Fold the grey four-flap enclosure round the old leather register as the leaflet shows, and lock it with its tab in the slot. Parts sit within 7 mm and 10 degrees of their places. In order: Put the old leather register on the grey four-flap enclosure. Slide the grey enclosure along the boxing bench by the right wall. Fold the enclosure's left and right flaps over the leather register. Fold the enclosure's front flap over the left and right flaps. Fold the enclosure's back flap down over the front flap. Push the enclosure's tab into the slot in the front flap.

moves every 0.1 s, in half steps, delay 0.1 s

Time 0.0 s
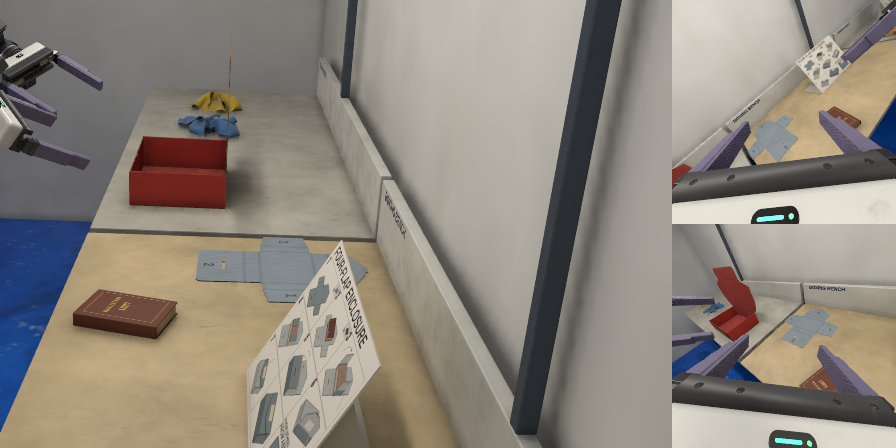C521 R385617634555543572563535431128e355649542 L372612696587533462452533418128e296642772

hold
B504500497
B514500490
B528500481
B541499472
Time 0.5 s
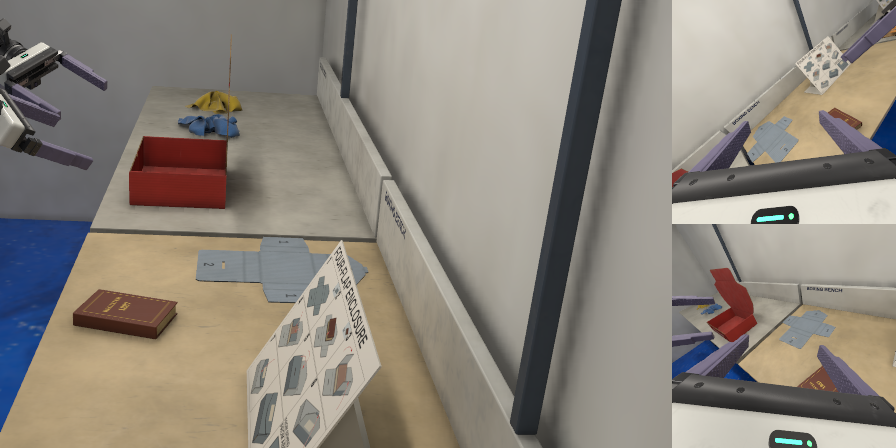C521 R391617631557543570561535429128e358648540 L380612694586532460450533420128e306642773

B550498465
L504502498 B556498461
R501500497 B559498459
L502500499 B559498459
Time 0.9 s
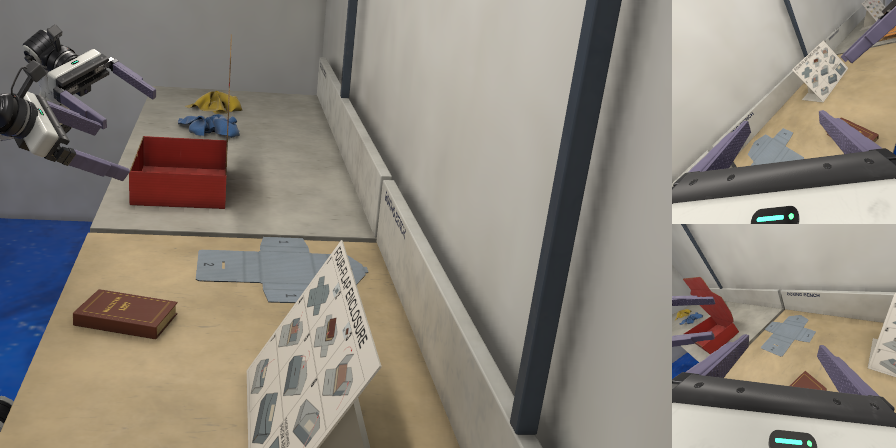C521 R413617620565543563552535422128e370648533 L410613683580533450441533426128e346643770

B555498462
B547498467
B536499474
B524499483
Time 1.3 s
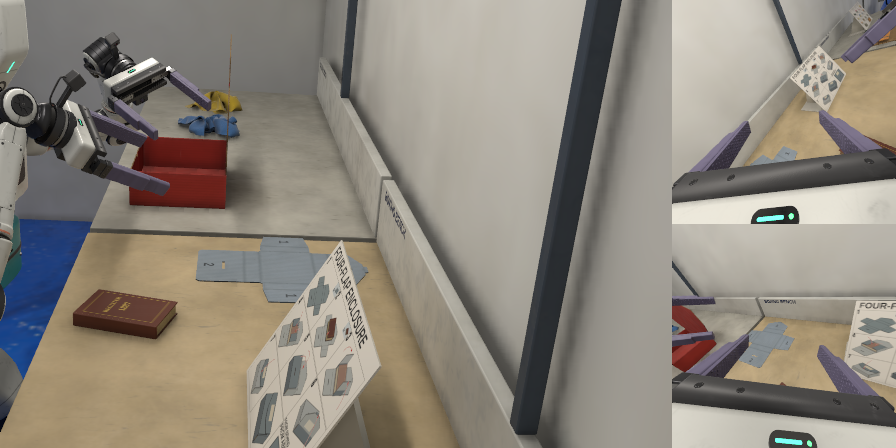C521 R432617607571543556544535417128e380649526 L436613671574533442433532433128e381642764

R497498504 L495498503 B510500492
B501500490
B498500476
R498500496 B500500459
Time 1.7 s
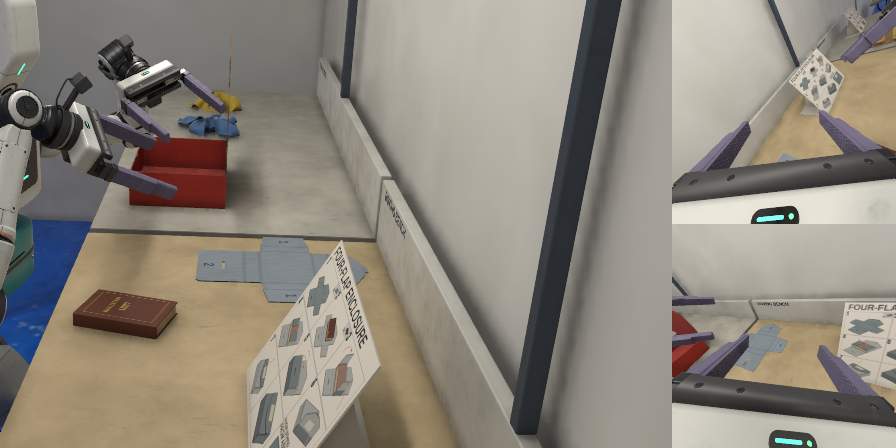C521 R432617602573543552540535415128e377648523 L438612665572533438430533436128e389642761

L503502496 B501500448
L501500497 B501500445
B500500452
L500500500 B500500466
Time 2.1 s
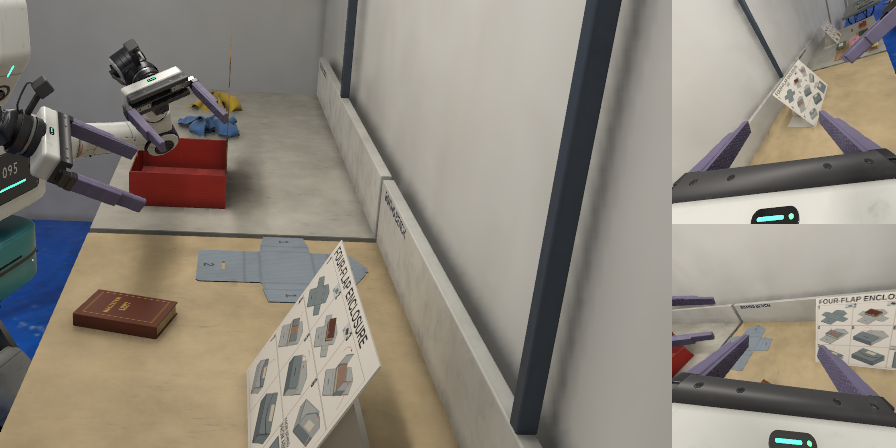C521 R424617583581543539525535410128e357649515 L441612644560533427420533449128e407642748

B500500485
R502500504 L500500504
hold
R500500500
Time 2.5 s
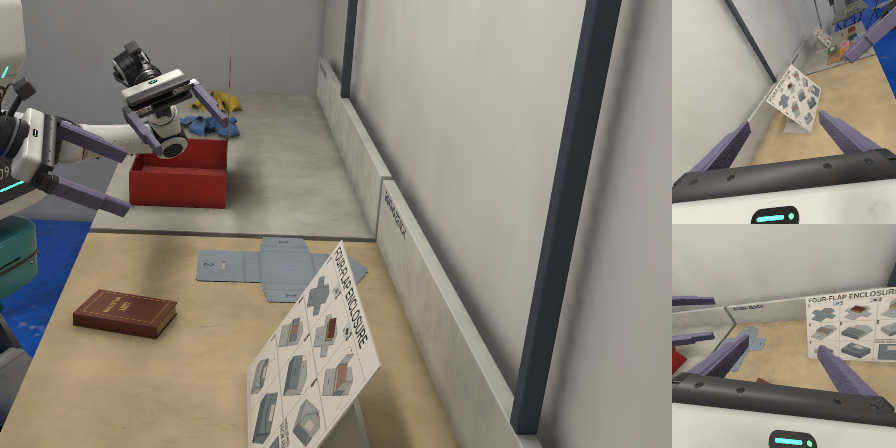C521 R423617582582543538524535409128e354648514 L441612643559533426420533450128e409642746

hold
hold
hold
L479516490506510508500
L452532482512522519500
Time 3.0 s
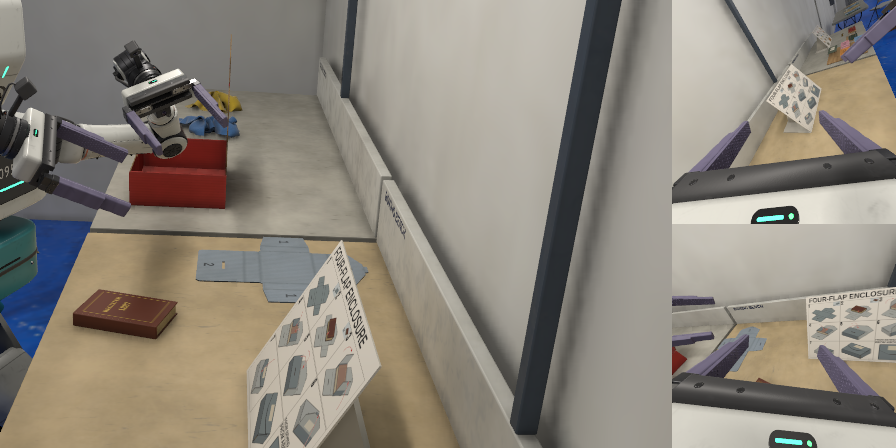C521 R423617582582543538524535409128e354649514 L440613643558534426419532451128e410642746

L425534478513534529500
L400524477512544537500
L381500478509550543500
L373472480502550548500
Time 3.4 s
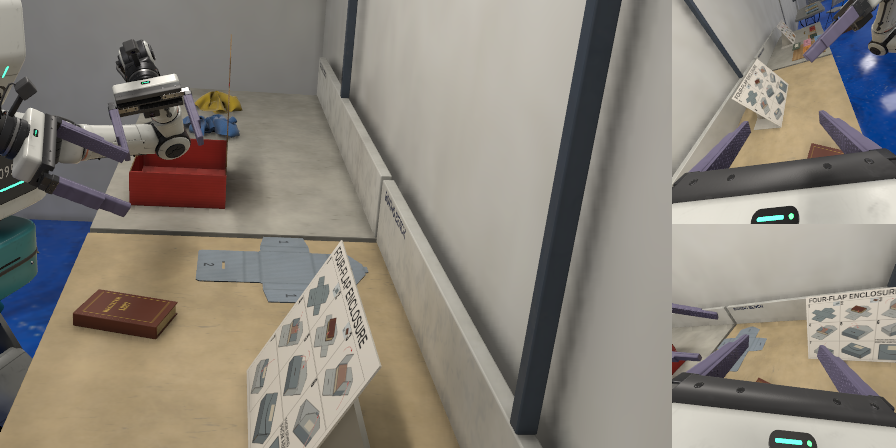C521 R423617582582543538524535409128e354649514 L422619638525551418403514479128e414641740

L376444479502544551500
L383430475505534554500
L399446458515518555500
L421476439529500552500
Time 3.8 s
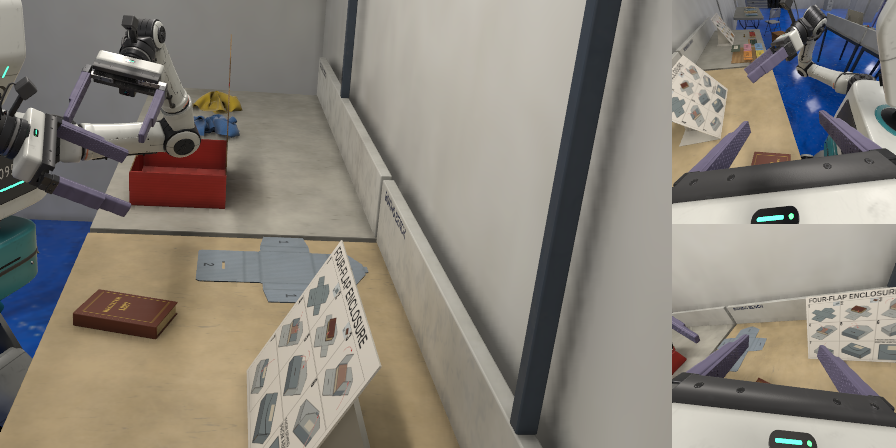C521 R423617582582543538523535409128e354648514 L393606631476555420405469507128e422631725

L448520430540480542500
L472560429544466529500
L492588437545458517500
L505606445545452508500
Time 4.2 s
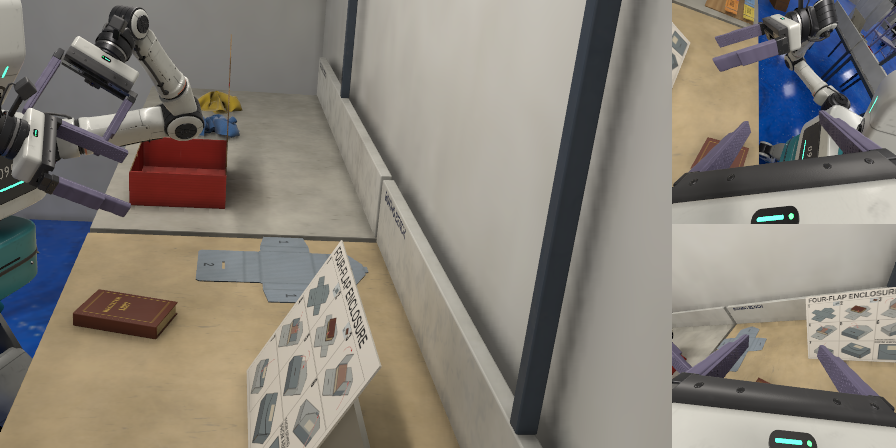C521 R423617582582543538523535409128e354648514 L385614617474570434417449479128e424617710

L518620461543448500500
L528630476539446493500
L540634495536444486500
L548634511530444480500
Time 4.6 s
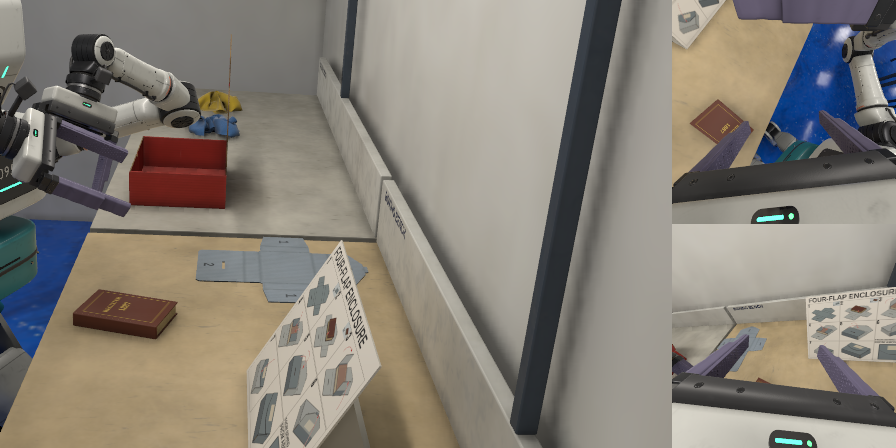C521 R423617582582543538523535409128e354648514 L391645610501591458438468429128e423610700

L550624528525450478500
L551614541522454477500
L554606556518456475500
L551596564517460476500
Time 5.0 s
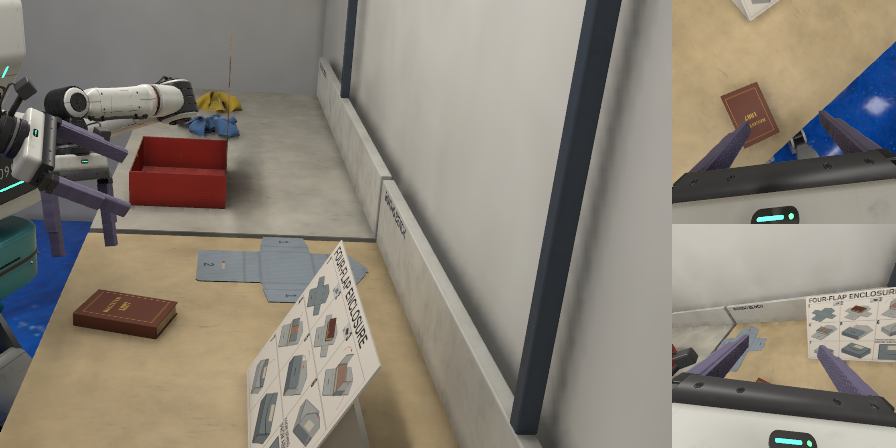C521 R423617582582543538523535409128e354648514 L401669617526594478462489408128e423609695

L538568557510472481500
L524542542507482487500
L514522527505490493500
L506512512503496496500
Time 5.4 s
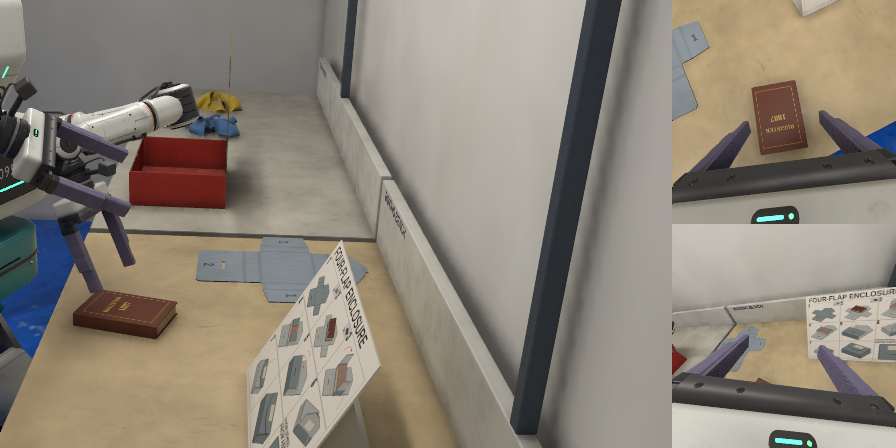C521 R423617582582543538524535409128e354649514 L408682628541591491480499402128e424611695

hold
hold
hold
L516540501
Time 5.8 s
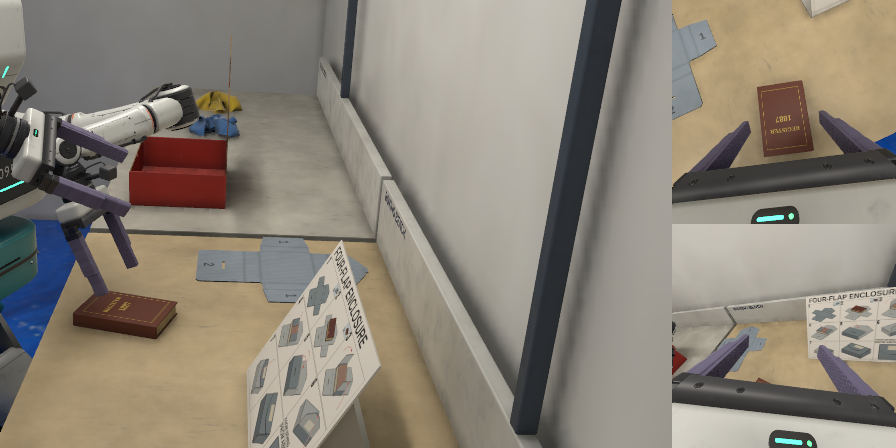C521 R423617582582543538524535409128e354649514 L409683629542591492481500402128e424612695

L530578500
L525582501
L512566501
L503540501
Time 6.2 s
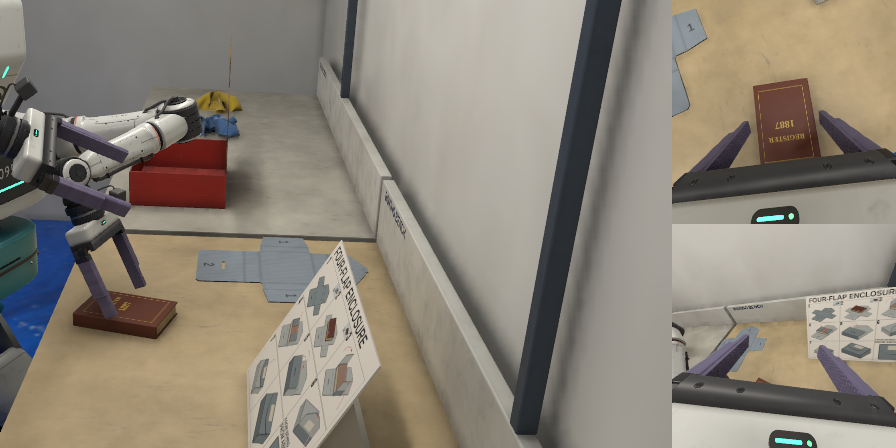C521 R423617582582543538523535409128e354648514 L413698629542591492481500402128e427622695

L500520500
hold
hold
L500500500500500500472
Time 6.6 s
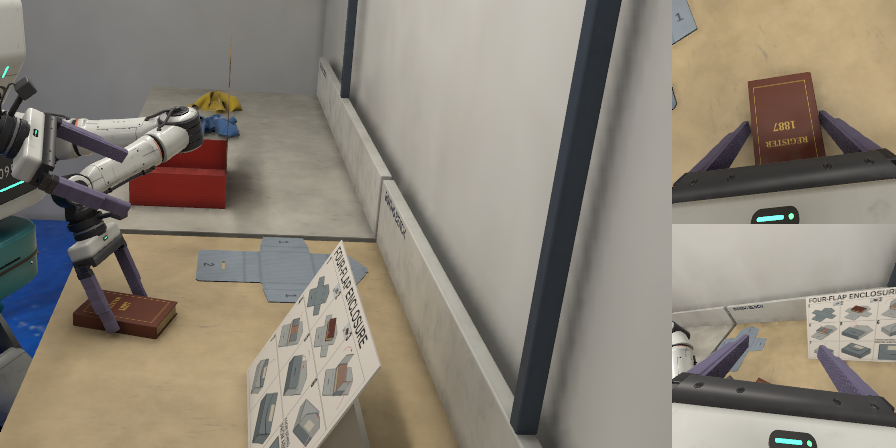C521 R423617582582543538524535409128e354648514 L414702629542591492481500402128e427623694

hold
hold
hold
hold
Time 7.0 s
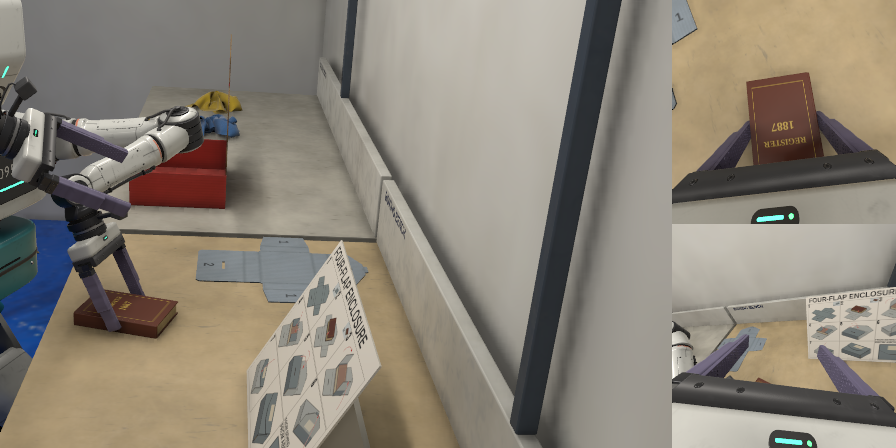C521 R423617582582543538524535409128e354649514 L414702629542591492481500402115e427623694

hold
L500472500
L502446504500496500500
L518440518500486500500e491462527
L539450536500474500500e493472542
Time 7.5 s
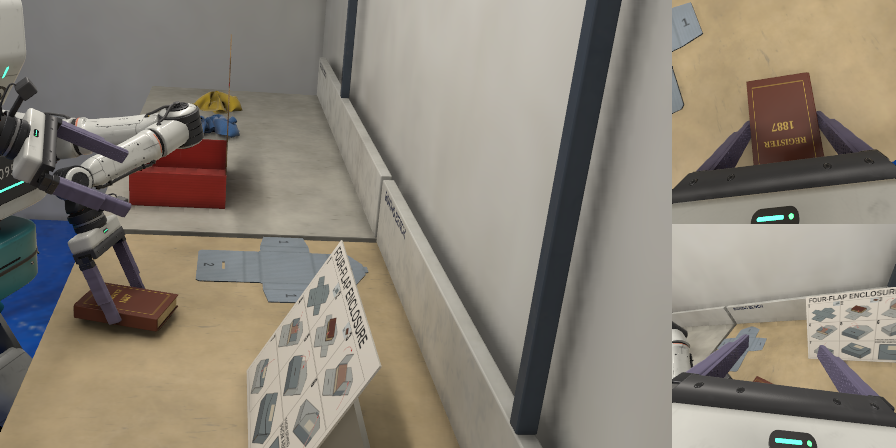C521 R423617582582543538524535409128e354649514 L415694631541591494486500401115e426618698

L559470557499462498500e494486557
L572488573499452498500e492498563
L576498578500448500500e491504561
L576500578502448499500
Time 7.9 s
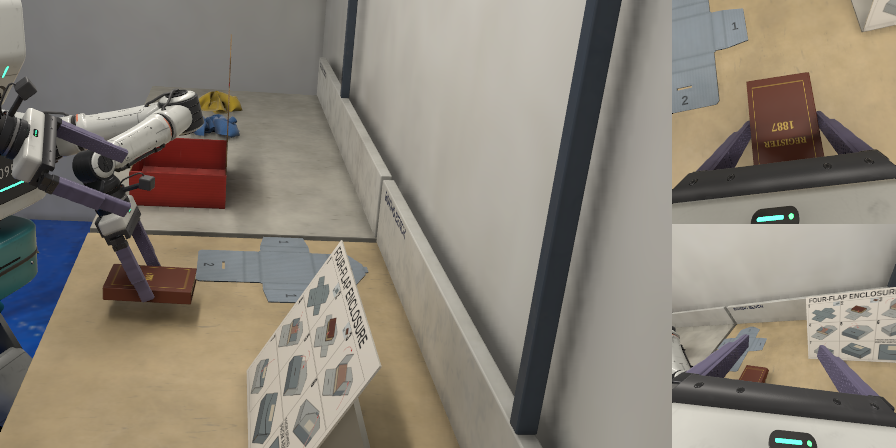C521 R423617582582543538524535409128e354649514 L430690646541591508521500402115e424618711

L574500579501448497500
L574500577501448497500
L574500577502448499500
L573500575502448499500
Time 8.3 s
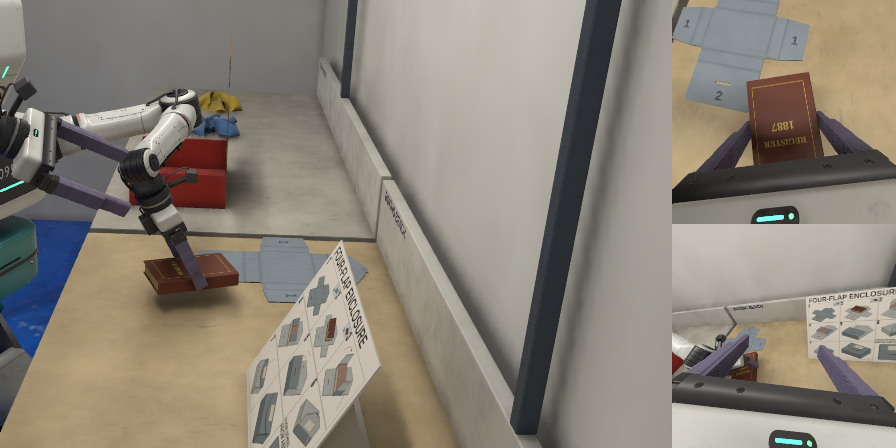C521 R423617582582543538524535409128e354649514 L447691663534591524558500418115e422620721

L573498575501448497500
L573498575501450497500e494506519
L573500575499450498500e497504511
L572500573499448498500e499502503
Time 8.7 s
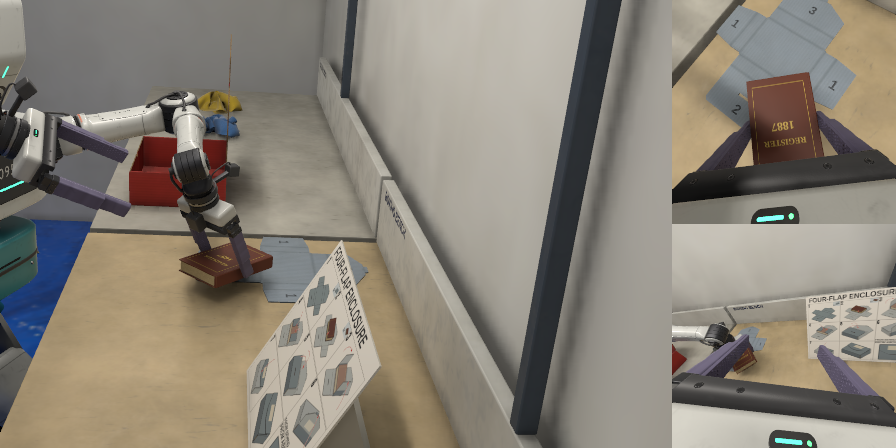C521 R423617582582543538523535409128e354648514 L461691679523591535583501444115e421622726

L571498571502448499500
L571498571502450499500
L571500571501450497500
L569500568501452497500
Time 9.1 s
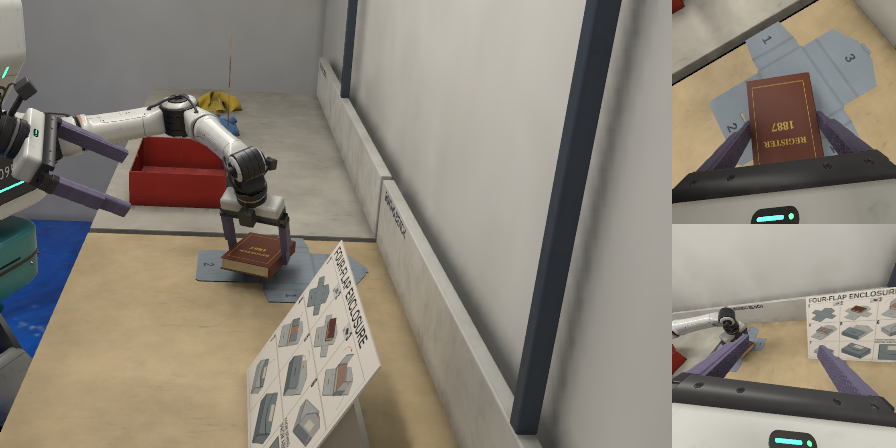C521 R423617582582543538523535409128e354648514 L476692695506591541598501482115e422625723

L556508552501462497500
L541516535503472496500
L526514520503484496500
L513506507501494497500
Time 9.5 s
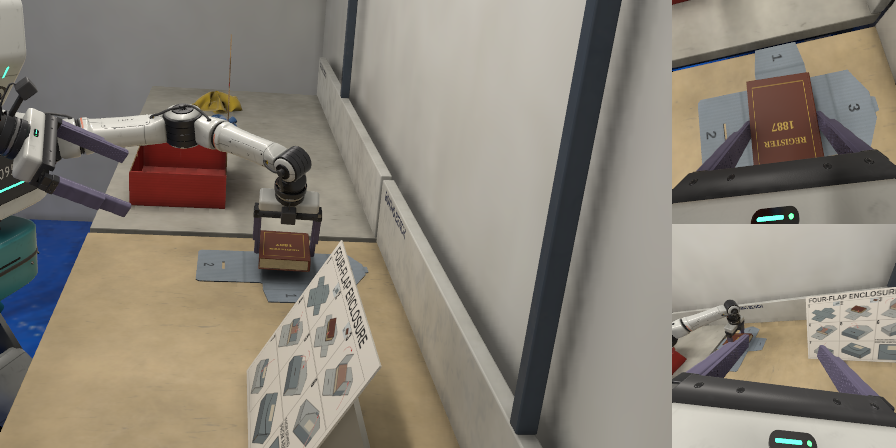C521 R423617582582543538523535409128e354648514 L487695707495591542600501510115e425628715

L504498500
L502496499
hold
hold
L499516498
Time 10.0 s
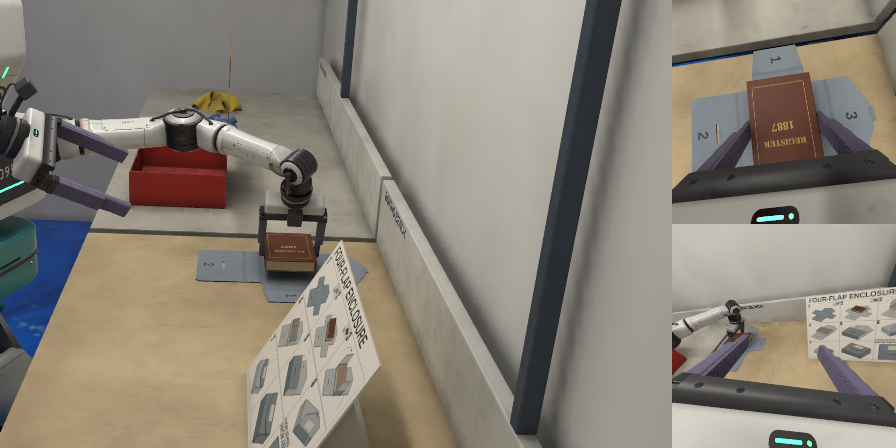C521 R423617582582543538524535409128e354649514 L488695707496591542599500511115e425629715

L499534498
L500530500
L500516500500500500513
L500506500500500500500
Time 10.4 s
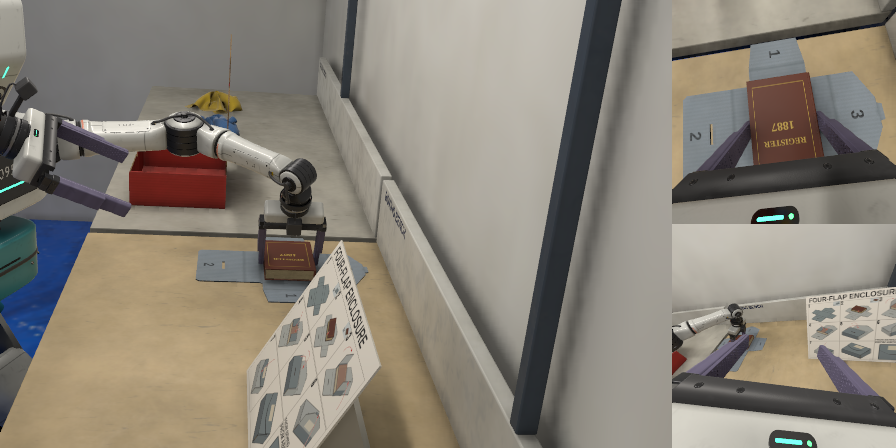C521 R424617582582543538523535409128e354649514 L488701707496591542599500511115e426632715

hold
hold
hold
hold
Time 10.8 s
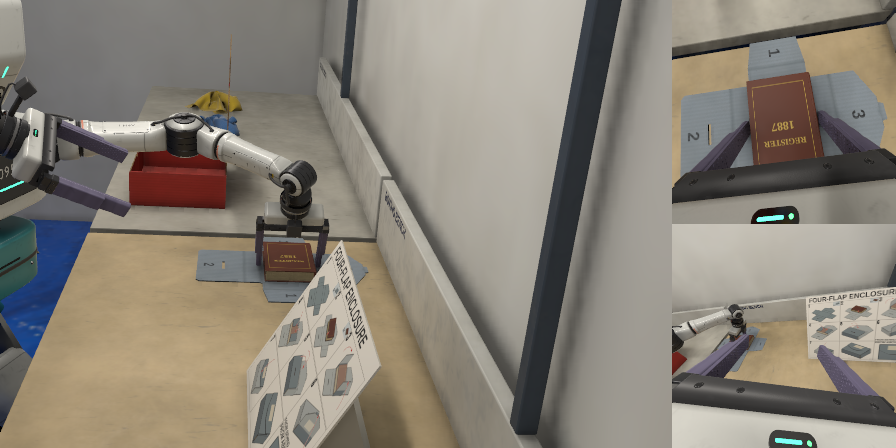C521 R423617582582543538524535409128e354649514 L488702707495591542599500511128e426632714

hold
hold
L501494488
L502490474
L505494441
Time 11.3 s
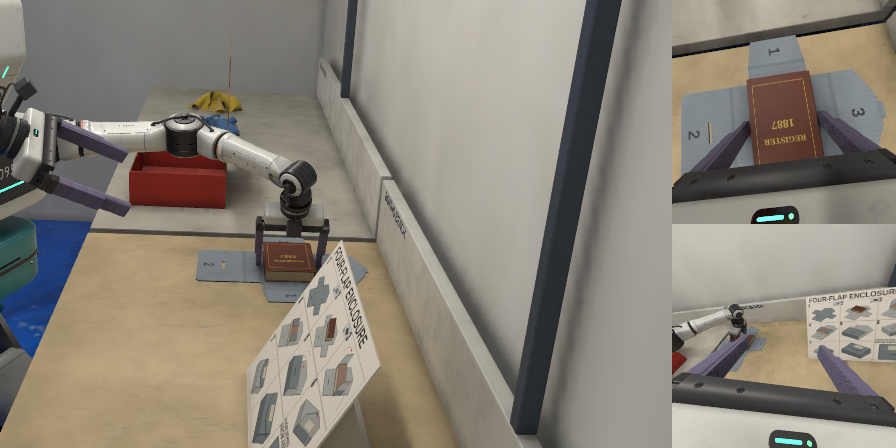C521 R423617582582543538524535409128e354649514 L489701705496591542599500511128e426631712

L508500410
L509502396
L511504404
L506514443
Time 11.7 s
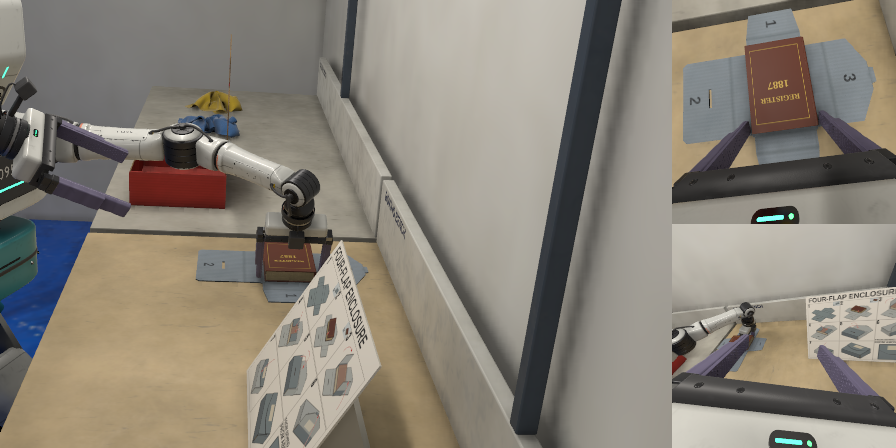C521 R423617582582543538523535409128e354648514 L491701684495591542599500511128e428634691

L502522481
L503518501
hold
hold
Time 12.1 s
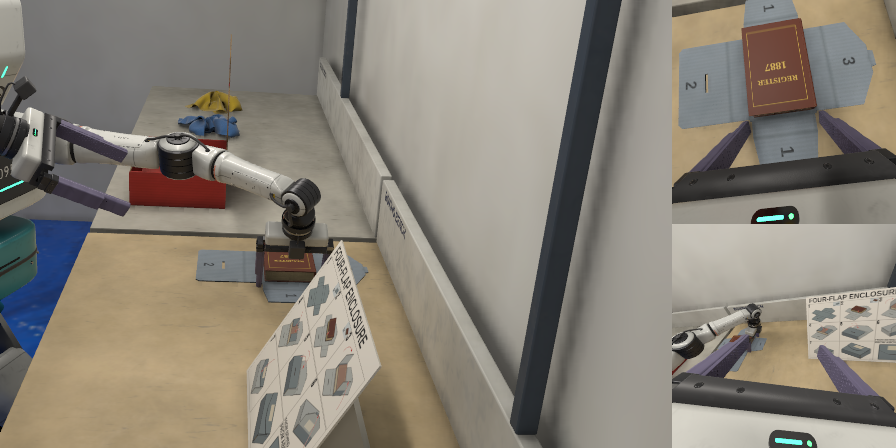C521 R423617582582543538524535409128e354649514 L491703681495591542599500511128e428636687

hold
L500508500
L499506498500502500472
hold
hold
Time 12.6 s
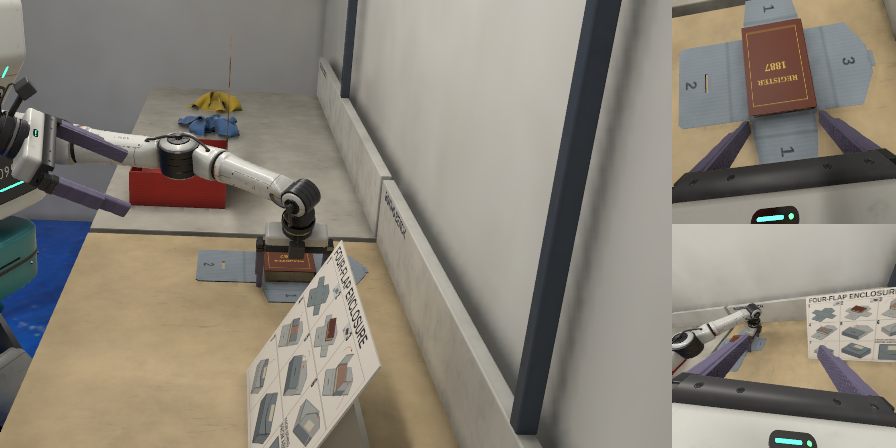C521 R423617582582543538524535409128e354649514 L491703681496590542599500511127e428636688

hold
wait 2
L502504499
L502498499
L499492498
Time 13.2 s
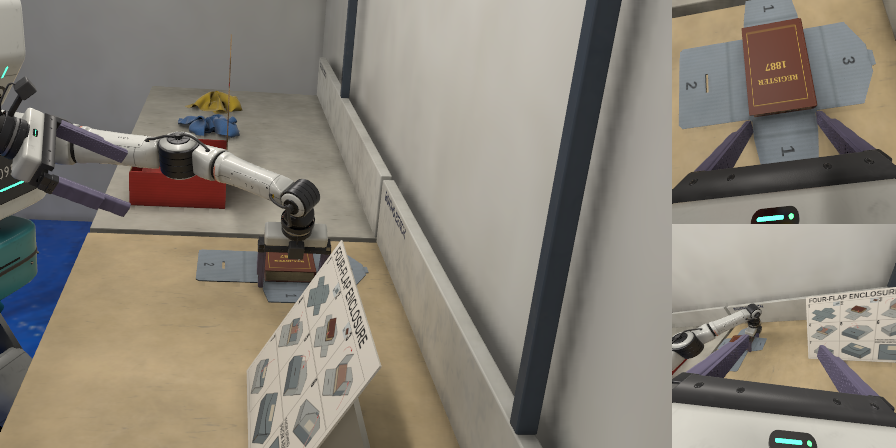C521 R423617582582543538524535409128e354649514 L491703681496590542599500510119e428636688

L485492492500504500500
L466494482500506500500
L445496472500510500500
L427496463498512501500
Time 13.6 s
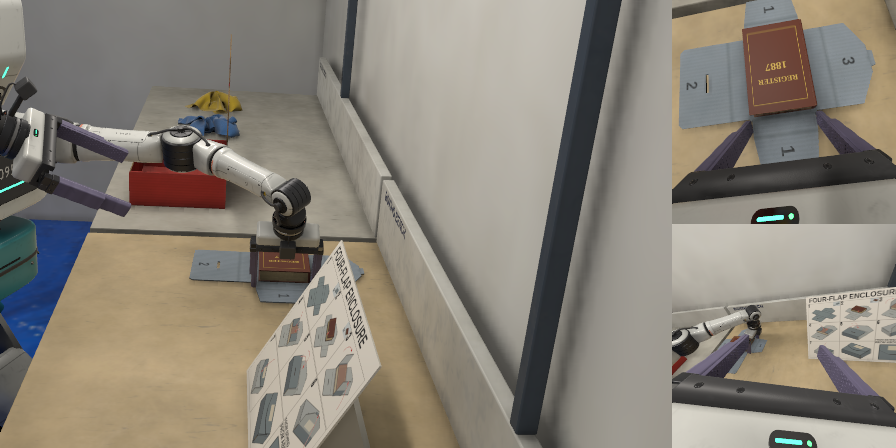C521 R423617582582543538524535409128e354649514 L482702676499590543600499503119e428633697

L421496460498514501500
L421496460501514502500
L422498462501514502500
L423498461501514502500e497488508
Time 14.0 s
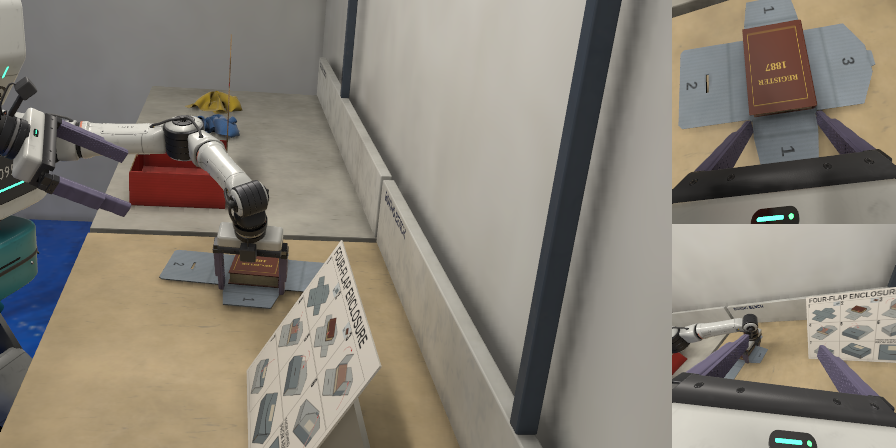C521 R423617582582543538524535409128e354649514 L466702668504591542600500493119e427630705

L423498461501514502500e498488501
L426498462500514500500e499484494
L440500470500510500500e497474490
L456500480501508502500e498480488
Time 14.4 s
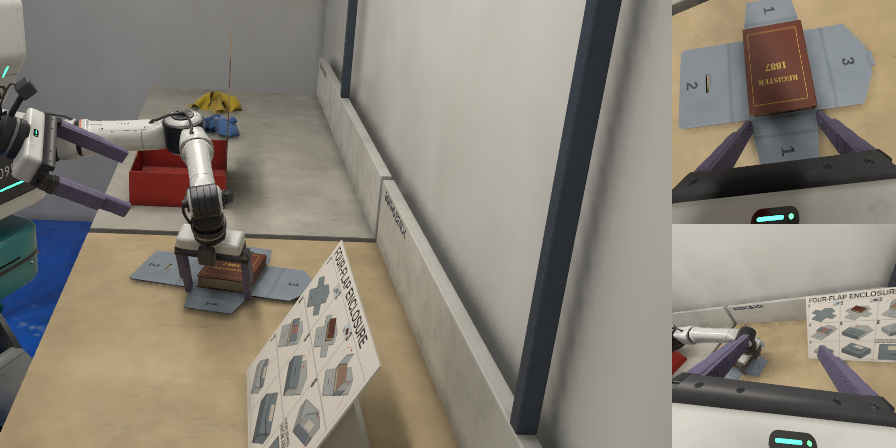C521 R423617582582543538524535409128e354649514 L450702660508590542598500481119e427626704

L478504489
L494510497500500500510
hold
hold
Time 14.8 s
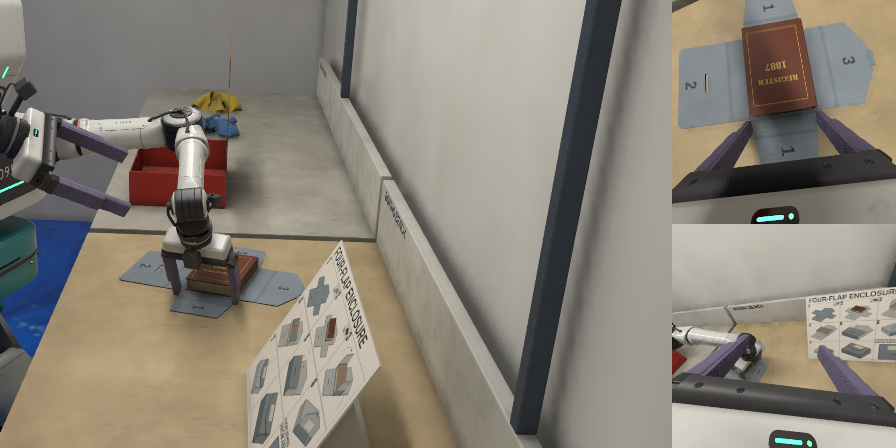C521 R423617582582543538524535409128e354648514 L448703659509590542598500480119e427626703

hold
hold
hold
L500498500
L500474500e496478502
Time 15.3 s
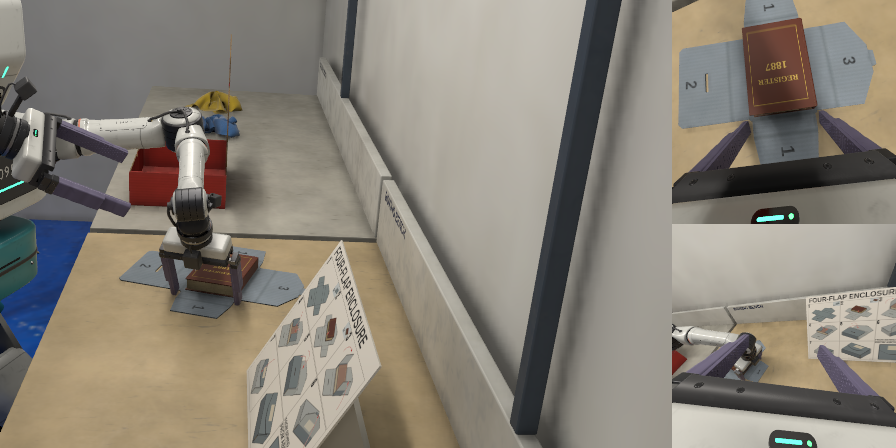C521 R423617582582543538524535409128e354649514 L448703659508590542598500481128e427626703

L500446500e490448498
L500438500e485434497
L500444500e486446498
L500462500
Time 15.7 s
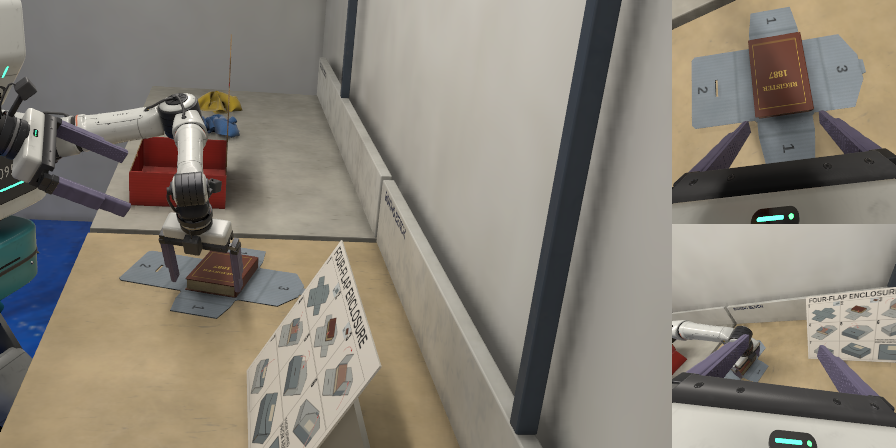C521 R423617582582543538524535409128e354648514 L448691659509591542598500481128e424614702

L500482500
hold
hold
hold
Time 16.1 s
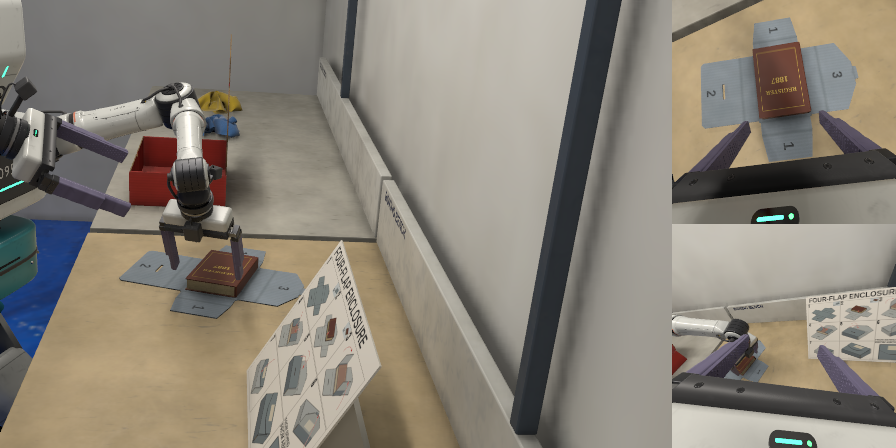C521 R423617582582543538524535409128e354648514 L448689659508591542598500481128e424613702

L500500500 B500500503
B500500512
B500500525
R501500502 L501500502 B500500538
R502500504 B500500549
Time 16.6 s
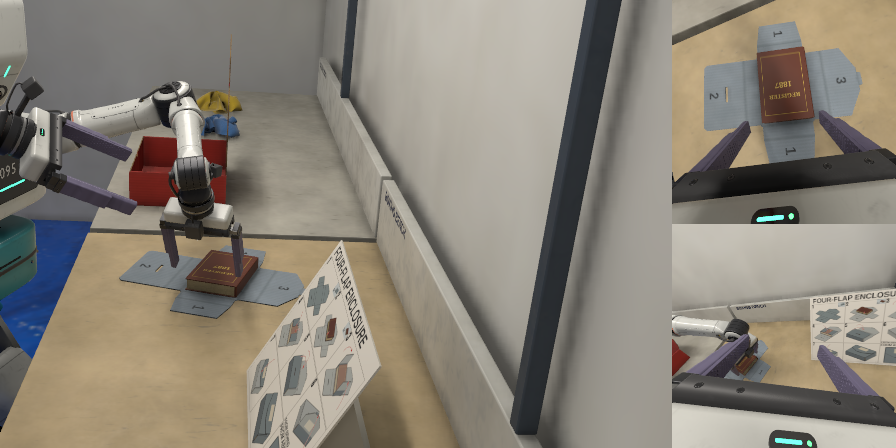C521 R427617589579543544530535411128e363648517 L446688668505590542599500488128e419613709

L499500503 B500500558
B500500565
B500500570
B500500572
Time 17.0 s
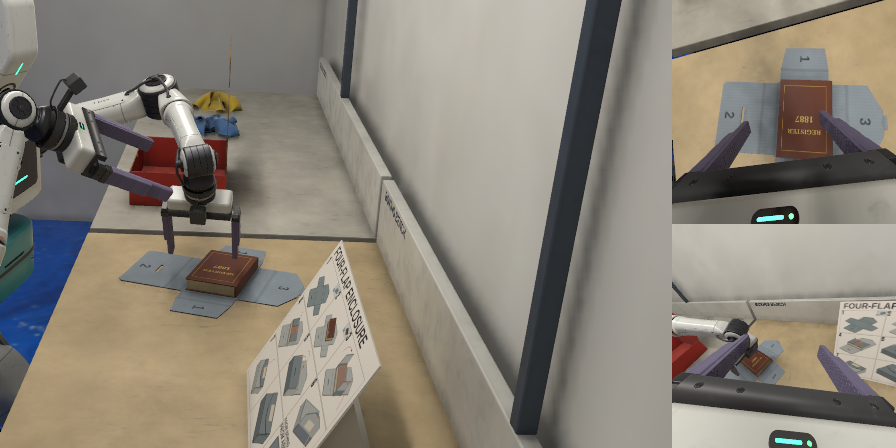C521 R435617608570543556545535418128e387648528 L440689689498590543600500505128e404613728

B500500572
B500500570
B500500566
B500500560
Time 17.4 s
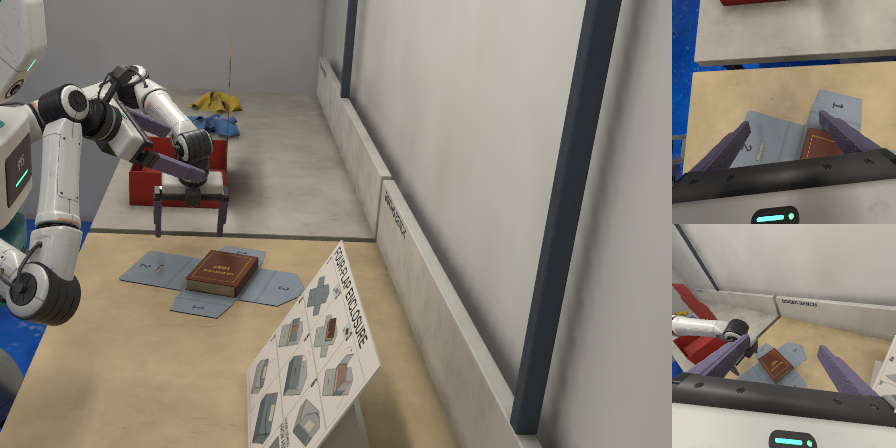C521 R440617635556543571562535430128e410648545 L426689714489591541596500527128e383613744

B500500551
B500500540
B500500528
L502500499 B500500515
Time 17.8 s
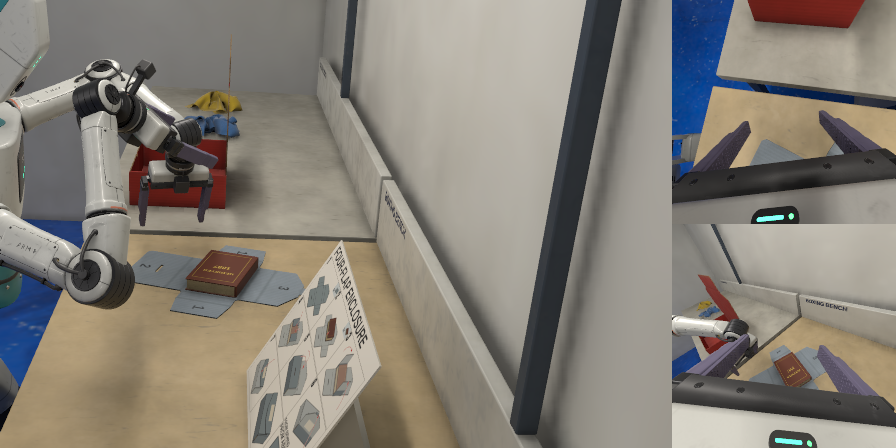C521 R439617653545543578572535440128e422648558 L414689730483591539591500541128e370613751

R500500496 L504500498
hold
hold
hold
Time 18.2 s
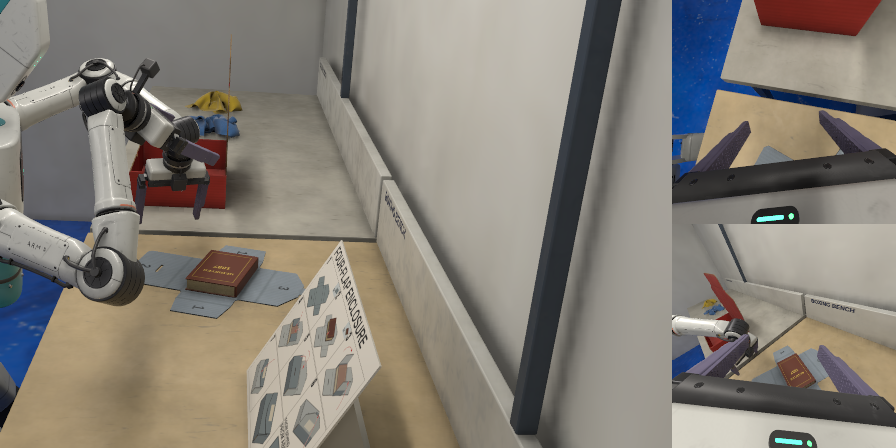C521 R439617653544543579572535440128e423648558 L414689730482590539591500542128e369613751

R471520497495492512460 L524490499503526496460
R435540493488482524460 L548478498505554493460
R403546487484474535460 L558474495505562493460
R379544484479470547462 L558474495505562493500
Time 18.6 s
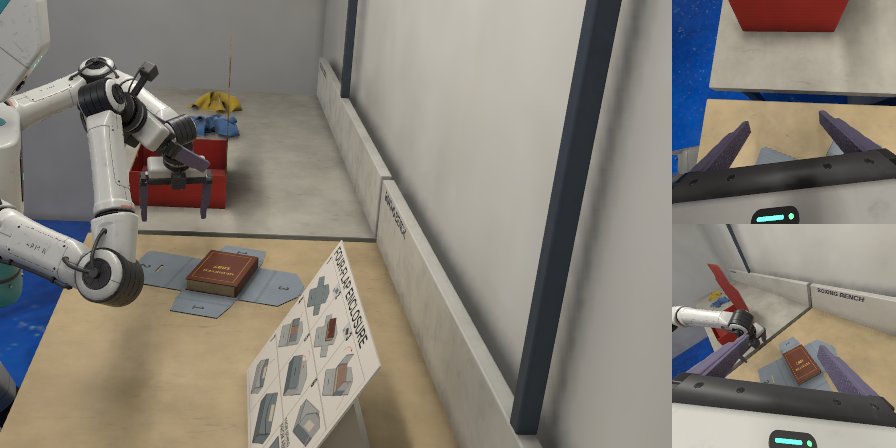C521 R429623652531553579573541445109e422649557 L421685730496590544599496517128e369610750

R366528484477472555500 L558474495504562491500
R363504488475476560500e514448518 L558474495504562491469
R376480504470486559500 L557476493504562491500
R397464522464500552500 L556476491504562491500e477492521
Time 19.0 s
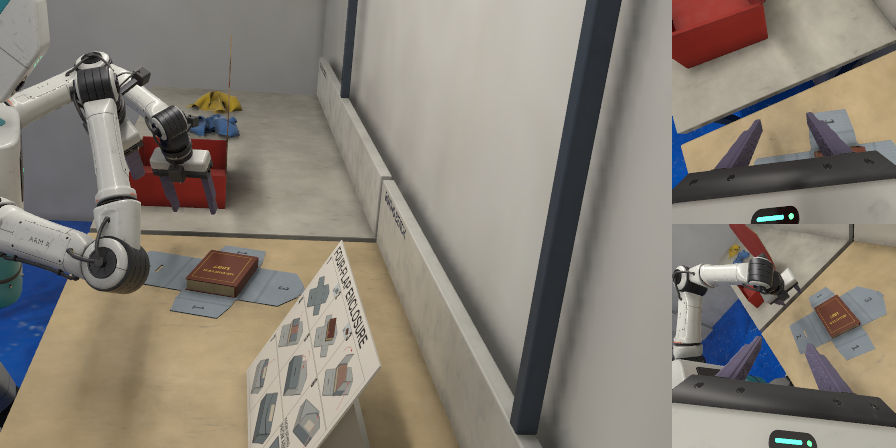C521 R397626649486572568558561447082e426638563 L435679728526587542592490463083e366609753

R426468552459518539500 L556476491504562491500
R457480574461534525500 L555478489504562491500
R493502587466548509500 L553482489504562491500
R526522590470558495500e477408568 L552486487506562490500
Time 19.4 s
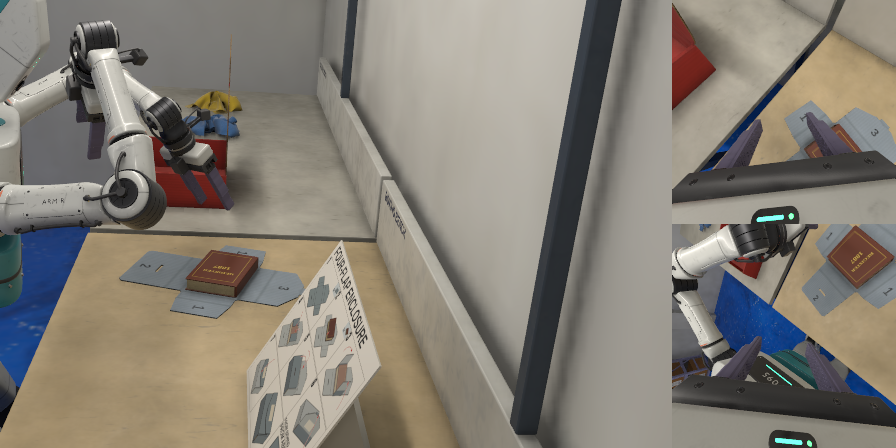C521 R387622664484586548530551419082e427614584 L448674726548584527564488424083e360609758

R564542580477562482500e473424543 L550490488506562490500
R596556563484562474500 L549496486505562493500
R616564537490554472500 L546510485505562493500
R623566511493542470500 L543524487504562491500
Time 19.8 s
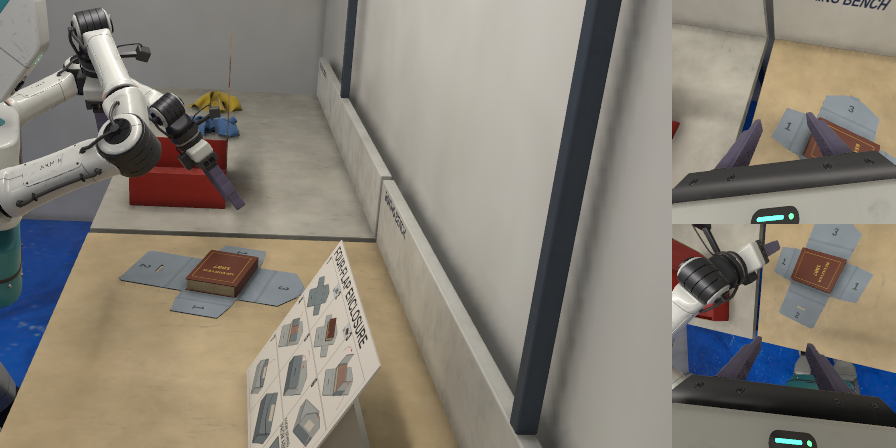C521 R405633678517592534496535406082e422603593 L459674723560580504521489403083e357615764

R623570486492532471500 L537536485504562491500e493540517
R621576469489526474500 L533540485504558491500
R609578455487520480500 L521526493503536494500
R595580444486514482500
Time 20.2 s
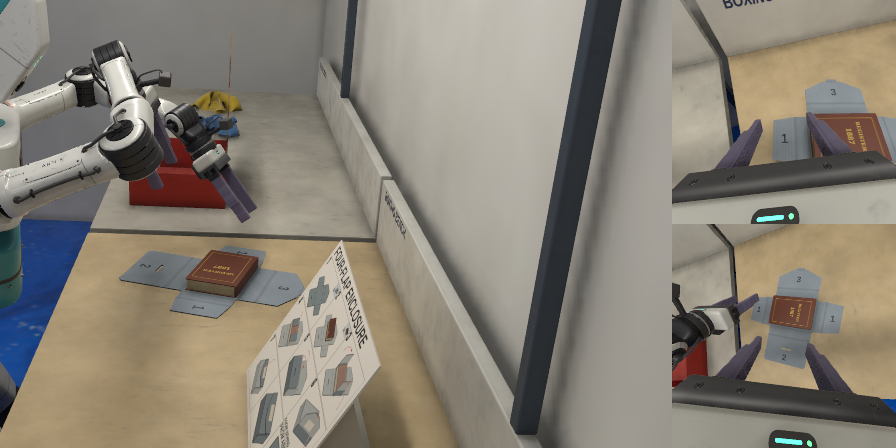C521 R428648674538590522483530406082e425609589 L465681720562577483483492402083e357623766

R580584432484508486500
R570590421482504491500 L499500498500500500500
R557596414479502495500
R543596414478500498500
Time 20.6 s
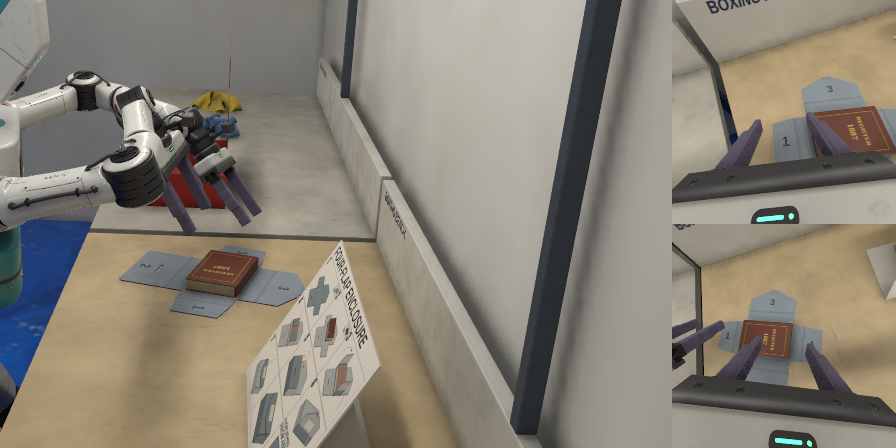C521 R447670655547588506480517404082e427619578 L466681720562576482481492402083e357624766

R527570434484500499500
R511542460488500499500e499512480
R503520480e498498492
R502508490e498498492
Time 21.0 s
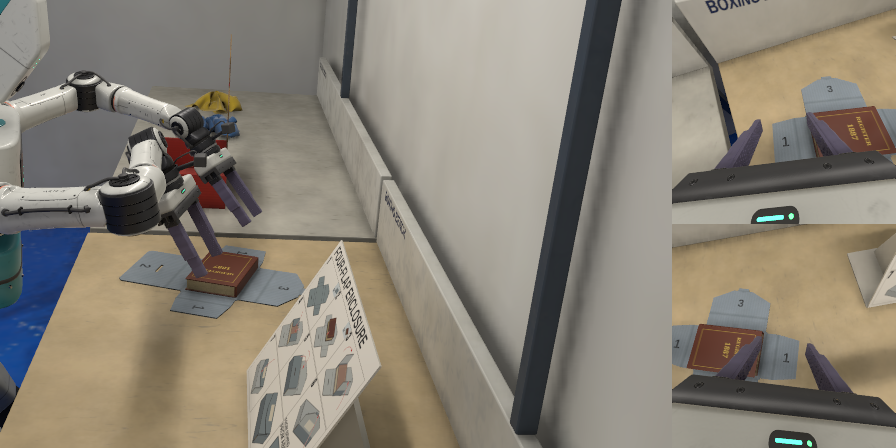C521 R451681646548588498481508402082e427623572 L466681720562576482481492402083e357623766

Re499500498
hold
hold
R500530500 L500530500
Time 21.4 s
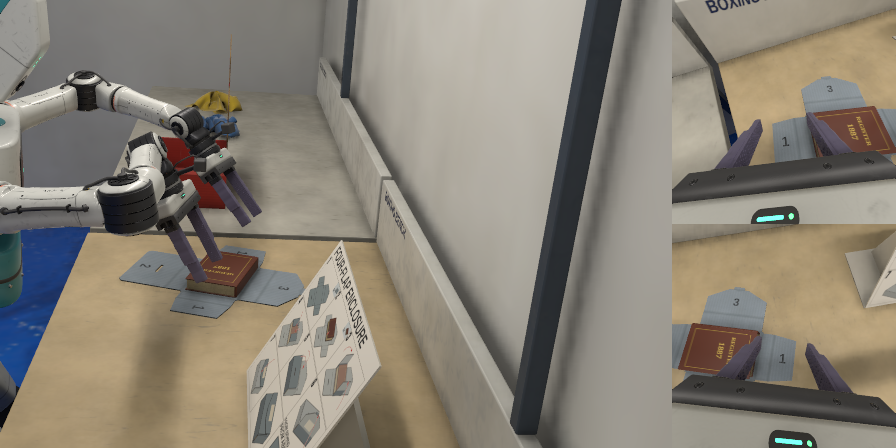C521 R451681645548588498480508402082e427623571 L466681720562576482481492402083e357623766

R500560500 L500560500
R503570501 L501572502
R501566502 L500564500
R501558506 L499558494
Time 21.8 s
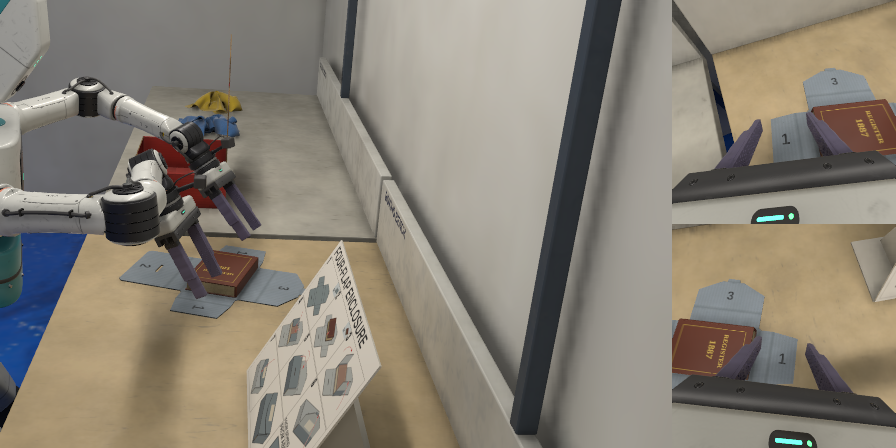C521 R451696645548588498480508402082e428630572 L466695720562576482481492402083e358630766

R501548511 L499550489
R502528512 L496528488
R502508512 L496508488
R501502511 L499502489
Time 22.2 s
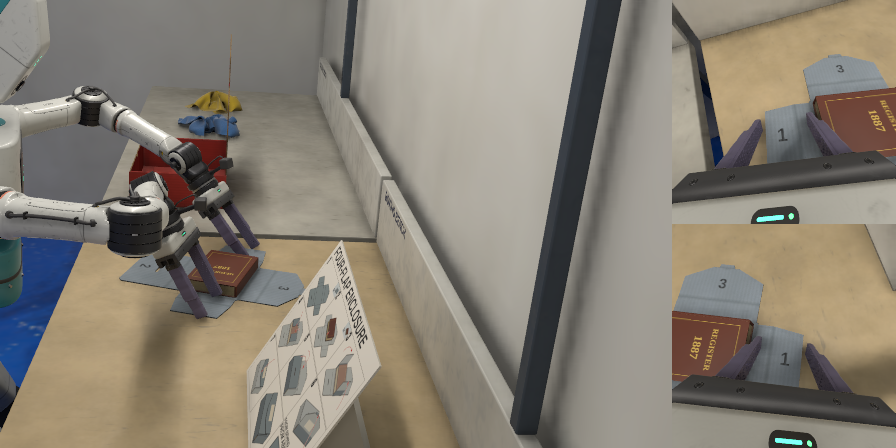C521 R451702647548588497480508402082e429633575 L465702718562576482481492402083e359632765

R502500508 L498502492
R501494506 L499494494e503488496
R501484506e500488496 L499486494498502501500e503484496
R502468508504498500500 L500468491496502502500e496490502
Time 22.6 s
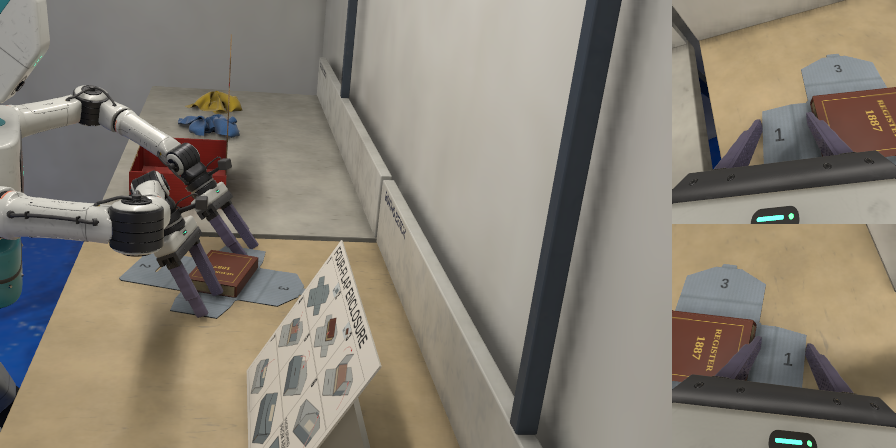C521 R451701648547588497480507402082e429633576 L465701717562576482481493402083e359630765

R502456512508498498500 L498456488492502502500e496488502
R505450518514500497500 L497454481488502502500
R506448524518500495500 L496450475481500503500
R507448530520498494500 L495450469479500504500
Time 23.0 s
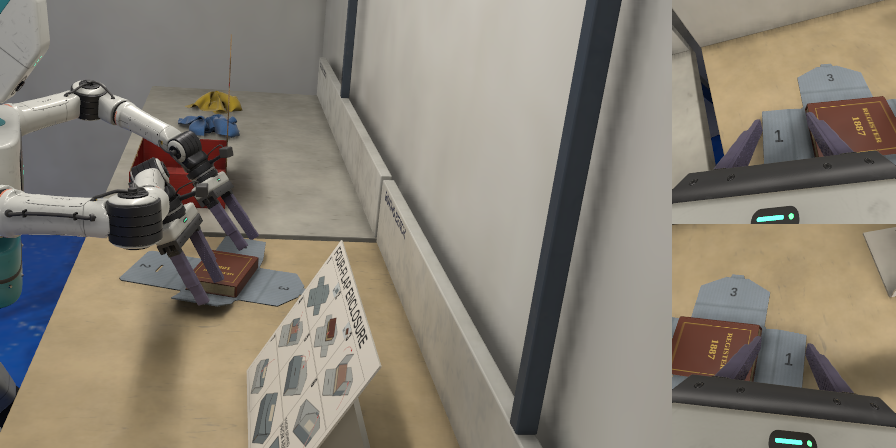C521 R452692650548588502480513403083e428629573 L465692716561576478481487403084e358628766

R508456528521498496500 L494460471479502504500
R512486496519500497500 L495488503481502503500
R516516460516500496500 L497518538484502504500
R516548453514500497500 L498546544486500503500
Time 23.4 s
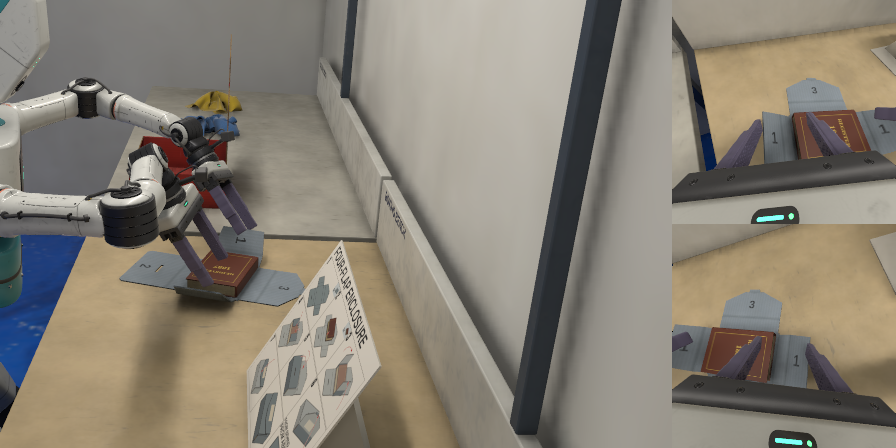C521 R454687651551585513481526405082e426630564 L463687715559574467481473405083e355631768

R516564465512500498500 L495564534488500502500
R510552481508500498500e485522463 L498552522
R504526491e493508483 L498526510497500499500
R503506496502500499500
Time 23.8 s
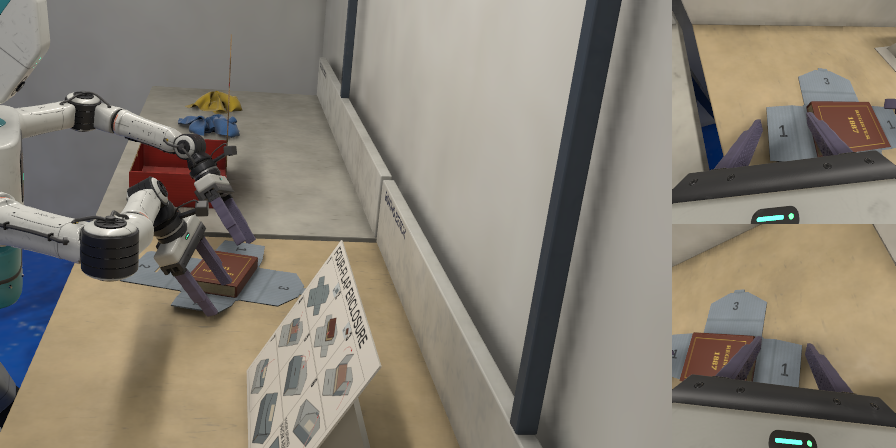C521 R457698644552583520482534408082e422636555 L463697721558572462481466408083e353638770

hold
R500500500 L500502500
hold
R500500500
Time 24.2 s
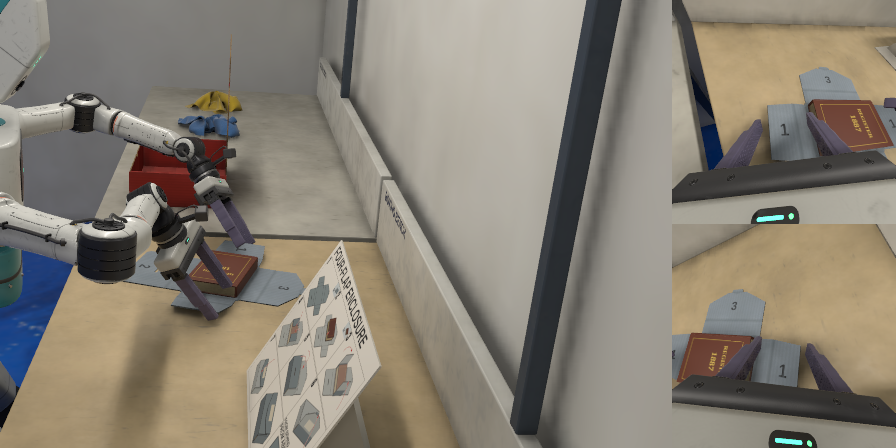C521 R457698644552583521482534408082e422637555 L463698721558572462481466408083e353638770

hold
R501502502
R502504512502498499500 L494500488498498501500
R505500522504496500500 L490496476494496501500
R505476522506498499500 L492474480494498501500
R505452518508500498500 L494450485492500502500
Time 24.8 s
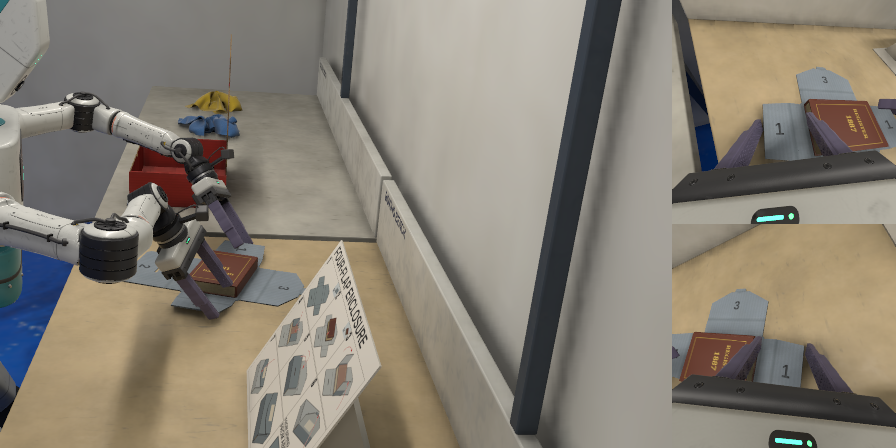C521 R458698647552583523483536408082e423636556 L461697718558571461483464408083e352637770

R504438525510500497500 L494440476490500503500
R506440533511498499500 L494444467492500502500
R509448543508498503500e508476525 L489452461494500497500e495472503
R513456547505498504500e512474537 L482458457495498491500e488472506
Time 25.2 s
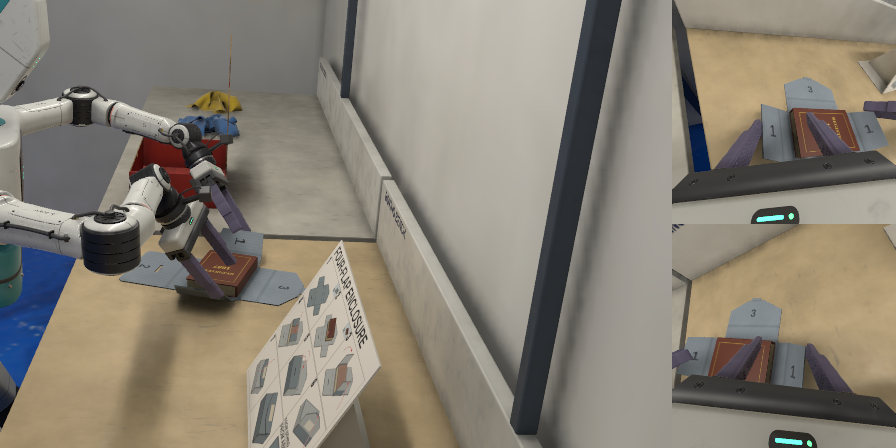C521 R459685652552581528483542411082e424632559 L460685712558569457484458411083e351632771

R511470548503496505500 L480472456497496490500
R513482547502496508500 L480482456497494490500
R513490547503494510500 L480490456496494488500
R512498545503494510500 L481496458497496490500
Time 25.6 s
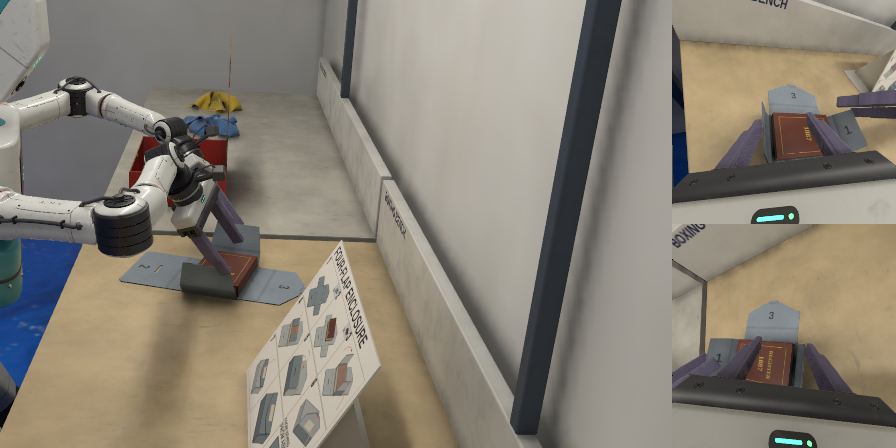C521 R462679664545584531483542411082e427629569 L455679702566563459484458411083e349628772

R511504544504494512500 L484502456499498494500
R510508542504494512500 L489506456
R509514536502494512500 L491514462
R508520532501494515500 L494518467503500501500
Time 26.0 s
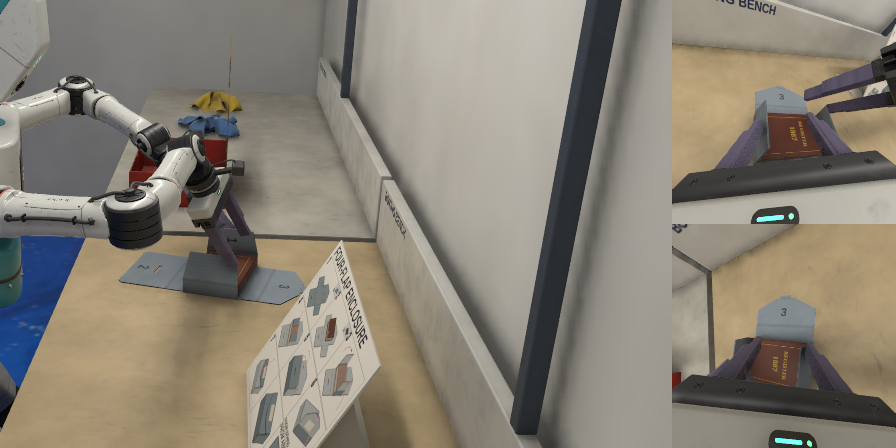C521 R464681673535587534483541410082e429630577 L452680693568560459483458411083e351628770

R506526529495494516500 L494526471511500499500
R507532526487492518500 L493532474517502498500
R507538521478494518500 L495536478523502497500
R507540517471496517500 L497536481528500497500e541500470
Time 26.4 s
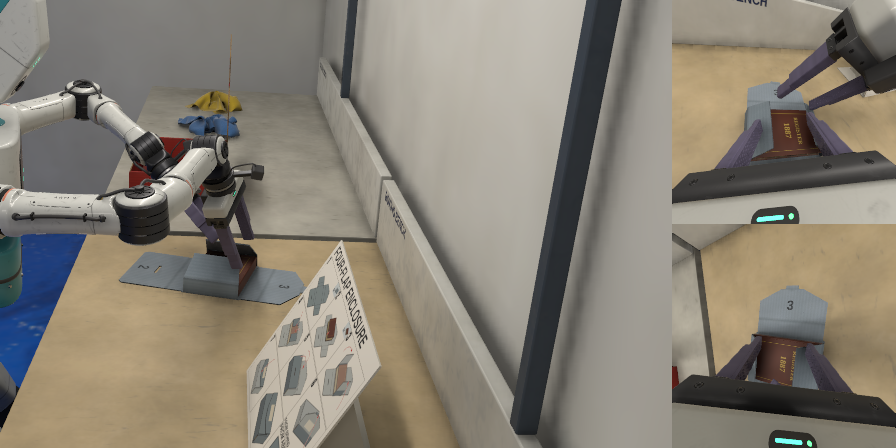C521 R465687679520595525483529406082e430632590 L451686687570564467482471406083e357630767

R505538513469498518500 L498530488519500497500e527498479
R505534509471500517500 L499520494
R503530505477500512500 L499514498
R502526504483500507500 L497506499501502502500
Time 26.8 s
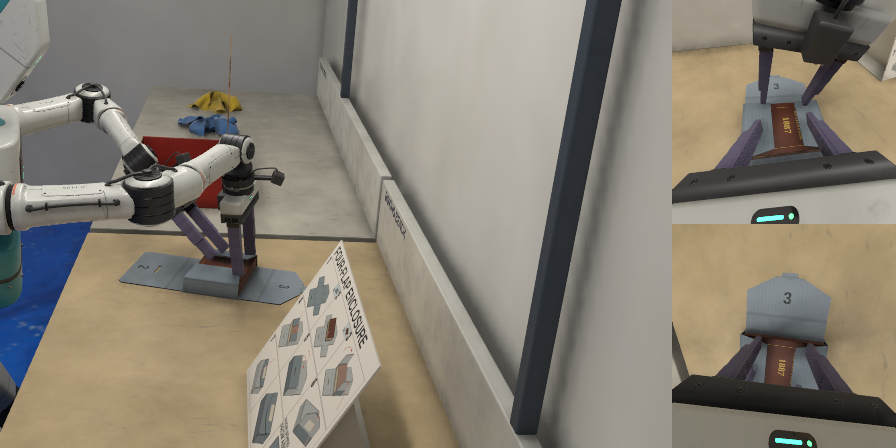C521 R465694681507600505482506402082e426632612 L451690685571565473482479404083e361631764

R501518502492500502500 L481480507507520501500
L466456517513540500500
L460466518515550499500
L462488513513550500500e457456518
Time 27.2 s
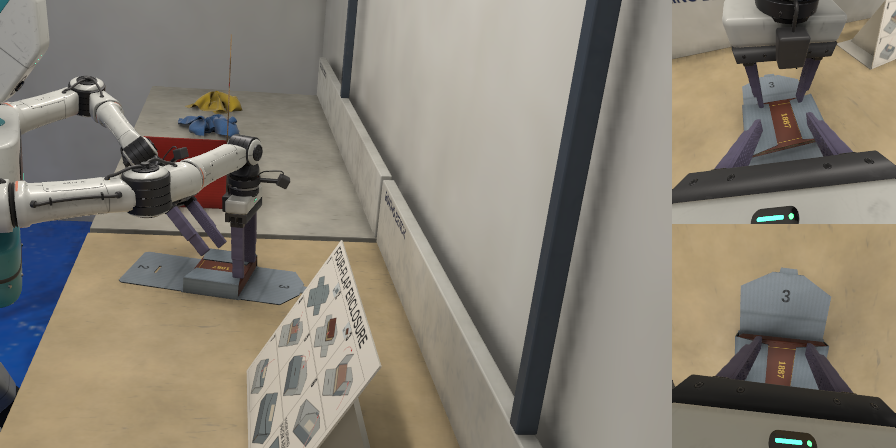C521 R465696681505600499482500402082e425632617 L445685687564568464463487408083e353622768

L463500512513550500500e472476510
L463504512517550498500
L459508512517554498500
L455508512518558500500
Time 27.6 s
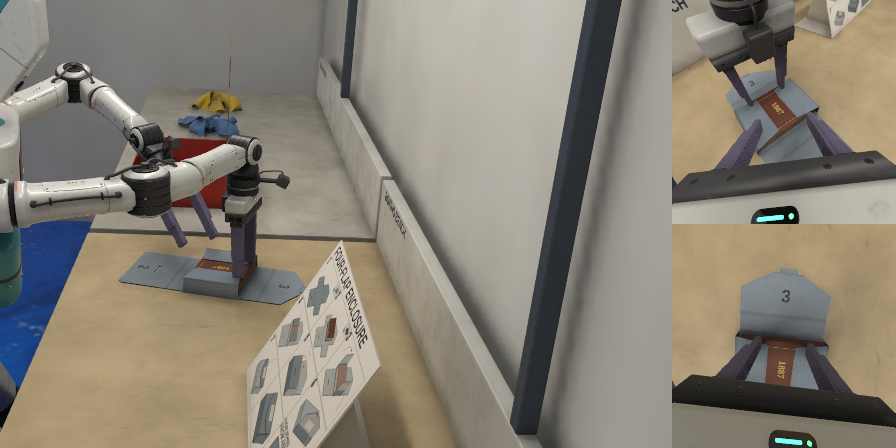C521 R465696681505600499482500402082e425632616 L437685690548572451431497428083e347622771

L451508514518560500500
L451508514520560499500
L450512517520560499500
L448518518520560499500
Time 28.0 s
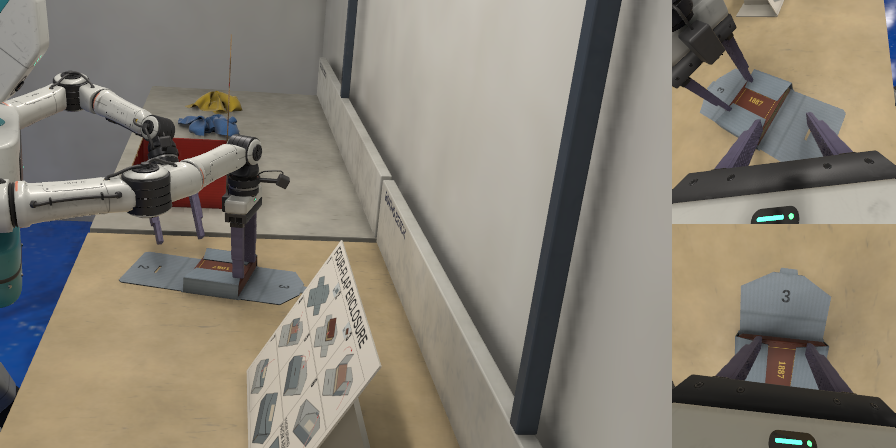C521 R465696681505600499482500402082e425632616 L424687694521581445404506472083e347627772

L445526520518558500500
L442542519517554498500e509502495
L447546514513544500500e505502497
L466530509509526500500e505504497
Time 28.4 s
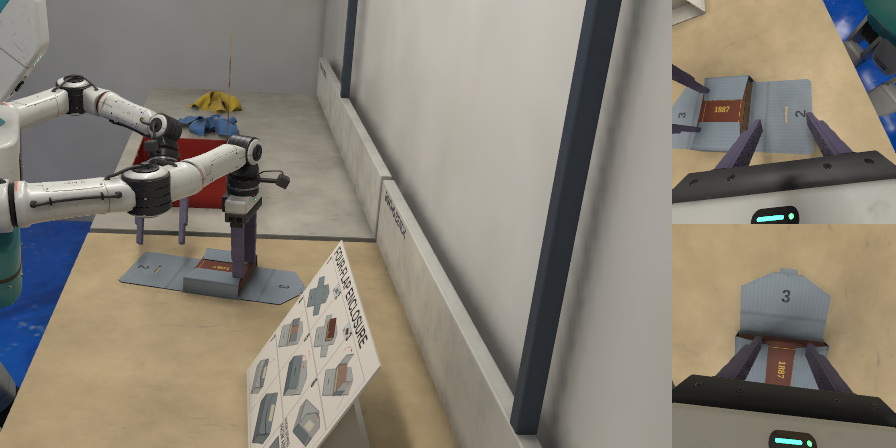C521 R465696681505600499482500402082e425632616 L412695697501587451401508512083e349628772

L485514506504512500500e504502498
L495506503e502502499
hold
hold
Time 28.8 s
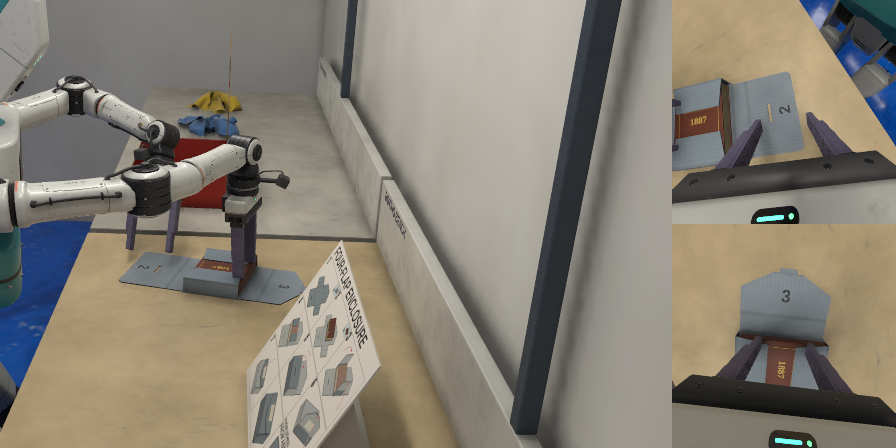C521 R465696681505600499482500402082e425632617 L409697698498588452402508518083e349629772

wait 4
L503502501
hold
hold
L507522496500496500500
L512540492500494500500
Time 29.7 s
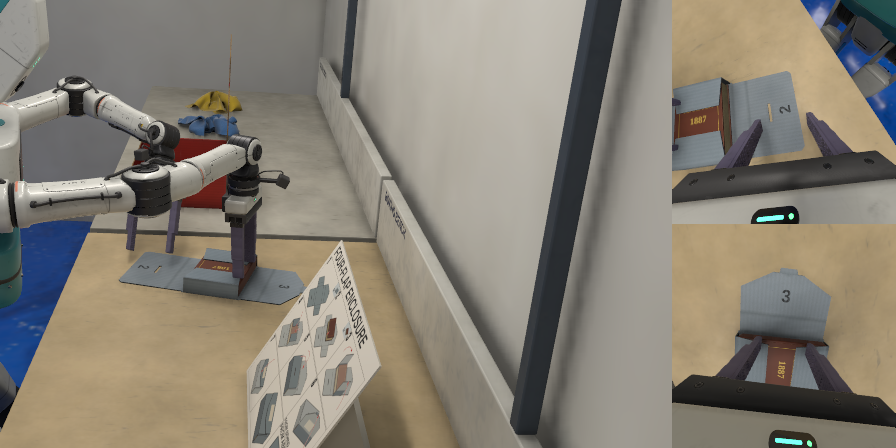C521 R465696681505600499482500402082e425632617 L410699697499588453402508517083e349629771

L514530493500496500500
L514510497
L513502500
L511500499
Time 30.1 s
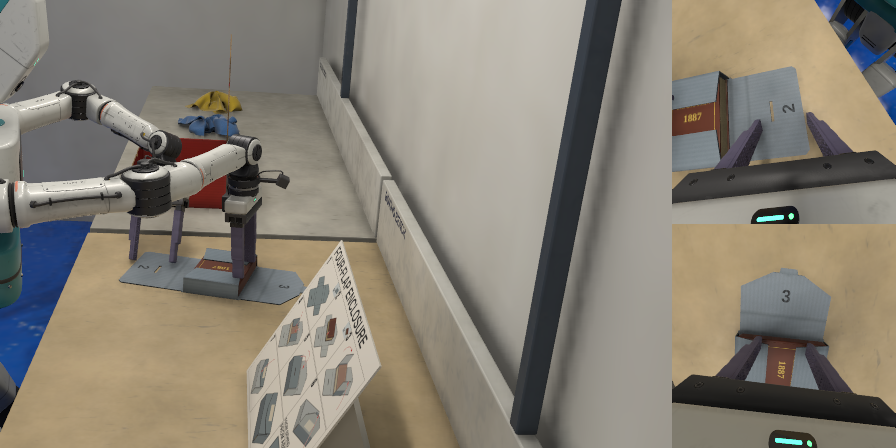C521 R465696681505600499482500402082e425632617 L412702696499588453401507515083e352631770

L506490499
L509476500
L513454500500498496500
L520436499498498492500
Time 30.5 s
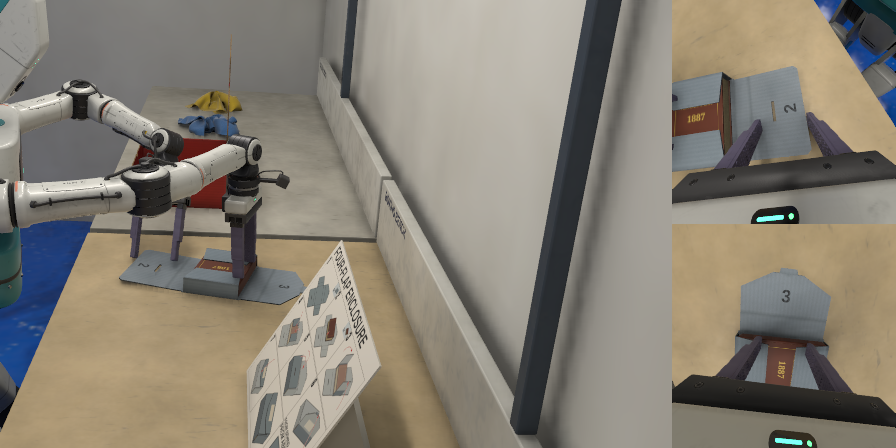C521 R465696681505600499482500402082e425632616 L413697696499588453401507515084e352629770

L529426496497500486500
L537424494497500481500e493470499
R501510502 L546426494496498479500e496472497
L545440495495498478500e492484502
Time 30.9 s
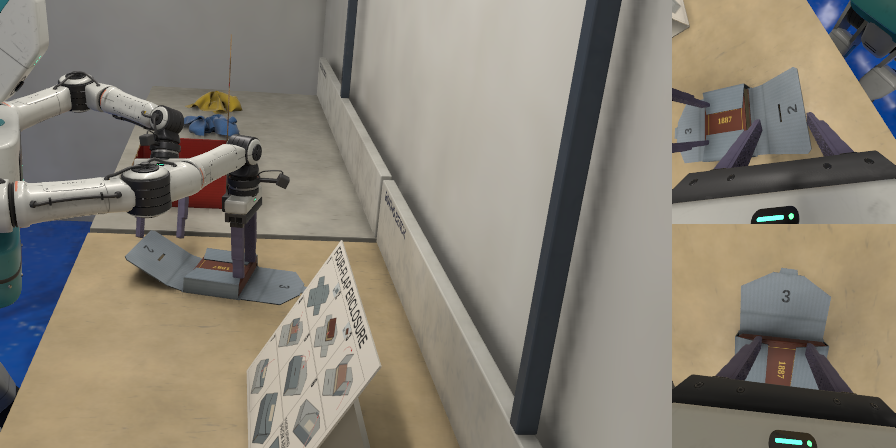C521 R465696681505600499482500402082e425632617 L418683696507587452402516515084e351623770

L502484512496500479500e461502520
L457534534498500483500
L449580540497500486500
L460606532496500488500
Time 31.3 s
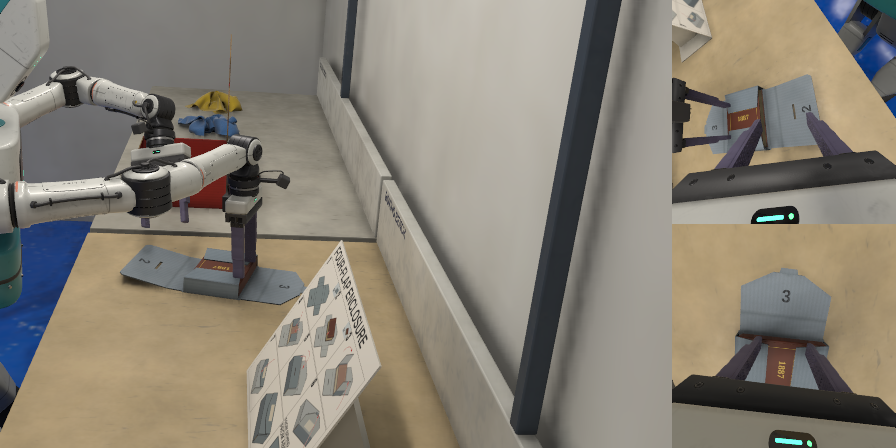C521 R465696681505600499482500402082e425632617 L415684700519585450405529514083e338628776

L477580521498500492500
L489540510
L497516504
hold
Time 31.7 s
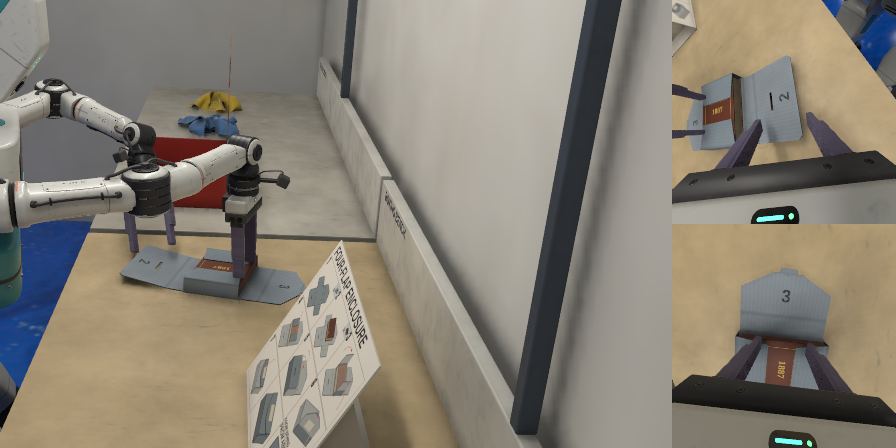C521 R465696681505600499482500402082e425632617 L411698703523583449407534514083e333633778

hold
hold
R501516502 L513496500499500498500
R501520502 L524486499498500496500
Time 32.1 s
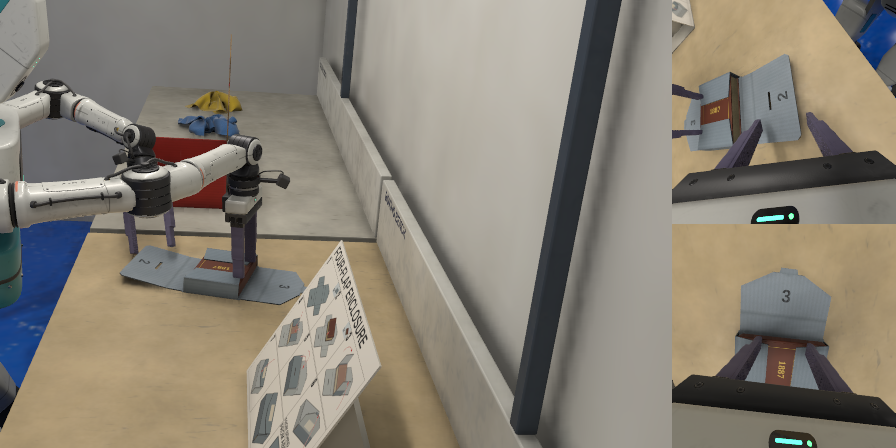C521 R465696681505600499482500402082e425632617 L412698704523583449407535514083e333633778

L526454498499500494500e507478496
L529422499500500491500
L543408496498500492500
L558412495497498495500
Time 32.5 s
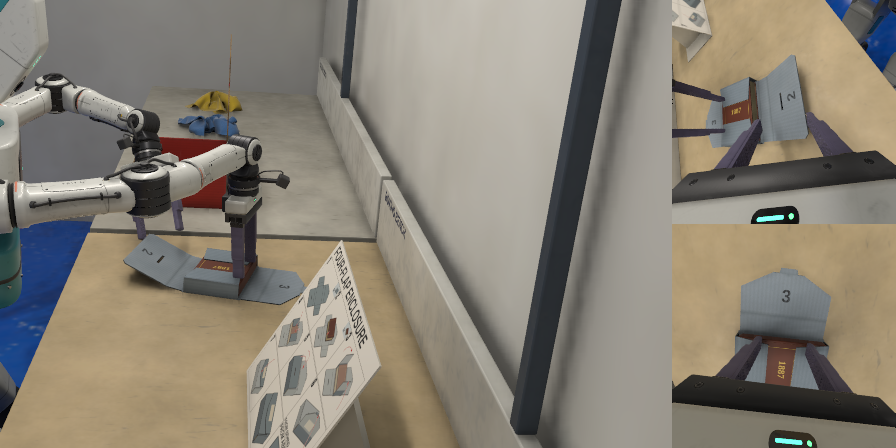C521 R465696681505600499482500402082e425632617 L419681703527581448409539514083e336628777

L572428496496488500500
L579448500491476509500
L580470506485462515500
L578488511481450516500e530490484
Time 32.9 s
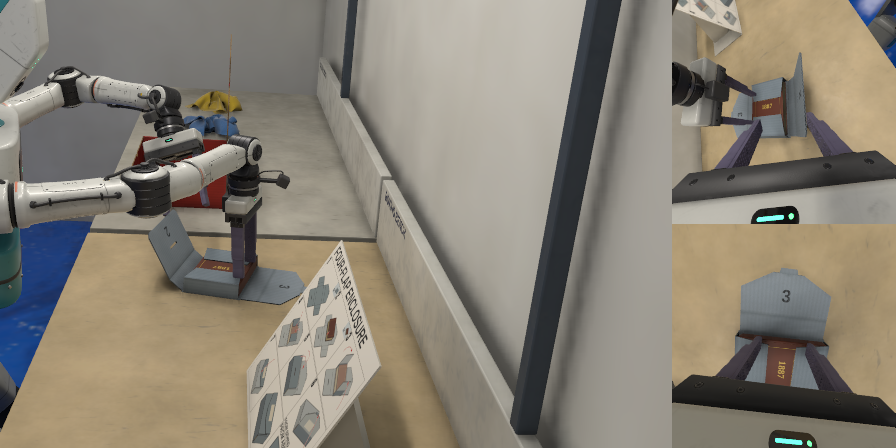C521 R465696681505600499482500402082e425632617 L436671703532579448406531490083e346623772

L572502517479444516500e518494491
L564512519478444514500e511498494
L556522521479442511500e502500499
L550526522479442511500e497494499
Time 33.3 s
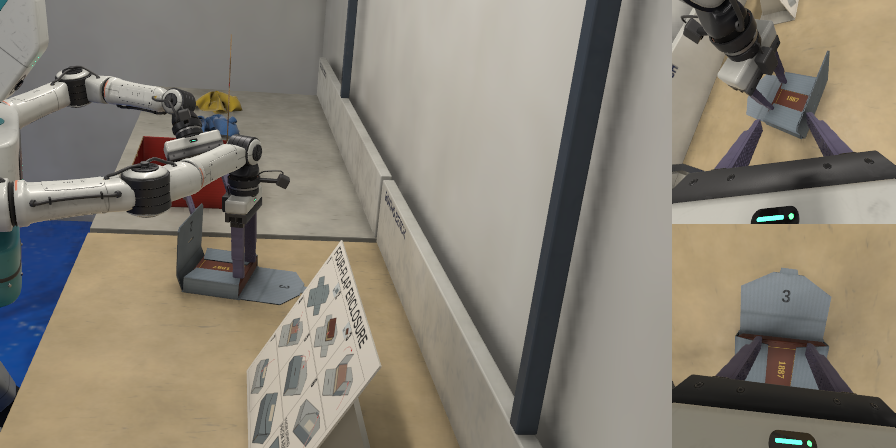C521 R465696681505600499482500402082e425632617 L449673707545575452417516446083e350622770

L537534519480444508500e494494501
L530542518480444506500
L519548519482446505500
L509548518484448504500
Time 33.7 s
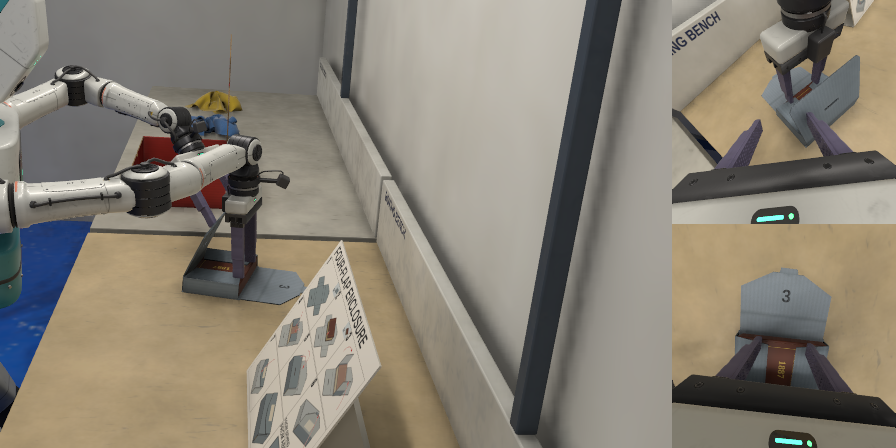C521 R465696681505600499482500402082e425632617 L454681710558571461442503418083e349621770

L499544516486454503500
L492536511488460502500
R501512502 L491530509490464503500
R505502502 L495528507493470504500
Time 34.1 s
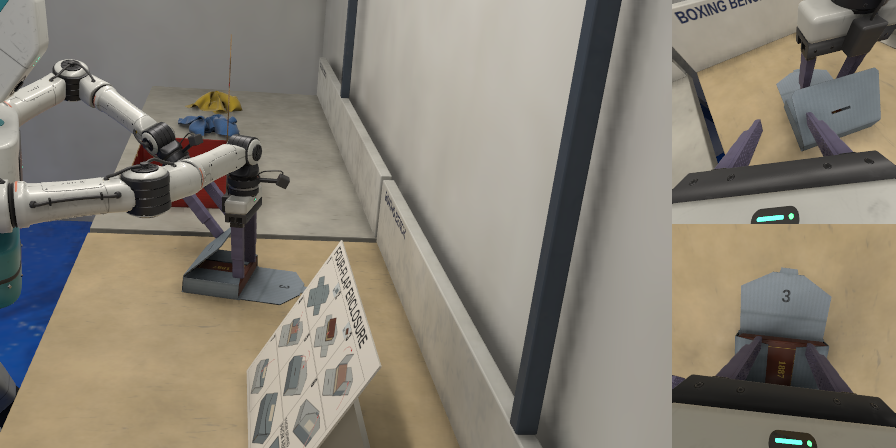C521 R465696681505600499482500402082e425632617 L452687713568568474470493405083e347619770

R526480498 L498528505495474503500
R555460494500500496476 L500528504496480502500
R579462488498500483500 L502530504501488502500
R592478486495498469500 L502532504
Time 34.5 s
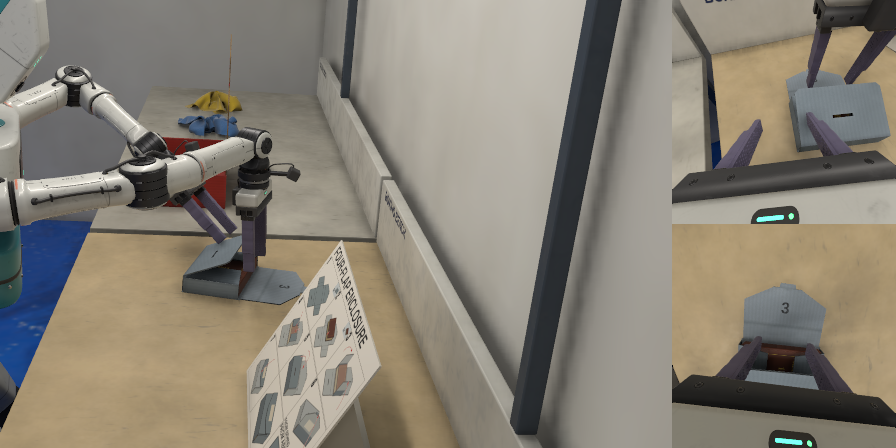C521 R478689679513599498483500401078e422629623 L453692713572567481485489402083e349623771

R601504486495498460500 L502528504
R596524491494498458500 L499522503
R587534493494498463500 L499518503
R574534495495496469500 L499518503
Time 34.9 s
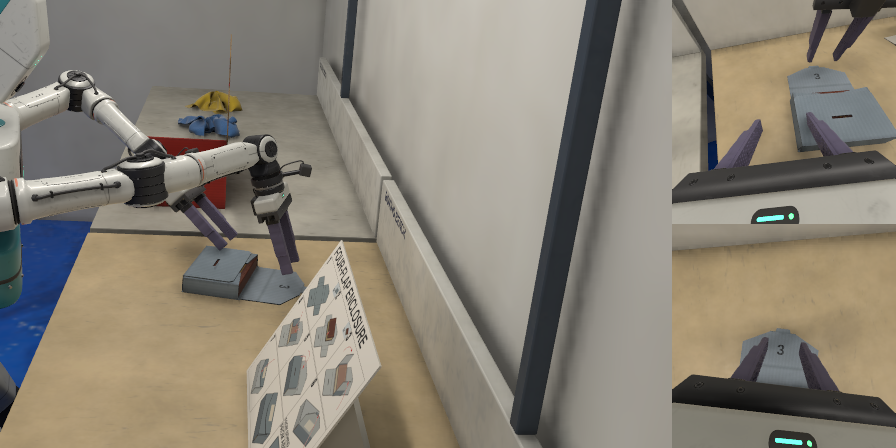C521 R495693678537593494484500401058e421632625 L453694713572567481485489402083e349625771

R550526497498498479500
R527516500499500489500 L498520505
hold
R505502502501500497500
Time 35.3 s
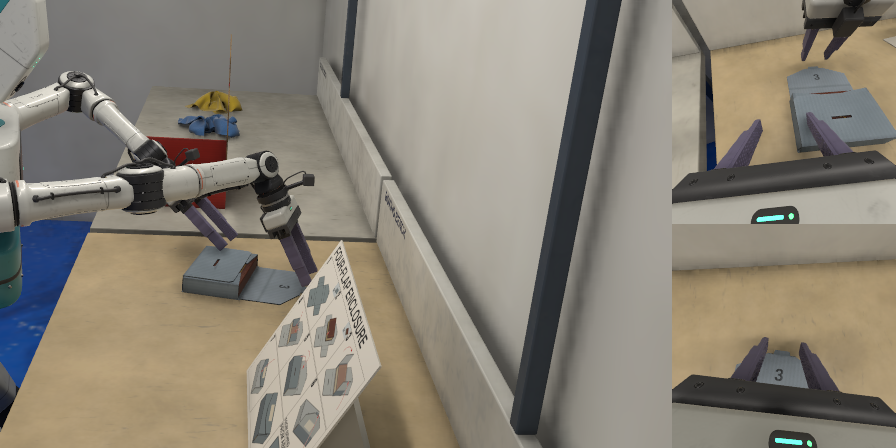C521 R502697677546589493485500401058e420635627 L453694713572566480485488402083e349626771

R504502500
hold
hold
hold
hold
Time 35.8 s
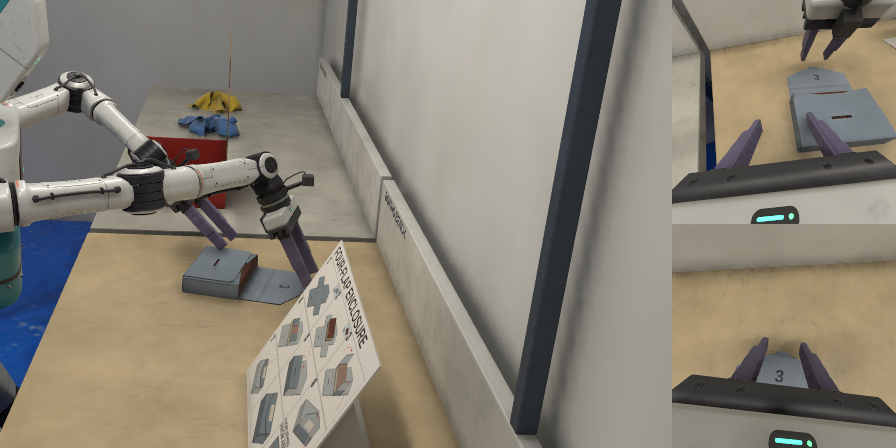C521 R502697677547588493485500401058e421635626 L453694713572566480485488402083e349626771

R503504501
hold
hold
hold
R501526502
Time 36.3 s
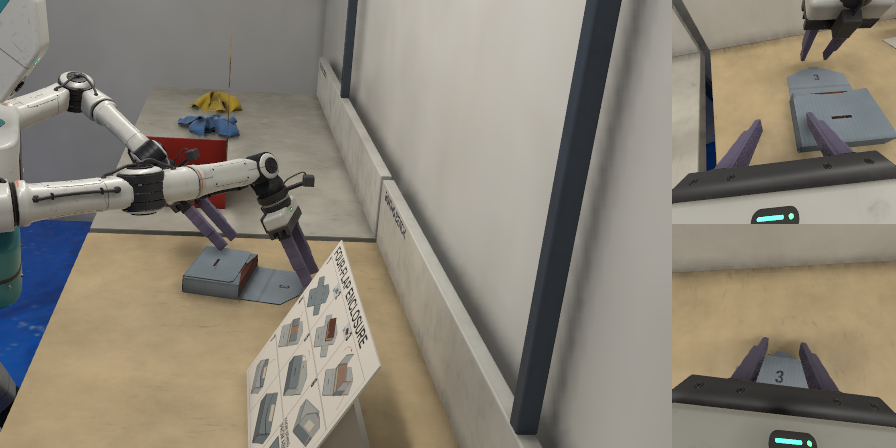C521 R502697677547588493485500401058e421635626 L453694713572566480485488402083e349626771

R499546503
R496538502
R494514501500500500462
hold
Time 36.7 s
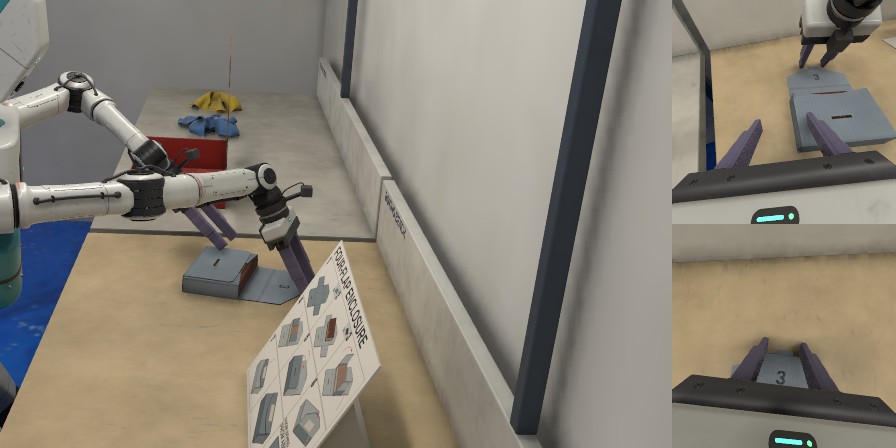C521 R502703677547588493485500401057e421638626 L453694713572566480485488402083e349626771

R496508500
hold
hold
L498520505505500504500
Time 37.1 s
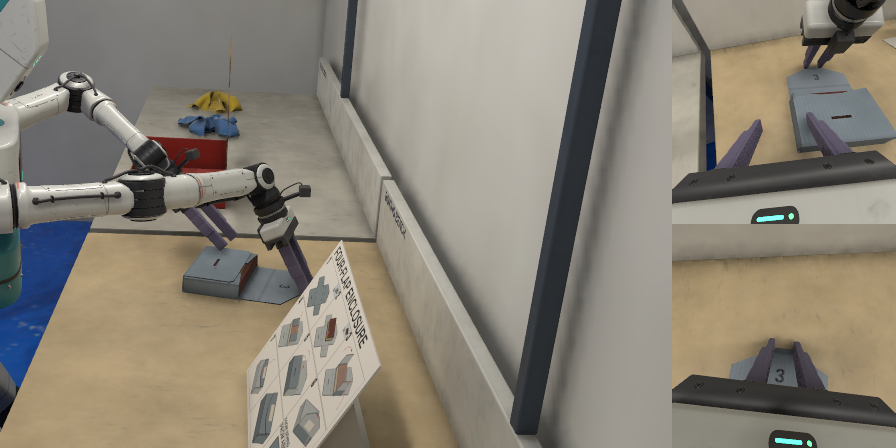C521 R501703677547588493485500401032e421638625 L453694713572566480485488402083e349626771

R501504502500500500500
R501494502499500494500
R501480502497500486500
R495460503495500478500
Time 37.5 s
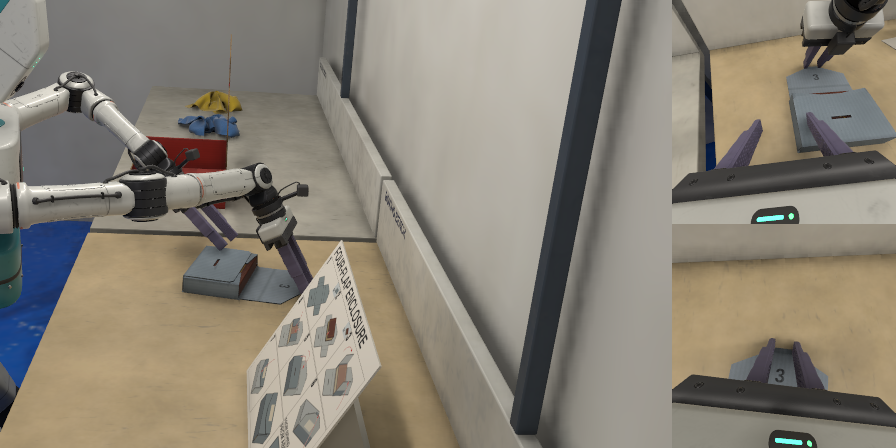C521 R501701677552585492485500401032e423636622 L453694713572566480484487402083e349626771

R489446501494500471500
R481444503496500471500
R475444504496500471500
R469448505496498471500
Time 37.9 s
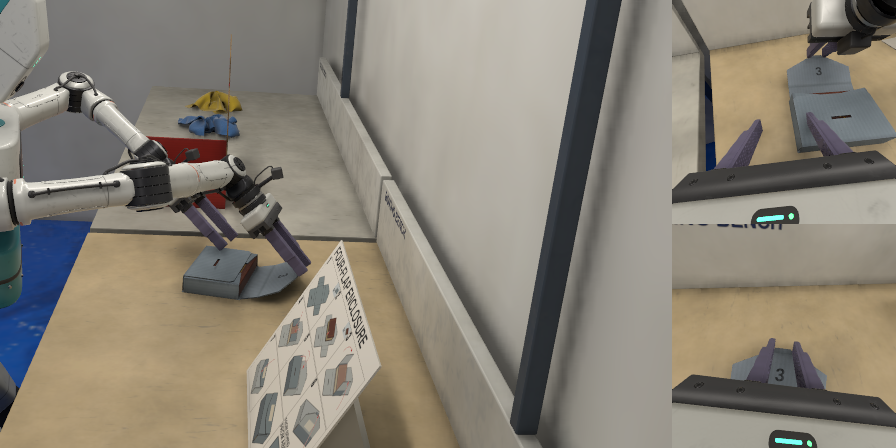C521 R496687678574567489485501401032e425628615 L453694713572566480484487402083e349626771

R465450507494498471500
R459456508495500473500e491466509
R459462508495500478540
R473480505496500488540
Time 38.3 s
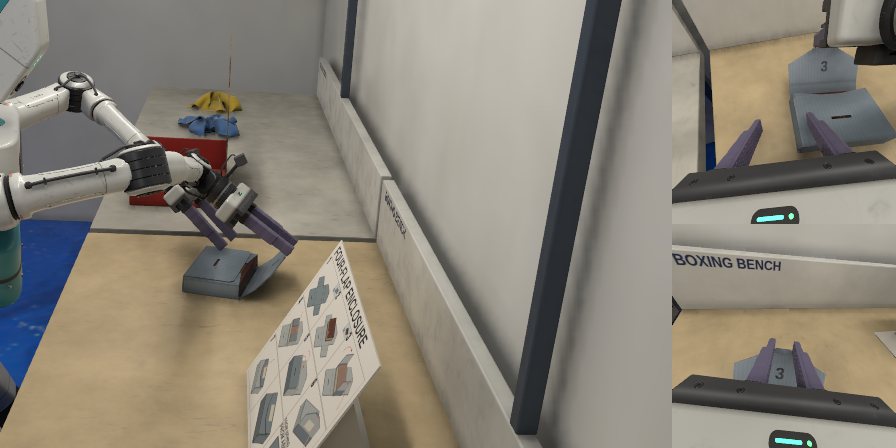C521 R488678679586550488486500401032e423621616 L453694713572566480484487402083e349626771

R492496502499500498540
R501502502499500503540
R503502501499500503535
hold
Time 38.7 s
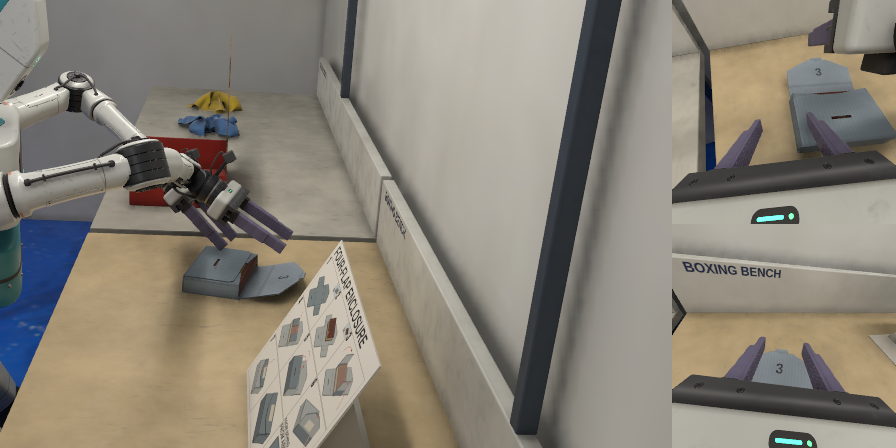C521 R488677679586550488486500401072e423620617 L453694713572566480484487402083e349626771

R502502499
hold
hold
hold
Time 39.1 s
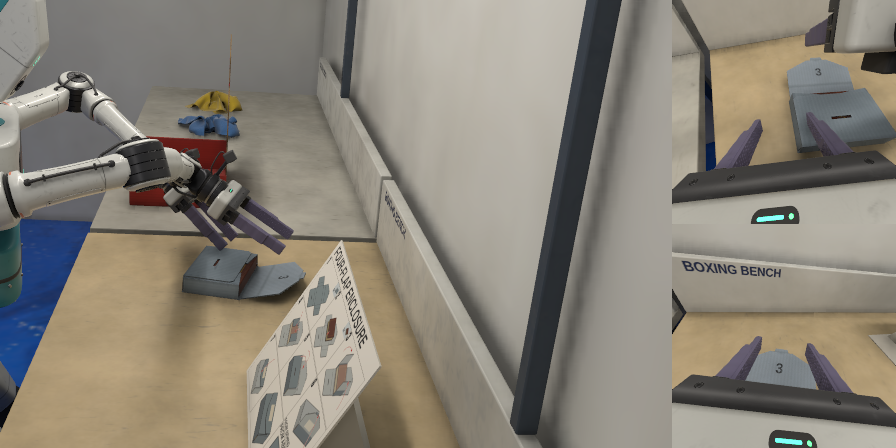C521 R488678679586550488486500401081e423620617 L453694713572566480484487402083e349626771

R504500503501496502500
R514498506502474512500
R524496508501452524500
R522502509502440530500
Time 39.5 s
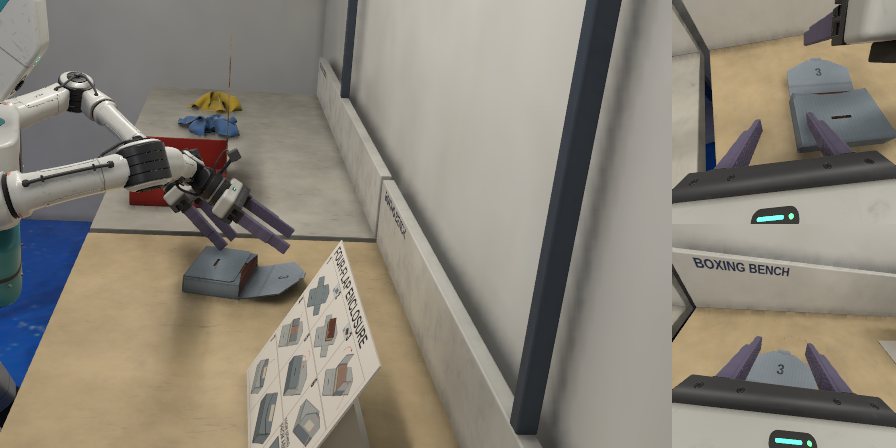C521 R490677680582558504504500400081e426618606 L453694713572566480484487402083e349626771

R517512511502438530500
R514518509502440530500
R511518508502442530500e504516437
R511516508505444527500e505524461
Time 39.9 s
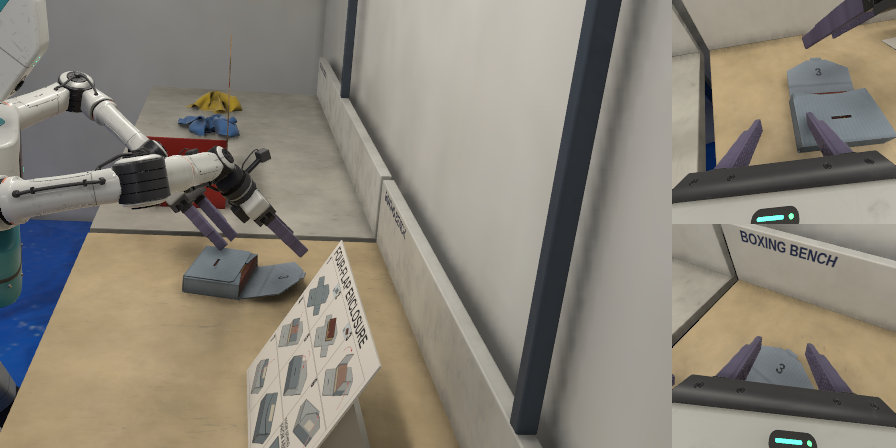C521 R494680682552575540552509415081e428620588 L453694713572566480484487402083e349626771

R510518506504448525500
R505526504503450523500
R500542504503450523500
R497544504501458520500
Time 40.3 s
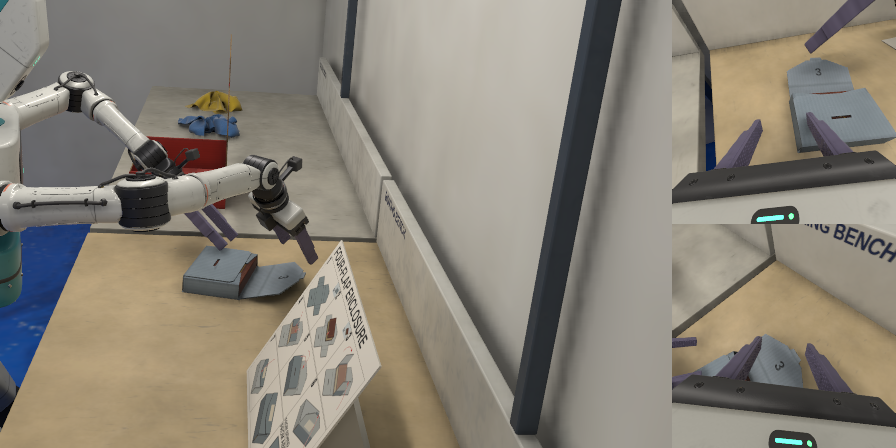C521 R495687683520581556576523440081e430631589 L453694713572566480484487402083e349626771

R496530505501474511500
R498512501500488504500
R500506500
hold
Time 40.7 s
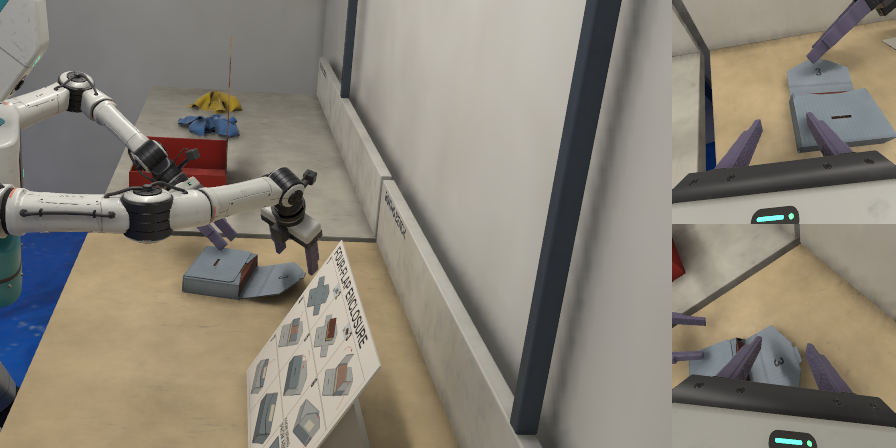C521 R494689683512581557581526447081e430635595 L453694713572566480484487402083e349626771

hold
hold
R492534502
R479554504500496500500
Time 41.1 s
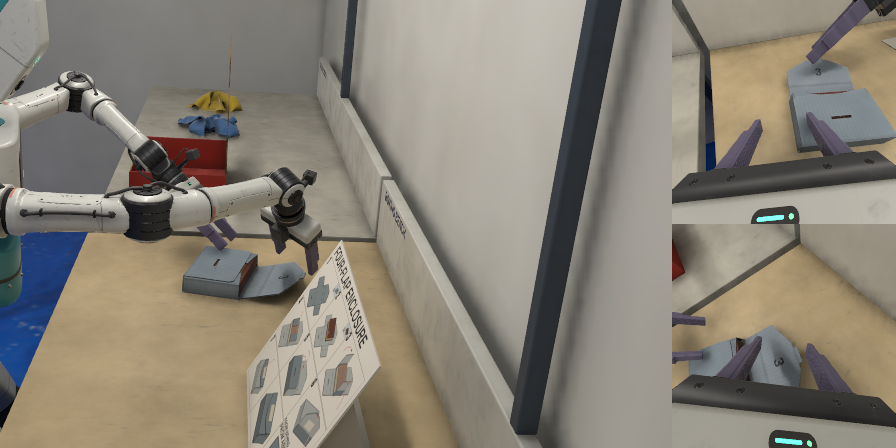C521 R493692684512581557581526447081e430636594 L453694713572566480484487402083e349626771

R468494503500486504500
R455420501496476509460
R456406498490468507460 L497518506
R462432492488466502460
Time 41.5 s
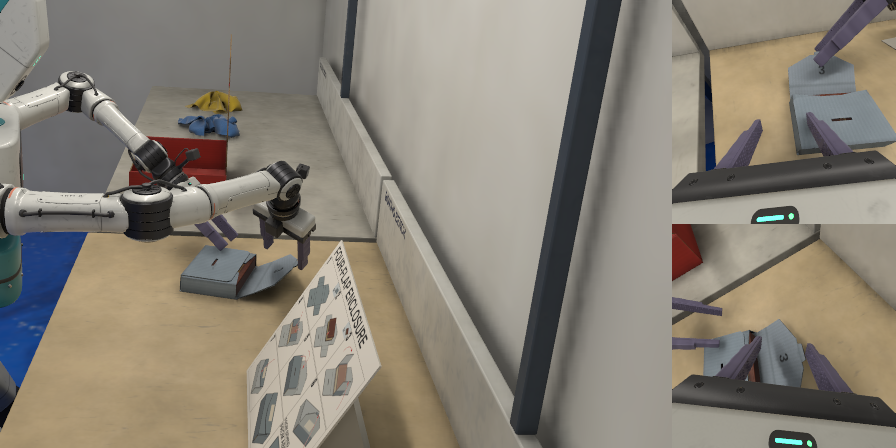C521 R484680683498584554589527462082e430631596 L453694713572566480485487402083e349626771

R460456496486470494500
R454472503481474485500
R452482507481476481473
R454488506482480478500
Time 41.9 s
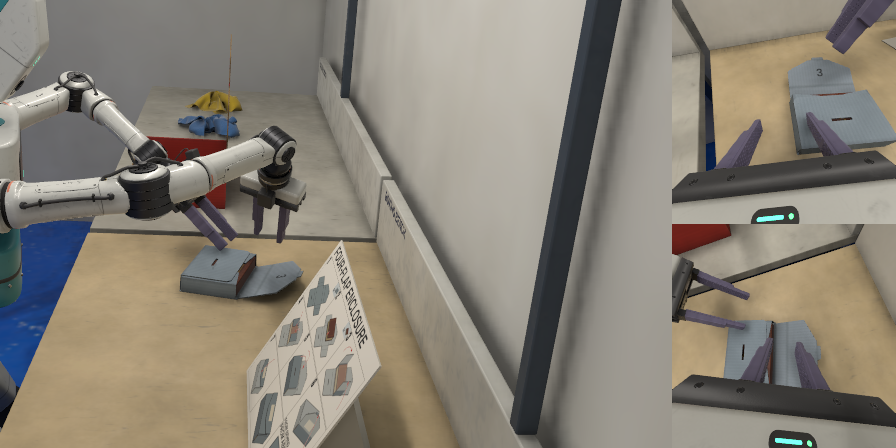C521 R475674683498590544596513476036e429624597 L453694713572566480485487402083e349626771

R454494503484484477500
R459498503486486478500
R473500505491492478500
R490500503492498480500
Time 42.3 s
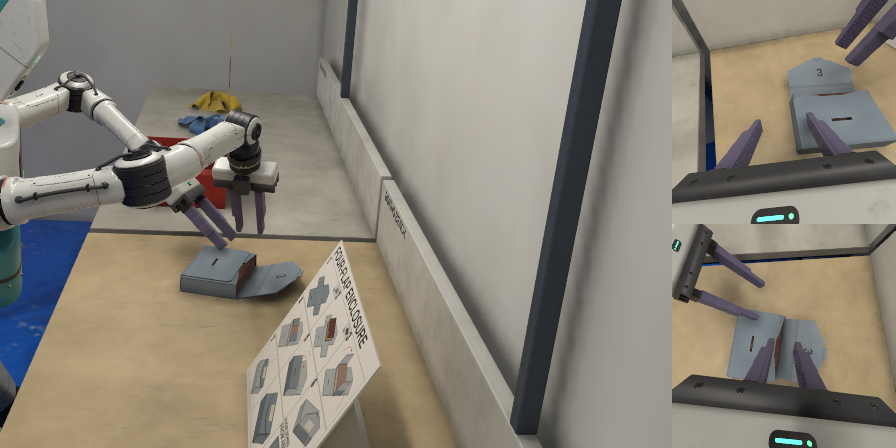C521 R466673684514593534599491486036e428618593 L453694713572566480485487402083e349626771

R496500502495500487500
R498502501497500495500
hold
hold
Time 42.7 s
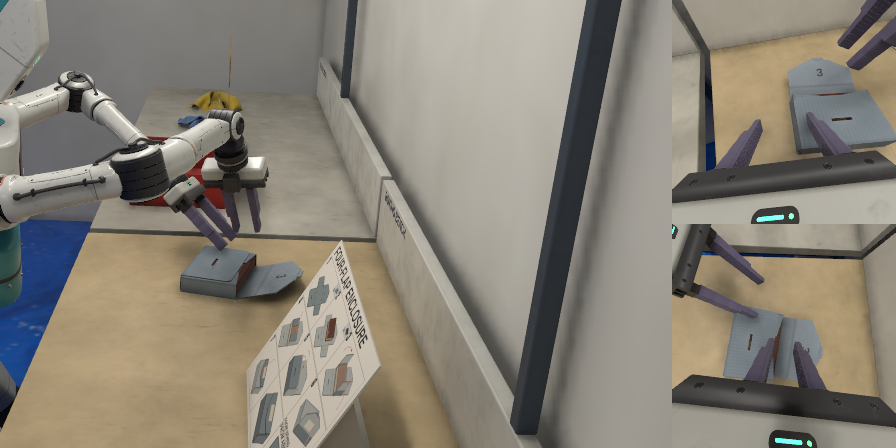C521 R466673684518593532598486486036e427616592 L453694713572566480485487402083e349626771

hold
R535512498511512508516
R569524494522526516500
R580528490524532521500
R579526491524530521500
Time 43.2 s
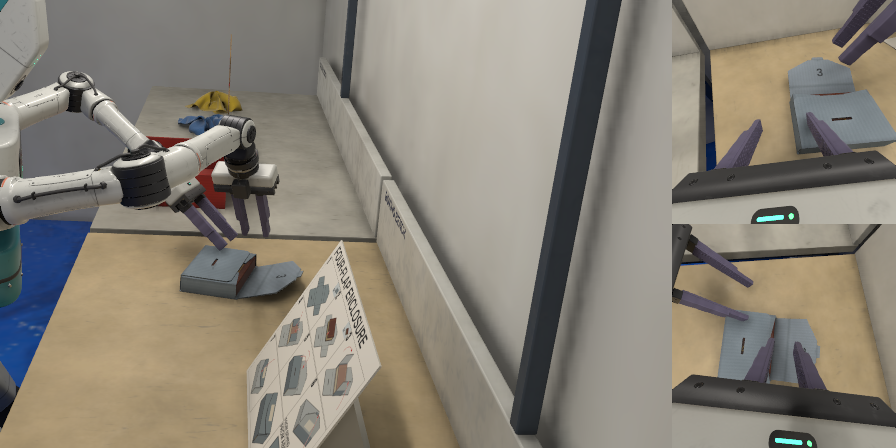C521 R477677683514590541595499469036e429623592 L453694713572566480484487402083e349625771

R580526493525530518500
R579530491524530517500
R563542495521526514500
R540556499515520512500
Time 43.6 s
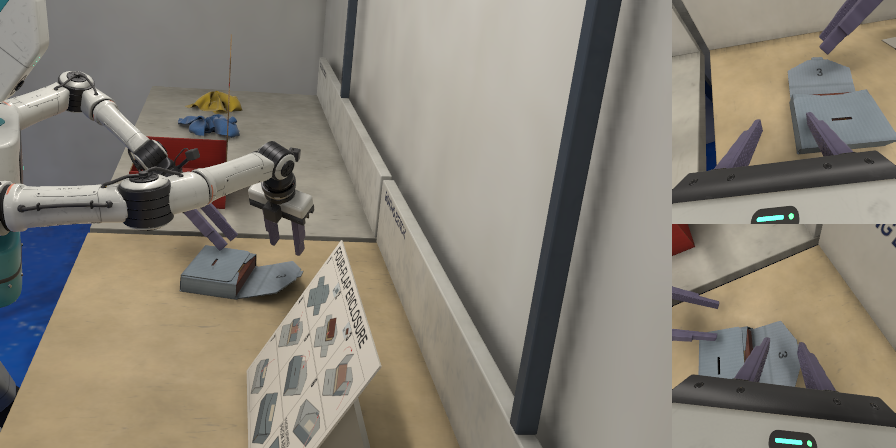C521 R492683681512584553586518453052e430632595 L453694713572566480484487402083e349625771

R521562501511514508500
R505560502506510503500
R494536501
R485506501500500500500
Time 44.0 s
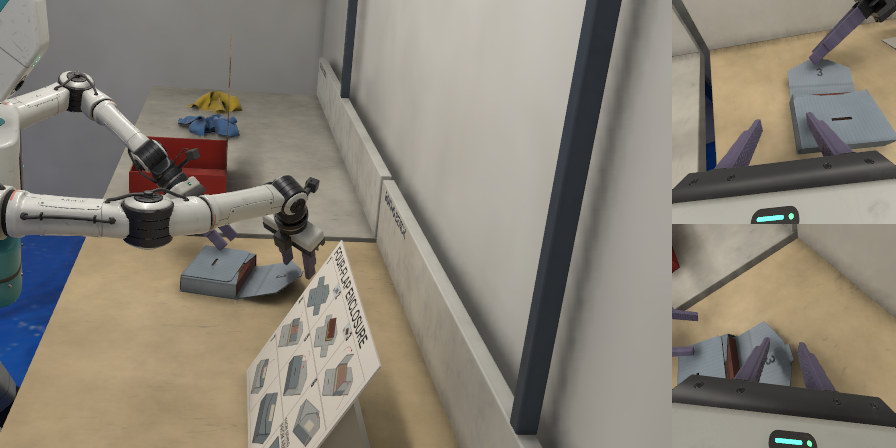C521 R495695681512581557580526446052e430639593 L453694713572566480484487402083e349625771

R481478503501496502500
R477458503500492504500
R469450505498486505500
R461450507496480505500
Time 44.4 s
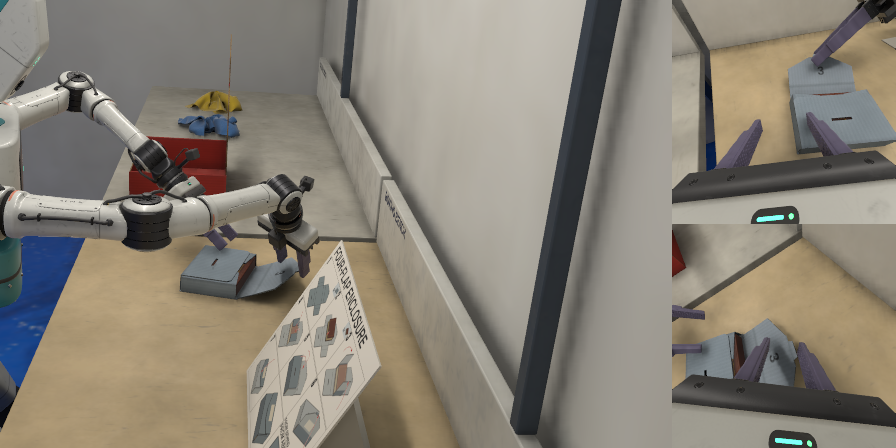C521 R489687681507581558583528451052e430635591 L453694713572566480484487402083e349625771

R454454508493474504500
R450458508489472501500
R448466509487472496500e496462513
R448474509483474489500
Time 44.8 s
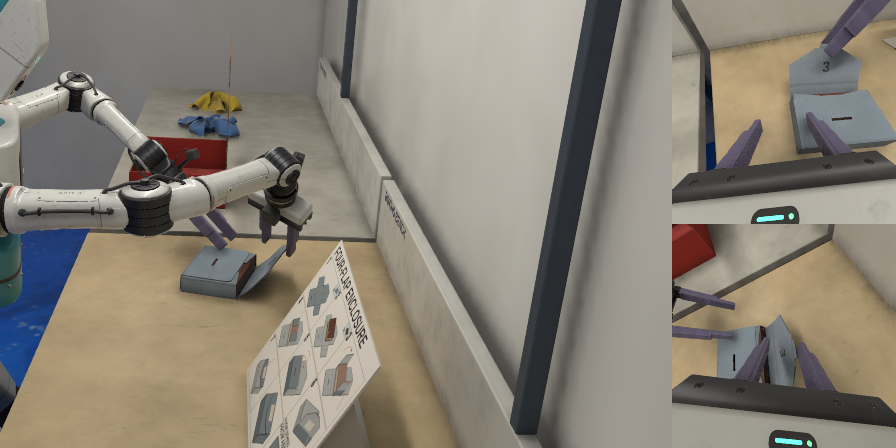C521 R480679682497585552590525464052e429628594 L453694713572566480484487402083e349625771

R448482509482476482500
R454488506483480480484
R463492503484482479500
R471494501485486476500
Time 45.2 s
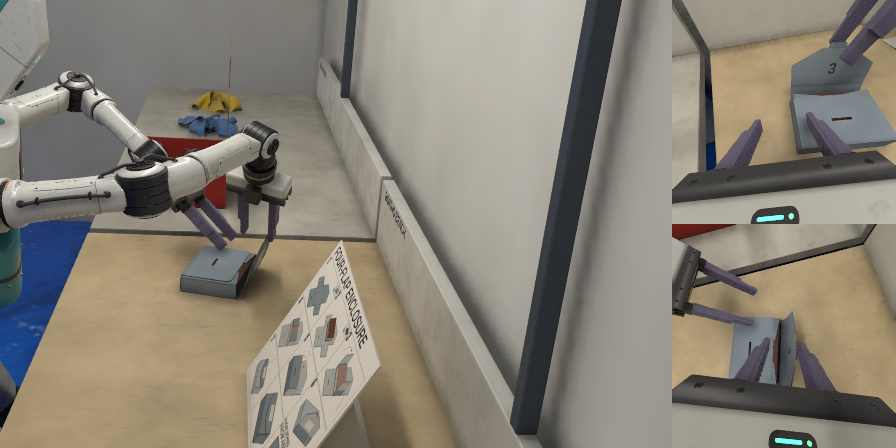C521 R469675683502591540597507478052e428621593 L453694713572566480484487402083e349625771

R477494503486490473500
R483496502487494475500
R492496502493498486500
hold
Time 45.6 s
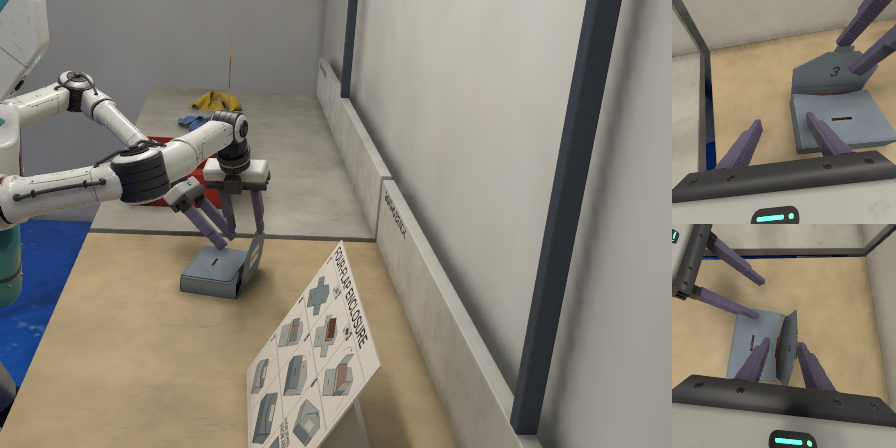C521 R465673684518593532598487484039e427616592 L453694713572566480484487402083e349625771

R500500500
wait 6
R501502502500500500464
hold
hold
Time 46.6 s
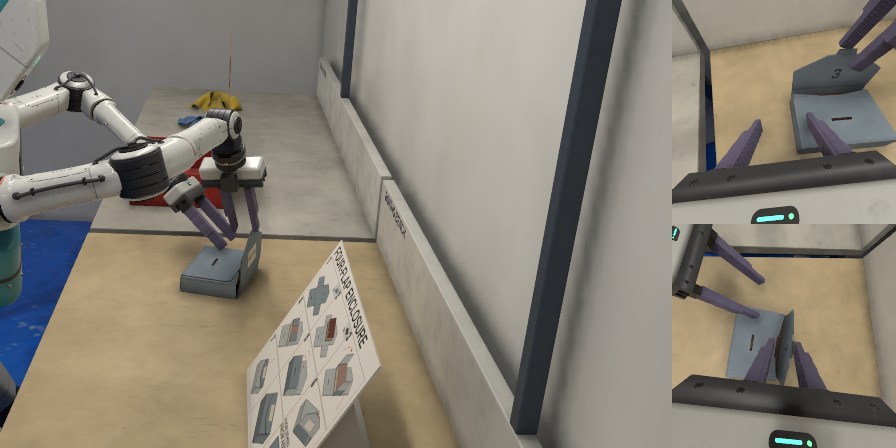C521 R465673684518593532598486484036e427615592 L453694713572566480484487402083e349625771

hold
hold
hold
R504502500499500498500
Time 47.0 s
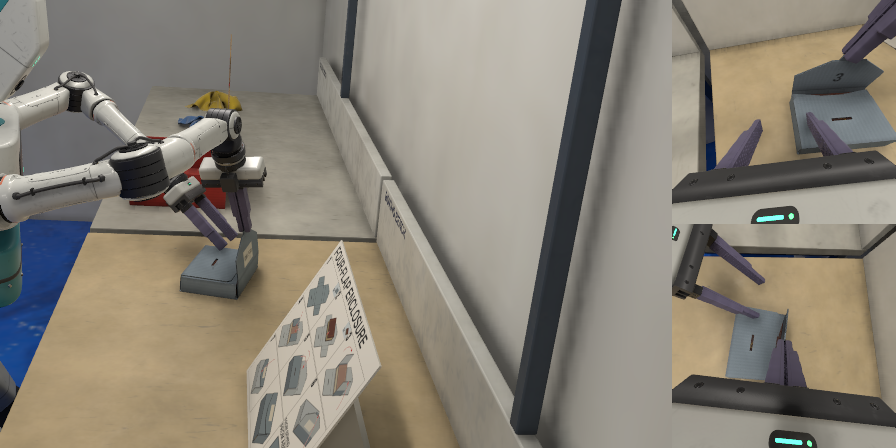C521 R465673684519593532598486484002e427615592 L453694713572566480484487402083e349625771

R519502497497500486500
R533502494496500471500
R539506493493500465500
R542510494492498463500
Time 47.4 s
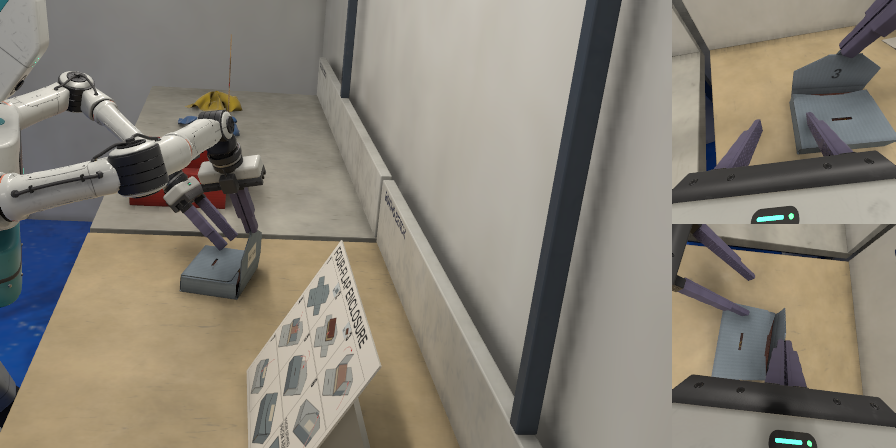C521 R472673683539588529592464485002e426613591 L453694713572566480485487402083e349625771

R542514494492498463500
R539518493493500465500
R539522493493500465500
R539526493493500465500
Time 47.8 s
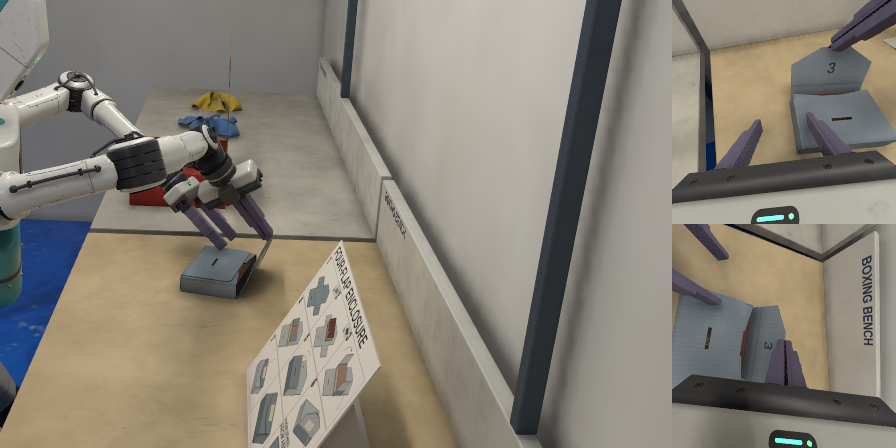C521 R481677681563574525577438487002e426612592 L453694713572566480484487402083e349625771

R535530493494500467500
R533532494492500468500
R530534493492500468500
R525534496493500470540
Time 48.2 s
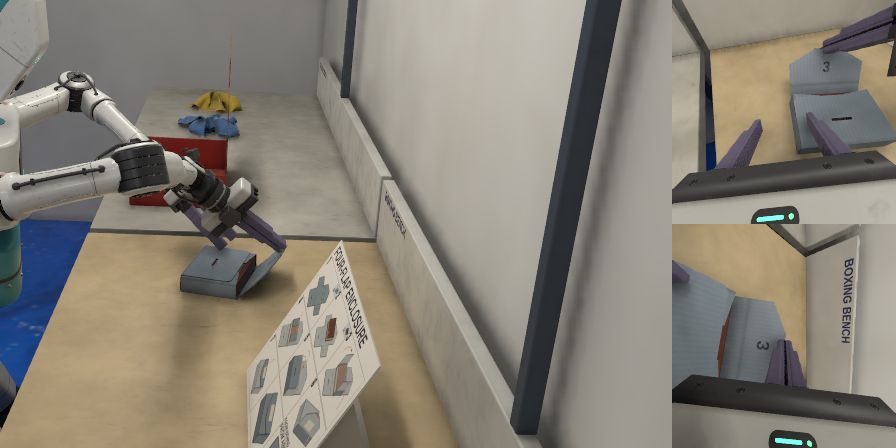C521 R488683680581554522557419490002e427617596 L453694713572566480484487402083e349625771

R514522497496500484540
R501508497496500497540
R492496497499500503540
R492488497501500506500
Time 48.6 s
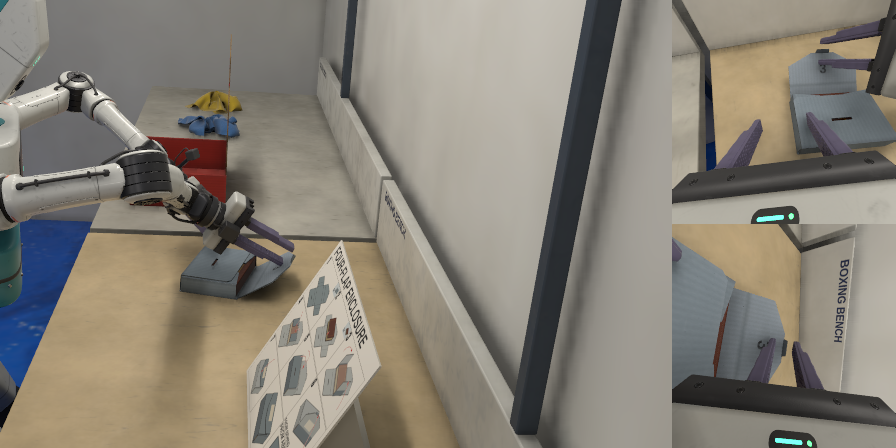C521 R487684680583551522554416491042e428619597 L453694713572566480484487402083e349625771

R498492496507498526500e496478475
R502500499512496545500
R503498501517496554500
R501498502518496556500
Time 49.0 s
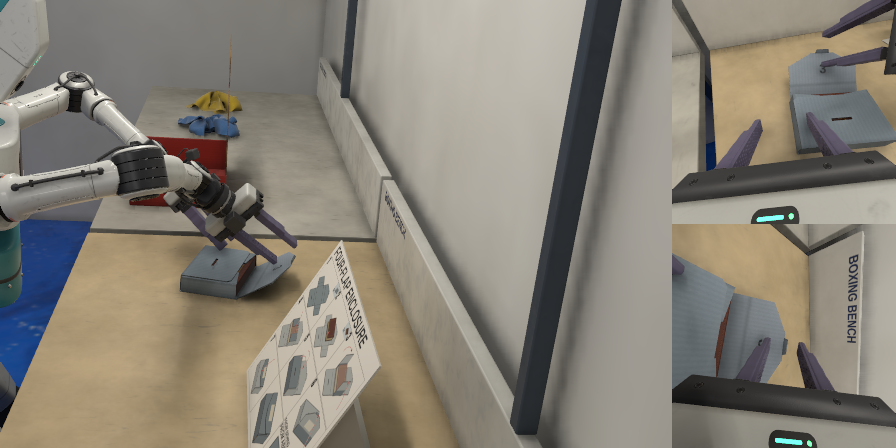C521 R487683679565570528575436487050e427616590 L453694713572566480484487402083e349626771

R500496500518496556500
R498498501517496554500
R498500501516494553500
R497508504514494549500
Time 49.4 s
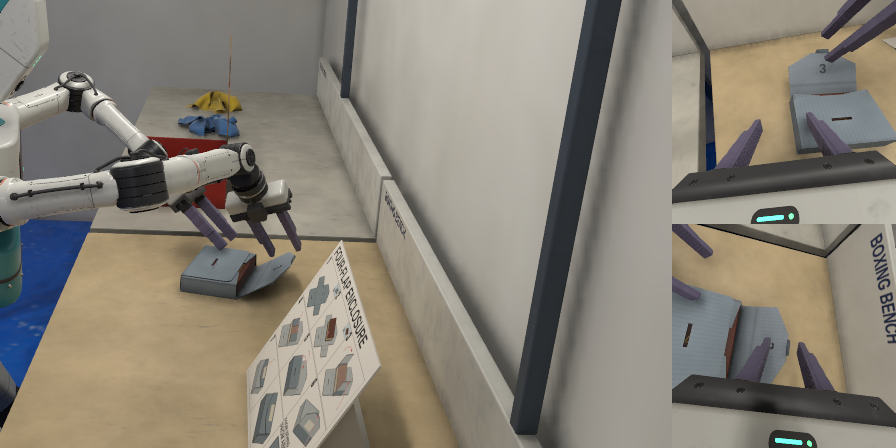C521 R487682679526587541596479483050e428621588 L453694713572566480484487402083e349626771

R496528505511496535500
R492542502507498521500
R469510505505500513500
R440468511502500508500
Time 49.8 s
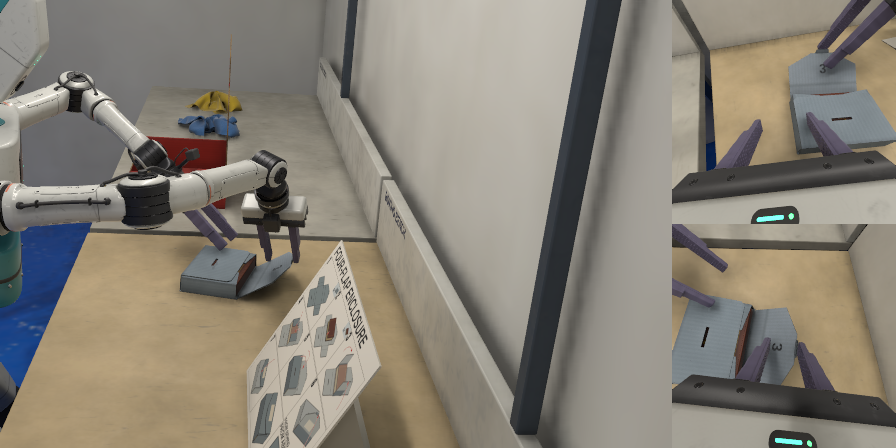C521 R483684680513588547598494483051e429627590 L453694713572566480484487402083e349625771

R418458515
R413466516
R413478516
R420488515
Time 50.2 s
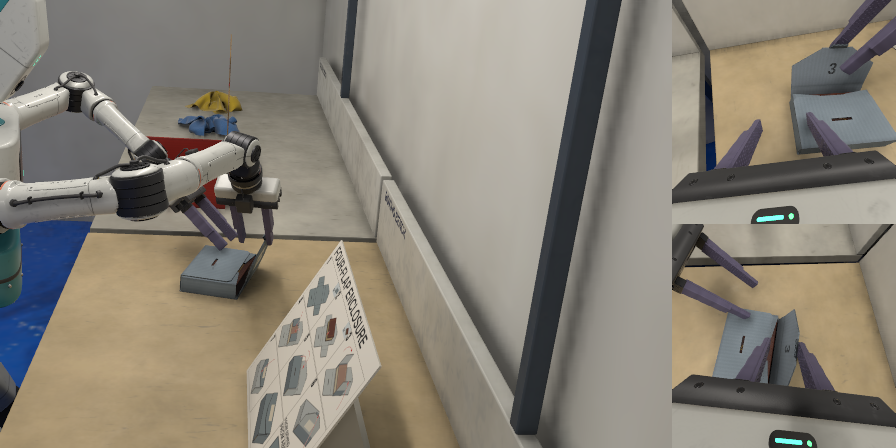C521 R464677683512588546599495484050e428620584 L453694713572566480484487402083e349626771

R431504511
R446518510
R461528507500498500500
R471534506
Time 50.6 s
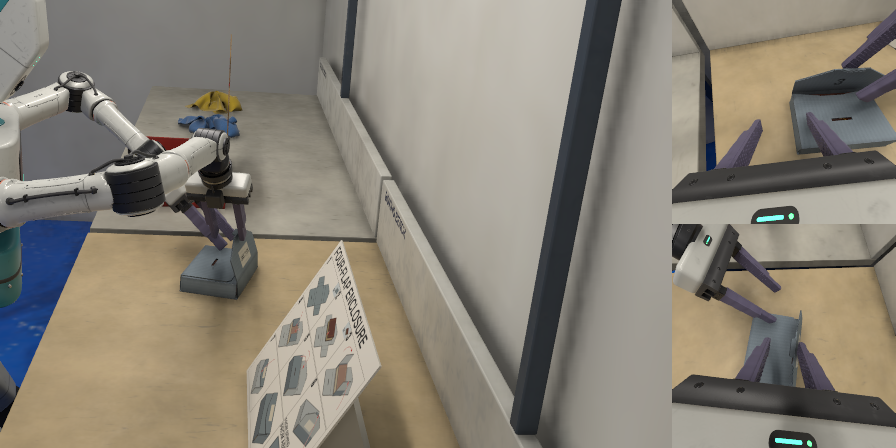C521 R454679685513588546599494484050e427618581 L453694713572566480485487402083e349626771

R481536503498500501500
R489538501498500501500
R496536500e501504502
R500536500500500500500e502506504
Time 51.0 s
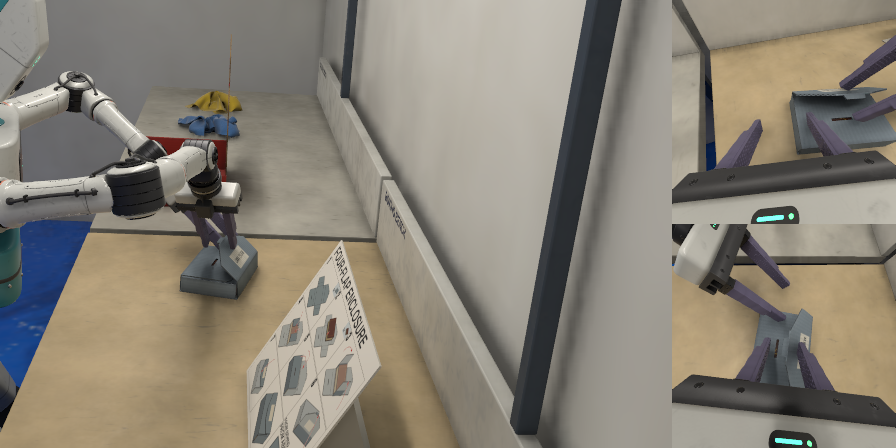C521 R451686685513588546599493484050e428619581 L453694713572566480485487402083e349626771

R500532500499500498500
R502530499498500496500
R504522498
R504514498
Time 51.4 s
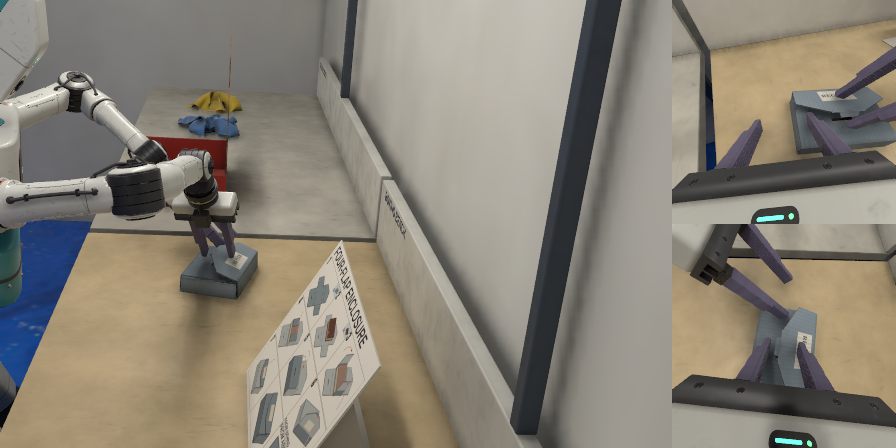C521 R450690686515588546598491485049e428620581 L453694713572566480485487402083e349626771

R506510499
hold
hold
hold
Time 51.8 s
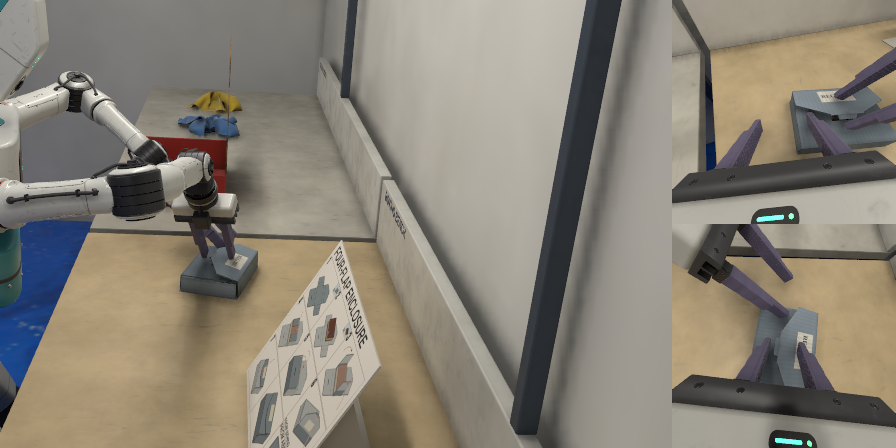C521 R450690686515588546598491485049e428621582 L453694713572566480485487402083e349626771

R511512499499500503491
R515514499499500503485
R515512499
R511508499
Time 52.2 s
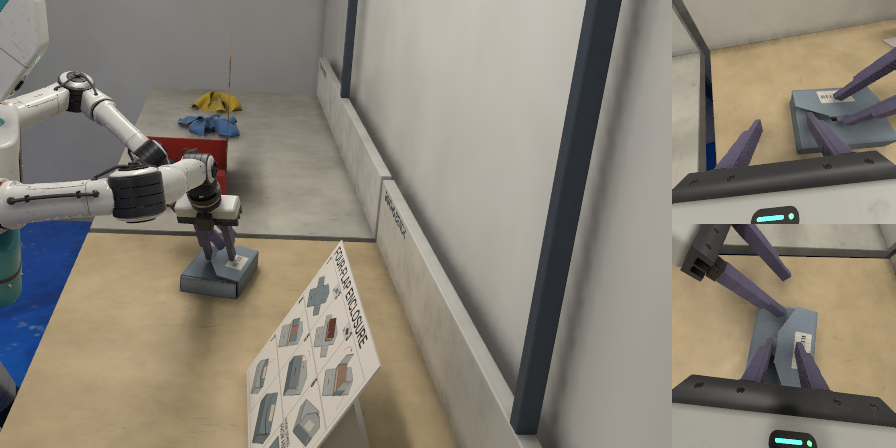C521 R452691685515588546598491485035e428622582 L453694713572566480485487402083e349626771

hold
R509508500
R511508499
R512510498
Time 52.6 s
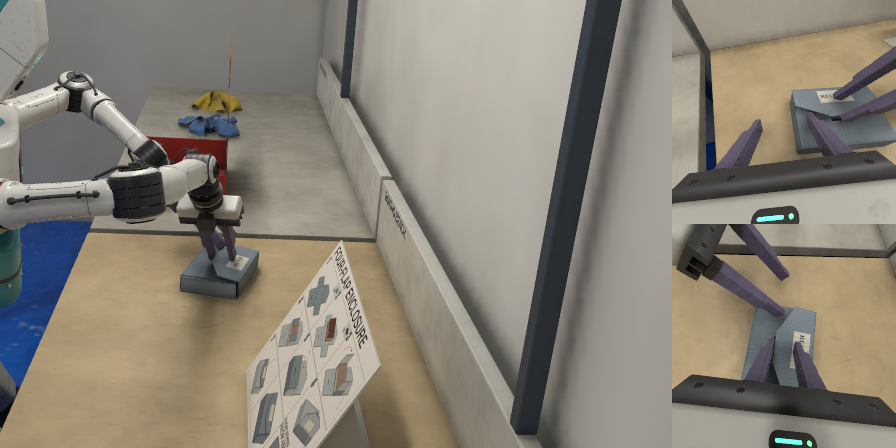C521 R453691685515588546598492485035e428622582 L453694713572566480485487402083e349626771

R511512499
R506514499
R500514500500500504500
R495514503
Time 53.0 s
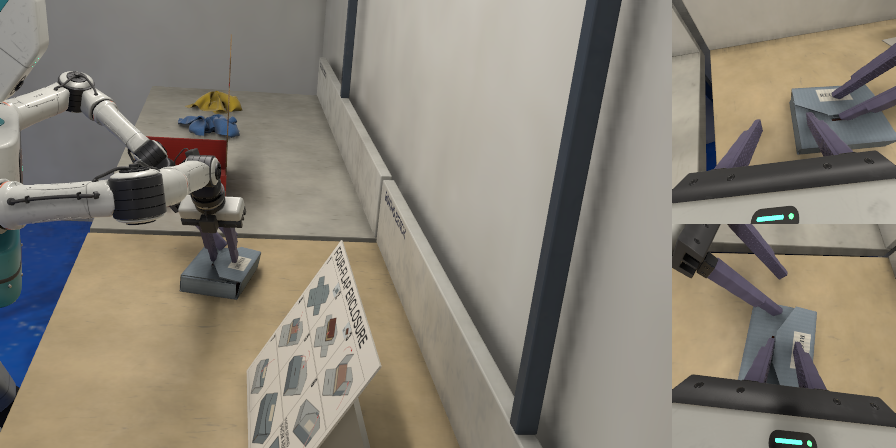C521 R454692685514588546598492484036e428623582 L453694713572566480485487402083e349626771

R490514503499500507500
R488514504499500507500
R490516503500500509500
R492516502500500509500
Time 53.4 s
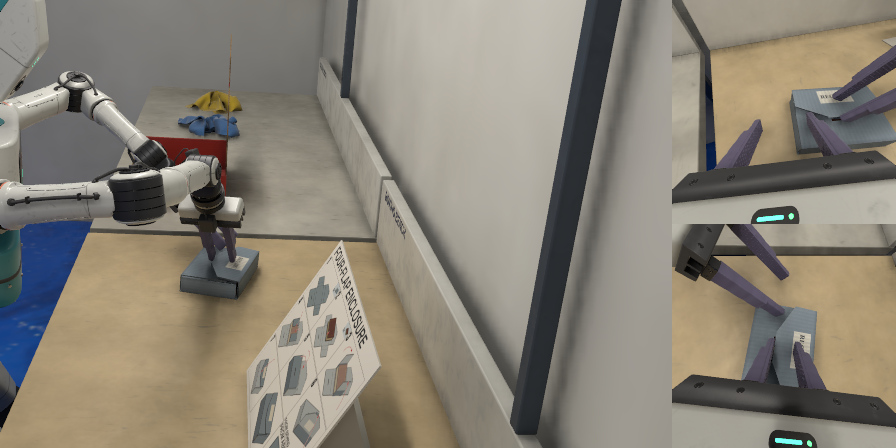C521 R452693685511588546599496484035e429623582 L453694713572566480485487402083e349626771

R496514502
hold
R496514502
hold
R494508501
R490502503
R490494503
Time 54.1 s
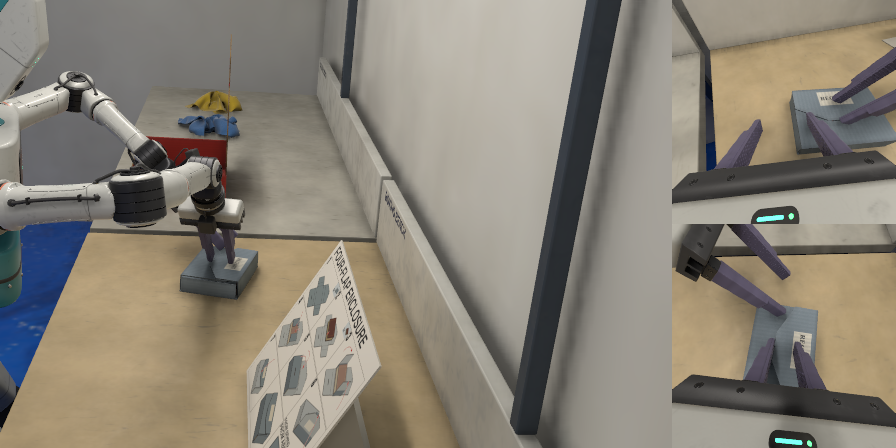C521 R451692686511588546599497484035e429623582 L453694713572566480484487402083e349626771

R496488502
R503486501
R503492501
hold
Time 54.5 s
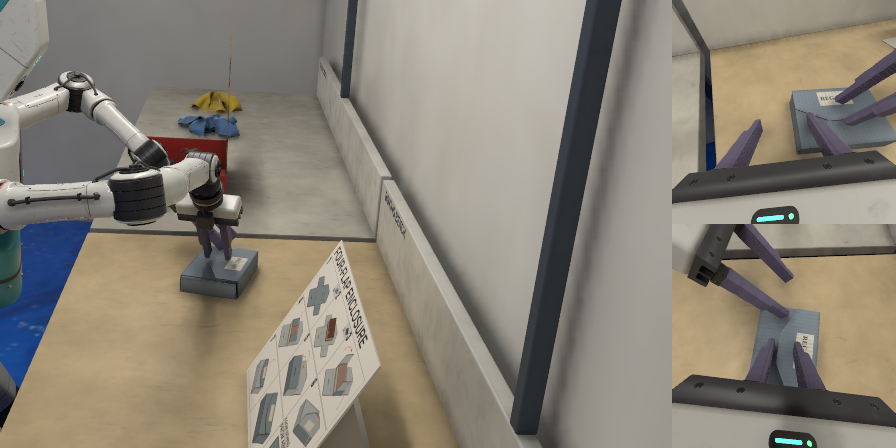C521 R450690686510588546599498484034e428622582 L453694713572566480484487402083e349626771

hold
hold
R499476498501502502540 L496500505
R497452495503506501540 L494480505e496474497
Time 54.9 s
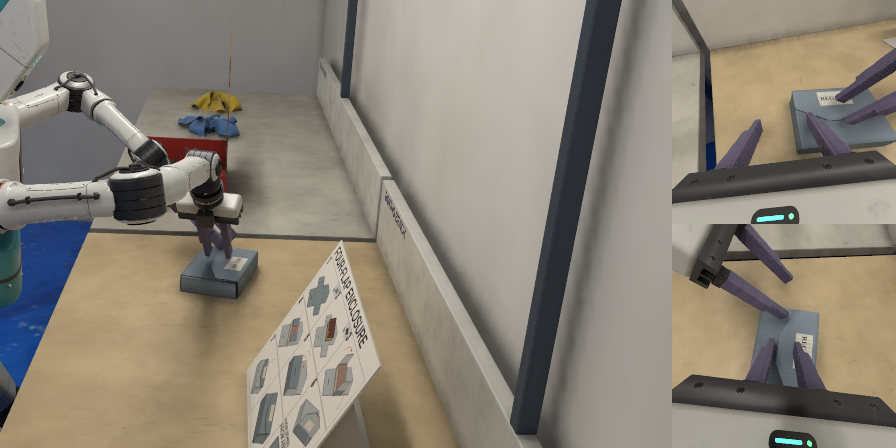C521 R450688686509588546599498484034e428622581 L453694713571567480485488402083e349625771

R488444486505516497540 L485456510507500501500e483466502
R477450478511526494540 L473444516508500498500e466466509
R473456474513532495540 L462442522508500498500
R473458474512532498500 L456442523506500499500
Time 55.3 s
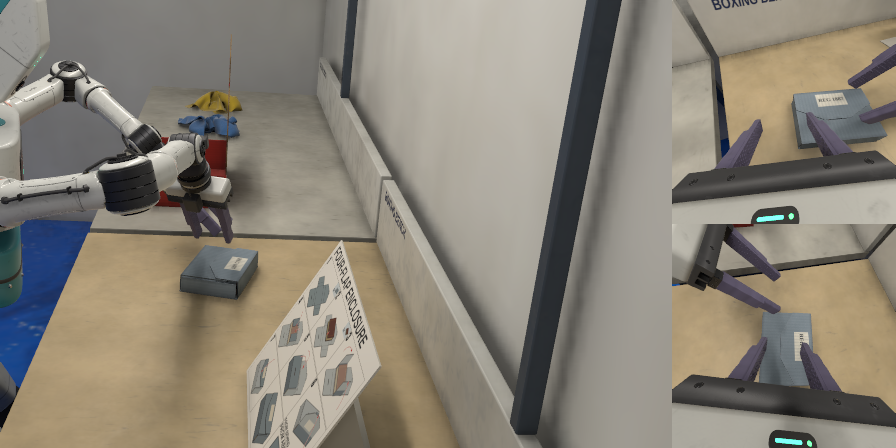C521 R445675680522583550593498463080e425614573 L446681717572567484485493401083e342618773

R475458473512532496500 L453442522506500499500
R475460473512532496500e478464471 L456442523508500498500
R475462474512530496500 L459446521508502498500
R479466477510526497500 L463454519506502499500
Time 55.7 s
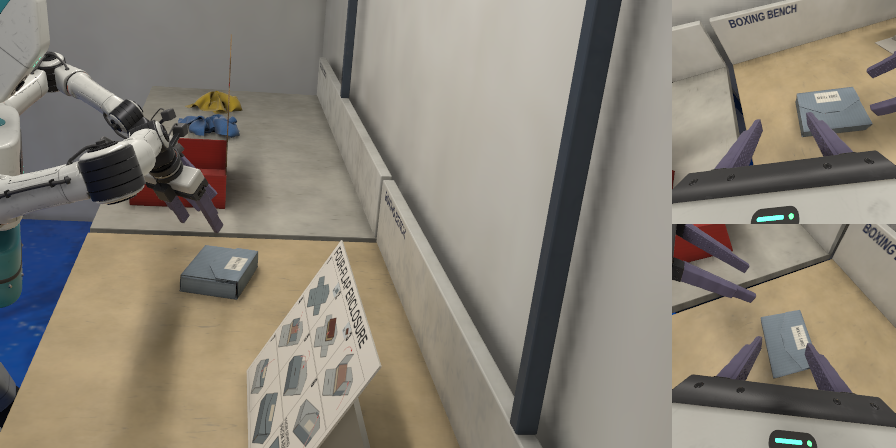C521 R440666674537578551582499442080e420607566 L436668722573567487484499401083e329615776

R487478484506518499500 L475470513
R494490492 L489486506
R499498498500502500500 L497496504
R500500500500502500500
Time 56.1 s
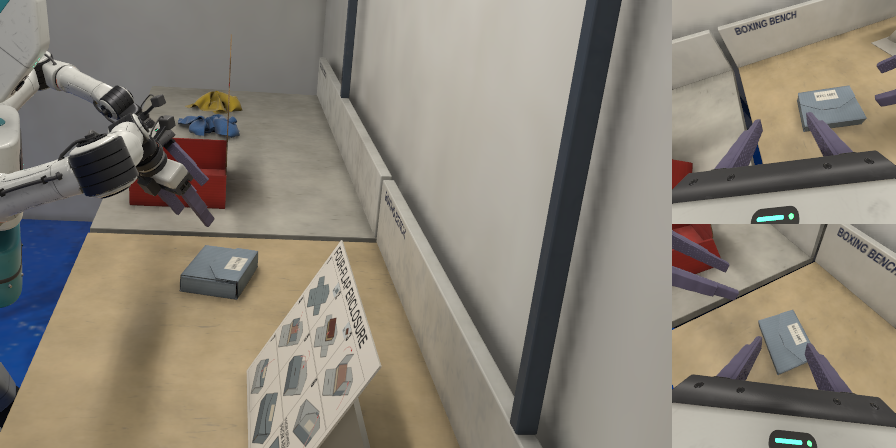C521 R439664673541576550578500437080e419605564 L433665723573567488484500401083e324615777

L500500500
R500500500
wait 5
R498500501
hold
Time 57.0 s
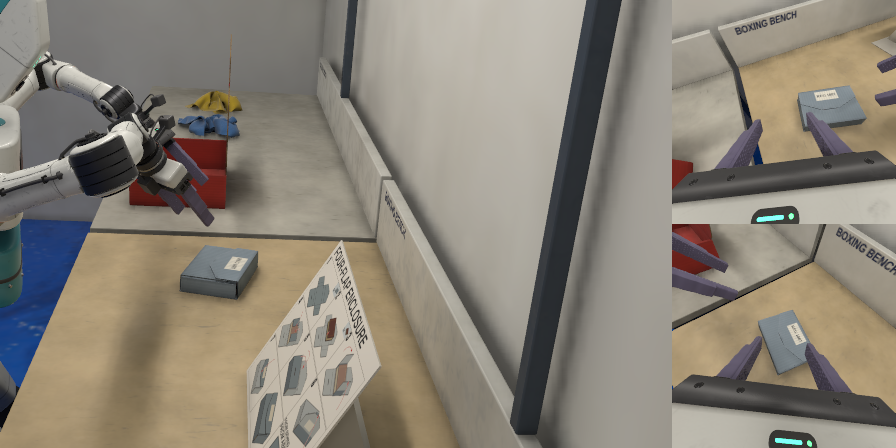C521 R438664673541576550578500437080e419605565 L433665723573567488484500401083e324615777

hold
L499500498
hold
hold
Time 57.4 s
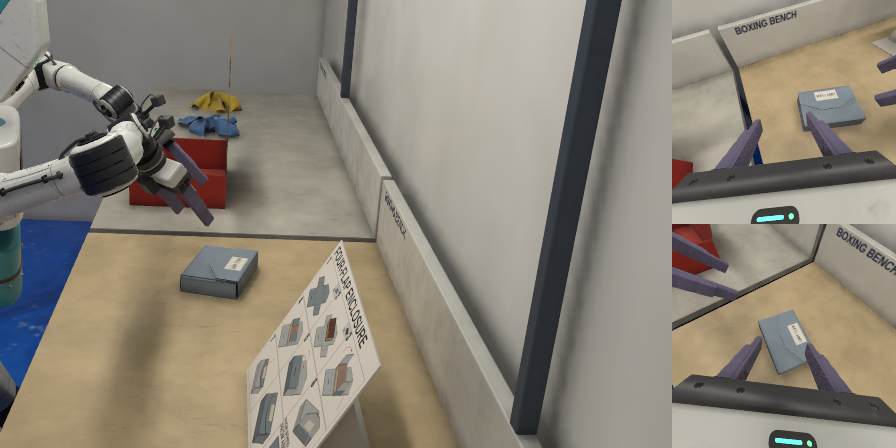C521 R438664673541576550578500437080e419605565 L433665723573567488484500401083e324615777

hold
hold
hold
hold
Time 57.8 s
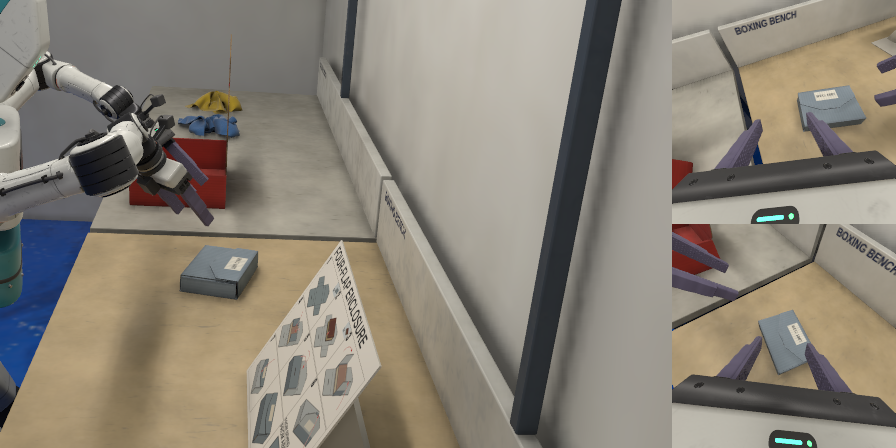C521 R438664673541576550578500437080e419605565 L433665723573567488484500401083e324615777

done
